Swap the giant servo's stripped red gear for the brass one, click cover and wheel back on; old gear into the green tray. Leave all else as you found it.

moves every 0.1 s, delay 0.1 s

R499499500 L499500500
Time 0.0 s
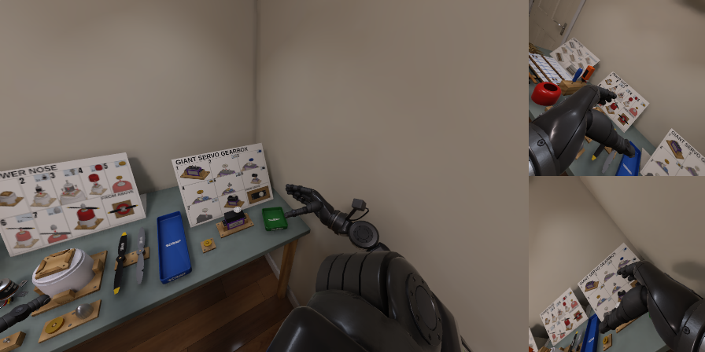C534 R523594355402513515514488598096t515488623i521606624m504606625r487607622l472604602e591611252 L398583281508519598598515489096t515512623i521394624m504394625r487393622l472396602e437636181

Rm500498500
Ri498500500m500481499r500489501l500498501
Ri496500500m500456485r500458494l502476507
Ri495500500m502445462r502437467l506446496
Rm502459456r503450448l507439468 L498500500
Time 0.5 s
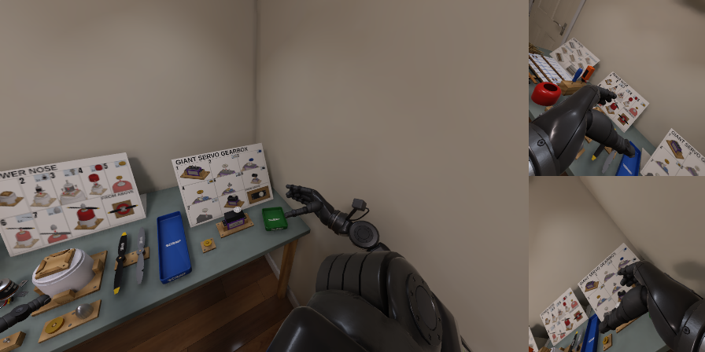C534 R523594355402513515514488598092t515488623i519605624m504583622r487590622l472597606e591611252 L398583281508519598598515489096t515512623i521394624m504394625r487393622l472396602e437636181

Ri498500500m502483469l505462455
Rl501489465
Rm500499494l500500486
Ri500499500m500500496r500501495l500501494
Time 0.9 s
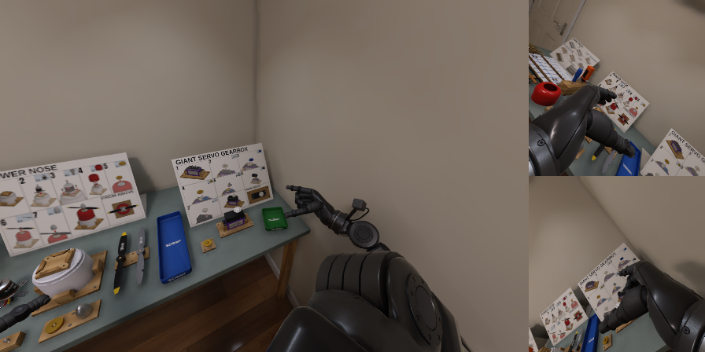C534 R523594355402513515514489598072t515488623i515605624m506544578r490540571l478538564e591611252 L398583281508519598598515489096t515512623i521394624m504394625r487393622l472396602e437636181

R498500500t500506501i500494501
R497500501t500511501i500489501
R497500501t500512501i500486498r500500499
Rt500511499i500486492
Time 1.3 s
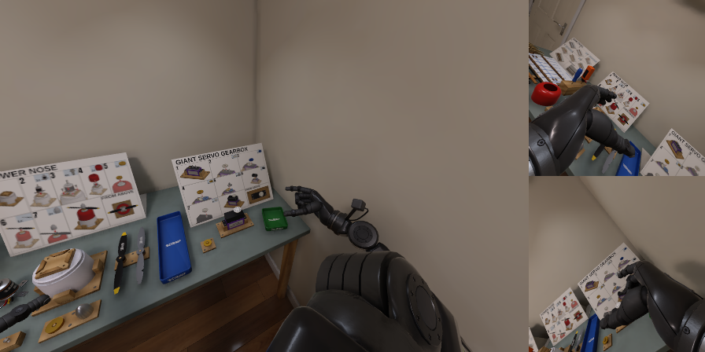C534 R522595355402513515514489598059t515496624i516596625m506544575r490541566l478539560e591611253 L398583281508519598598515489096t515512623i521394624m504394625r487393622l472396602e437636181

Rt500510493i500487484
Rt500512485i500489485
Rt501511484i500497492
Rt500507490i500496498
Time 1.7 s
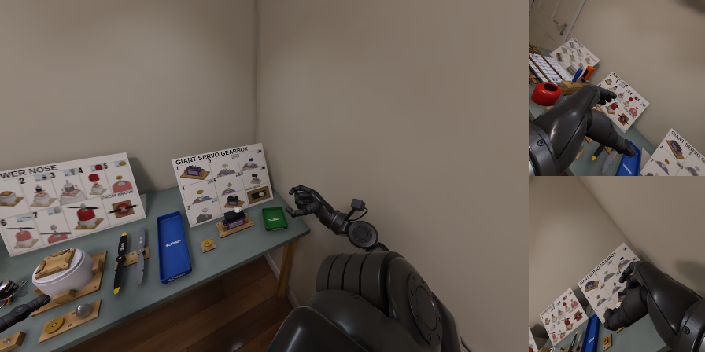C534 R522595355402513515514489598034t516512614i516578609m506544575r490540566l478539560e591611253 L398583281508519598598515489096t515512623i521394624m504394625r487393622l472396602e437636181

Rt500505495
R497499500t500503498
Rt501506498i501495498m500500499r500500499l500500499
Rt500501500i500500499m500500499r500499500
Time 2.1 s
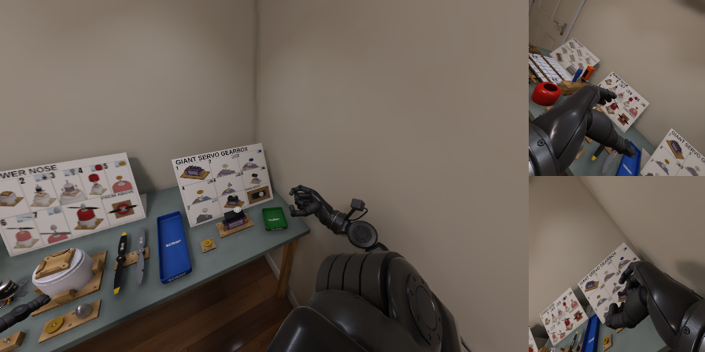C534 R522595355402513515514489598026t516518606i516575608m506544575r490540566l478539560e591611253 L398583281508519598598515489096t515512623i521394624m504394625r487393622l472396602e437636181

R499499500i500501500m501500500r500499500
Rm500500501r500500501l501500500
Rr500501500
R495501501500499499500
R486505501499496498500e498505510
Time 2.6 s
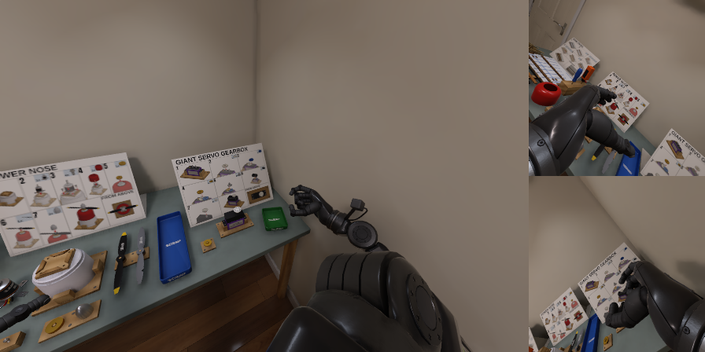C534 R522595355402513515514488598025t516519607i516575608m506544575r490540566l479539559e591611253 L398583281508519598598515489096t515512623i521394624m504394625r487393622l472396602e437636181

R474511501497492496500e495511519
R463517502495489494500e493515528
R456522503494487491500e491515536
R450526504494485487500e488516544
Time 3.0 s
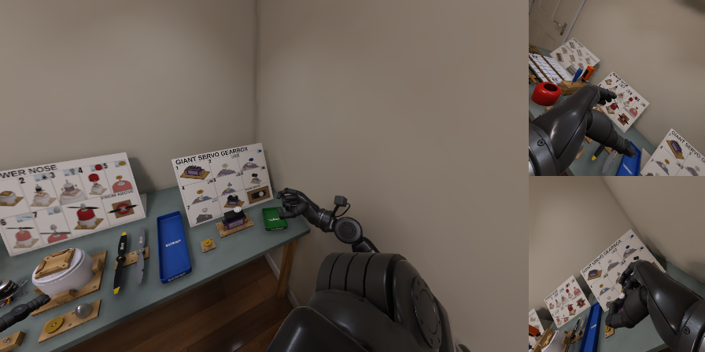C534 R510601355402520502500493600025t516519607i516575608m506544575r490540566l479539559e590615260 L398583281508519598598515489096t515512623i521394624m504394625r487393622l472396602e437636181

R450527505495486484500e485513550
R452528508495489480500e484510554
R458526513496493477500e482505557
R467522519499497475500e481500557
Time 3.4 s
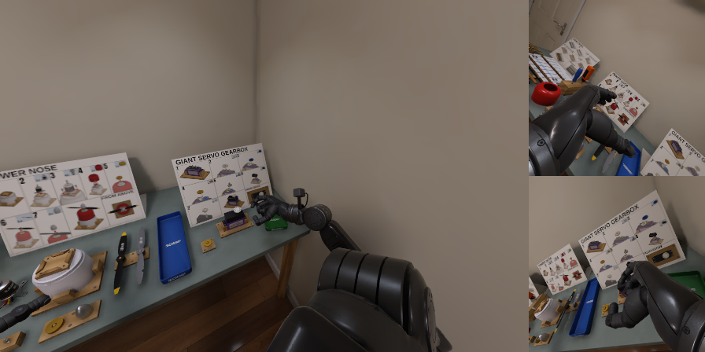C534 R492612357409539483482502598026t516519607i516575608m506544575r490540566l479539559e584621281 L398583281508519598598515489096t515512623i521394624m504394625r487393622l472396602e437636181

R476517525501502474500e481495554
R485511530504506475500e482491550
R493504532505510478500e484488544
R499498530506511482500e487487536
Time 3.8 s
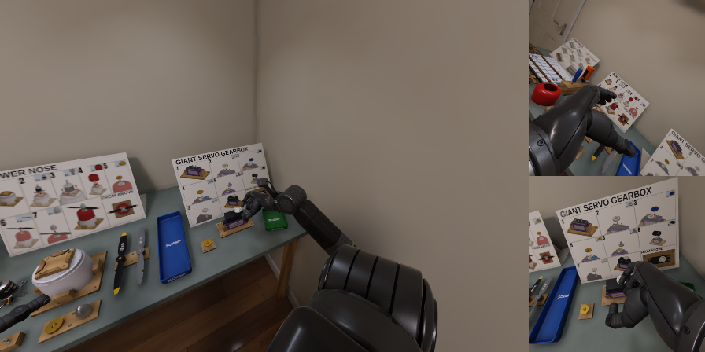C534 R483622368431571486487507599026t516519607i516575608m506544575r490540566l479539559e576619304 L398583281508519598598515489096t515512623i521394624m504394625r487393622l472396602e437636180

R502494526506510486500e490488528
R503494520506508490500e493490520
R502495512504506494500
hold
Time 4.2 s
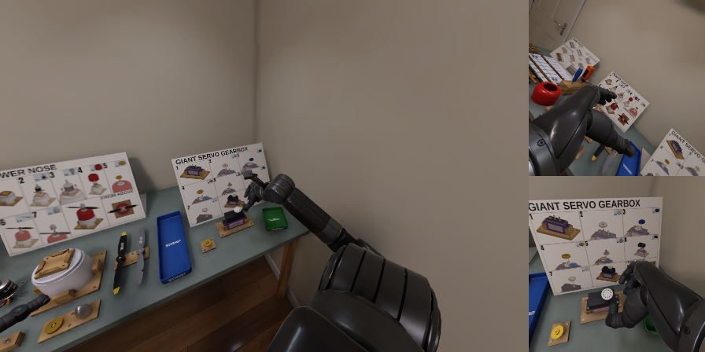C534 R484620379444583500502501600026t516519607i516575608m506544575r490540566l479539559e572614316 L398583281508519598598515489096t515512623i521394624m504394625r487393622l472396602e437636180

hold
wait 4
R499499499500500499500
hold
hold
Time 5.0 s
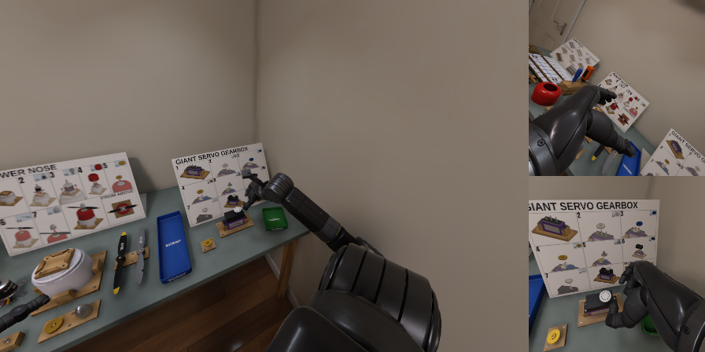C534 R485620380445584502503500600026t516519607i516575608m506544575r490540566l479539559e571614317 L398583281508519598598515489096t515512623i521394624m504394625r487393622l472396602e437636180

hold
Re495506496
Re483518489
Re472527484
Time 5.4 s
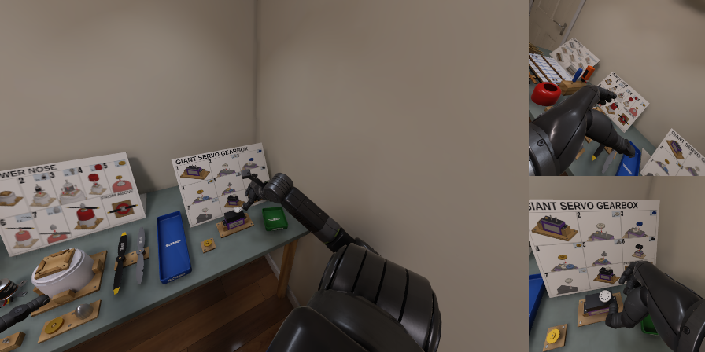C534 R484620380446584502503500600026t516519607i516575608m506544575r490540566l479539559e571615317 L398583281508519598598515489096t515512623i521394624m504394625r487393622l472396602e437636180

Re467528483
Re464526484
Re462523484
Re461519485
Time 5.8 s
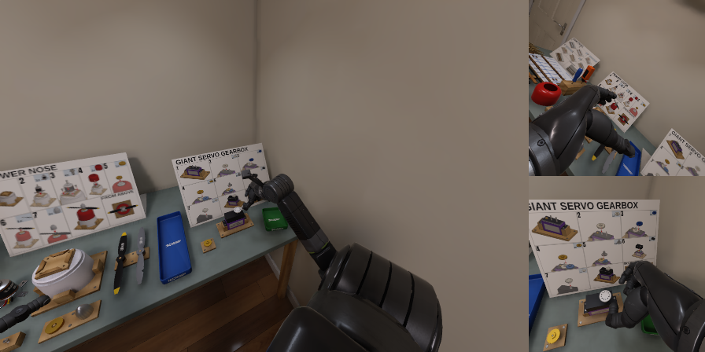C534 R484620380446584502503500600026t516519607i516575608m506544575r490540566l479539559e557626310 L398583281508519598598515489096t515512623i521394624m504394625r487393622l472396602e437636180

Re459516485
Re464512488
hold
hold
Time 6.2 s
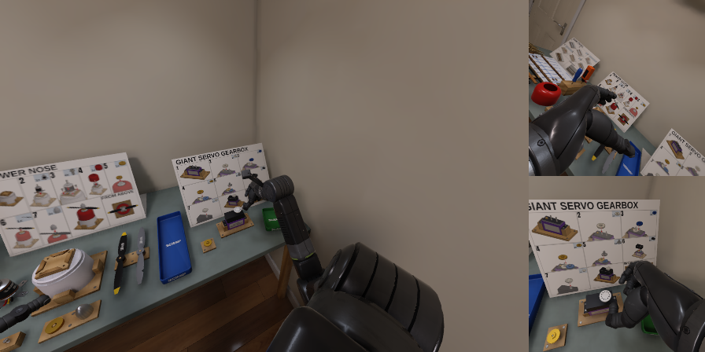C534 R485620380446584502503500600026t516519607i516575608m506544575r490540566l479539559e541632304 L398583281508519598598515489096t515512623i521394624m504394625r487393622l472396602e437636180

R500499500
hold
hold
R494512502
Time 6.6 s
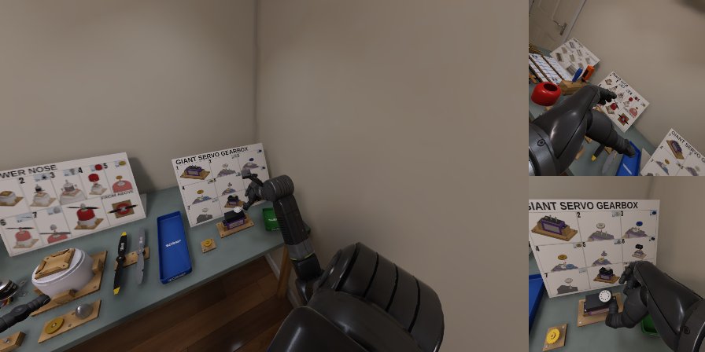C534 R485620380446584502503500600026t516519607i516575608m506544575r490540566l479539559e540633304 L398583281508519598598515489096t515512623i521394624m504394625r487393622l472396602e437636180

R489523504500499499500
R487525504500497494500
R488520504501494489500
R489515504502492485500
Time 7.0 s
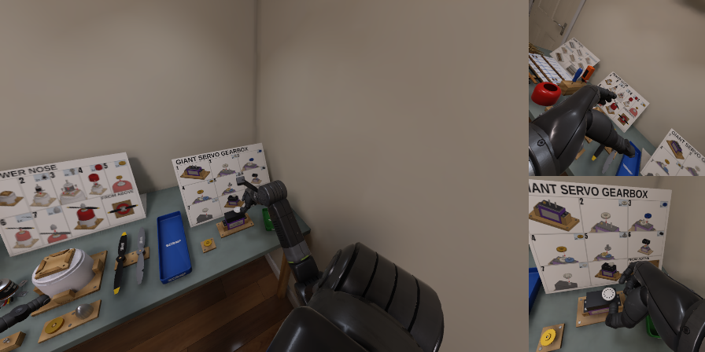C534 R481629381450587500500500600026t516519607i516575608m506544575r490540566l479539559e540633303 L398583281508519598598515489096t515512623i521394624m504394625r487393622l472396602e437636180

R491512503502492483500
R492511502502492484500
R492510502501492485500
R494508501501494488500
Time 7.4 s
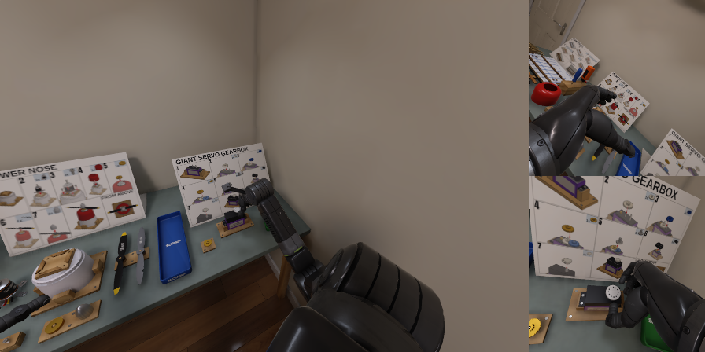C534 R478634382470595498489499599026t516519607i516575608m506544575r490540566l479539559e540630309 L398583281508519598598515489096t515512623i521394624m504394625r487393622l472396602e437636180

R495506501501496491500t500502500i500497500
R497504500t501505500i501495500
R498501500500499499500i501495500
Ri501495500
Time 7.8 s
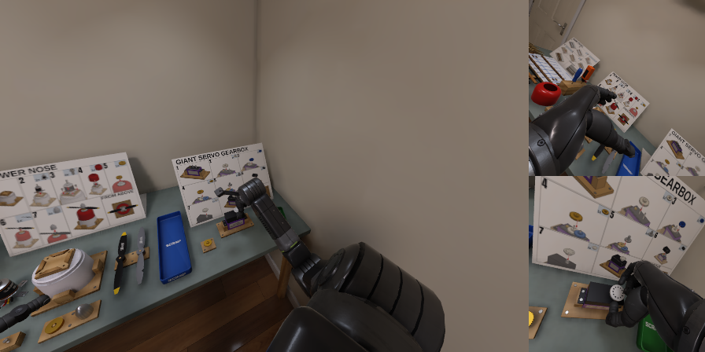C534 R477638383483598497483500598021t516522607i517571608m506544575r490540566l479539559e539628313 L398583281508519598598515489096t515512623i521394624m504394625r487393622l472396602e437636180

Ri500495500
R500499499t500502500i500495500
Rt500500499i500499499m500500499
Rt500504498i501496498m500500497r500500497l500501498
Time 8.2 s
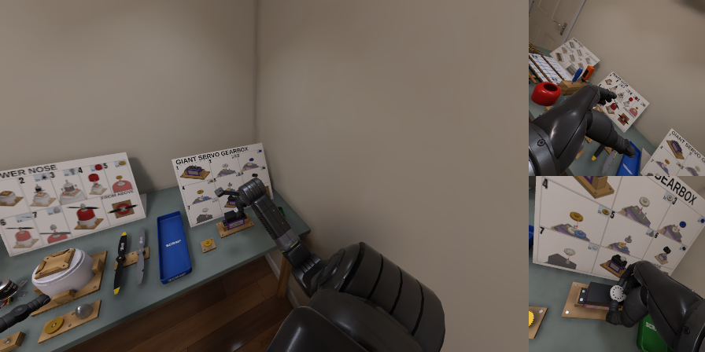C534 R477638383483598497482500598017t517523607i517568608m506544575r490540566l479539559e539628313 L398583281508519598598515489096t515512623i521394624m504394625r487393622l472396602e437636180

Rt500508497i501493496l500500497
Ri501492497m500500497r500500497
Rt501509498i502491497m500500497r500500497l501500498
Rm500500497l501501498
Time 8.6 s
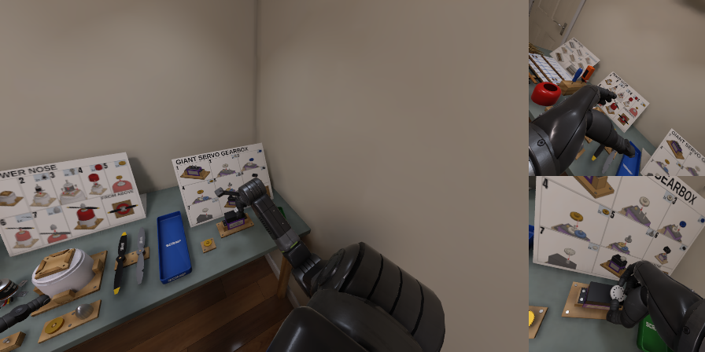C534 R477638383483598497482500598015t517525606i517566607m506544571r490540563l479539556e539628313 L398583281508519598598515489096t515512623i521394624m504394625r487393622l472396602e437636180

Ri501491497m500500497r500500497l501501498
Rt501509497m500500497r500500497l500500498
Rm500500497l500500498
R499499500m500500497r499501497l500500498
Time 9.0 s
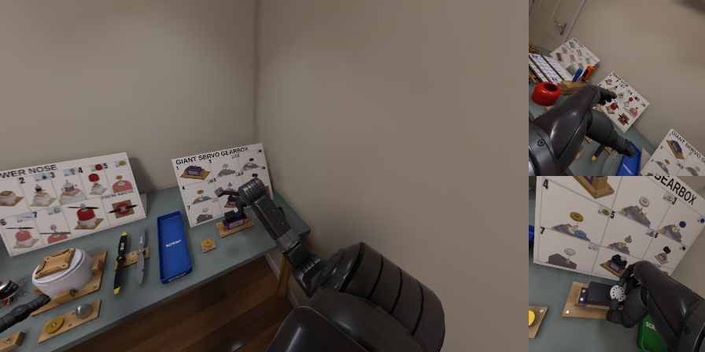C534 R477638383483598497482500598014t517526606i517566607m506544567r491540560l479540554e539628313 L398583281508519598598515489096t515512623i521394624m504394625r487393622l472396602e437636180

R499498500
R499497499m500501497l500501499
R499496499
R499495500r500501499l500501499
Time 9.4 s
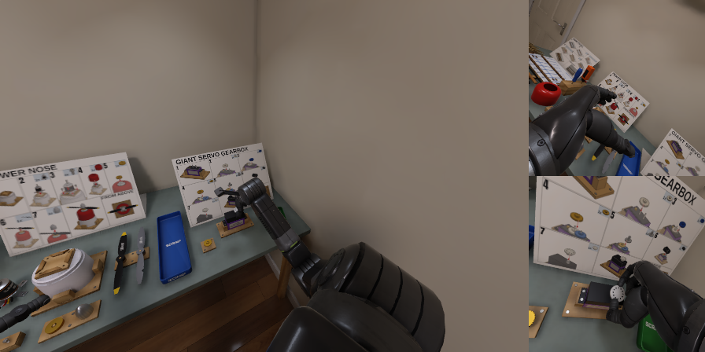C534 R477637383483598497482500598015t517526607i517566607m506544564r490541557l479541552e539628313 L398583281508519598598515489096t515512623i521394624m504394625r487393622l472396602e437636180

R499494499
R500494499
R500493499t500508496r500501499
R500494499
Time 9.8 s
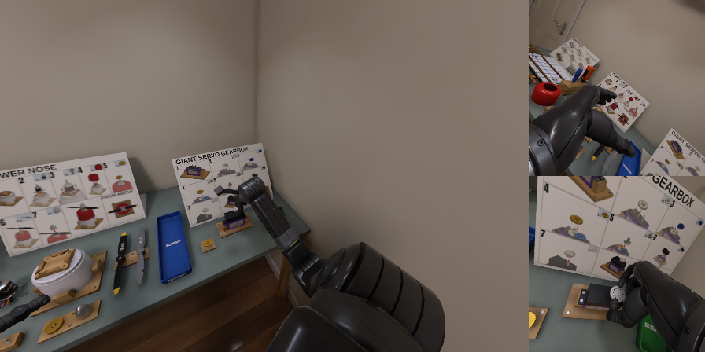C534 R477636383482598497482500598015t518526607i517566607m506545563r490542557l478541551e539628313 L398583281508519598598515489096t515512623i521394624m504394625r487393622l472396602e437636180

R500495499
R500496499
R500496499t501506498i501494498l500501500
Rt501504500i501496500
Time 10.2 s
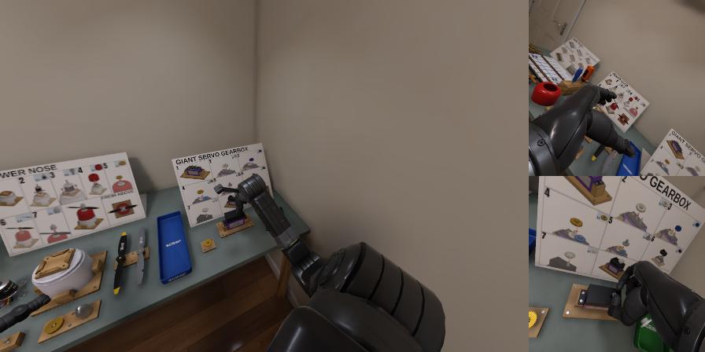C534 R477634383483598497482500598003t517533603i519558604m506545563r490543556l478541551e538628314 L398583281508519598598515489096t515512623i521394624m504394625r487393622l472396602e437636180

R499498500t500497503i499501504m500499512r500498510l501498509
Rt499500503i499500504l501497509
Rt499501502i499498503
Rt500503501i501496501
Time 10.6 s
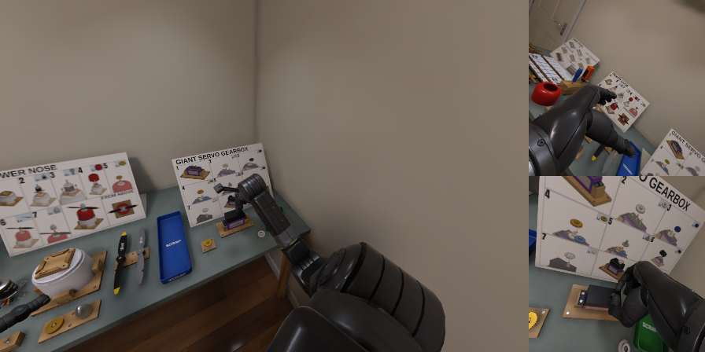C534 R477634383483598497482500598001t518534606i518557608m506543573r490540565l479539559e538627314 L398583281508519598598515489096t515512623i521394624m504394625r487393622l472396602e437636180

Rt500504500i501495500
R502499498500499500500t500498500i499506499
R510501495501496499500t500491500i498513499
R519504491501493497500t500487501i498516500
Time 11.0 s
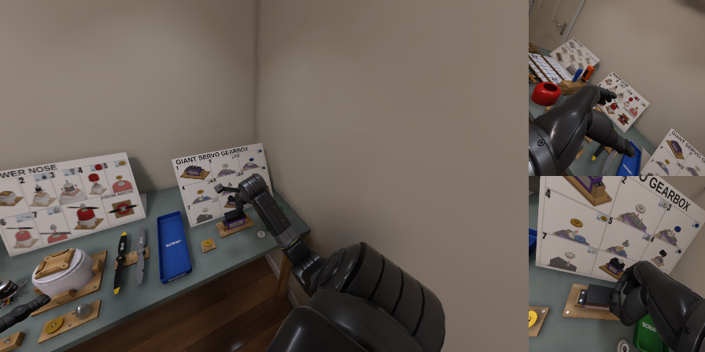C534 R477634382483598497481500598000t517536606i519556608m506544575r490541566l479539560e539627314 L398583281508519598598515489096t515512623i521394624m504394625r487393622l472396602e437636180

R525510488502488496500
R528515486502484495500t499495500
R528516486503483494500
R527517486503483494500
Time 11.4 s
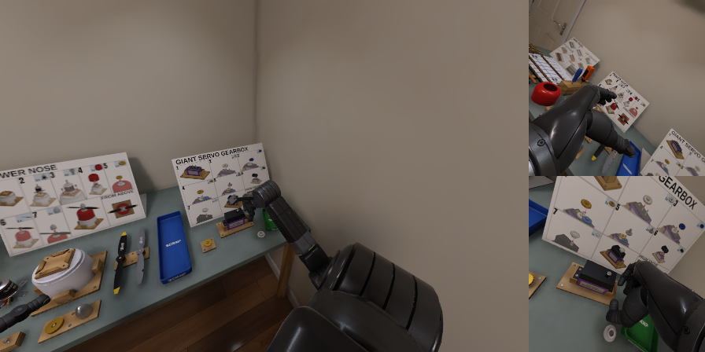C534 R488639378490599497463499593017t517525607i517570608m506544575r490541566l479539560e551628310 L398583281508519598598515489096t515512623i521394624m504394625r487393622l472396602e437636180

R527518487502483494500
R525518488502484495500
R521516490502488496500
R514513492501492497500
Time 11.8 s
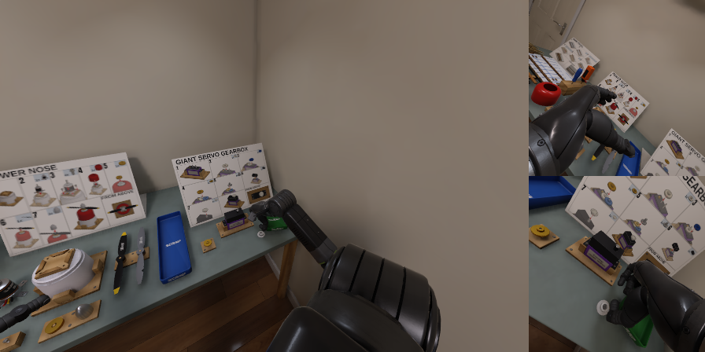C534 R499645373497600499444499583017t517525607i517570608m506544575r490541566l479539560e566626303 L398583281508519598598515489096t515512623i521394624m504394625r487393622l472396602e437636180

R507508495
R503505498
hold
R499501500
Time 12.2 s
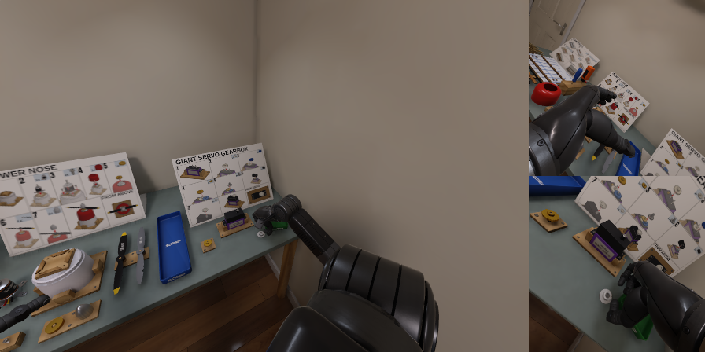C534 R503650371500600500438500579017t517525607i517570608m506544575r490541566l479539560e571625299 L398583281508519598598515489096t515512623i521394624m504394625r487393622l472396602e437636180

hold
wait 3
R499500499
R498505497
R497511495
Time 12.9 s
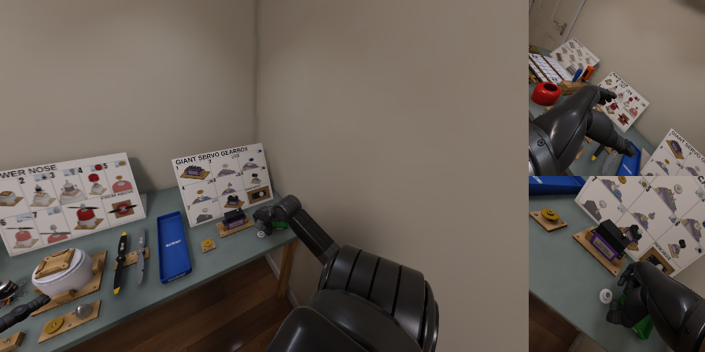C534 R503650371500600500438500579017t517525607i517570608m506544575r490541566l479539560e570625299 L398583281508519598598515489096t515512623i521394624m504394625r487393622l472396602e437636180

R497511495
R498508497
R499507499
R499507500t501503500i500497500
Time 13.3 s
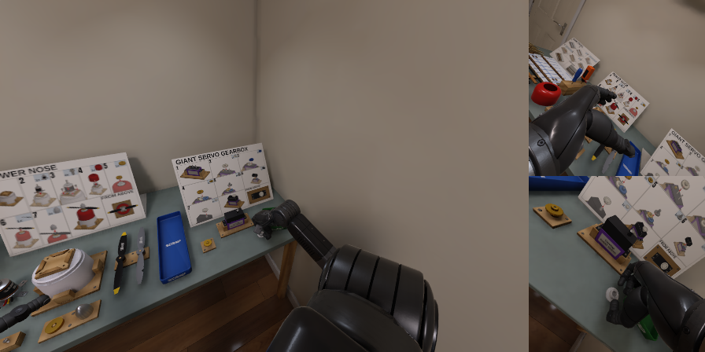C534 R502655369500600500438500579017t517525607i517570608m506544575r490541566l479539560e570626297 L398583281508519598598515489096t515512623i521394624m504394625r487393622l472396602e437636180

R499505500t501505500i500495500
Ri501495500
R499500499i501495500
Ri501495500
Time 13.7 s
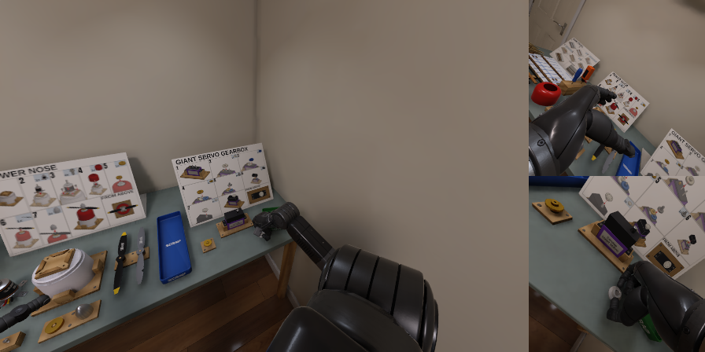C534 R502657369500600500438500579011t517529607i517566608m506544575r490541566l479539560e570626296 L398583281508519598598515489096t515512623i521394624m504394625r487393622l472396602e437636180

Rt500501500i500495500
Rt500502500i500495500
Rt500504500i500494500
Rt500500499i500498499
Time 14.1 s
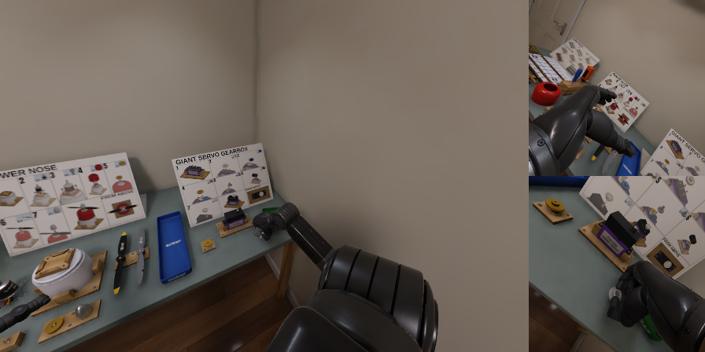C534 R502657369500600500438500579007t518530607i518561608m506544575r490541566l479539560e570626296 L398583281508519598598515489096t515512623i521394624m504394625r487393622l472396602e437636180

R499499499t500502498i501497497m500500498r500500498l500500498
R494499494m500500497r500500497
R488498489t501504498i501496498m500500497l501500497
R485498486t500503499m500500497r500500497
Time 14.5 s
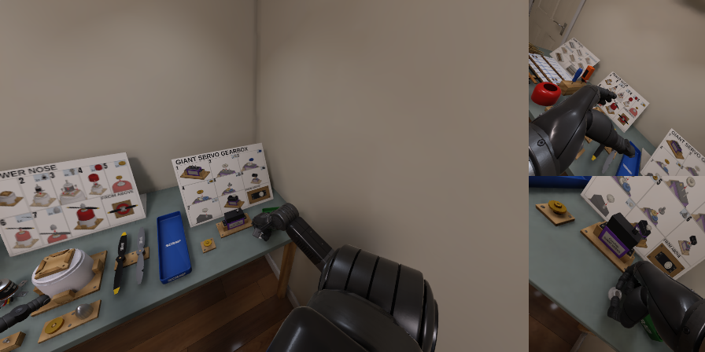C534 R501657367500600500438500579006t518531606i518560608m506544572r490541564l479539558e570627295 L398583281508519598598515489096t515512623i521394624m504394625r487393622l472396602e437636180

R486498486t500502499m500500497l500501498
R487499487m500500497r500501498
R489499490i500497499m500500499
R494501494t500501500i500499500m500500501r500500501l501499500
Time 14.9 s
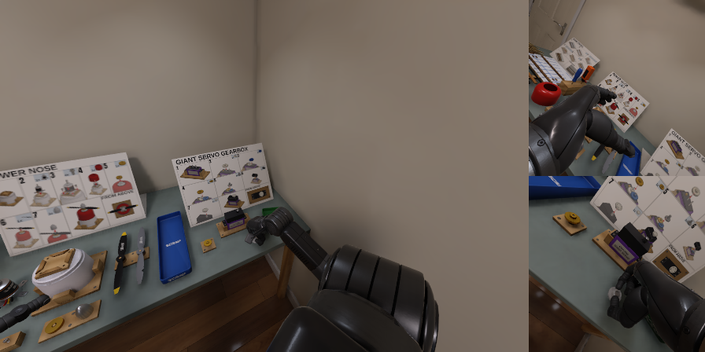C534 R496656362500600500438500579006t518531607i518560609m506544569r490541561l479540556e567629294 L398583281508519598598515489096t515512623i521394624m504394625r487393622l472396602e437636181

Rt500499500i500501500m500500502l501499501
R500500500498502504500t500498500
R500499500495504507500t500497500i500502499
R500499500493506511500t500496500i500505500m500500501
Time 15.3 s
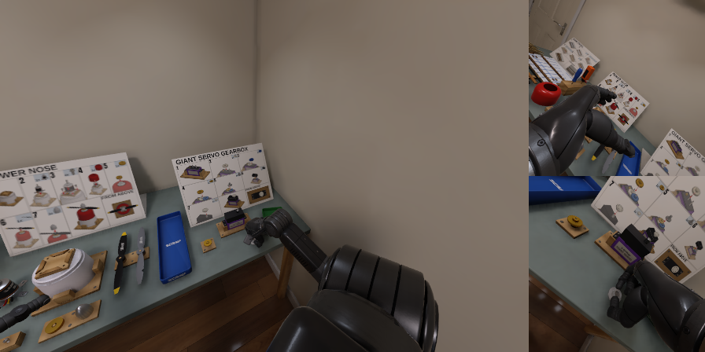C534 R495657361496600498440499580008t518530607i518561609m506544570r490541562l479539557e567629292 L398583281508519598598515489096t515512623i521394624m504394625r487393622l472396602e437636180

R500499500491508513500t499492501i499510499m500500502r500500502l500500502
R500499500491508513500t498489501i498513499m500500503
R500499500492507512500r500500502
R500499500494505509500t499496499r500500502l500500501
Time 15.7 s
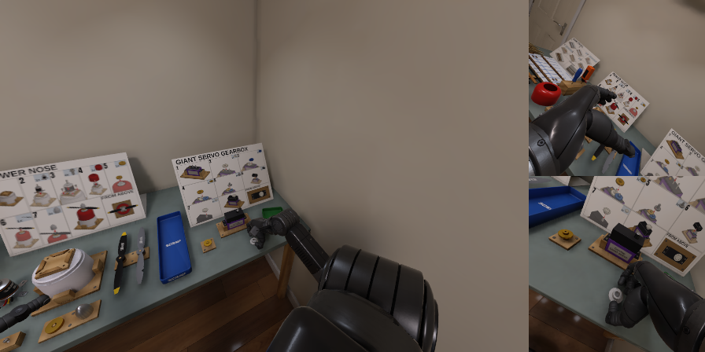C534 R494656361478597487449499586024t517520608i517573608m506544573r490541564l479539558e566631289 L398583281508519598598515489096t515512623i521394624m504394625r487393622l472396602e437636181

R500499499497503505500m500500501l500500501
R499499500499502502500
R499500500499501501500
hold
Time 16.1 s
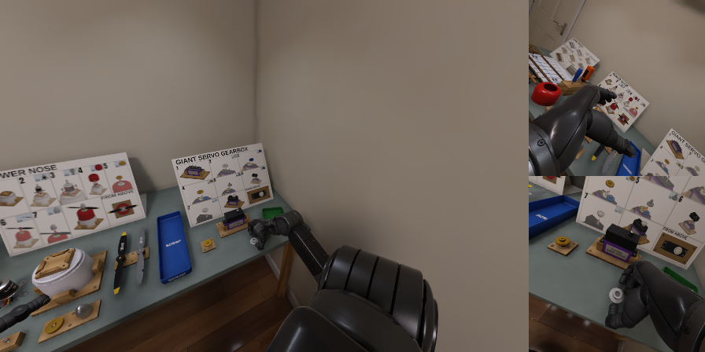C534 R494656361470594484453500588027t516518607i516576607m506544574r490541566l479539559e565631286 L398583281508519598598515489096t515512623i521394624m504394625r487393622l472396602e437636181

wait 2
R500500500
R500502500
R500504500
R500504499
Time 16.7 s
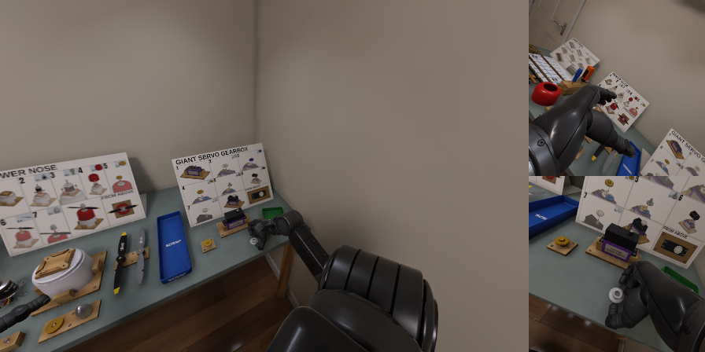C534 R494657361470594484453500588027t516518607i516576607m506544574r490541566l479539559e565631286 L398583281508519598598515489096t515512623i521394624m504394625r487393622l472396602e437636181

R500503499
R499502500
R499502500
R499502500
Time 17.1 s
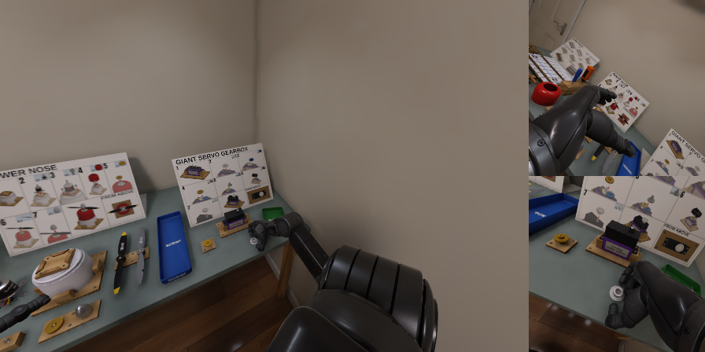C534 R495659361470594484453500588027t516518607i516576607m506544574r490541566l479539559e565632286 L398583281508519598598515489096t515512623i521394624m504394625r487393622l472396602e437636181

R499502500
R499499500
hold
hold
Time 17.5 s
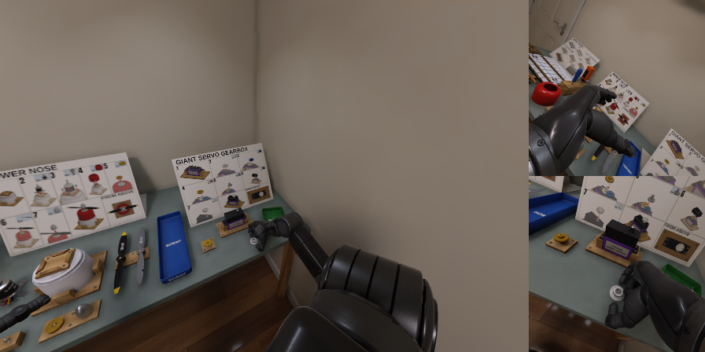C534 R495659361470594484453500588027t516518607i516576607m506544574r490541566l479539559e565632286 L398583281508519598598515489096t515512623i521394624m504394625r487393622l472396602e437636181

hold
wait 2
Rt500505500i500495500
hold
Ri501495500
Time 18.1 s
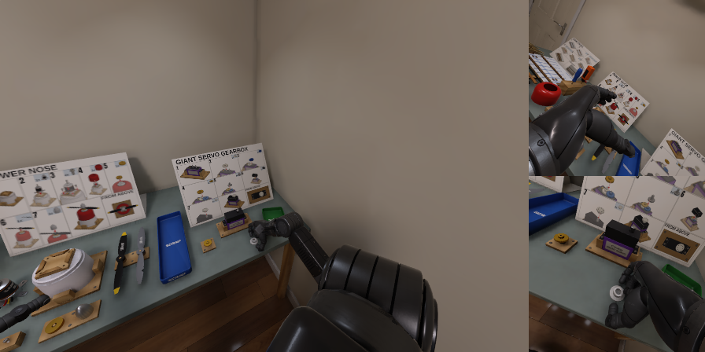C534 R495659361470594484453500588026t516519607i516575607m506544574r490541566l479539559e565632286 L398583281508519598598515489096t515512623i521394624m504394625r487393622l472396602e437636181

Ri501495500
Ri500495501
Rt500499500i500495500
Rt500496500i501495500
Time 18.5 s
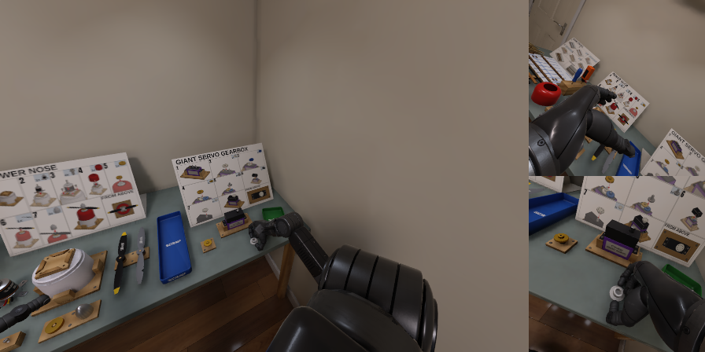C534 R495659361470594484453500588018t516523607i517568608m506544574r490541566l479539559e565632286 L398583281508519598598515489096t515512623i521394624m504394625r487393622l472396602e437636181

Ri501495500
Ri501495500
R499500500i500495500
Ri500497500
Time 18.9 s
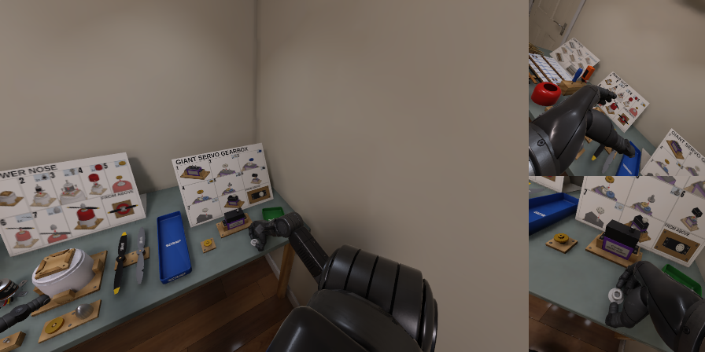C534 R495659361470594484453500588019t516519607i518562608m506544574r490541566l479539559e565632286 L398583281508519598598515489096t515512623i521394624m504394625r487393622l472396602e437636181

R499501500t500503499i500498499m500500499
Rt500505499i500498498m500500497r500500497l500500498
Ri501497498l501500497
R499502500m500500497r500500497
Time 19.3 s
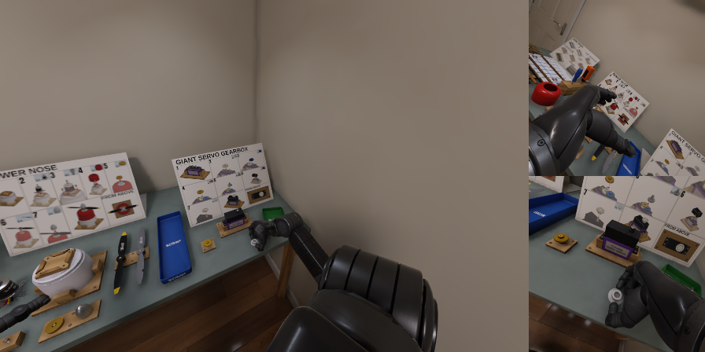C534 R495659361470594484453500588019t517519607i518562608m506544574r490541566l479539559e565632286 L398583281508519598598515489096t515512623i521394624m504394625r487393622l472396602e437636181

R499502500m500500497r500500497l501501497
R499501500m500500497
Rm500500497r500500497l500500498
Rm500500497r500500497l500500498
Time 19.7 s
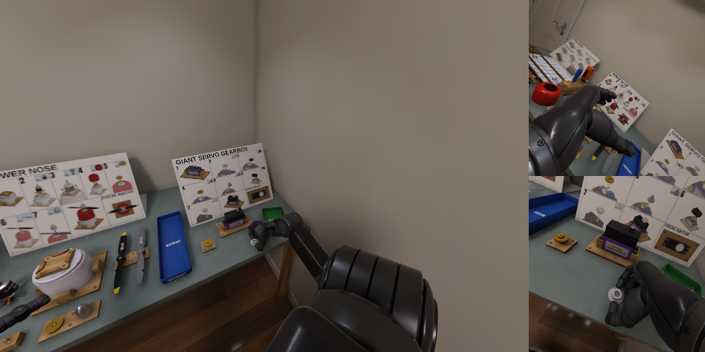C534 R495659361470594484453500588017t517521607i518563608m506544569r490541561l479540555e565632286 L398583281508519598598515489096t515512623i521394624m504394625r487393622l472396602e437636181

hold
Rm500501498r499501498l500501499
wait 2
R499499500
R499497500
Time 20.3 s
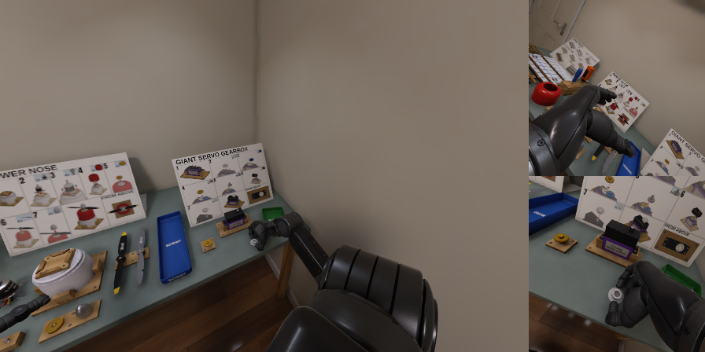C534 R495659361470594484453500588018t517521607i518563608m506545565r490541558l479540553e565632286 L398583281508519598598515489096t515512623i521394624m504394625r487393622l472396602e437636181

R499494500
R499491500
R499490500
R499489500
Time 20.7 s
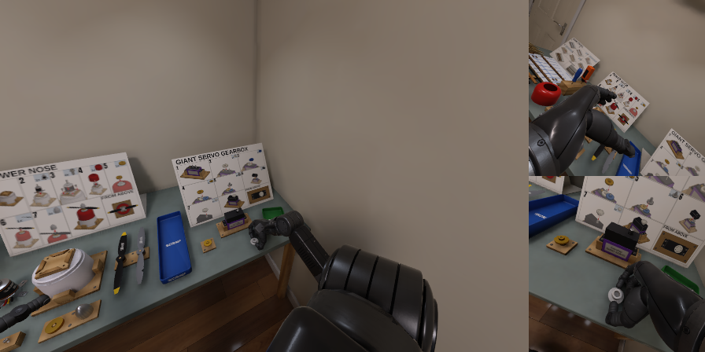C534 R495657361470594484453500588018t517521607i518563608m506545565r490541558l479541553e565631286 L398583281508519598598515489096t515512623i521394624m504394625r487393622l472396602e437636181

R499489499
R499490499
R499494500
hold
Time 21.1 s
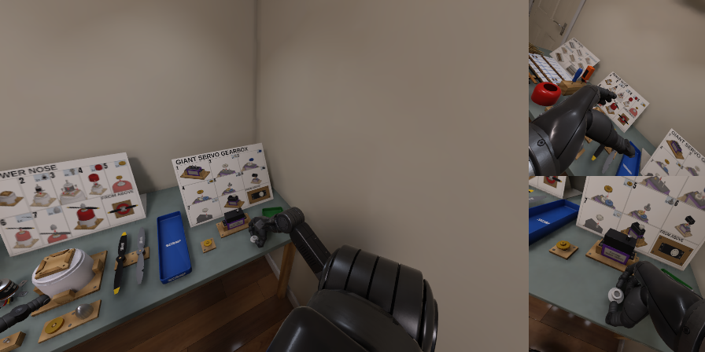C534 R495653360470594484453500588018t517521607i518563608m506545565r490541558l479541553e566631288 L398583281508519598598515489096t515512623i521394624m504394625r487393622l472396602e437636181

hold
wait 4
R499499501
hold
hold
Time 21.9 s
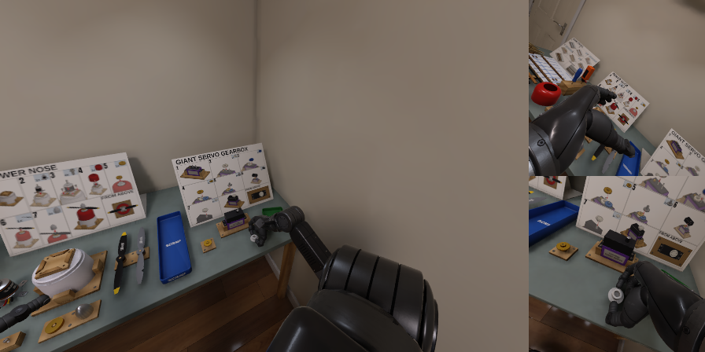C534 R495652361470594484453500588018t517521607i518563608m506545565r490541558l479541553e566631288 L398583281508519598598515489096t515512623i521394624m504394625r487393622l472396602e437636181

hold
R500498500503500496500
R501497501505500491500
R501496501507500486500
R501496502509500484500
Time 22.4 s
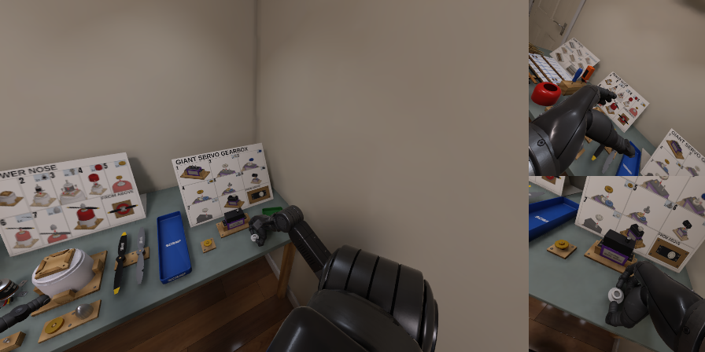C534 R495652361474595486453500588018t517521607i518563608m506545565r490541558l479541553e566630289 L398583281508519598598515489096t515512623i521394624m504394625r487393622l472396602e437636180

R500495502510500483500
R500495502510500482500
R500496501509500482500t498502498m500500499r500501499l500501499
R501497501509500483500
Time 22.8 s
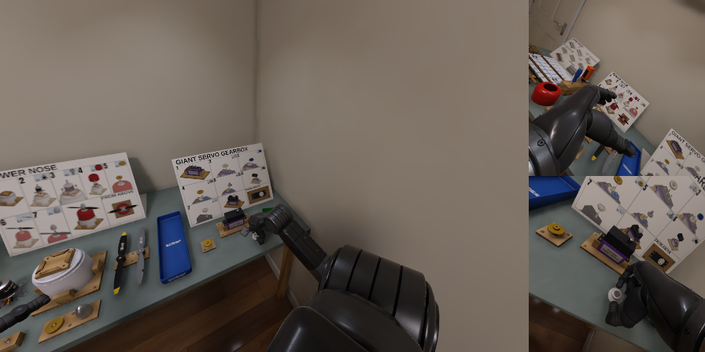C534 R497650362500600501453500588018t517521607i518563608m506545565r490541558l479541553e565630294 L398583281508519598598515489096t515512623i521394624m504394625r487393622l472396602e437636181

R501498501509500482500
R501498502509500482500
R502499503509500483500
R502499503510500483500
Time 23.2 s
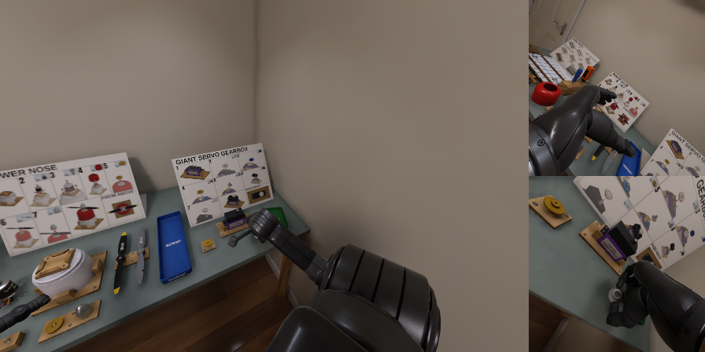C534 R499649364526596514453500588018t515521607i518563609m506545564r490542557l478541552e562629300 L398583281508519598598515489096t515512623i521394624m504394625r487393622l472396602e437636181

R502500502510500482500
R502501502509500482500
R502503501509500482500
R501503501509500483500
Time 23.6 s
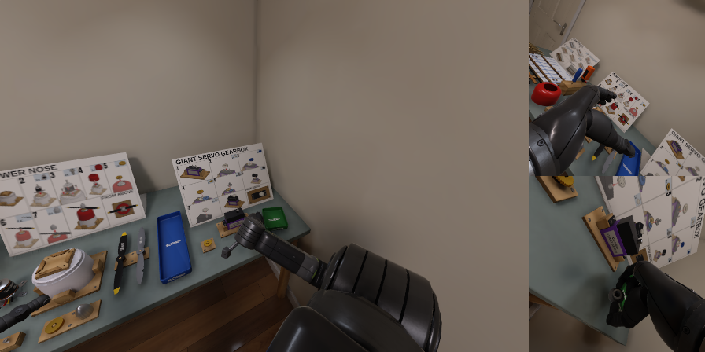C534 R501649365549583526453500588018t515521607i518563609m506545564r490542557l478541552e559628304 L398583281508519598598515489096t515512623i521394624m504394625r487393622l472396602e437636181

R500504501508500485500
R500504501507499487500
R501509501504499492500t501502499
R501513501
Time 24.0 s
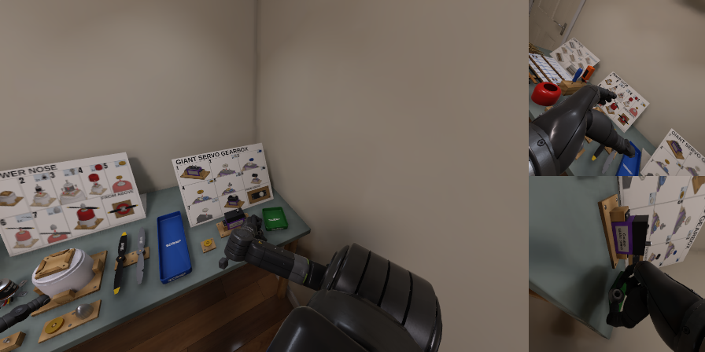C534 R502650366566566536452500588018t515521607i518563609m506545564r490542557l478541552e556628306 L398583281508519598598515489096t515512623i521394624m504394625r487393622l472396602e437636181

R501510500
R500503500
hold
hold
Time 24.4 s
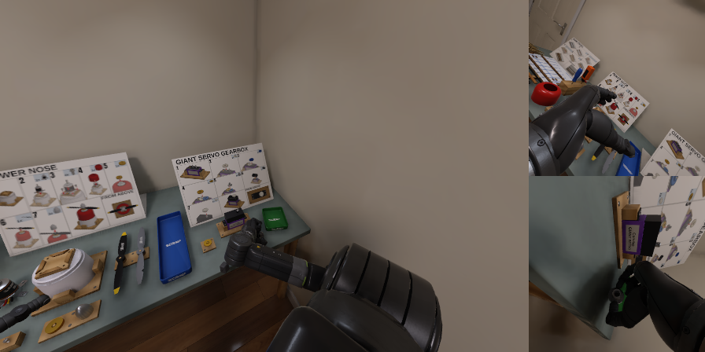C534 R503654367567564537452500588018t516521607i518563609m506545564r490542557l478541552e557628305 L398583281508519598598515489096t515512623i521394624m504394625r487393622l472396602e437636181

hold
R500500500
R500501500
R499502500
R499502500
R499501500
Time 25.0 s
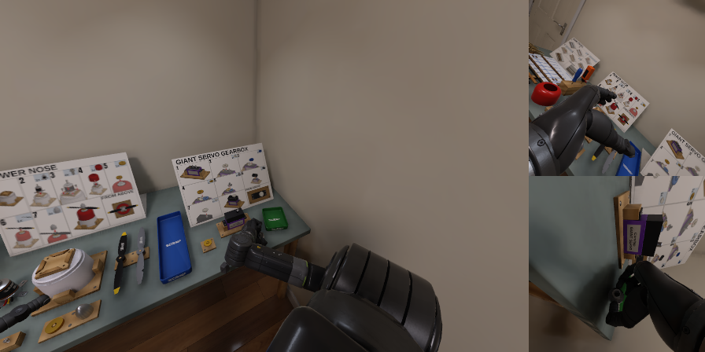C534 R503655367567564537452500588018t516521607i518563609m506545564r490542557l478541552e557628305 L398583281508519598598515489096t515512623i521394624m504394625r487393622l472396602e437636180

R499499500
hold
hold
hold
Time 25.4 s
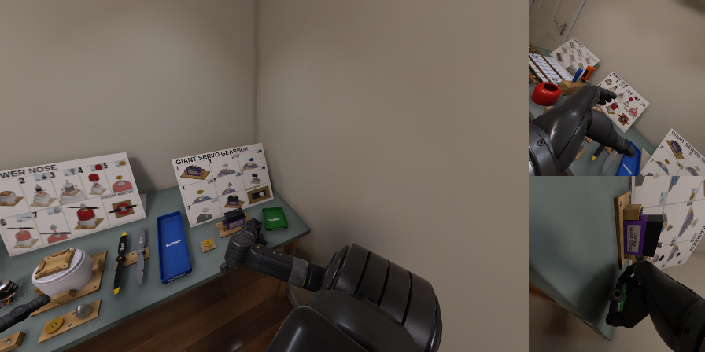C534 R503655367567564537452500588018t516521607i518563609m506545564r490542557l478541552e557629305 L398583281508519598598515489096t515512623i521394624m504394625r487393622l472396602e437636180

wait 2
R498500498
R497500498
R497500498
hold
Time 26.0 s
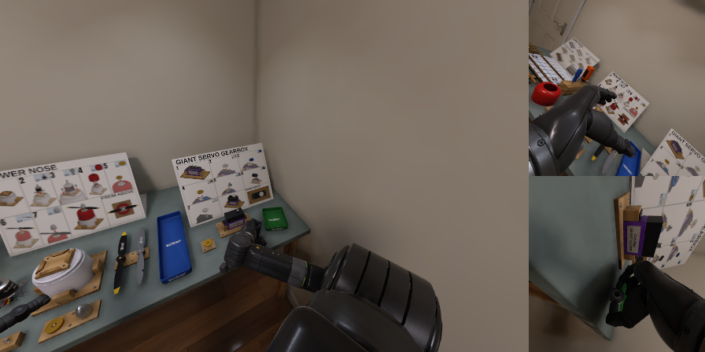C534 R502655366567564537452500588018t516521607i518563609m506545564r490542557l478541552e556629305 L398583281508519598598515489096t515512623i521394624m504394625r487393622l472396602e437636181

Rt500501499
Rr500500501
hold
R498500499t500502499
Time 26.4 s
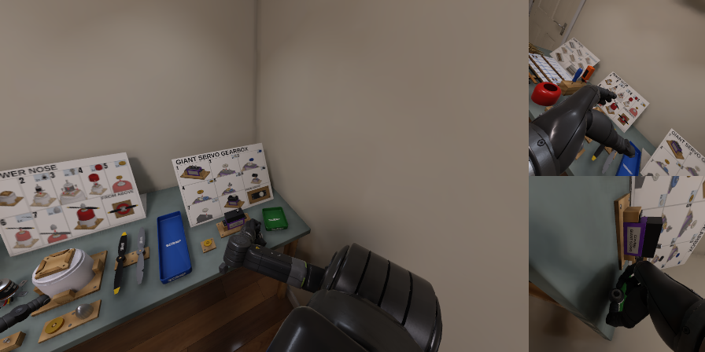C534 R502655366567564537452500588018t516521607i518563609m506545564r490542557l478541552e556629305 L398583281508519598598515489096t515512623i521394624m504394625r487393622l472396602e437636181

R496500498
hold
Rt500501499
Rt500500499i500496498m500499501l501499501
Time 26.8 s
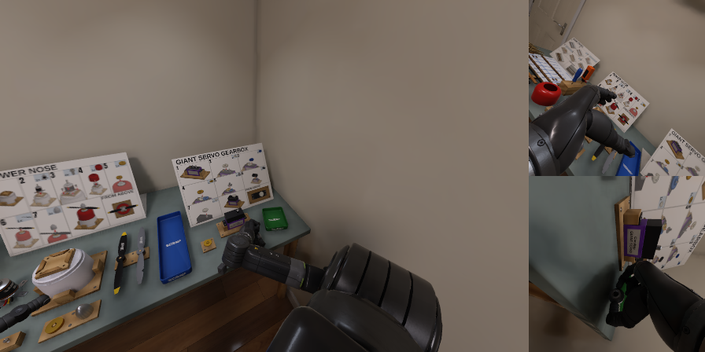C534 R501655366567564537452500588018t516521607i518563609m506545564r490542558l478541552e555629305 L398583281508519598598515489096t515512623i521394624m504394625r487393622l472396602e437636181

Rm500499502r500500501l501499502
Rm500499503r500500502
R498500499
R497500498
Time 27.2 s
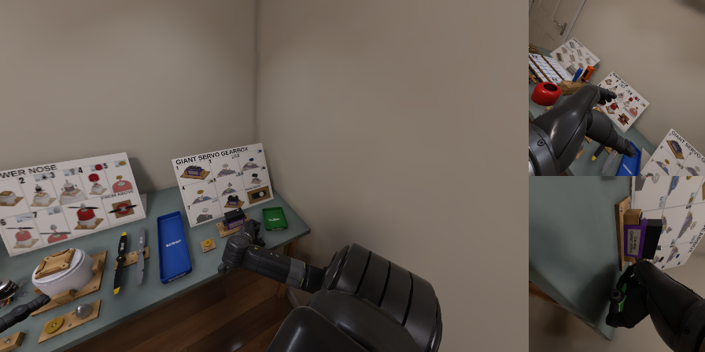C534 R501655366567564537452500588018t516520607i518563608m506544567r490542559l479540554e555629305 L398583281508519598598515489096t515512623i521394624m504394625r487393622l472396602e437636180

R497500498
hold
hold
hold
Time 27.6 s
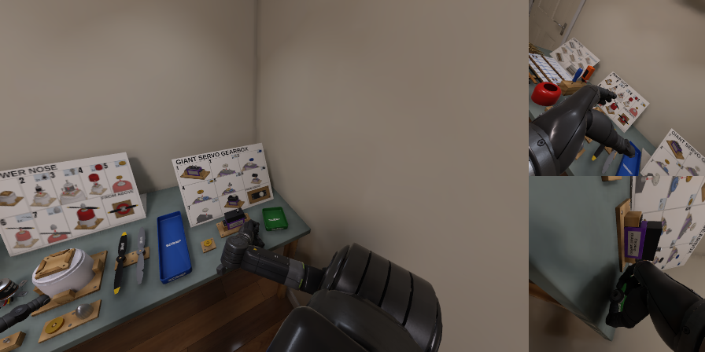C534 R500655365567564537452500588018t516520607i518563608m506544567r490542560l479540554e554630305 L398583281508519598598515489096t515512623i521394624m504394625r487393622l472396602e437636181

R498500499
R496500498
hold
hold
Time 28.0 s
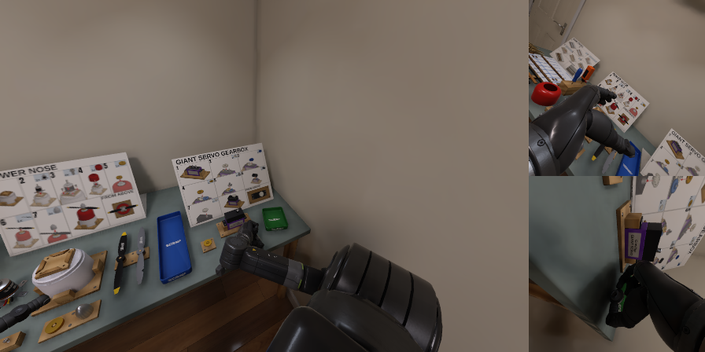C534 R499655365567564537452500588018t516520607i518563608m506544567r490542560l479540554e554630305 L398583281508519598598515489096t515512623i521394624m504394625r487393622l472396602e437636181

hold
R498499499
R496500498
hold
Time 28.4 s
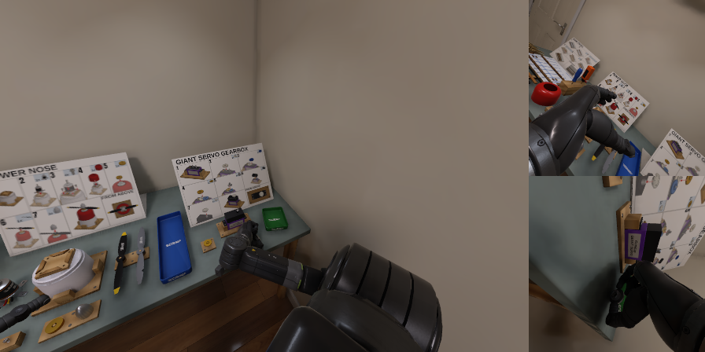C534 R499655364567564537452500588018t516520607i518563608m506544567r490542560l479540554e553630305 L398583281508519598598515489096t515512623i521394624m504394625r487393622l472396602e437636180

hold
hold
R498499499
R496500498
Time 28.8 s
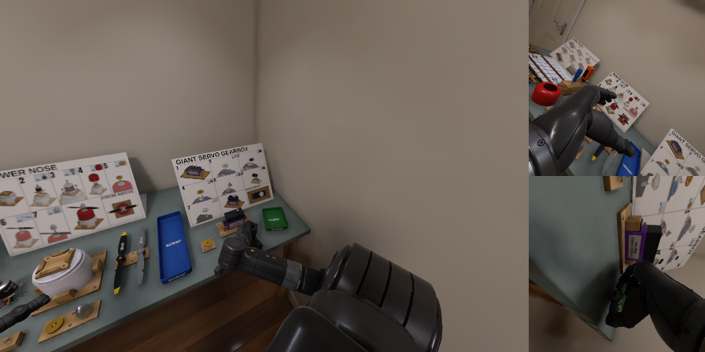C534 R498656364567564537452500588018t516520607i518563608m506544567r490542560l479540554e553630304 L398583281508519598598515489096t515512623i521394624m504394625r487393622l472396602e437636181

hold
hold
hold
R498500499
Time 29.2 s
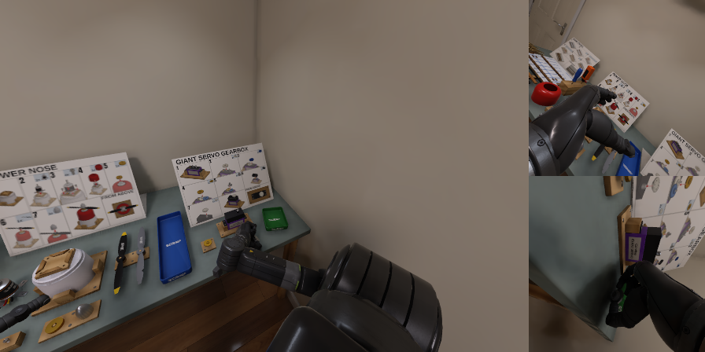C534 R498656364567564537452500588018t516520607i518563608m506544567r490542560l479540554e552630304 L398583281508519598598515489096t515512623i521394624m504394625r487393622l472396602e437636181

R497500498
R497500498
hold
hold
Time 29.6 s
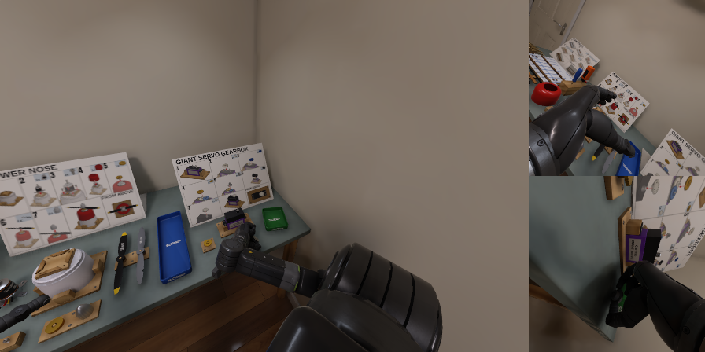C534 R497656363567564537452500588018t516520607i518563608m506544567r490542560l479540554e551631304 L398583281508519598598515489096t515512623i521394624m504394625r487393622l472396602e437636181

hold
R498500499
R497500498
R497500498
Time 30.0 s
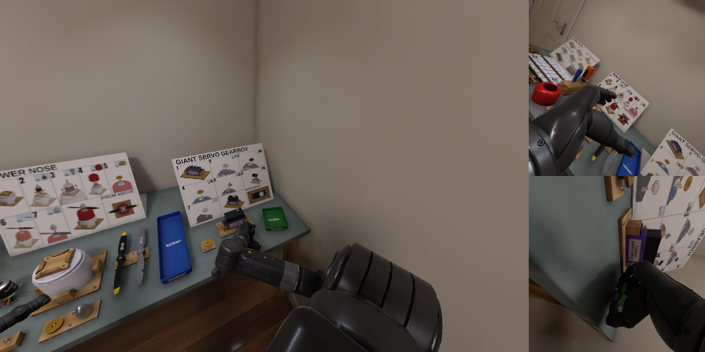C534 R496656363567564537452500588018t516520607i518563608m506544567r490542560l479540554e551631304 L398583281508519598598515489096t515512623i521394624m504394625r487393622l472396602e437636181

hold
R499499500
hold
hold
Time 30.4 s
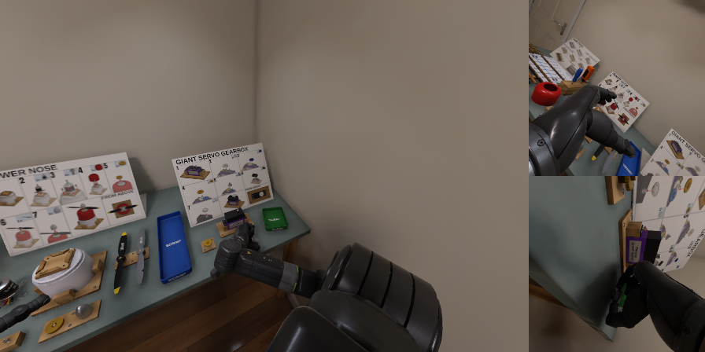C534 R496656363567564537452500588018t516520607i518563608m506544567r490542560l479540554e550631304 L398583281508519598598515489096t515512623i521394624m504394625r487393622l472396602e437636181

R498499499
R497500498
R497500499
hold
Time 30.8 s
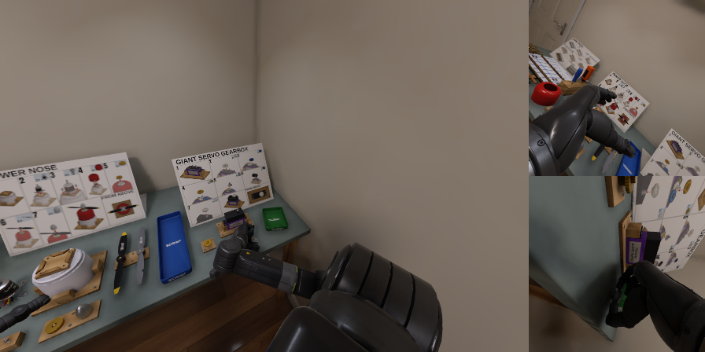C534 R495656362567564537452500588018t516520607i518563608m506544567r490542560l479540554e550631304 L398583281508519598598515489096t515512623i521394624m504394625r487393622l472396602e437636181

hold
hold
R498500499
R497500498l500500501
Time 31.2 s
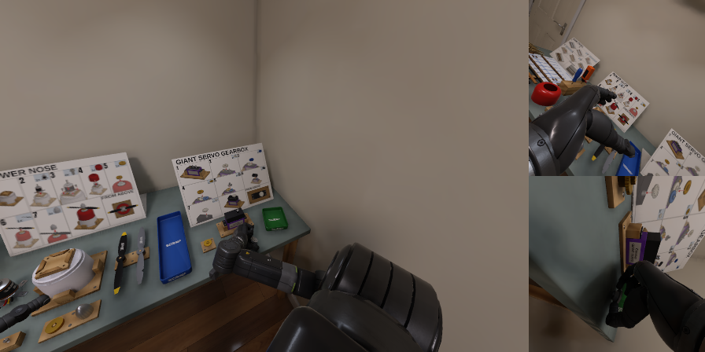C534 R495656362567564537452500588018t516520607i518563608m506544567r490542560l479540554e549631304 L398583281508519598598515489096t515512623i521394624m504394625r487393622l472396602e437636181

Rt500501500i500499500l500500501
Rt500499500i500501500l500500499
R499499500t500498500i500502500l500500499
Rt499497500i500503500
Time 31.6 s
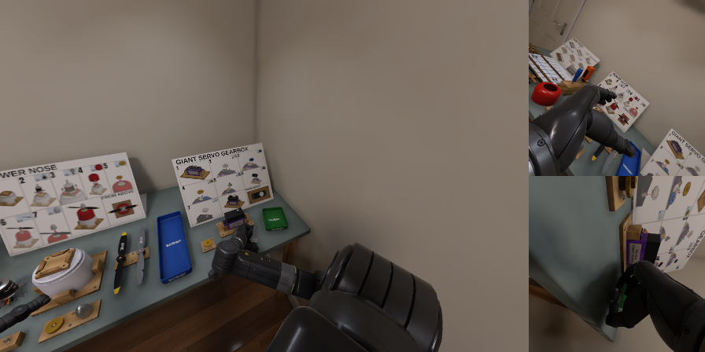C534 R494656362567564537452500588018t516520607i518563608m506544567r490542560l478540554e549632304 L398583281508519598598515489096t515512623i521394624m504394625r487393622l472396602e437636181

Rt499494502i499509500m500500502r500500502l500500502
Rt499492506i498514499m500500504r500498503l500500503
Rt500495504m500500505r500498503
Rt500499500m500500504r500499503
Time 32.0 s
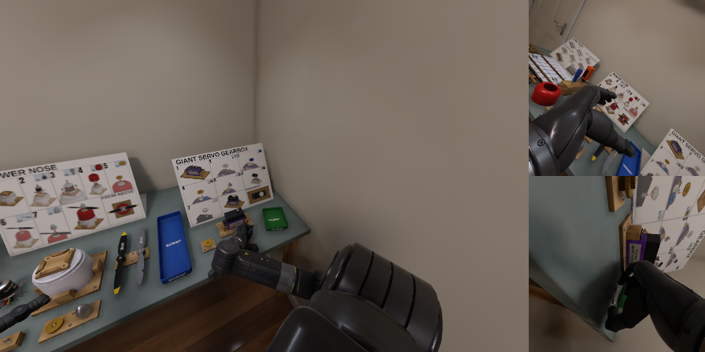C534 R494656362567564537452500588032t515512611i516575608m506543570r490541562l478540556e549632304 L398583281508519598598515489096t515512623i521394624m504394625r487393622l472396602e437636181

Rt501503496i500501500m500500503l500500502
Rt501504496r500500502
Rr500500502
hold
Rl501499501
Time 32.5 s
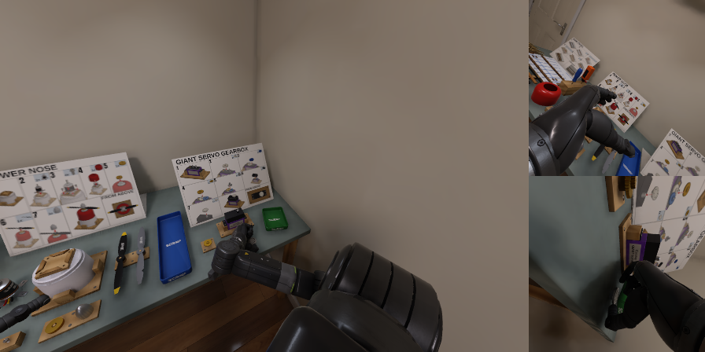C534 R494656362567564537452500588030t516515607i516578607m506543574r490540565l478540558e549632304 L398583281508519598598515489096t515512623i521394624m504394625r487393622l472396602e437636181

hold
R500497500
R499486500
R499475499500501501500
R499477499497501506500
R499485500493500512500
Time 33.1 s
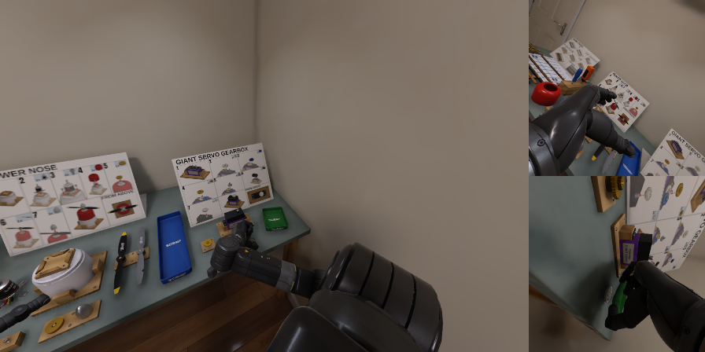C534 R494651362567565536452500588030t516516607i516578607m506543574r490540566l479539559e548631305 L398583281508519598598515489096t515512623i521394624m504394625r487393622l472396602e437636180

R500491500491500515500
R501493500491500516500
R501494501491500517500e510499496
R501494501491500517500
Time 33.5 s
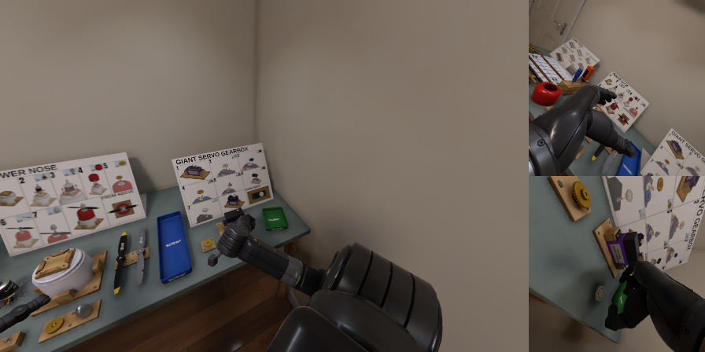C534 R494647362552581528452500588030t516516607i516578607m506543574r490540566l479539559e550631303 L398583281508519598598515489096t515512623i521394624m504394625r487393622l472396602e437636180

R501494501491500516500
R500495500491500516500
R500495500491501517500
R501496500491501517500
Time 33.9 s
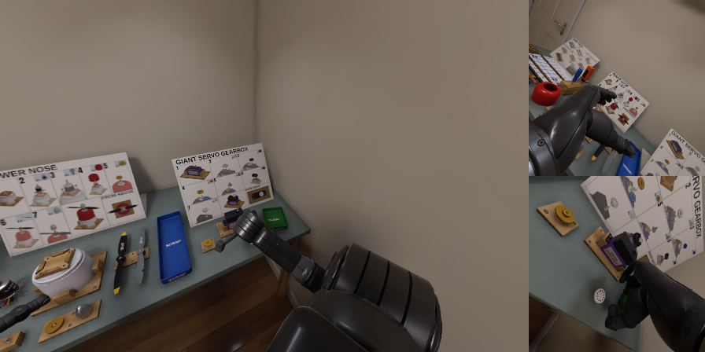C534 R493645361531594516452501588030t516516607i516578607m506543574r490540566l479539559e554631301 L398583281508519598598515489096t515512623i521394624m504394625r487393622l472396602e437636180

R501496501491500516500
R501496501491500516500
R500496501491500517500
R500496500491500517500
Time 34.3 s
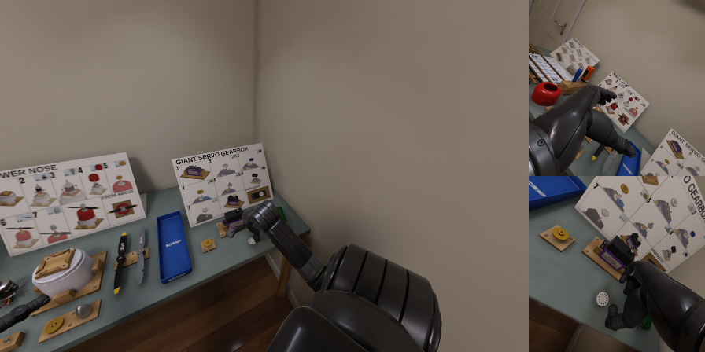C534 R493644361507600503453501588030t516516607i516578607m506543574r490540566l479539559e556632297 L398583281508519598598515489096t515512623i521394624m504394625r487393622l472396602e437636180

R501496500491500516500
R501496501491500516500
R500497501491500517500
R500497500491501516500
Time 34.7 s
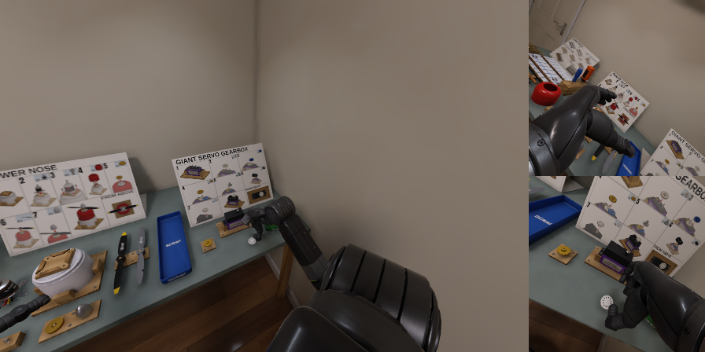C534 R492642361482598490452501588030t516516607i516578607m506543574r490540566l479539559e556633293 L398583281508519598598515489096t515512623i521394624m504394625r487393622l472396602e437636180

R500497500492501515500
R500498500493500513500
R500498500495500510500
R500499500497500506500
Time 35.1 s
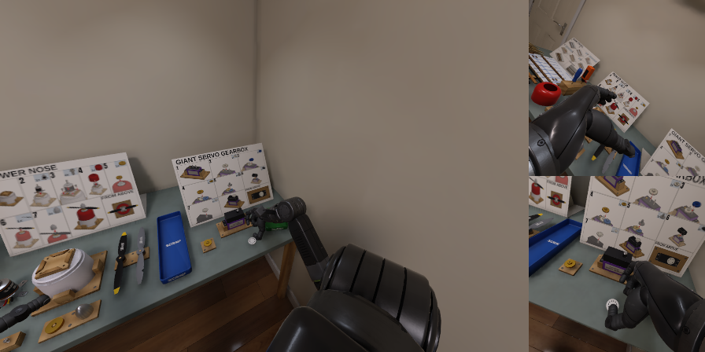C534 R492641361461590479453501588030t516516607i516578607m506543574r490540566l479539559e556634290 L398583281508519598598515489096t515512623i521394624m504394625r487393622l472396602e437636181

hold
R499500500499500501500
hold
R499499500
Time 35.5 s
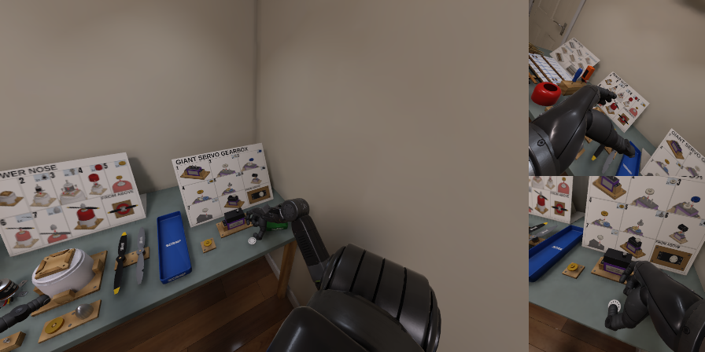C534 R492641361456587476453500588030t516516607i516578607m506543574r490540566l479539559e555635289 L398583281508519598598515489096t515512623i521394624m504394625r487393622l472396602e437636181

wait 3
Rt500500501i500501502
Rt501496508i499507510
Rt502487515i498517516
Rt498478514i499521513
Rt499478508i501515506
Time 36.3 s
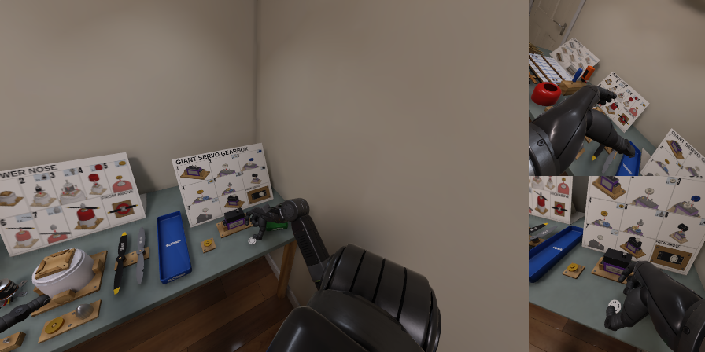C534 R492641361456586476453501588039t517511616i515587619m506543574r490540566l479539559e555635289 L398583281508519598598515489096t515512623i521394624m504394625r487393622l472396602e437636181

Ri501508501
Rt500494500i501505500
Rt499498499i500503499
hold
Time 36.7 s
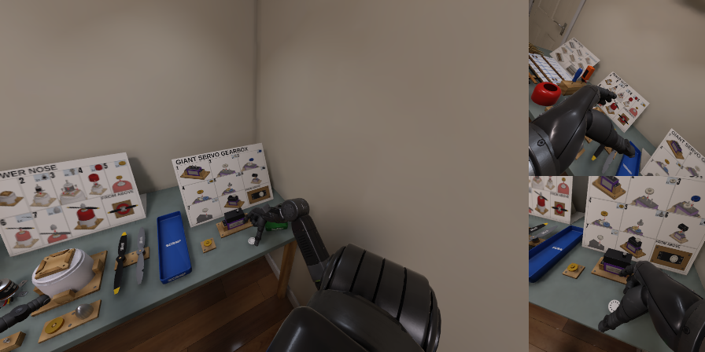C534 R492641361456586476453501588070t516489623i515605624m506543574r490540566l479539559e555635289 L398583281508519598598515489096t515512623i521394624m504394625r487393622l472396602e437636181

R498494501t499506501i499495501
R496484504500500501500t500512502i500490501
R492477509499500502500t500514501i500489500
R488477514499500502500
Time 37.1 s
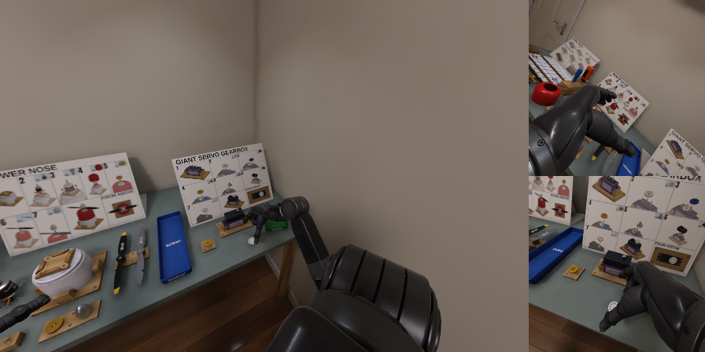C534 R491639361456586476453500588066t515491623i515599626m506543574r490540566l479539559e555634291 L398583281508519598598515489096t515512623i521394624m504394625r487393622l472396602e437636181

R485482518498500502500i500492499
R483485522498500503500t500504499i500488500
R481488523498500504500t500509500i500494500
R480492523499500503500t500511500i500495500
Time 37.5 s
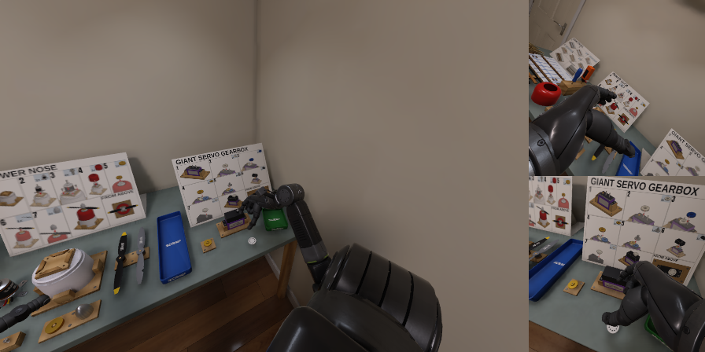C534 R485630369452584474453501588045t515504624i515585625m506543574r490540566l479539559e550632302 L398583281508519598598515489096t515512623i521394624m504394625r487393622l472396602e437636180

R481499523499500503500t500504500i500495500
R483507522499500503500t501514499i502481498m500500498r500500498l500500499
R486515517499500503500t500502500i500499500m500500501r500500499l500500501
R492520509500501503500t500508499i500495499m500500499l501500500
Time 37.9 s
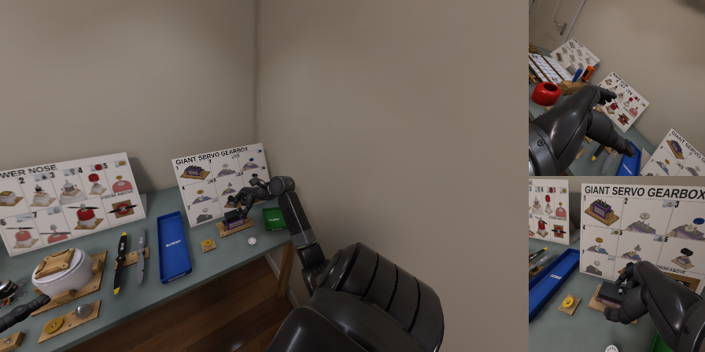C534 R478630378449581471452501588029t515515624i516574625m506543574r490540566l479539559e544629310 L398583281508519598598515489096t515512623i521394624m504394625r487393622l472396602e437636180

R496520504500501502500t500496500i499509501m500500501r500500501l500500501
R498515501t500497500
R499509499500500500500t500503501i500497501
R499505499t500505500i499500500
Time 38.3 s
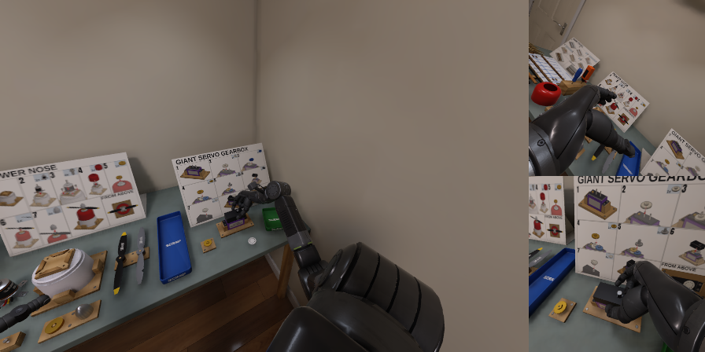C534 R475638381446579471453500588028t515517624i515577625m506543574r490540566l478539560e542630309 L398583281508519598598515489096t515512623i521394624m504394625r487393622l472396602e437636180

Rt500506500i500501500
Rt500505500
hold
R500499499t500504500
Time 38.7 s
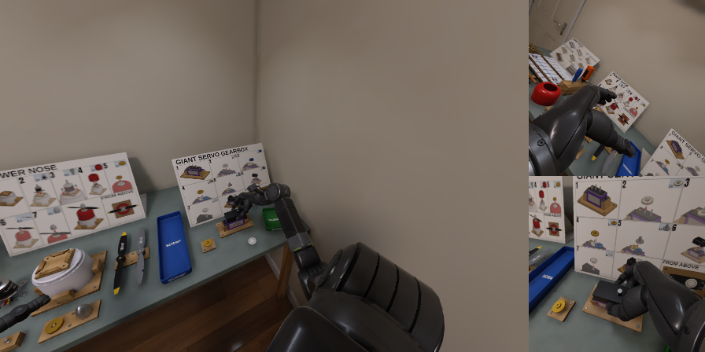C534 R475639381446579471453500588022t516523624i515577626m506543574r490540566l478539560e542630308 L398583281508519598598515489096t515512623i521394624m504394625r487393622l472396602e437636180

Rt499500500i500499500
Rt500509498i501489499m500500499r500500499l501500499
Rt501522493i502476494m500500497r500500497l501500497
Rt503535486i504465488
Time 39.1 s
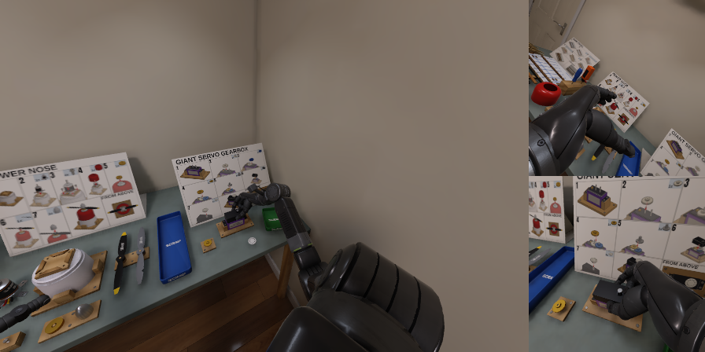C534 R475639381446579471453500588019t515525625i515576626m506543574r490540566l478539560e542630308 L398583281508519598598515489096t515512623i521394624m504394625r487393622l472396602e437636180

Rt504537484i505463486m500500497r500500497l501500497
Rt505538483i507462485m500500497r500500497l501500498
Rm500500497l500500498
Rm500500497r500500497l500500498
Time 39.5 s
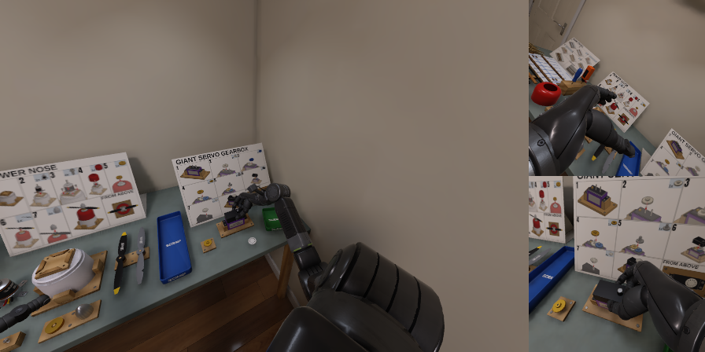C534 R475639381446579471453500588016t515528624i515574625m506543569r490540561l479540555e542630308 L398583281508519598598515489096t515512623i521394624m504394625r487393622l472396602e437636180

Rm500500497l500500498
R499496500m500500497r500501497l500501498
R499493500
R500490500m500501497l500501498
R500487500r500501498
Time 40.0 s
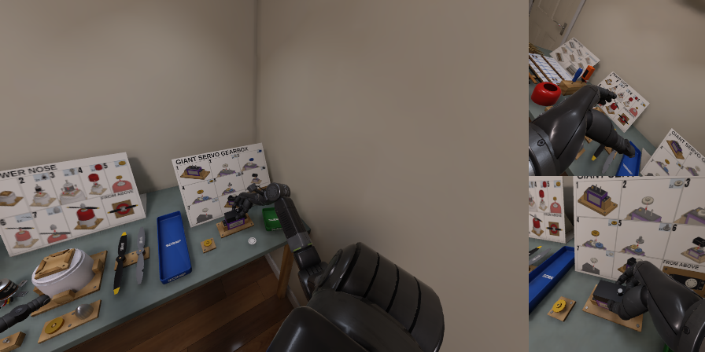C534 R475639381447579471453501588016t515528624i514574625m506544565r490541558l479540553e542630308 L398583281508519598598515489096t515512623i521394624m504394625r487393622l472396602e437636180

R500483499
R500483499
R500480500t504537483r499502499l500501499
R499481500e496497507
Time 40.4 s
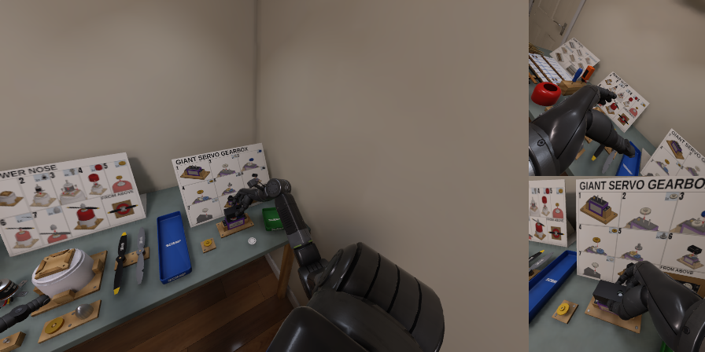C534 R475633381446579471453500588017t515528624i514574625m506545563r490541556l478541551e542629311 L398583281508519598598515489096t515512623i521394624m504394625r487393622l472396602e437636180

R499488499
R499495499
hold
hold
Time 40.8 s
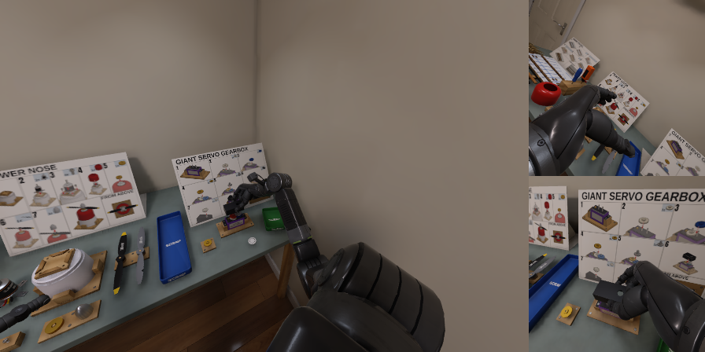C534 R475628381446579471453500588017t515528624i514574625m506545563r490543556l478542551e542628312 L398583281508519598598515489096t515512623i521394624m504394625r487393622l472396602e437636180

R500488498
R499480494
R499487480
R498504466
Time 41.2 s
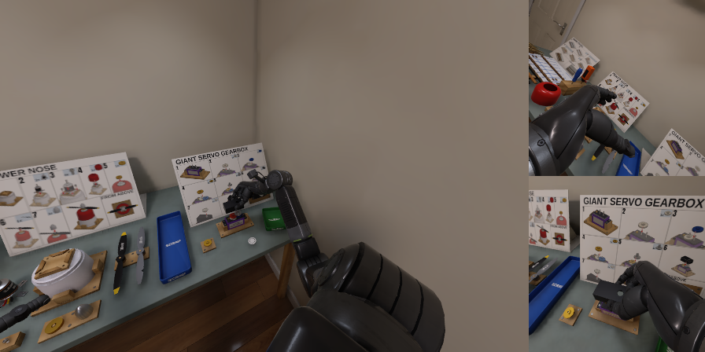C534 R475624380446579471453500588017t515528624i514574625m506545563r490543556l478542551e542627314 L398583281508519598598515489096t515512623i521394624m504394625r487393622l472396602e437636180

R498519461
R498529461
R499534464
R499536466
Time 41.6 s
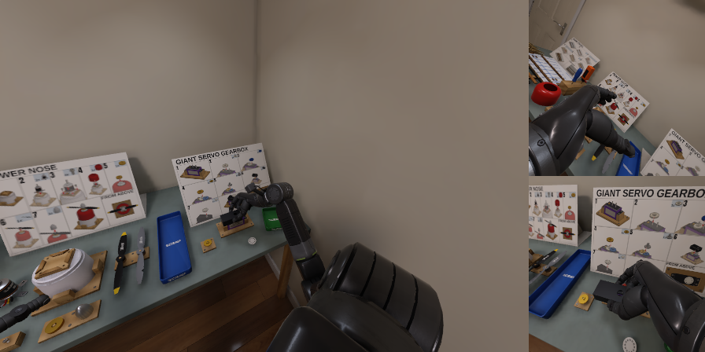C534 R475630366446579471453500588017t515528624i514574625m506545563r490543556l478542551e545633301 L398583281508519598598515489096t515512623i521394624m504394625r487393622l472396602e437636180

R498535469
R498532473e517503468
R499525480e519499478
R500518486e517497488
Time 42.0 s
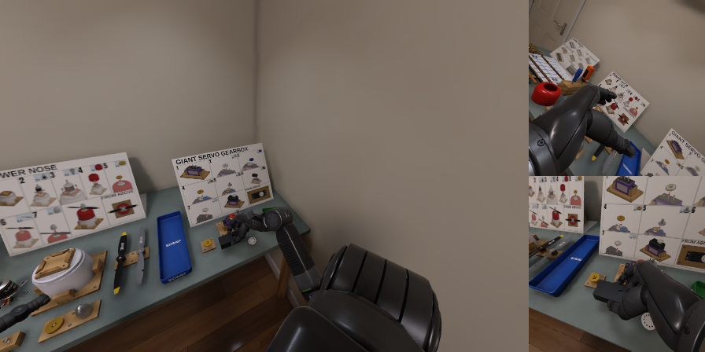C534 R474643354446579471453500588017t515528624i514574625m506545563r490543556l478542551e549637284 L398583281508519598598515489096t515512623i521394624m504394625r487393622l472396602e437636181

R499512493e514497495
R499509497t502529489i505470490e511497500
R499505499t500510497i501489498e506498501
Rt500499500i499500500
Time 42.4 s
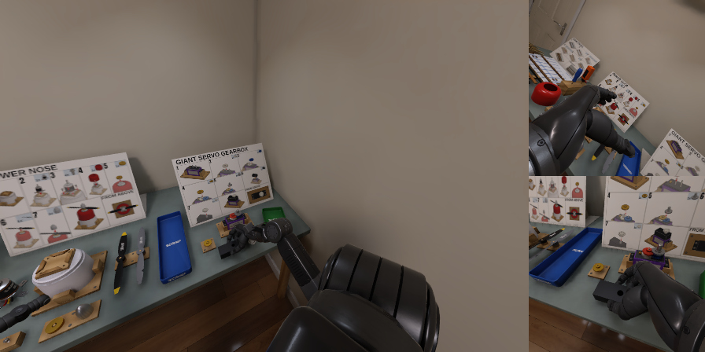C534 R474651349446579471453500588017t515528624i515574625m506545563r490543556l478542551e555636281 L398583281508519598598515489096t515512623i521394624m504394625r487393622l472396602e437636181

R499500500i499501500
Rt501499500i500502500
Rt500499500i500502500
Rt500494500i500505500m500500502r500499501l500499501
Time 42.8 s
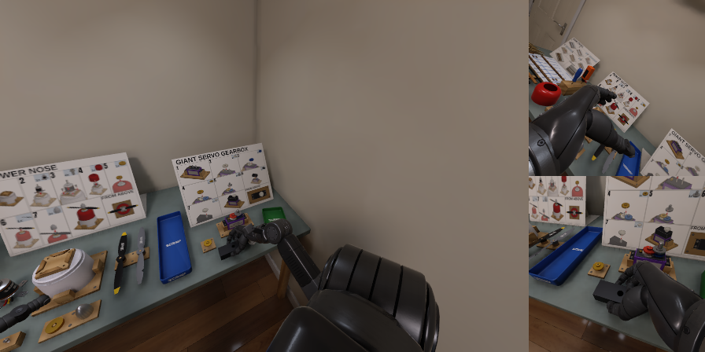C534 R474652349446579471453500588021t515525624i514576625m506545563r490543556l478542551e556636281 L398583281508519598598515489096t515512623i521394624m504394625r487393622l472396602e437636181

Rt500490500i501506500m500499506r500499502
R500495500500501500500t500492500i501503500m500498507r500498506l501498505
R500482501500503500500t500496500i501499500m500499507r500499504l501499504
R500468503500507501500t500507500i500495500m500500506r500499508l501499507
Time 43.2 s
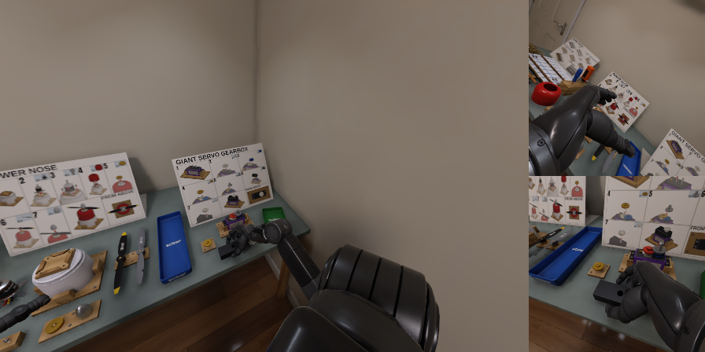C534 R474652349446579471453500588030t515518624i515581625m506544567r490542557l478541552e556636281 L398583281508519598598515489096t515512623i521394624m504394625r487393622l472396602e437636181

R500456507500511501500t500513500i500490500
R501452514499515501500i500488500
R503456526500517501500t500503500i500488500
R504464536500518502500t500503500i500495500
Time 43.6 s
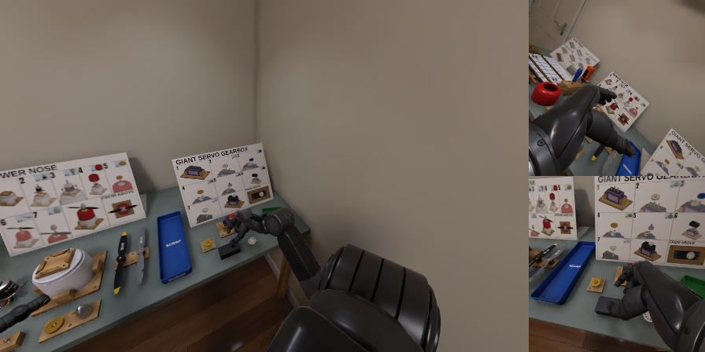C534 R474637351442578478464500593019t515525624i515574625m506543574r490540566l479539559e552636285 L398583281508519598598515489096t515512623i521394624m504394625r487393622l472396602e437636181

R504475545499518502500t500499500i500499500
R504489549499518501500t501505499i501496499m500500499r500500499l500500499
R504505548500517501500t500499500i500499500m500501500r500499500l500499500
R504518539500515501500t500504499i500496499r500500499
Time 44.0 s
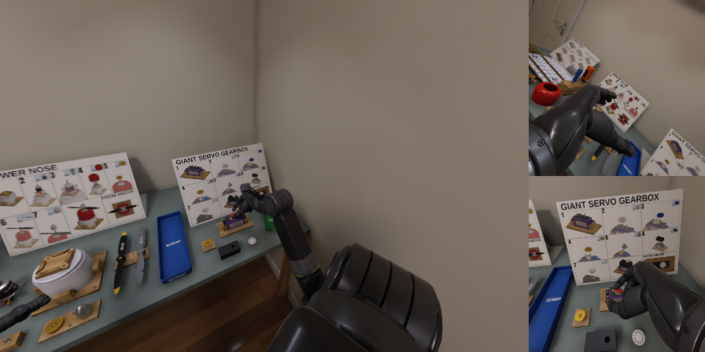C534 R477624371436577495493500600012t515528624i515566625m507543574r490541566l479539559e543635296 L398583281508519598598515489096t515512623i521394624m504394625r487393622l472396602e437636180

R502525524500512501500t500507498i500493498m500500497r500500498l501500498
R501524510501508500500t500499500i499500500m500500501r500500501l501500500
R500519502t500499500i500501500m500500501r500500501
R499511499t500496501i500504501
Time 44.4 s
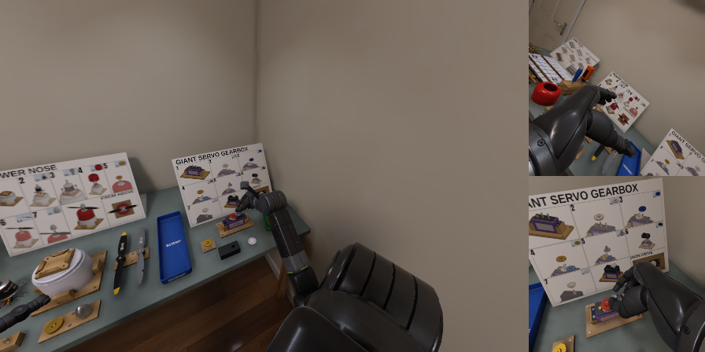C534 R478632383435576506510500599004t515533623i516561624m507543572r490540565l479539558e538636295 L398583281508519598598515489096t515512623i521394624m504394625r487393622l472396602e437636180

R499505499500501500500t500502501i500498501
Ri500498501
Rt500504500i500496500
R499500500t500505500i501494500
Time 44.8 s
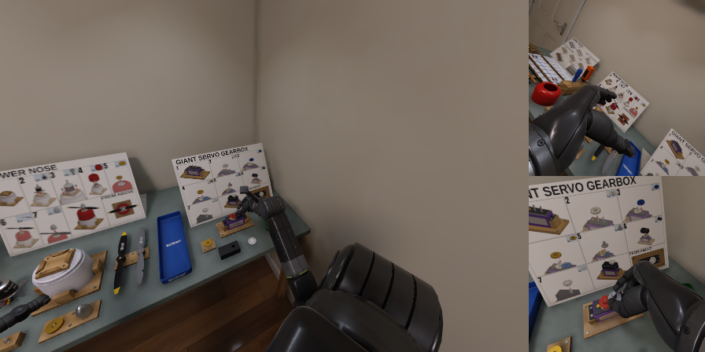C534 R478636383435576508512500599007t515532624i515562626m507544574r490540566l479539559e538637293 L398583281508519598598515489096t515512623i521394624m504394625r487393622l472396602e437636180

hold
Rt500504500i501495500
Rt500502499i500497499
Rt500506498i501493497m500500498r500500499l500501499
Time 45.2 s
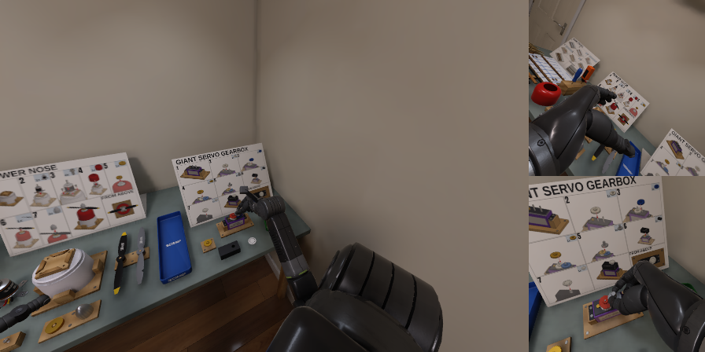C534 R478636383435576508512500599001t515535625i516559626m507544574r490540566l479539559e538637293 L398583281508519598598515489096t515512623i521394624m504394625r487393622l472396602e437636180

R500497499t501510496i502489495m500500497r500500497l500500497
R500492499t501511496m500500497
R501487497m500500497r500500497l501500497
R502485491i501490497m500500497r500500497
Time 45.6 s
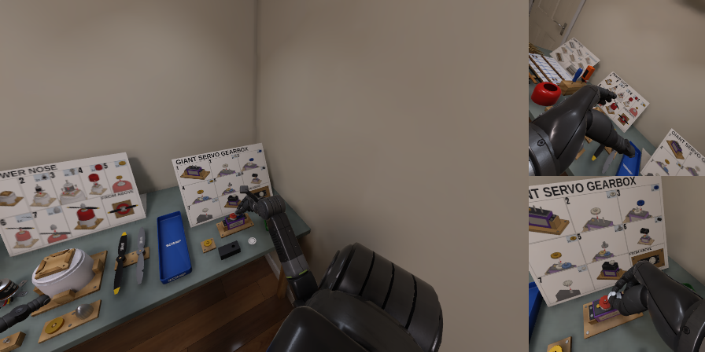C534 R478635383435576508512500599000t515536624i517557625m507544572r490540564l479539557e538637293 L398583281508519598598515489096t515512623i521394624m504394625r487393622l472396602e437636180

R505494483t501510497m500500497l501501498e510502491
R508513475m500500497r500500497l500500498e526503477
R510531470e540500468
R510538470m500500497r500501497l500500498e543497467
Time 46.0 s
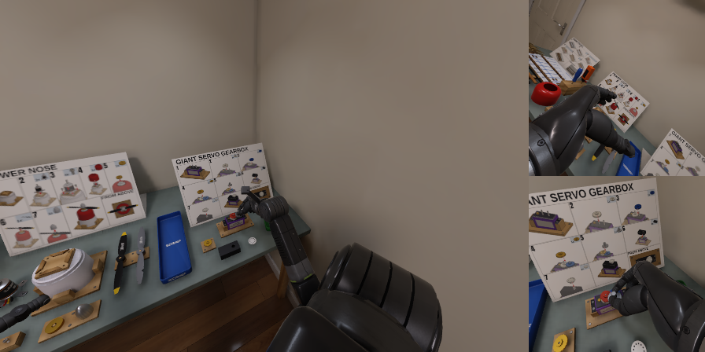C534 R480632378435576508512500599000t515536624i516557625m507544568r490540561l479540555e543637289 L398583281508519598598515489096t515512623i521394624m504394625r487393622l472396602e437636180

R508535475e537495473
R505527483m500500497r500501498l500501498e523496480
R503519490e511497486
R501514495e508498493
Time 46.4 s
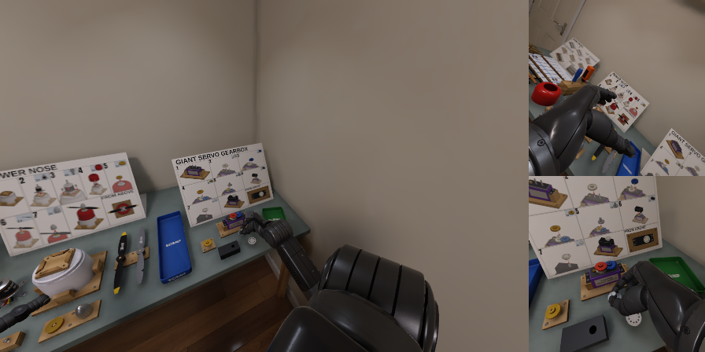C534 R483647367435576508512500599000t515536624i516557625m507544565r490541558l479540552e557636278 L398583281508519598598515489096t515512623i521394624m504394625r487393622l472396602e437636181

R500509497t501506498i501494498e507498498
R499504499t500501500i500499500m500500501
R499501500t500499500i500501500l500500501
Rt500499500i500501500
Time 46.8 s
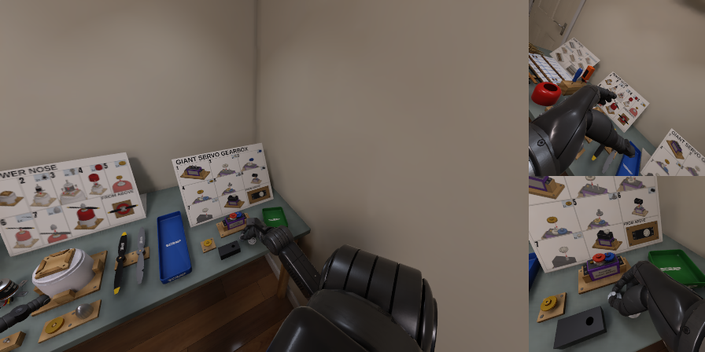C534 R484652365435576508512500599000t515535624i516557625m507544564r490541557l479540551e559635276 L398583281508519598598515489096t515512623i521394624m504394625r487393622l472396602e437636181

Rt500498500i500502500
Rt500498500i499503500
Rt500497500
Rt500499500m500499503r500500503l501499502
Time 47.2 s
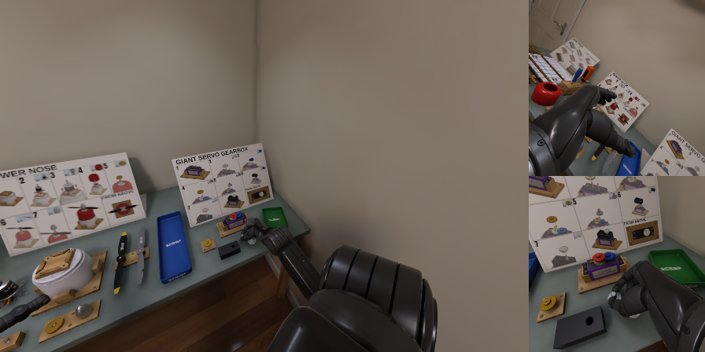C534 R484652365435576508512500599004t515533624i516560626m507544565r490541557l478540552e559635276 L398583281508519598598515489096t515512623i521394624m504394625r487393622l472396602e437636181

R499489501500498500500t500494500i500506500m500498504r500499504l501498503
R498476503500495499500t500489500i500511500m499500507l500499505
R493463510500490499500t500489500i500511500r500500505
R487458519500486499500r500500504l500500502
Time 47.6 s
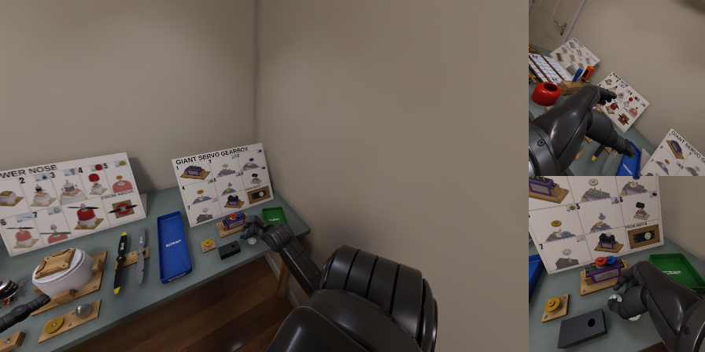C534 R484648365435576506509500600013t515527624i515566626m507543569r490540561l479539555e561634279 L398583281508519598598515489096t515512623i521394624m504394625r487393622l472396602e437636181

R480466530500484498500m500500502r500501503l501500502
R474478537500483498500m500500502r500500502
R478496531500486499500
R487512519500491499500l500500501
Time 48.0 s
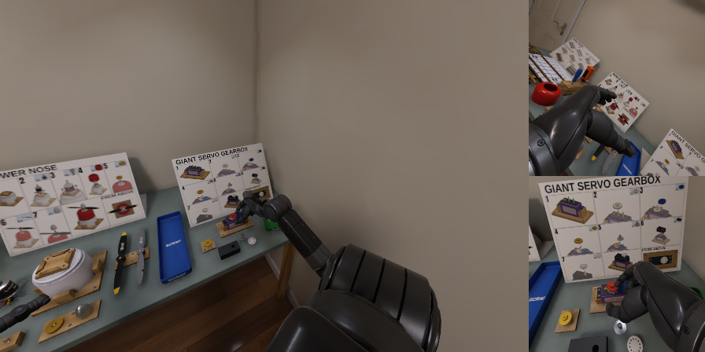C534 R476634376437577491486500599024t515520624i515573626m506543573r490541565l479539559e561627304 L398583281508519598598515489096t515512623i521394624m504394625r487393622l472396602e437636180

R494517508500495499500
R498513502501498500500t500501501i499498500
R499508499t500505501i499494500
Ri500494500
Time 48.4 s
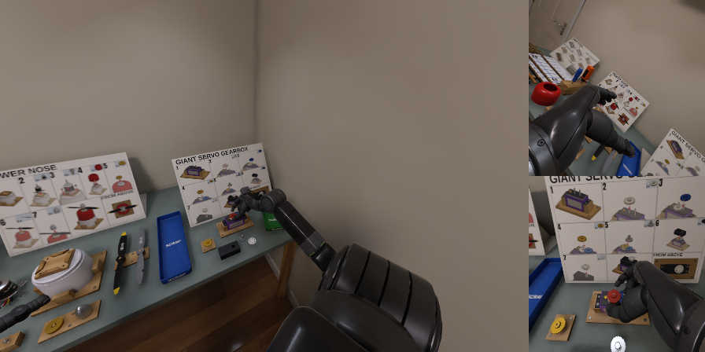C534 R473639381439578486477500597024t515520624i515573626m506544574r490540566l479539559e560625309 L398583281508519598598515489096t515512623i521394624m504394625r487393622l472396602e437636180

R499501499t500506500i500494500
Rt500507500i500493500
Rt500507499i500498499
Rt500503499i500496499
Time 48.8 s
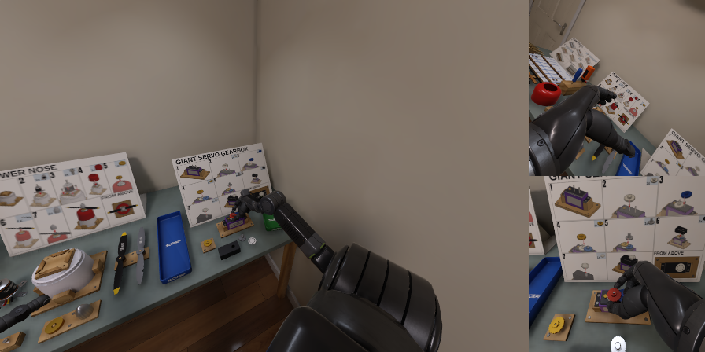C534 R473641381439578486477500597015t515526625i515568626m506544574r490540566l479539559e560626308 L398583281508519598598515489096t515512623i521394624m504394625r487393622l472396602e437636180

Rt501507498i501492498m500500499r500500499l500501499
Rt501509497i502488497m500500497r500500497l501500497
Rl501500497
R499494500m500500497r500500497l501501497
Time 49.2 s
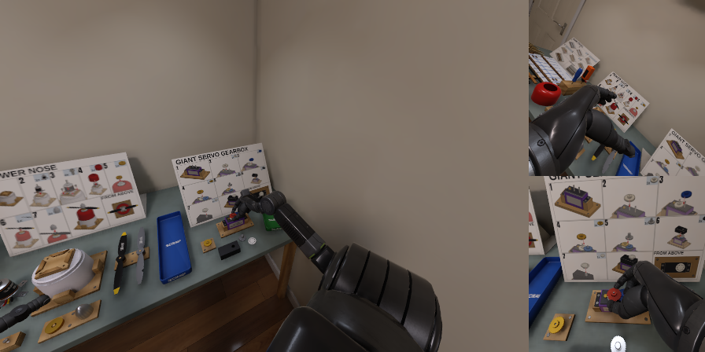C534 R473641381439578486477500597013t515527625i515567626m506544573r491540564l479539558e560626308 L398583281508519598598515489096t515512623i521394624m504394625r487393622l472396602e437636180

R500487499m500500497r500500497l501500497
R501479499500502498500i501490498m500500497l500500498
R503474500500505495500m500500497r499500497l500500498
R512474501501509492500
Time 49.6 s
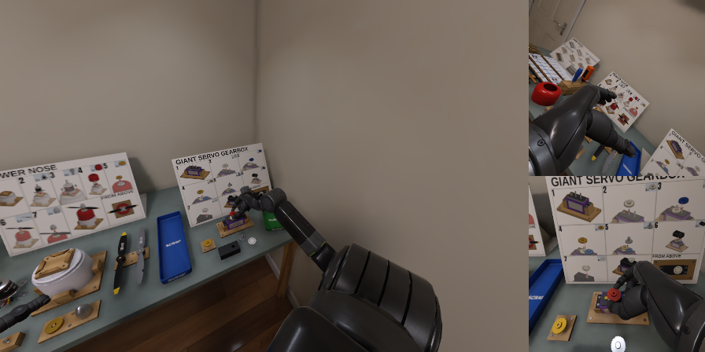C534 R473638380439578486478500597013t515527624i516566625m506544569r491540561l479539555e560625310 L398583281508519598598515489096t515512623i521394624m504394625r487393622l472396602e437636180

R523479502501513490500m500500497r500501497l500501498
R530488504500514488500
R533496505500514488500m500500497r500501498l500501498
R537504505500513489500
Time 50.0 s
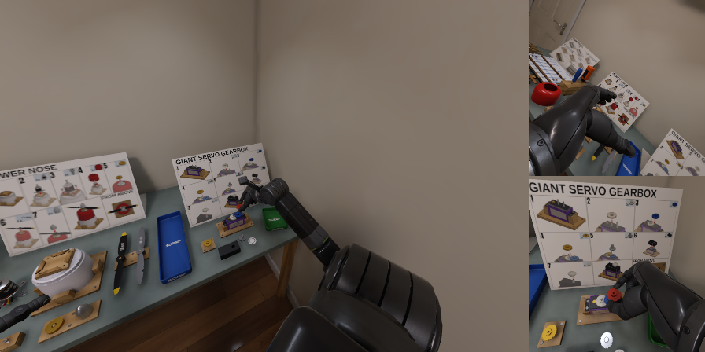C534 R482628382449586497495501600013t515527624i515566626m506544566r490541558l479540552e561622313 L398583281508519598598515489096t515512623i521394624m504394625r487393622l472396602e437636180

R541508506501512490500
R545514508501507493500m500501499r500501499l500501499
R547518509500503497500
R542519509
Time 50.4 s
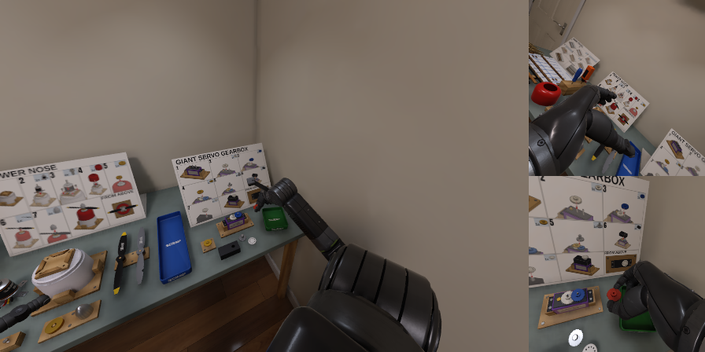C534 R500632385461592505511500599013t515527624i515566626m506544564r490541556l478541551e569621309 L398583281508519598598515489096t515512623i521394624m504394625r487393622l472396602e437636180

R532518508r499502500
R518513506
R507508504
R501504502
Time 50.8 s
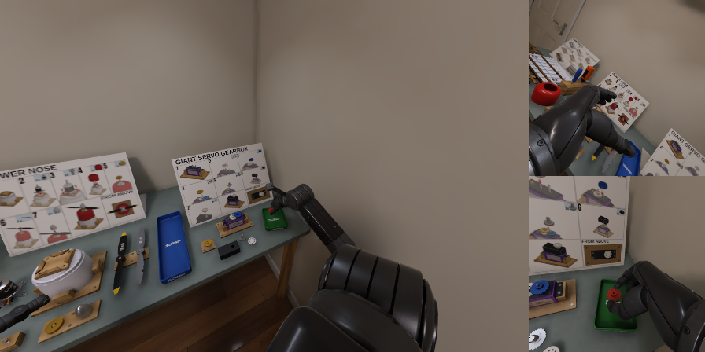C534 R514639388461592504512500599014t515527624i515566626m506545563r490543556l478542551e575621302 L398583281508519598598515489096t515512623i521394624m504394625r487393622l472396602e437636180

R499502501
hold
hold
hold
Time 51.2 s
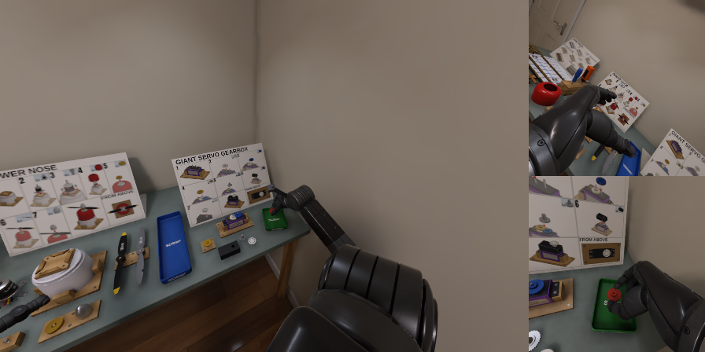C534 R515641389462592504512500599014t515527624i515566626m506545563r490543556l478542550e575621302 L398583281508519598598515489096t515512623i521394624m504394625r487393622l472396602e437636180

R499510500
R500521500e501503493
R500525499
R500520499
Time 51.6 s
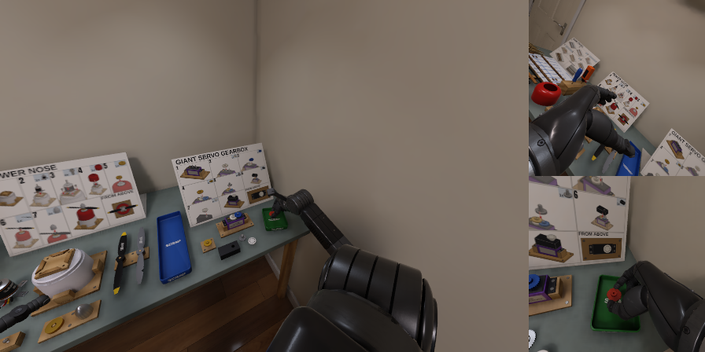C534 R515645389462592504512500599014t515527624i515566626m506545563r490543556l478542550e575622301 L398583281508519598598515489096t515512623i521394624m504394625r487393622l472396602e437636180

R499515499
R499510500t501507499i501493498
R499504500t500502500i500497500
R499501500t500499500i500501500
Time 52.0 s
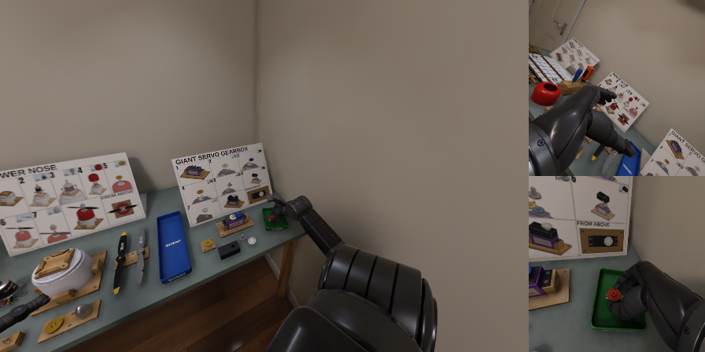C534 R515653389462592504512500599014t515526624i515566626m506545563r490543556l478542550e574623298 L398583281508519598598515489096t515512623i521394624m504394625r487393622l472396602e437636180

Rt500499500
Rt500498500i500502500
Rt500498500i500502500
Rt500495500i500506500m500500502r500499501l500499501
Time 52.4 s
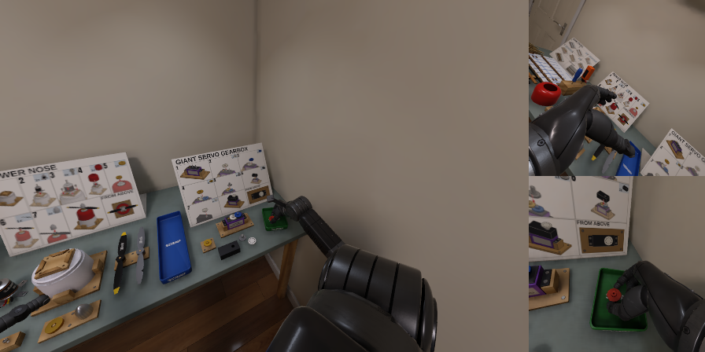C534 R515653389462592505512500599017t515524625i515568626m506545563r490543556l478542550e574623298 L398583281508519598598515489096t515512623i521394624m504394625r487393622l472396602e437636180

Rt500497500i500505500m500499505r500500503l501497503
R498496499t500499500i500502500m500500506r500499504l500499504
R493486496t500498500i500501500m500500506r501496504l500499503
R486477490m500500505r500498505l501500505
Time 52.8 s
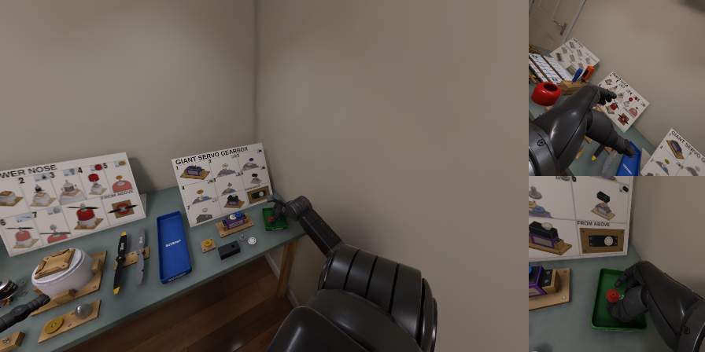C534 R515653389462592504512500599022t515521625i515573626m506544568r490543559l478540553e574623298 L398583281508519598598515489096t515512623i521394624m504394625r487393622l472396602e437636180

R473476481m500499504r500500503l501499504
R462480474m500499503r500501503l501500504
R457485471r500500502
R455489469500499501500
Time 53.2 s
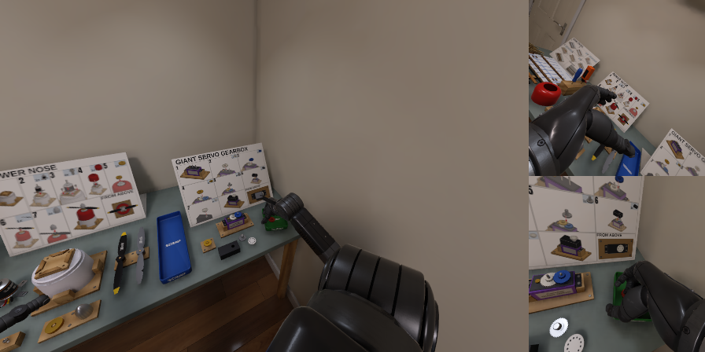C534 R503643381462592505512500599024t515520625i515574626m506543573r490541564l479539559e570625299 L398583281508519598598515489096t515512623i521394624m504394625r487393622l472396602e437636180

R455492469500497502500r500499501e480509500
R455494469499494504500
R456495470499491508500r500500501
R457497470499488510500
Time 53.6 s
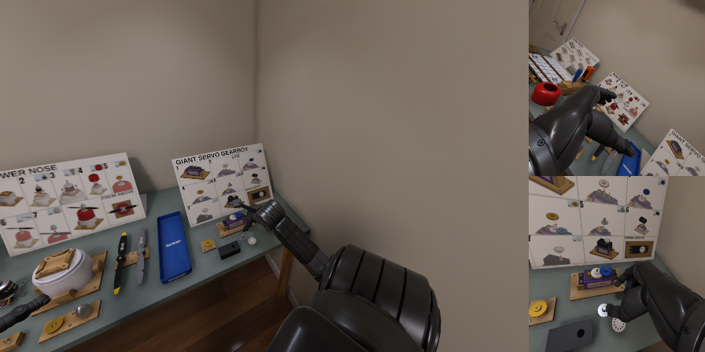C534 R486640369459591503508500600024t515520625i515574626m506543574r490540566l479539559e562629299 L398583281508519598598515489096t515512623i521394624m504394625r487393622l472396602e437636181

R457498470499486511500
R457499472499485512500
R457502474499486511500
R462504477499489509500e490505496
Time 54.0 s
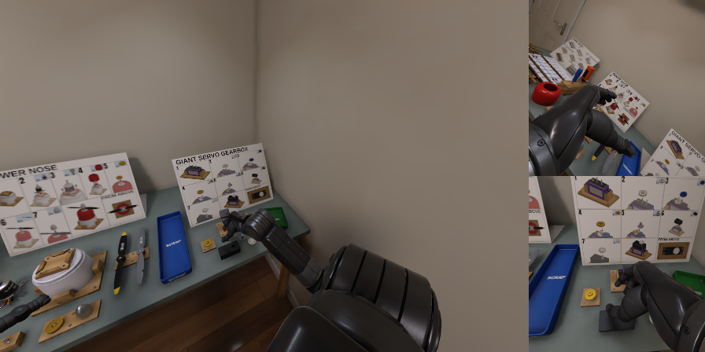C534 R465639355444582491486501599024t515520625i515574626m506543574r490540566l479539559e556632296 L398583281508519598598515489096t515512623i521394624m504394625r487393622l472396602e437636181

R473505485500493506500e493503497
R484505493500496504500
R493504498
R497503500
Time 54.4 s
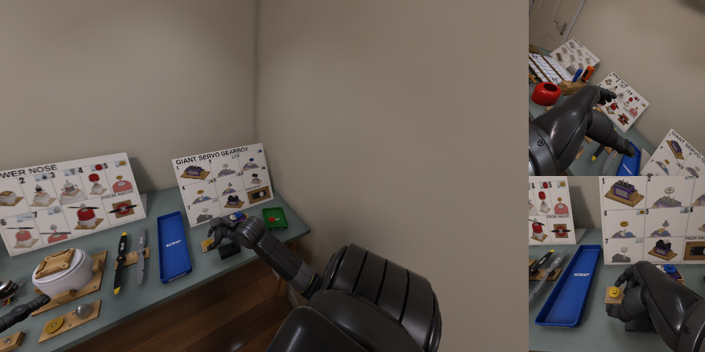C534 R455641350439578485477500597024t515520625i515574626m506543574r490540566l479539559e553634294 L398583281508519598598515489096t515512623i521394624m504394625r487393622l472396602e437636181

hold
R499500500
R500500500
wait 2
R496507506
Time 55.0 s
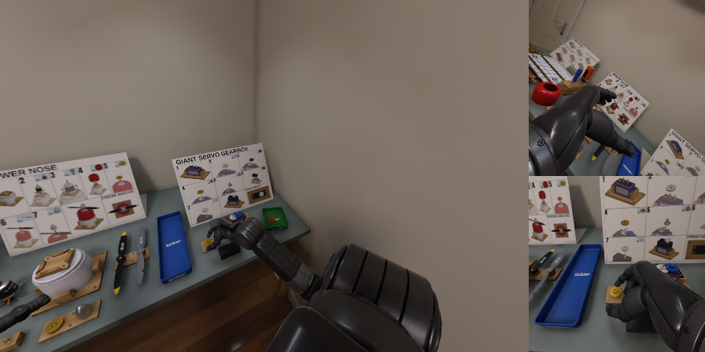C534 R455642350439578485477500597024t515520625i515574626m506543574r490540566l479539559e553634294 L398583281508519598598515489096t515512623i521394624m504394625r487393622l472396602e437636181

R492515512
R492518513
R494516510
R496512506
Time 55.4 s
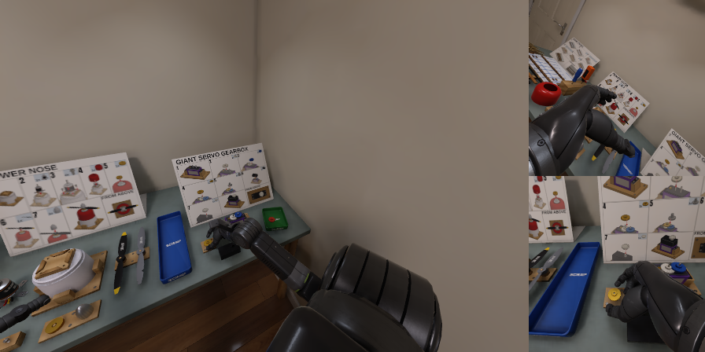C534 R452648354439578485477500597024t515520625i515574626m506543574r490540566l479539559e551634295 L398583281508519598598515489096t515512623i521394624m504394625r487393622l472396602e437636180

R498508502t501503500i500495500
R499505500t501506500i500493500
Ri500493500
Rt500505500i500492499
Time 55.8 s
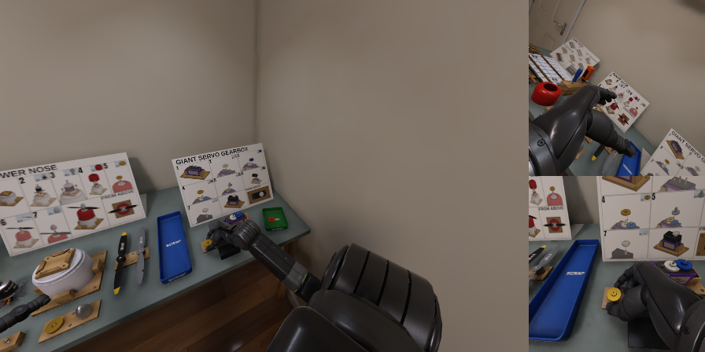C534 R451652355439578485477500597018t515523625i515569626m506543574r490540566l479539559e550634295 L398583281508519598598515489096t515512623i521394624m504394625r487393622l472396602e437636181

Rt500504500i500497499
Rt500504500
Rt500502499i501495499
Rt500506498i501490498m500500499r500500498l500500499
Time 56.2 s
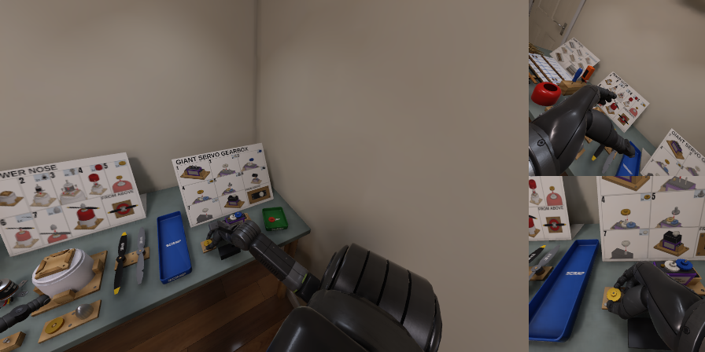C534 R452652355439578485477500597014t516526625i515568626m506543574r490540566l479539559e550634295 L398583281508519598598515489096t515512623i521394624m504394625r487393622l472396602e437636180

Rt500508498i501487497m500500497r500500497l500500497
Ri501488497
R500493500m500500497r500500497l501500497
R500486500m500500497r500500497
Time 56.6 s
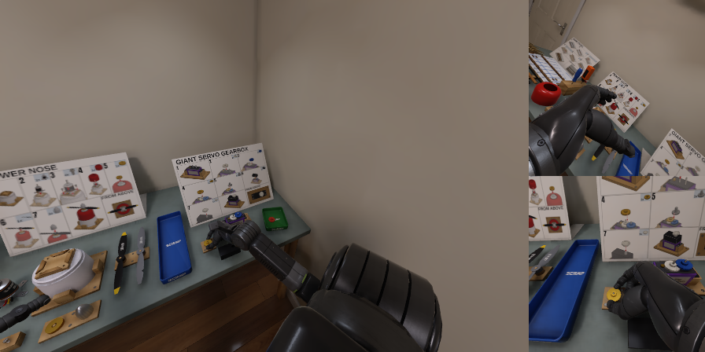C534 R452652355439578486477500597013t515527624i515566626m507543571r490540564l479539557e550634295 L398583281508519598598515489096t515512623i521394624m504394625r487393622l472396602e437636180

R502479501m500500497l501501498
R505474506i502490498m500500497r500500497l500500498
R514473517
R523475529i501491498m500500497r500501497l500500498
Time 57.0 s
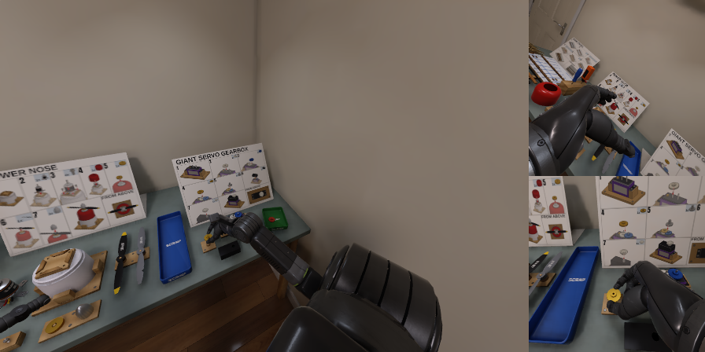C534 R453644356439578486477500597014t515526625i515565626m507544568r490540560l479540554e550633298 L398583281508519598598515489096t515512623i521394624m504394625r487393622l472396602e437636181

R529481536
R531487538t501509498m500500497r500501498l500501498
R530494536
R526498532
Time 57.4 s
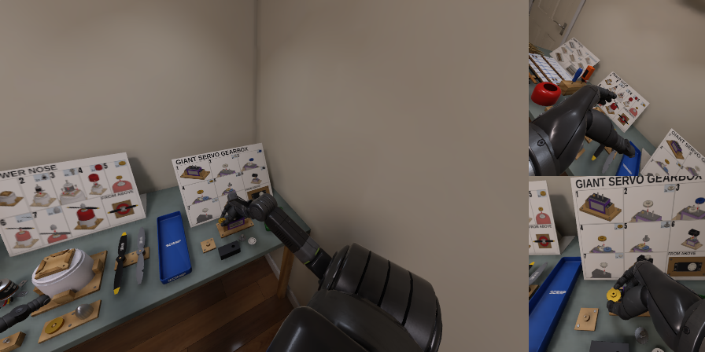C534 R466636372439578485477500597013t515526624i515565626m507544564r490541557l479540552e557627307 L398583281508519598598515489096t515512623i521394624m504394625r487393622l472396602e437636180

R518500522m500501499r499501499l500501499
R511502513
R504502505
R501501502
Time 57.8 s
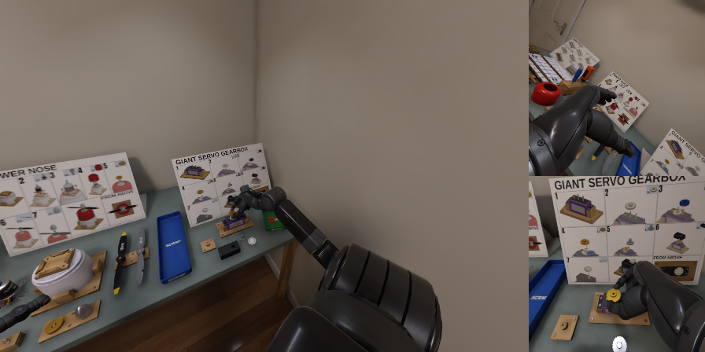C534 R472636380439578485477500597014t515526624i515565626m507544563r490542556l478541551e562623311 L398583281508519598598515489096t515512623i521394624m504394625r487393622l472396602e437636180

R500501500
hold
R499500499
hold
hold
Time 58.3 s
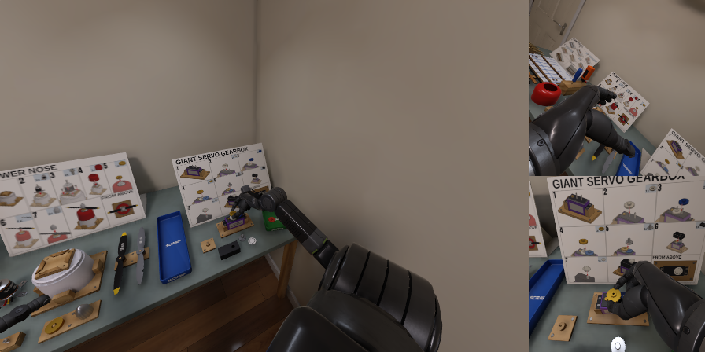C534 R473637381439578485477500597014t515526624i515565626m507545563r490542556l478542551e562623311 L398583281508519598598515489096t515512623i521394624m504394625r487393622l472396602e437636180

hold
R499500500
R499501501
R499502501
R499502500
R499502499
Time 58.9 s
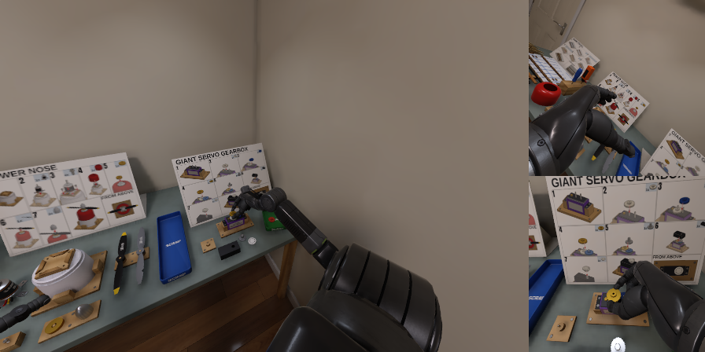C534 R473638381439578485477500597014t515526624i515565626m507545563r490542556l478542551e562623311 L398583281508519598598515489096t515512623i521394624m504394625r487393622l472396602e437636180

R499502499
R499502499
R499502500
R499503500
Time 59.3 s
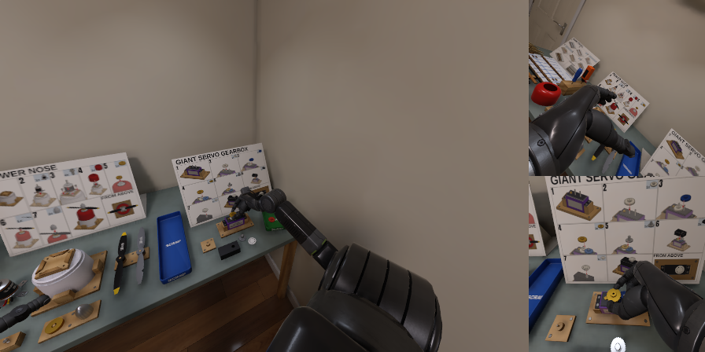C534 R473639381439578485477500597014t515526624i515565626m507545563r490542556l478542551e562624310 L398583281508519598598515489096t515512623i521394624m504394625r487393622l472396602e437636180

R499502499
R500502499t501505499i501495499
Rt500501500i500500501
R499501500t500499500i500501500
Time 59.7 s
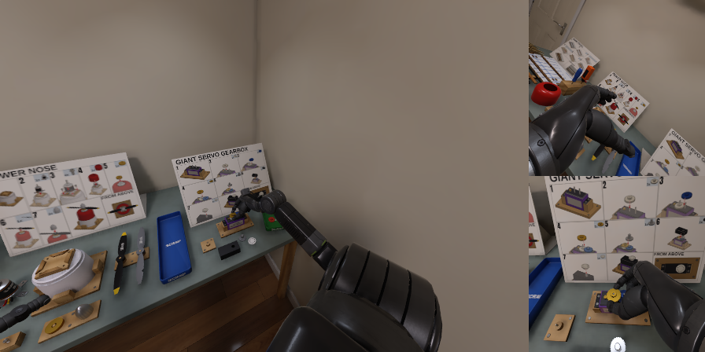C534 R473640381439578485477500597014t515526625i515566626m507545563r490542556l478542551e562624310 L398583281508519598598515489096t515512623i521394624m504394625r487393622l472396602e437636180

Rt500498500i500501500
Rt500498500i500502499
Rt500497500i500503500
Rt500495500i500507500m500499504r500500503l500499503
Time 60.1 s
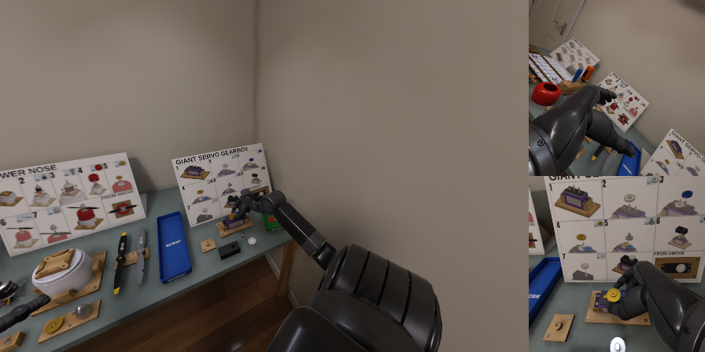C534 R473641381439578485477500597017t515524625i515567626m507545563r490542556l478542551e561624310 L398583281508519598598515489096t515512623i521394624m504394625r487393622l472396602e437636180

R499498499t500497500i500505500m500500506r500499504
R500490498500502500500m500500507r501497505l501498506
R501479496500504500500t500504500i500496500m499500508r500499507l501498506
R507476485500508500500t500506499i501493499m499499505
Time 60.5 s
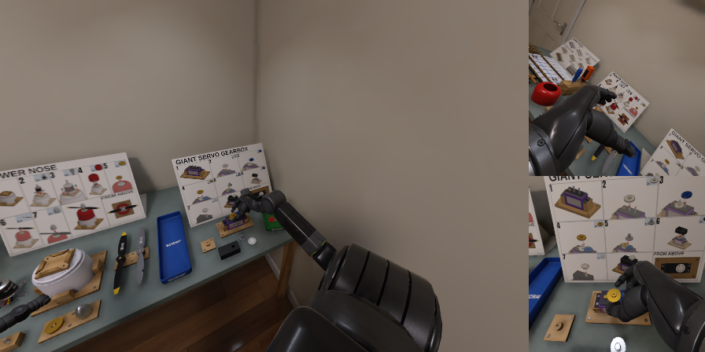C534 R473640381439578486477500597024t515520625i515573626m507544568r490541559l478541554e561624310 L398583281508519598598515489096t515512623i521394624m504394625r487393622l472396602e437636180

R515480472500512501500t500502500i500497500m500500503l500500503
R521495463500515502500t500501500i500499500
R523509461500515502500
R521519464500514501500
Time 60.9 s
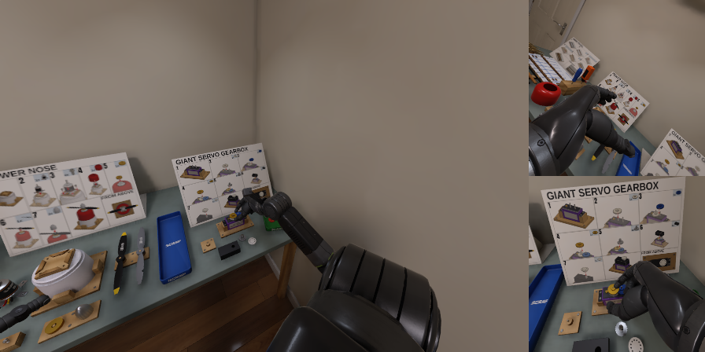C534 R479632372436577496494500600018t515524624i515570626m506543574r490540566l478539560e564628300 L398583281508519598598515489096t515512623i521394624m504394625r487393622l472396602e437636180

R517522471500512501500
R510520482499508500500
R503514493
R499509500500501500500
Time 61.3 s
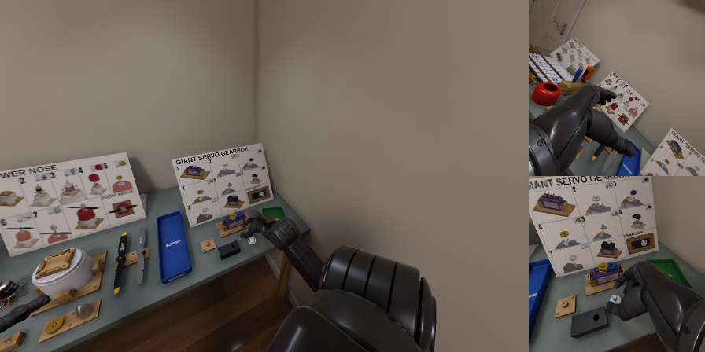C534 R486640360435576507511500599018t515524624i515569626m507544574r490540566l478539560e565633278 L398583281508519598598515489096t515512623i521394624m504394625r487393622l472396602e437636181

R499505501
R499502501
hold
hold
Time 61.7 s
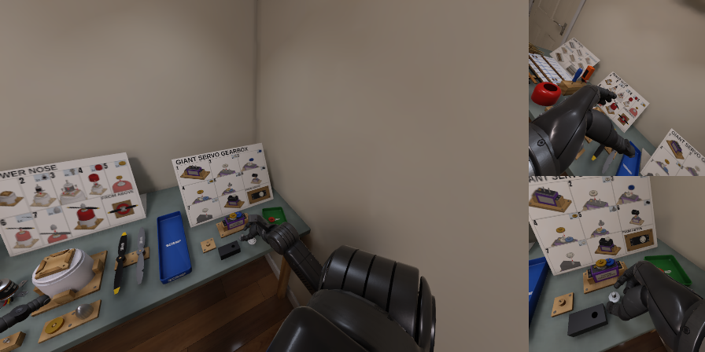C534 R486643360435576508512500599018t515524624i515569626m507544574r490540566l478539560e565633276 L398583281508519598598515489096t515512623i521394624m504394625r487393622l472396602e437636181

hold
R497508504
R495516508t500503500i500496500e499500504
R495518509i500496499e498501504
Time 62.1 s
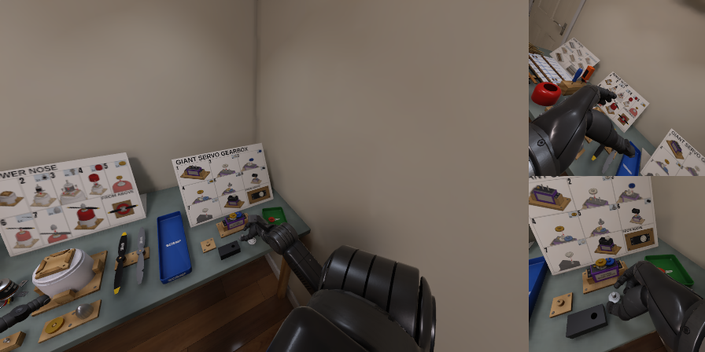C534 R485645361435576508512500599017t515524624i515569626m507544574r490540566l478539560e564633276 L398583281508519598598515489096t515512623i521394624m504394625r487393622l472396602e437636181

R496516508t500507499i500492498m500500499r500500499l501500498
R497512505t500503500i500498500m499500500r500500501l501500500
R497508503t500503499i500497499r501500500l500500499
R498504502t500500501i500501501m500500501r500500501l500500501
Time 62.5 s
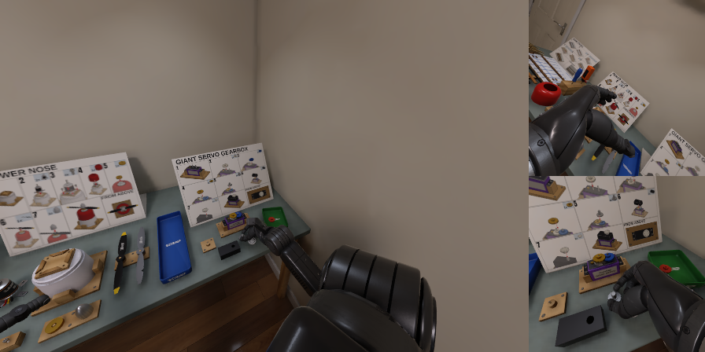C534 R484651364435576508512500599009t515530624i515564625m506544573r490540566l479539559e563633278 L398583281508519598598515489096t515512623i521394624m504394625r487393622l472396602e437636181

Rt500503500i500497500
Ri500498501
Rt499505500i500496500
Ri500495500
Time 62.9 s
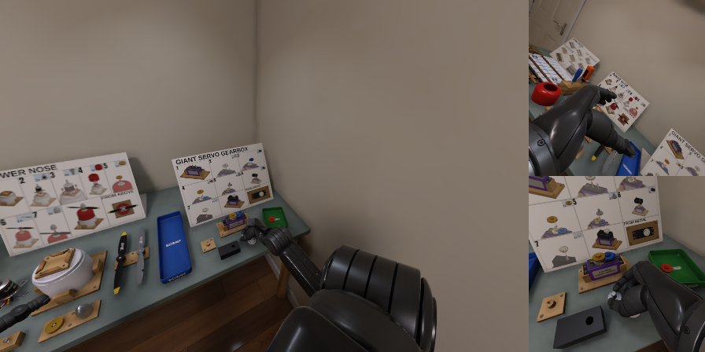C534 R484652364435576508512500599006t515532624i516562625m506544574r490540566l479539560e563634278 L398583281508519598598515489096t515512623i521394624m504394625r487393622l472396602e437636181

Rt500504500i501495500
Rt500505500i500495500
Rt500502499i500498499
R499498500t501506498i501494498m500500499r500500498l500500499
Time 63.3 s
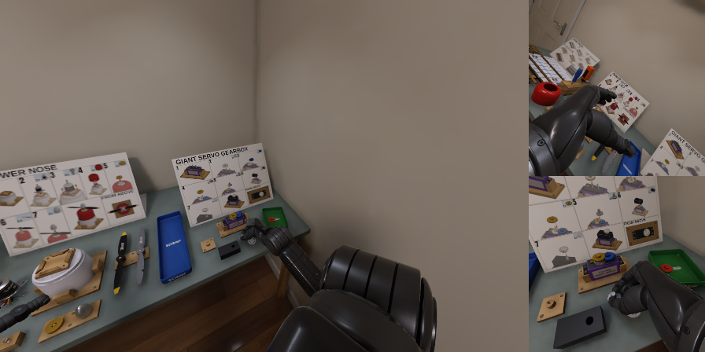C534 R484652364435576508512500599001t515535625i516558626m506544574r490540566l479539560e563634278 L398583281508519598598515489096t515512623i521394624m504394625r487393622l472396602e437636181

R499487501t501510496i502489496m500500497r500500497l501500497
R498473503t501512496i502489496
R495462513i502489496m500500497r500500497l501501497
R491459523i502489496m500500497r500500497l501500497
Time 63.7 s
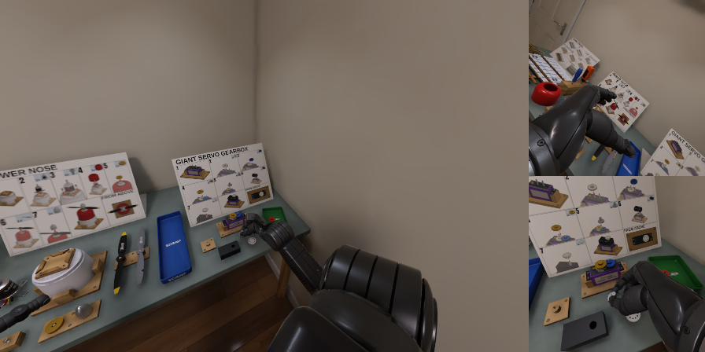C534 R484645365435575508512500599000t515536624i516557625m506544572r490540563l479539557e563633280 L398583281508519598598515489096t515512623i521394624m504394625r487393622l472396602e437636181

R487465534m500500497
R487477538m500500497r500500497l500500498
R489489530
R493496519m500500497r500501497l500500498e494495519
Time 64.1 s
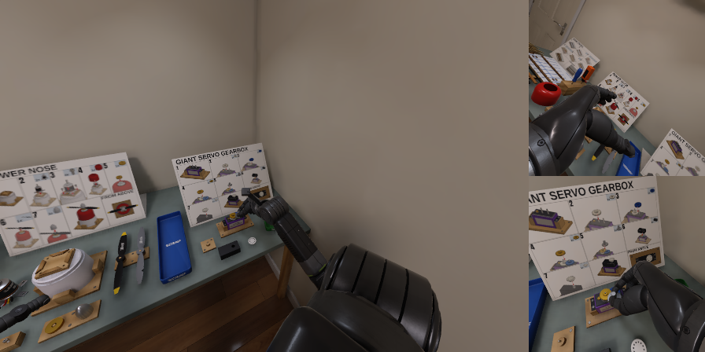C534 R479632379435576508512500599000t515536624i517557625m507544568r490540560l479540554e557632297 L398583281508519598598515489096t515512623i521394624m504394625r487393622l472396602e437636180

R496501509
R498501503t502511496m500500497r500501498l500501498
R499501500
Rt502511497m500501498r500501499
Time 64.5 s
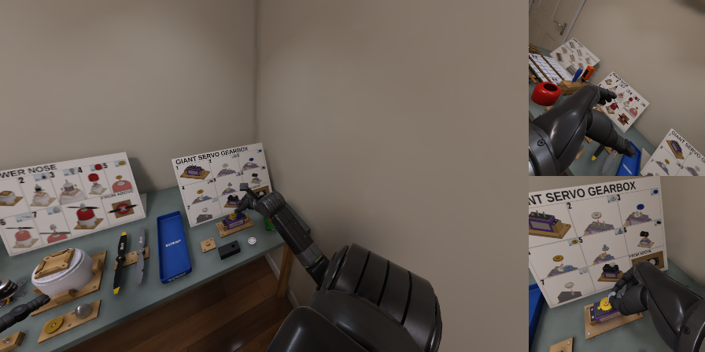C534 R478633383435576508512500599000t515536624i517557625m507544565r490541557l479540552e555630302 L398583281508519598598515489096t515512623i521394624m504394625r487393622l472396602e437636180

hold
Rm500501499r499501499l500501499
hold
hold
R499500500
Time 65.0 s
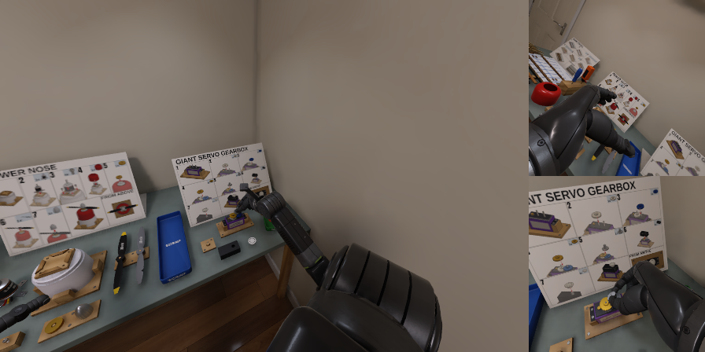C534 R478633383435576508512500599000t515536624i517557625m507545563r490542556l478542551e555631302 L398583281508519598598515489096t515512623i521394624m504394625r487393622l472396602e437636181

R500501500
R500502499
R500502499
R499502500
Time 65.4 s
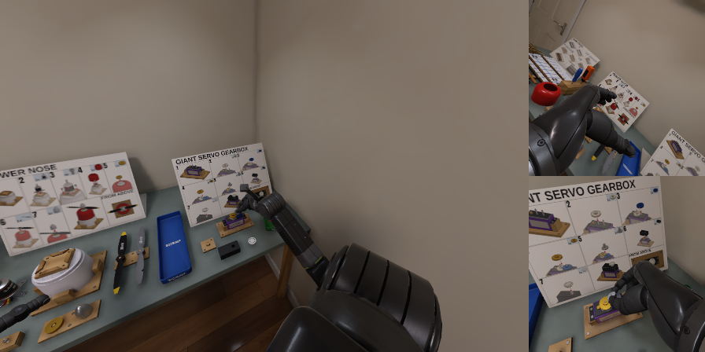C534 R478634383435576508512500599000t515536624i517557625m507545563r489542556l478542551e555631301 L398583281508519598598515489096t515512623i521394624m504394625r487393622l472396602e437636180

R499502500
R499502499
R499501499
R499501500t501506498i501494498
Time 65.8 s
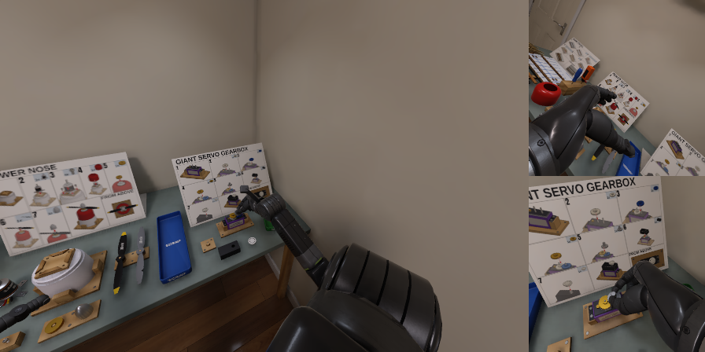C534 R478635383435576508512500599000t515536624i517557625m507545563r489542556l478542551e555631301 L398583281508519598598515489096t515512623i521394624m504394625r487393622l472396602e437636180

R499501500t500499500i500499500
Ri500501500
Rt500499500i500502500
Rt500498500i500502500
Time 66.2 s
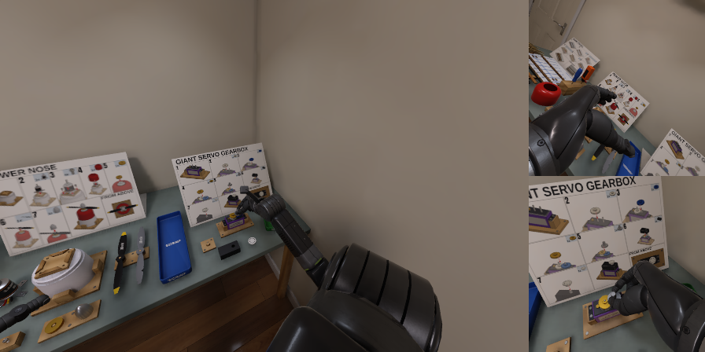C534 R478636383435576508512500599002t515534624i516558626m507545563r489542556l478542551e555631301 L398583281508519598598515489096t515512623i521394624m504394625r487393622l472396602e437636180

Rt500497500i499503500
Rt500497500i499503500
Ri499503500m500498503r500500503l500499504
Rt501500500i500501500m500499503r500499504l500499503
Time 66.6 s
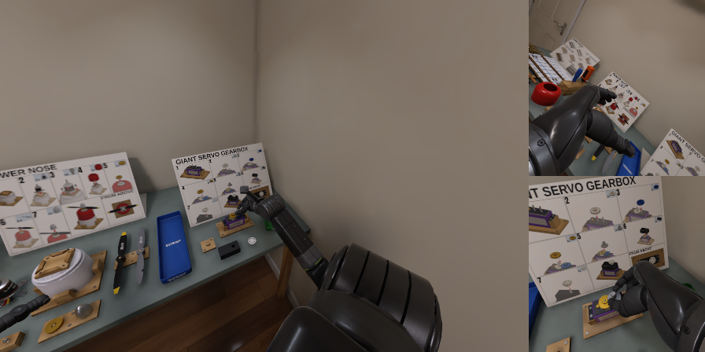C534 R478636383435576508512500599007t515531624i516561626m507545563r490542556l478542551e555631301 L398583281508519598598515489096t515512623i521394624m504394625r487393622l472396602e437636180

R499490499500498500500t500495500i499505500m500499507r500498507l501498506
R499477498500494499500t500490500i499510500m500500504l501499503
R500470488500490499500t500485500i499515500r500499505l500500503
R501473473500485499500m500500502r500500502l500500502
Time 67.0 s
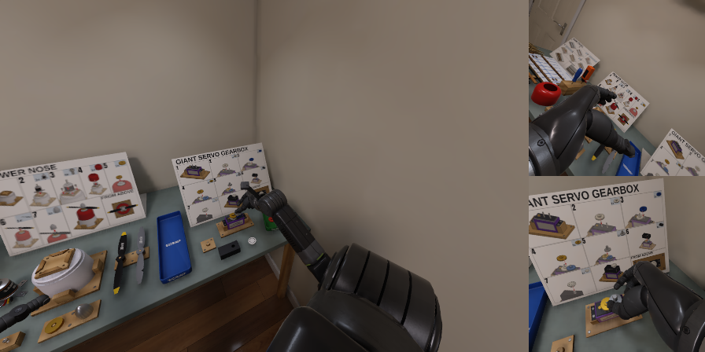C534 R478630382435576504506500600017t515524625i515569626m507544569r490540563l478540557e556630303 L398583281508519598598515489096t515512623i521394624m504394625r487393622l472396602e437636180

R501487462500482498500r500500502l501499502
R501502459501481498500m500500504l501500501
R500514458500481499500l501500501
R500520459500481499500l500500501
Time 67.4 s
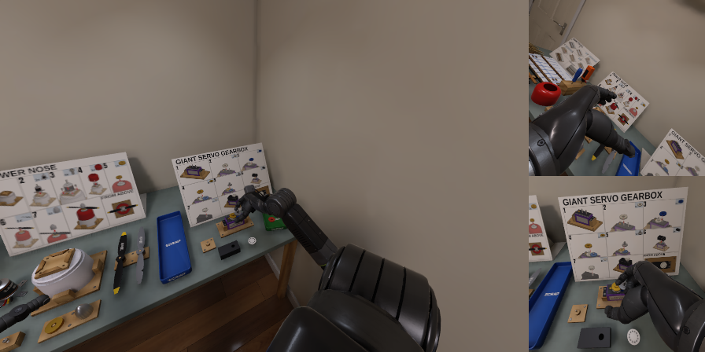C534 R478626368437577491485499599030t515516624i515578626m507544572r490540566l479539559e566626303 L398583281508519598598515489096t515512623i521394624m504394625r487393622l472396602e437636181

R499524461500482498500
R498527464500483498500
R497525473500487499500
R497520484500492500500
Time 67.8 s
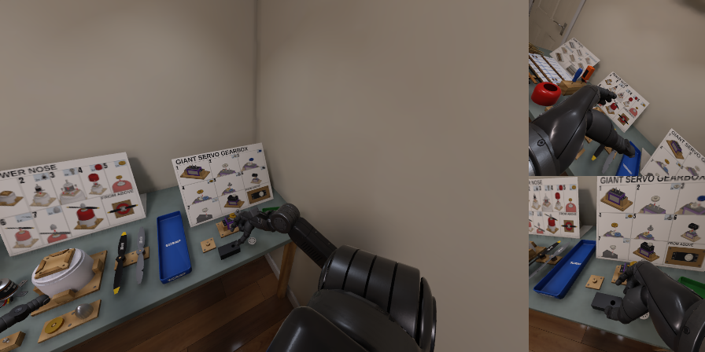C534 R479636351444579475459500591031t515515624i515578626m507544574r490540566l478539560e574624295 L398583281508519598598515489096t515512623i521394624m504394625r487393622l472396602e437636181

R497511493
R497506498
hold
R498501501
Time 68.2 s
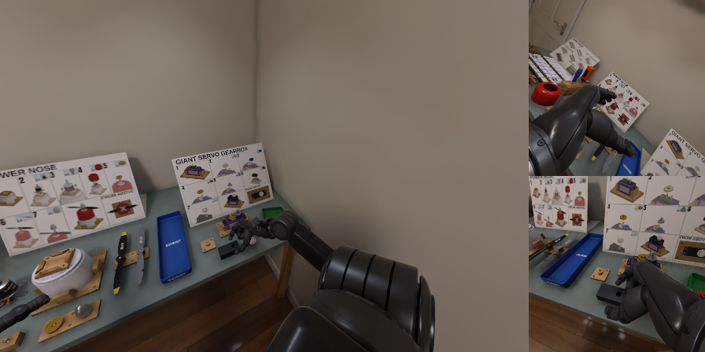C534 R478642347446579471453500588031t515515624i515578626m507544574r490540566l478539560e576624292 L398583281508519598598515489096t515512623i521394624m504394625r487393622l472396602e437636181

hold
hold
R493505505
R488512509
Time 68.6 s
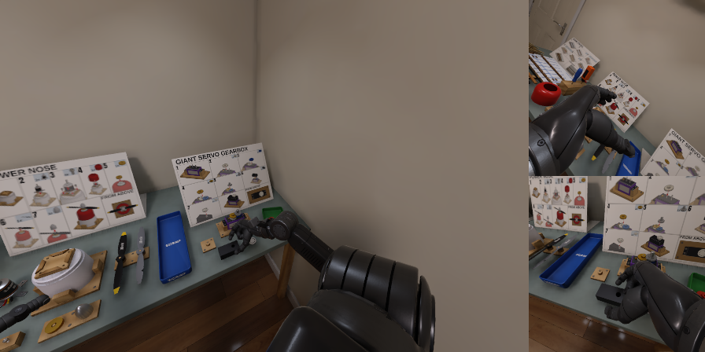C534 R477642347445579471453500588031t515515624i515578626m507544574r490540566l478539560e576624293 L398583281508519598598515489096t515512623i521394624m504394625r487393622l472396602e437636181

R489517507500501499500
R493518503
R497514501500501500500
R499509500t500503500i500496500
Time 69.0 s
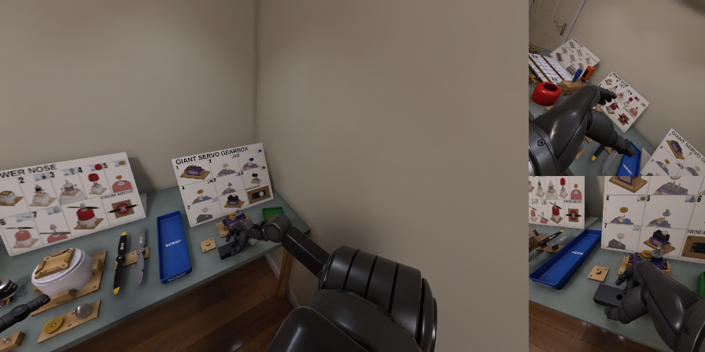C534 R474649350446579471454500589031t515515624i515578626m507544574r490540566l478539560e572626294 L398583281508519598598515489096t515512623i521394624m504394625r487393622l472396602e437636181

R500504500t500505500i500494500
R500502500t500505500i500494500
R499501500t500505500i500493500
Rt500504500i500493500
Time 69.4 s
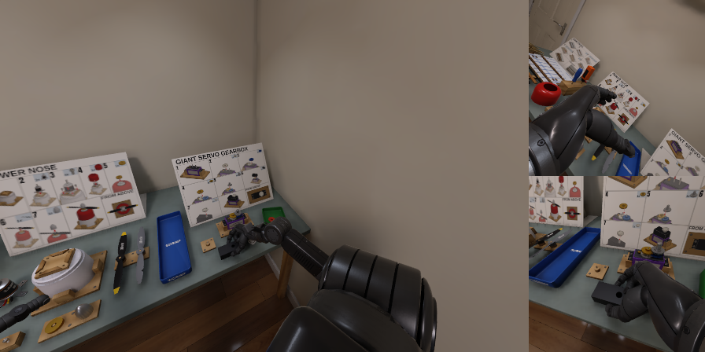C534 R474651350446579472454500589023t515520625i515573626m507544574r490540566l478539560e571627293 L398583281508519598598515489096t515512623i521394624m504394625r487393622l472396602e437636181

Rt500501500i500498500
Rt500508499i501491498r500500499l501500499
R499497500t501516496i503484495m500500497r500500497l501500497
R499486501t502523494i504478493
R499471504m500500497r500500497l501500497
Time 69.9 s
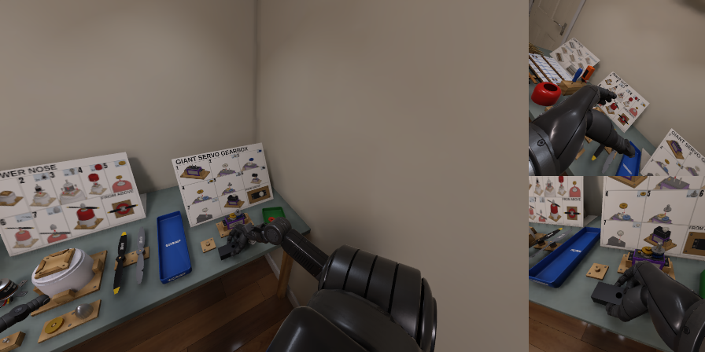C534 R474651350446579472454500589020t515521625i515569626m507544573r490540565l479539558e571627293 L398583281508519598598515489096t515512623i521394624m504394625r487393622l472396602e437636181

R500460513t502523494i502478493m500500497r500500497l501500498
R500454523500499500500m500500497l501500498
R500455532m500500497r500500497l500500498
R500460540
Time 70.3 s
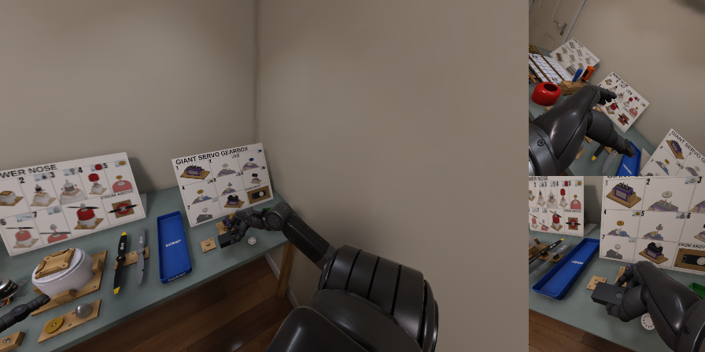C534 R474639354445579472454500589020t515522624i515569625m507544569r490540562l479539555e571623302 L398583281508519598598515489096t515512623i521394624m504394625r487393622l472396602e437636181

R500467545500499500500m500500497r500501497l500500498
R500475547
R500496542m500500497r500501498l500501498
R500517532
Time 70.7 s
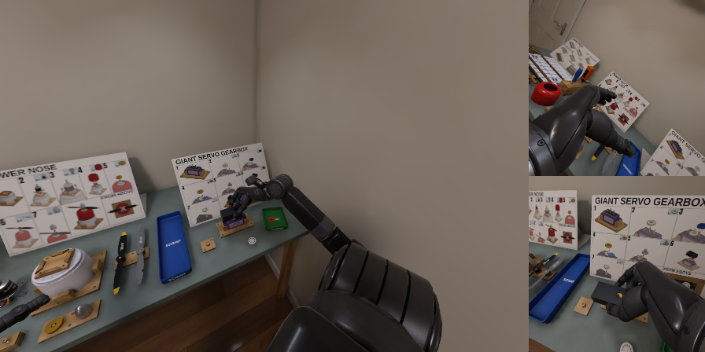C534 R475623373446579471453500588020t515522624i514569625m507544565r490540558l479539553e567615318 L398583281508519598598515489096t515512623i521394624m504394625r487393622l472396602e437636180

R500525517
R500520505m500501499r500501499l500501499
R499512499
R499506499
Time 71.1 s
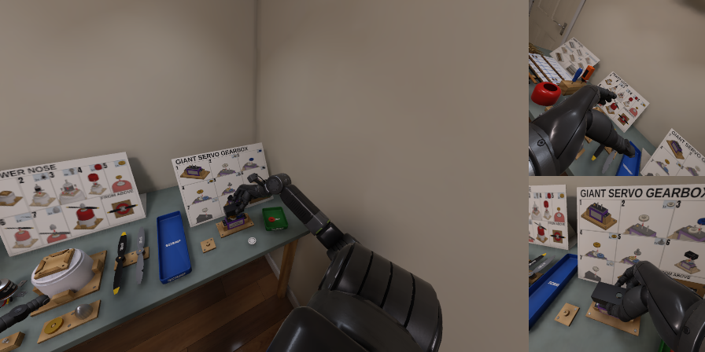C534 R475630382446579471452500588020t515522624i514569625m507544564r490541557l478540551e564615320 L398583281508519598598515489096t515512623i521394624m504394625r487393622l472396602e437636180

Rr500502499l500501500
R500501499
hold
hold
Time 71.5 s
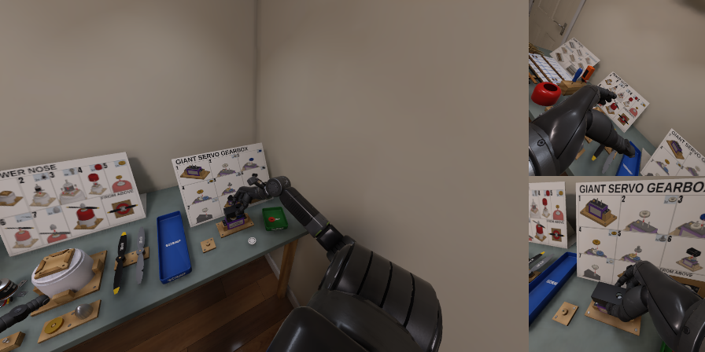C534 R475632382446579471453500588020t515522624i514569625m507545563r490543556l478542551e564616319 L398583281508519598598515489096t515512623i521394624m504394625r487393622l472396602e437636180

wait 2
R499499500
R499501501499499500500
R499503502
R499504501499499500500
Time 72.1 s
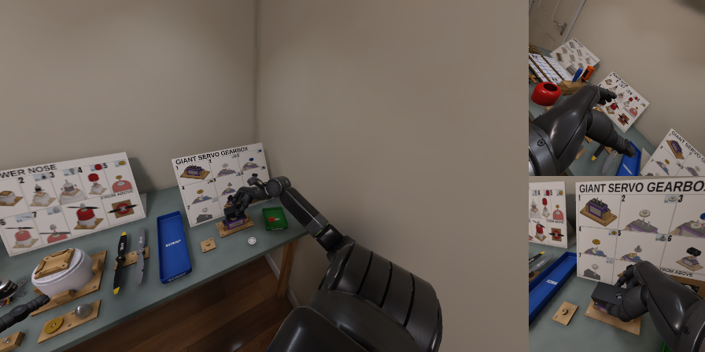C534 R475633382446579470452500588020t515522624i514569625m507545563r490543556l478542551e564616320 L398583281508519598598515489096t515512623i521394624m504394625r487393622l472396602e437636180

R499504500
R499504499
R499504499
R500505499
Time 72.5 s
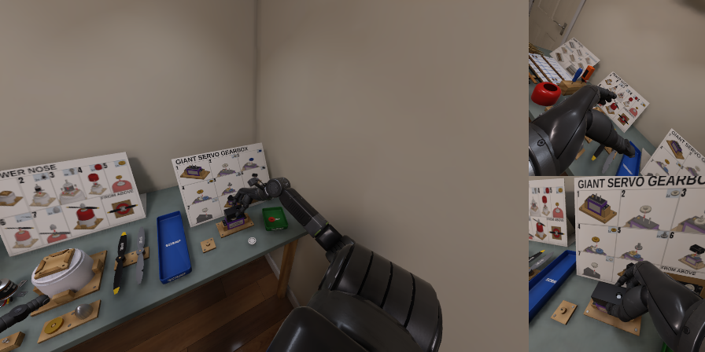C534 R475634382446578469452501587020t515522624i514569625m507545563r490543556l478542551e563616320 L398583281508519598598515489096t515512623i521394624m504394625r487393622l472396602e437636180

R500505499
R499504499
R499504500
R499504500
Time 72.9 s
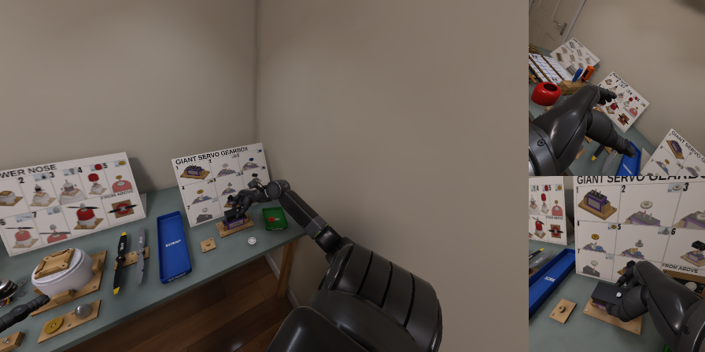C534 R475637382446578469452501587020t515522624i514569625m507545563r490543556l478542551e563617319 L398583281508519598598515489096t515512623i521394624m504394625r487393622l472396602e437636180

R499503500
R500502499
R500500499
hold
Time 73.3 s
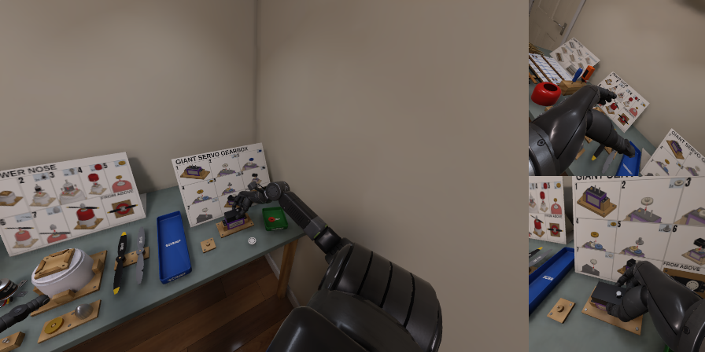C534 R475639382446578469452501587020t515522624i514569625m507545563r490543556l478542551e563618318 L398583281508519598598515489096t515512623i521394624m504394625r487393622l472396602e437636180

hold
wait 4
R500499498t503533488i506469488
R500501498t504542482i508461481
R500504498t504542482i508460481
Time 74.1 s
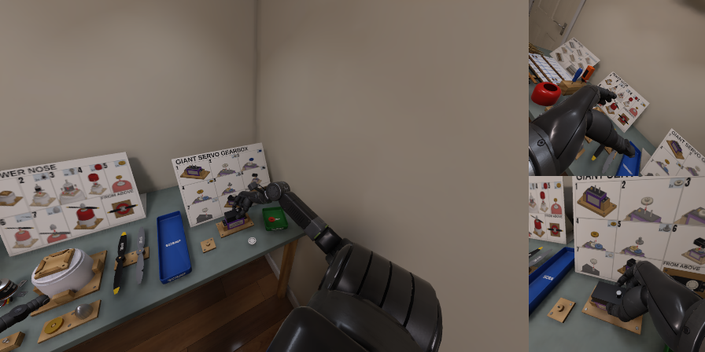C534 R475639382446578469452501588019t515523624i514569625m507545563r490543556l478542551e563618318 L398583281508519598598515489096t515512623i521394624m504394625r487393622l472396602e437636180

R500506498t504542482i508459480
R500509498
R500513498
R499515498
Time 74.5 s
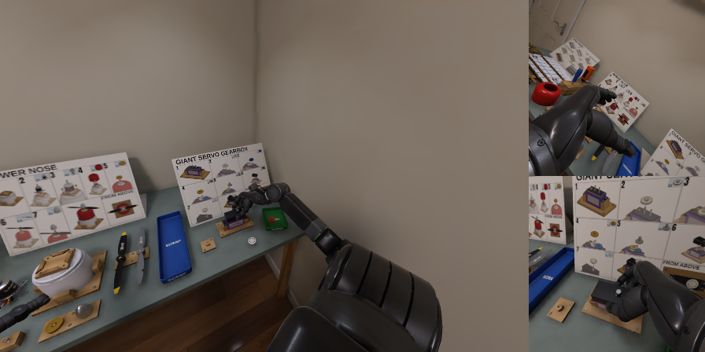C534 R475639383445578470452500588019t516524624i515569625m507545563r490543556l478542551e563618318 L398583281508519598598515489096t515512623i521394624m504394625r487393622l472396602e437636181

R499517498
R499517498
R499516498
R499510498
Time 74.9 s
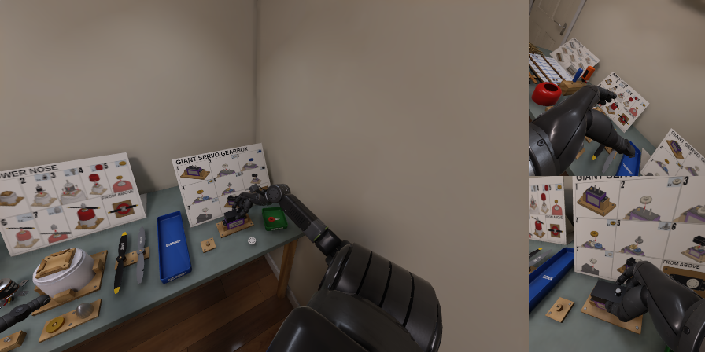C534 R475640383444578470452499588018t518524624i516570625m507545563r490543556l478542551e563619318 L398583281508519598598515489096t515512623i521394624m504394625r487393622l472396602e437636182

R499503498
R498499498
R499496498
hold
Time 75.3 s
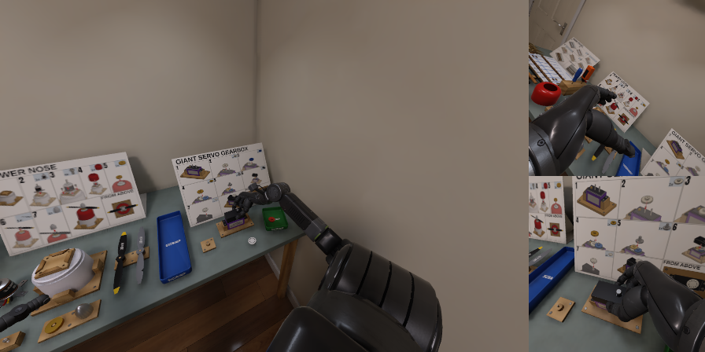C534 R475639382446578470452500588018t516524624i515570625m507545563r490543556l478542551e563618318 L398583281508519598598515489096t515512623i521394624m504394625r487393622l472396602e437636181

R499497499
Rt505540482i508457479
hold
Rt504532489i506466487
R500498499t501511498i502488498
R500499499t500499500i501501500
Ri500501500
Rt500499500i500502500
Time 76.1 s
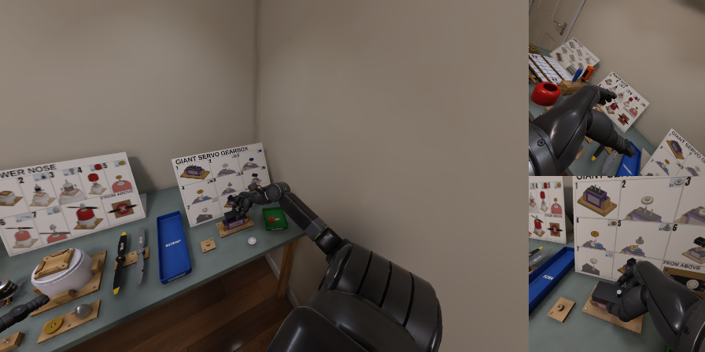C534 R475639382446578469452501588020t515523624i514571625m507545563r490543556l478542551e564618318 L398583281508519598598515489096t515512623i521394624m504394625r487393622l472396602e437636180

Rt500498500i500501500
Rt500494500i500505500m500500502r500499501l500499501
Rt500492500i501508500m500499506r500499502l500500503
R500496499500502500500t500495500r500498506l500499504
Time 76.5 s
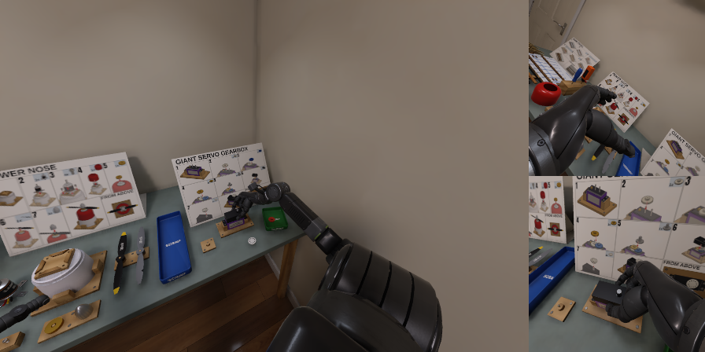C534 R475639382446578469452501587025t515520624i514575626m507545563r490543556l478542551e564618318 L398583281508519598598515489096t515512623i521394624m504394625r487393622l472396602e437636180

R500486499500506500500i500501500m499500506r500499504l501497504
R501477497500510501500t500504500i500495500m499500506r500499508l501498506
R502472496500514501500i500495500
R504472492500517502500t500503500i500498500
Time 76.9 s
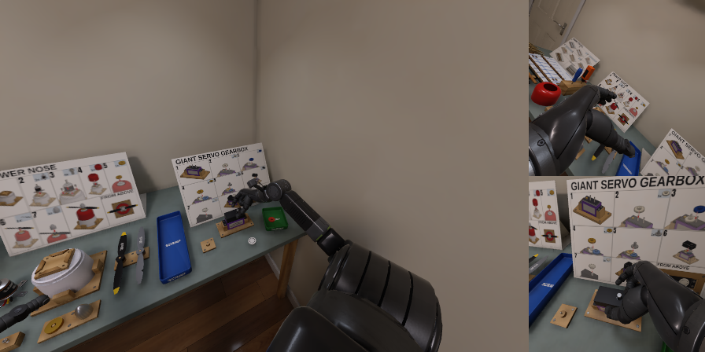C534 R476633381442578475461501592029t515517624i515578626m506544573r490541564l478539558e565618317 L398583281508519598598515489096t515512623i521394624m504394625r487393622l472396602e437636180

R507476488500518502500t501510499i501491499m500500499r500500499l500500499
R510484483500518502500t500501500i500497500m500500501r499500500l501500500
R513492480500518502500t500498500i499500500
R515500477500518502500i499503500r500500501l500500501
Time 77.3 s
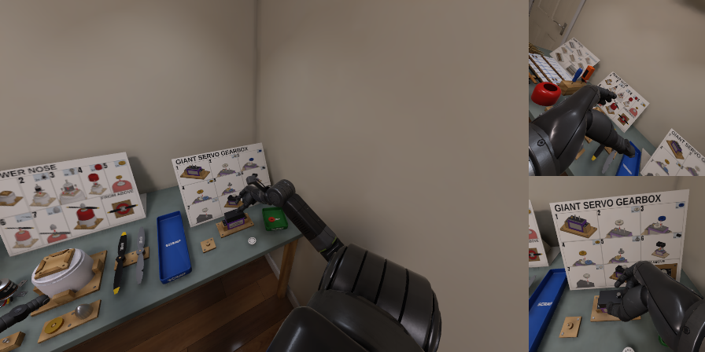C534 R479624377435576492487500599021t516522624i515572625m506543574r490540565l479539559e566621310 L398583281508519598598515489096t515512623i521394624m504394625r487393622l472396602e437636180

R518508474499518501500
R520515471499515501500
R522523468500509501500
R524530468
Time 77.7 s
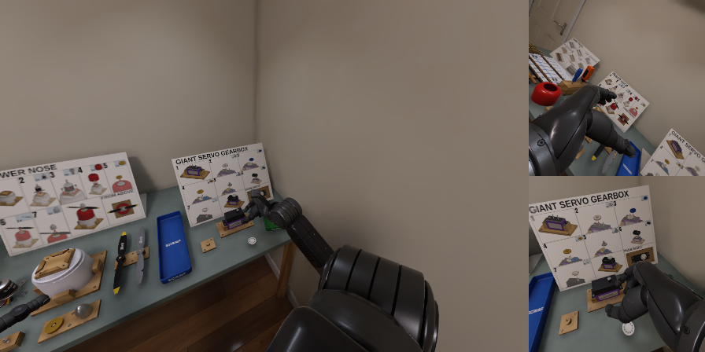C534 R487628366433574507510500599026t515519624i515575625m506544575r490540566l478539560e567629293 L398583281508519598598515489096t515512623i521394624m504394625r487393622l472396602e437636181

R523534471
R518531477
R509523487
R503516495
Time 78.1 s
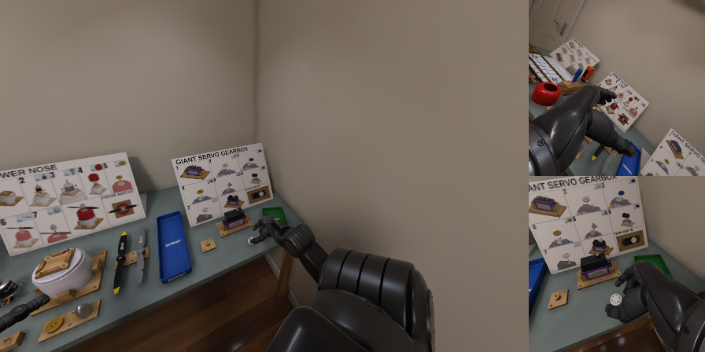C534 R495640356433574508512500599026t515518624i515575625m506544575r490540566l478539560e574628271 L398582281508519598598515489096t515512623i521394624m504394625r487393622l472396602e437636181

R500509500
R499504501
hold
hold
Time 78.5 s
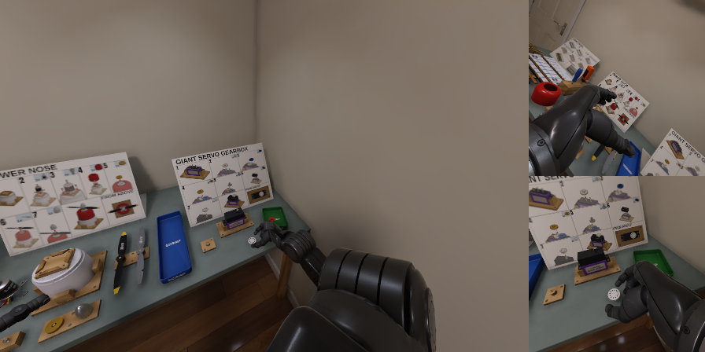C534 R497644355433574508511500599026t515518624i515575625m506544575r490540566l478539560e575628268 L398583281508519598598515489096t515512623i521394624m504394625r487393622l472396602e437636181

hold
hold
hold
R499500501
R498501501
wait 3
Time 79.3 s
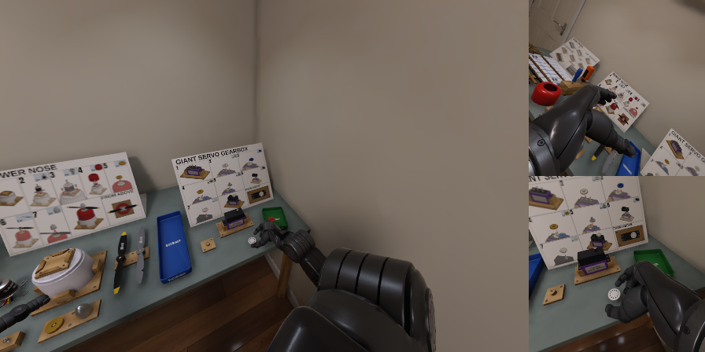C534 R496645355433574508511500599026t515518624i515575625m506544575r490540566l478539560e575628268 L398583281508519598598515489096t515512623i521394624m504394625r487393622l472396602e437636181

R497507505
R494514510
R494517511
R495516509
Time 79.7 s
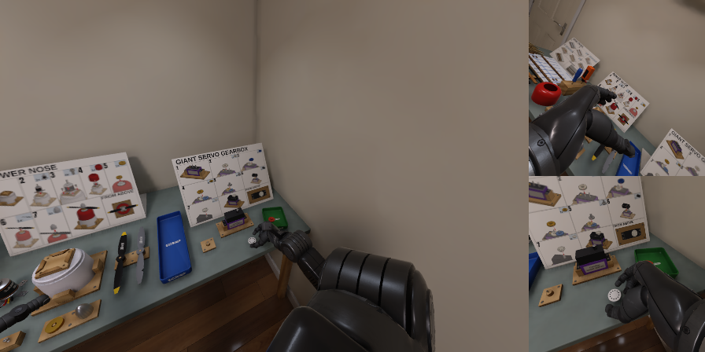C534 R495648357433574507511500599026t515518624i515575625m506544575r490540566l478539560e573629269 L398583281508519598598515489096t515512623i521394624m504394625r487393622l472396602e437636181

R497512505
R498508502t500503500i500498500
R499505500t500505500i500495500
R499502500t500505500
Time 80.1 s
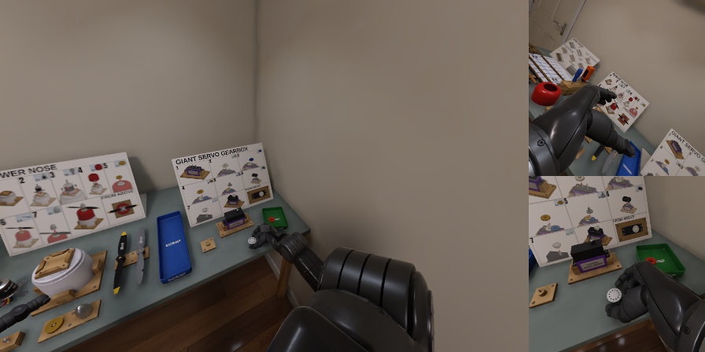C534 R494654360433574507511500599024t515520624i515574625m506544575r490540566l478539560e572630270 L398583281508519598598515489096t515512623i521394624m504394625r487393622l472396602e437636181

Rt500504500i500495500
Rt500504500i500495500
Ri500495500
Rt499500500i500499500
Rt500504499i501495499m500500499r500500499l501500499
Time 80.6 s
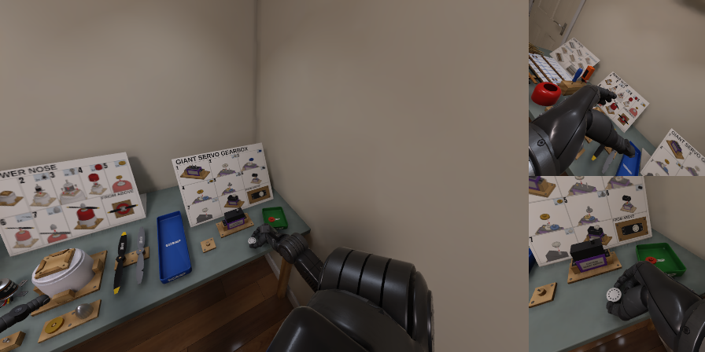C534 R494654360433574508511500599017t515524624i515569626m506544574r490540566l478539560e571630270 L398583281508519598598515489096t515512623i521394624m504394625r487393622l472396602e437636181

Rt500509498i501491498m500500497r500500497l501500497
R498498500t501511497i501489497
R498487502m500500497r500500497l501500497
R496475505t501512497i501489497m500500497r500500497l501500498
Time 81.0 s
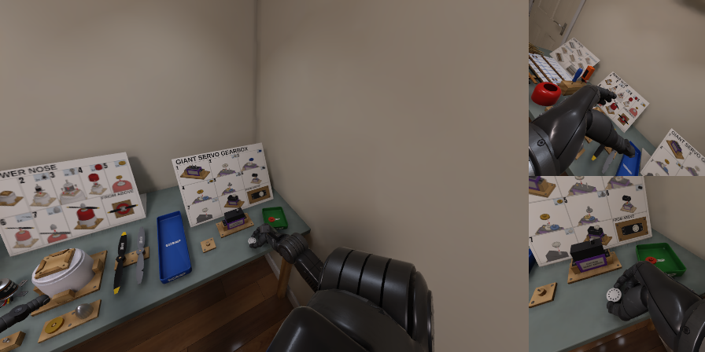C534 R494654360433574508511500599015t515525624i515567625m506544572r490540564l479539557e571630270 L398583281508519598598515489096t515512623i521394624m504394625r487393622l472396602e437636181

R489465514t501512498m500500497r500500497l500500498e496501528
R483461523m500500497r500500497l500500498e488502542
R478463531e481502550
R475468535m500500497r500501497l500501498e476500551
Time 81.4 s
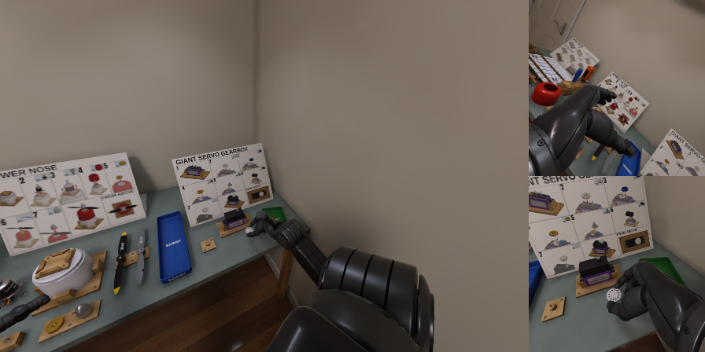C534 R490641365433574508511500599015t515525624i515567625m506544568r490540560l479539554e569630281 L398583281508519598598515489096t515512623i521394624m504394625r487393622l472396602e437636181

R474475535e475497548
R476481532m500500497l500501498
R483491522m500500497r499501498
R490498513
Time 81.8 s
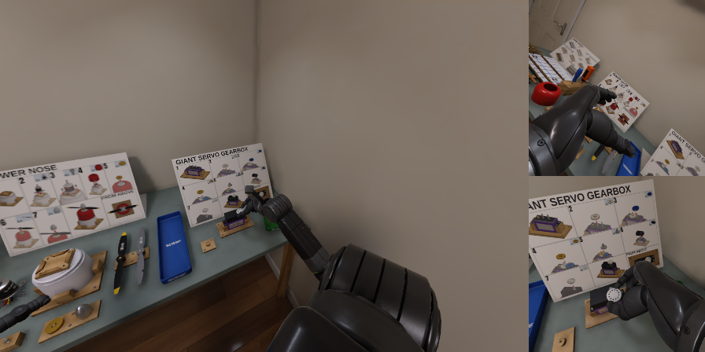C534 R481631378433574507511500599015t515525624i515567625m506544566r490541558l479540553e559630300 L398583281508519598598515489096t515512623i521394624m504394625r487393622l472396602e437636180

R496503505m500501499l500501499
R499502501
R499501499r500502499
R499500499
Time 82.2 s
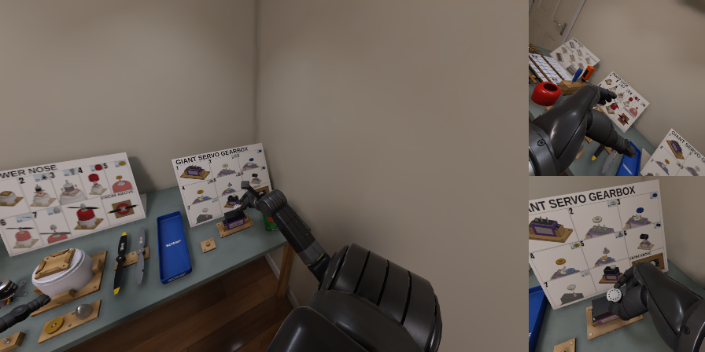C534 R478631383433574507511500599015t515525624i515567625m506544563r490542556l478541551e557629303 L398583281508519598598515489096t515512623i521394624m504394625r487393622l472396602e437636180

hold
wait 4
R500499499
hold
hold
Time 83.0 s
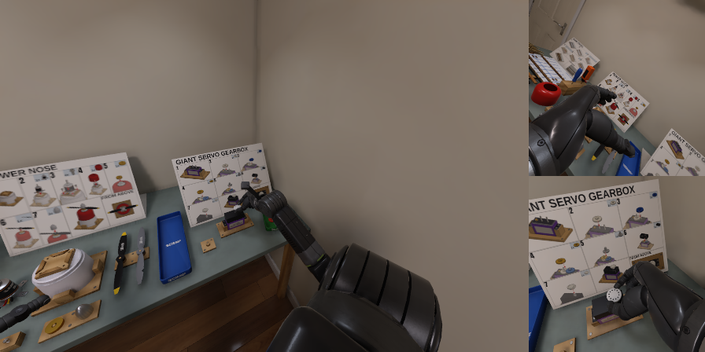C534 R478631383433574507511500599016t515525624i515567625m506545563r490543556l478541551e557630303 L398583281508519598598515489096t515512623i521394624m504394625r487393622l472396602e437636180

hold
R499500500
R499501500
R499501500
R499502500
R499502500
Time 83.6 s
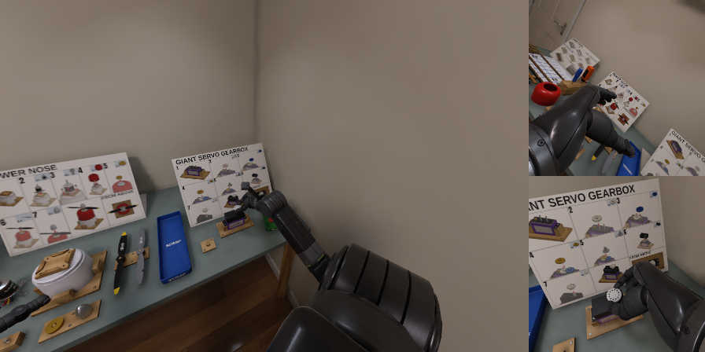C534 R478631383433574507511500599016t515525624i515567625m506545563r490543556l478541551e557630303 L398583281508519598598515489096t515512623i521394624m504394625r487393622l472396602e437636180

R499502500
R499502499
R499502499
R499502500t501506499i501495499
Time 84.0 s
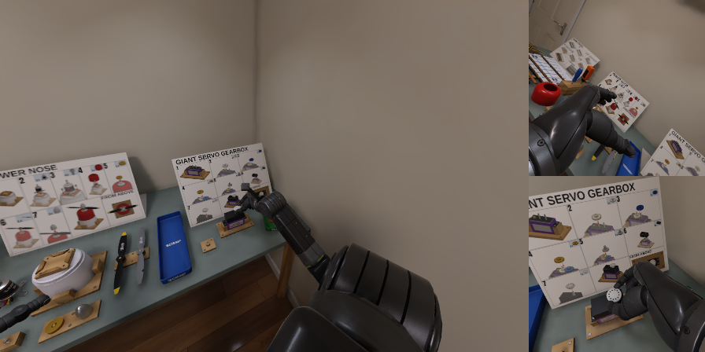C534 R478632383433574507511500599016t515525624i515567625m506545563r490543556l478541551e557630302 L398583281508519598598515489096t515512623i521394624m504394625r487393622l472396602e437636180

R499501500t500499500i500499500
Ri500501500
Rt500498500i500501500
Rt500498500i500502500
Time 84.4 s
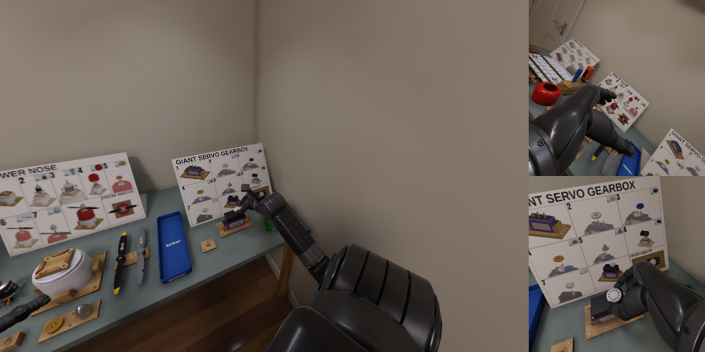C534 R478633383433574507511500599018t515524625i515568625m506545563r490543556l478541551e557630302 L398583281508519598598515489096t515512623i521394624m504394625r487393622l472396602e437636180

Rt500497500i500503500
Rt500496500i500505500m500499504r500498504l500499503
Rm500499507
R499492498m500499507r500498507l501498506
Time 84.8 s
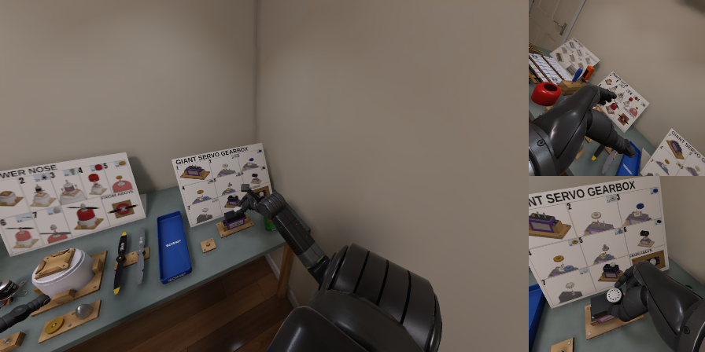C534 R478633383433574507511500599021t515522624i515571625m506545563r490543556l478541551e557630302 L398583281508519598598515489096t515512623i521394624m504394625r487393622l472396602e437636180

R499484496m500500506r500500504l501499504
R498483488m500500504r500500504l500500502
R497490480l500500502
R498500481m500500502r500500502
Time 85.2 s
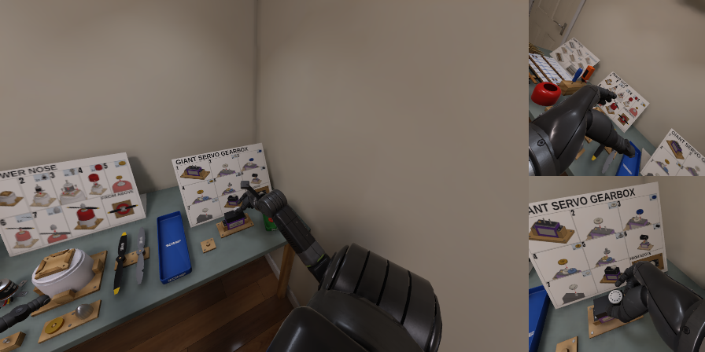C534 R478629382433574508511500599025t515519624i515574625m506543572r490541563l479539557e556630302 L398583281508519598598515489096t515512623i521394624m504394625r487393622l472396602e437636180

R498507488l501499502
R499509495r500499501
R499507498r500499501
R499507500r500499501l500500501
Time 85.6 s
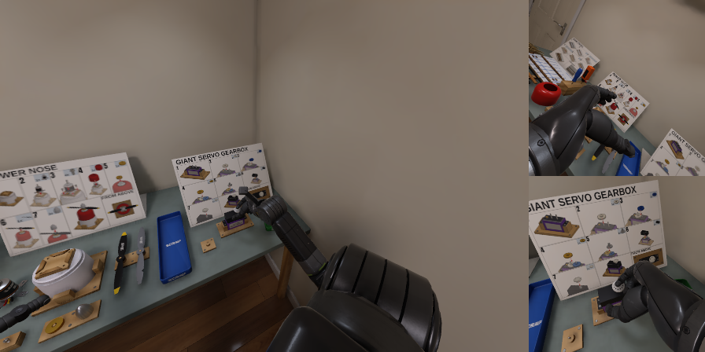C534 R477630375433574508511500599025t515519624i515575625m506543574r490541565l479539559e557631298 L398583281508519598598515489096t515512623i521394624m504394625r487393622l472396602e437636181

R499509500
R499511499i500501500
R499514499
R498514500
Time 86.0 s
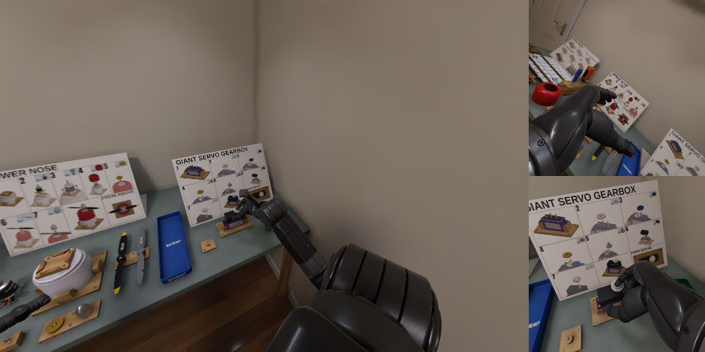C534 R477632376433574509511499599024t515519624i516573625m506543574r490540566l479539560e557632297 L398583281508519598598515489096t515512623i521394624m504394625r487393622l472396602e437636181

Ri497502501
R498507499i497503501
R498501499
R498496500i496503501
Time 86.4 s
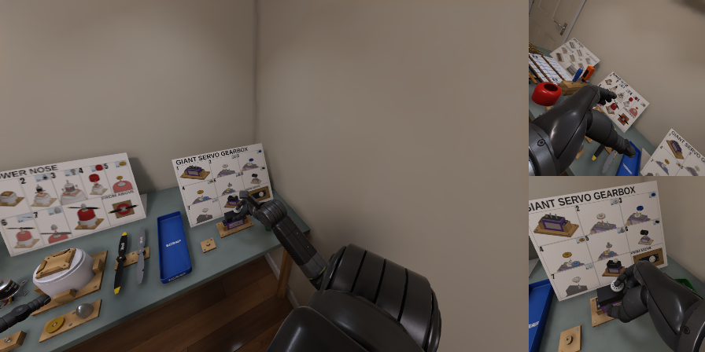C534 R477632376433573510512497599025t515519624i517573625m506543574r490540566l479539560e557632297 L398583281508519598598515489096t515512623i521394624m504394625r487393622l472396602e437636181

R499492500
R500492500i498502500
Ri501499499
Ri501498499
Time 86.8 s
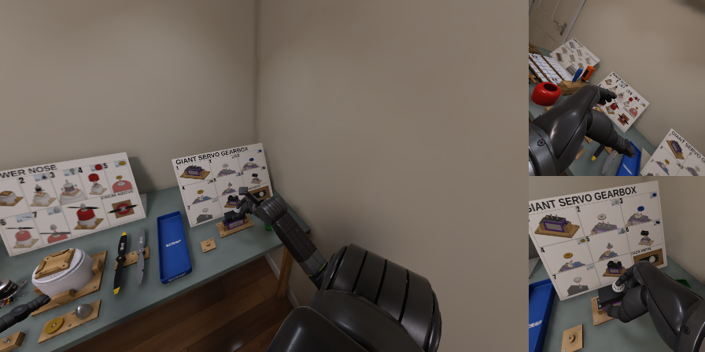C534 R477630375433574508511500599026t515519624i513577626m506543574r490540566l479539560e557631298 L398583281508519598598515489096t515512623i521394624m504394625r487393622l472396602e437636180

Ri501498500
R499498500t500498500i501501500
R501488499t500492500i500507500e503496507
R504475497t500487500i500513500
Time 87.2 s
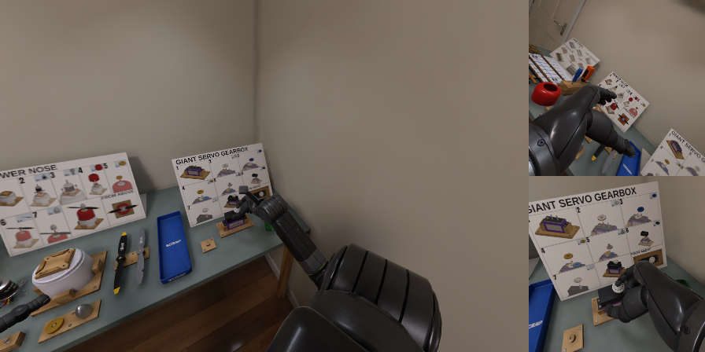C534 R477629375433574507511500599026t515519624i515575626m506543574r490540566l479539560e557631298 L398583281508519598598515489096t515512623i521394624m504394625r487393622l472396602e437636180

R513463493t500488500i500512500
R521459489
R521464489
R515475492
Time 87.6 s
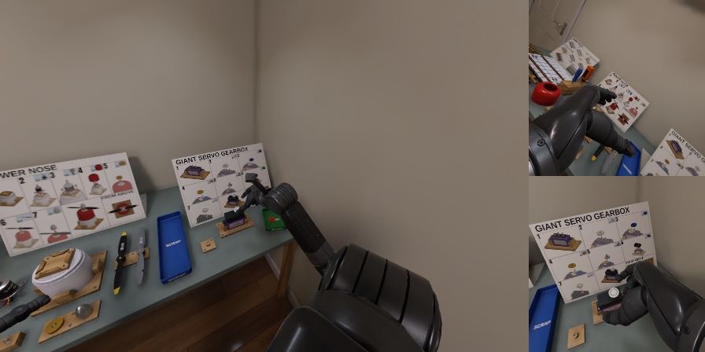C534 R483616373433574508512500599045t515506625i515589626m506543574r490540566l479539560e560628303 L398583281508519598598515489096t515512623i521394624m504394625r487393622l472396602e437636180

R508486495
hold
hold
hold
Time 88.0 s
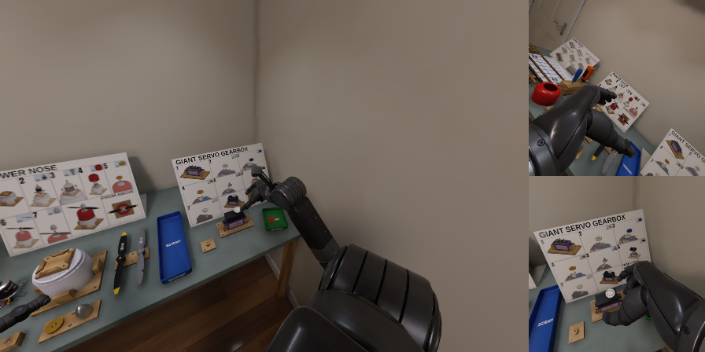C534 R487609370433574508512500599047t515504624i515589626m506543574r490540566l479539560e562626305 L398583281508519598598515489096t515512623i521394624m504394625r487393622l472396602e437636180

hold
hold
hold
hold
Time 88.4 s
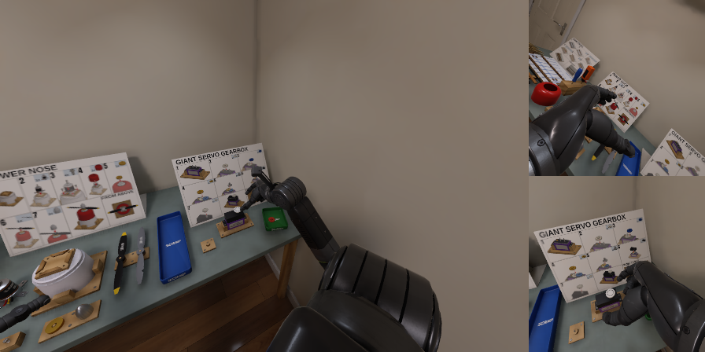C534 R487609370433574507511500599047t515504624i515589626m506543574r490540566l479539560e562626305 L398583281508519598598515489096t515512623i521394624m504394625r487393622l472396602e437636180

hold
hold
hold
hold
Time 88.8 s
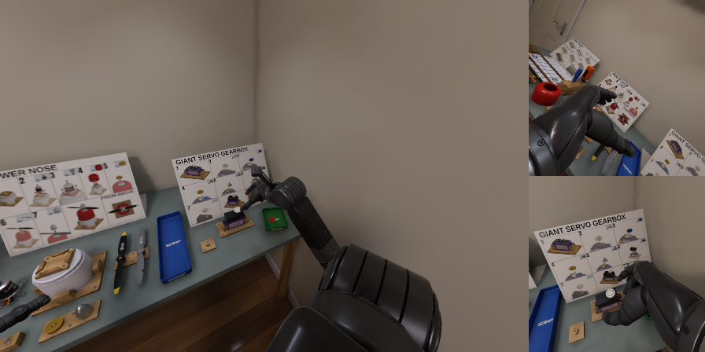C534 R487609370433574507511500599047t515504624i515589626m506543574r490540566l479539560e562626305 L398583281508519598598515489096t515512623i521394624m504394625r487393622l472396602e437636180

done
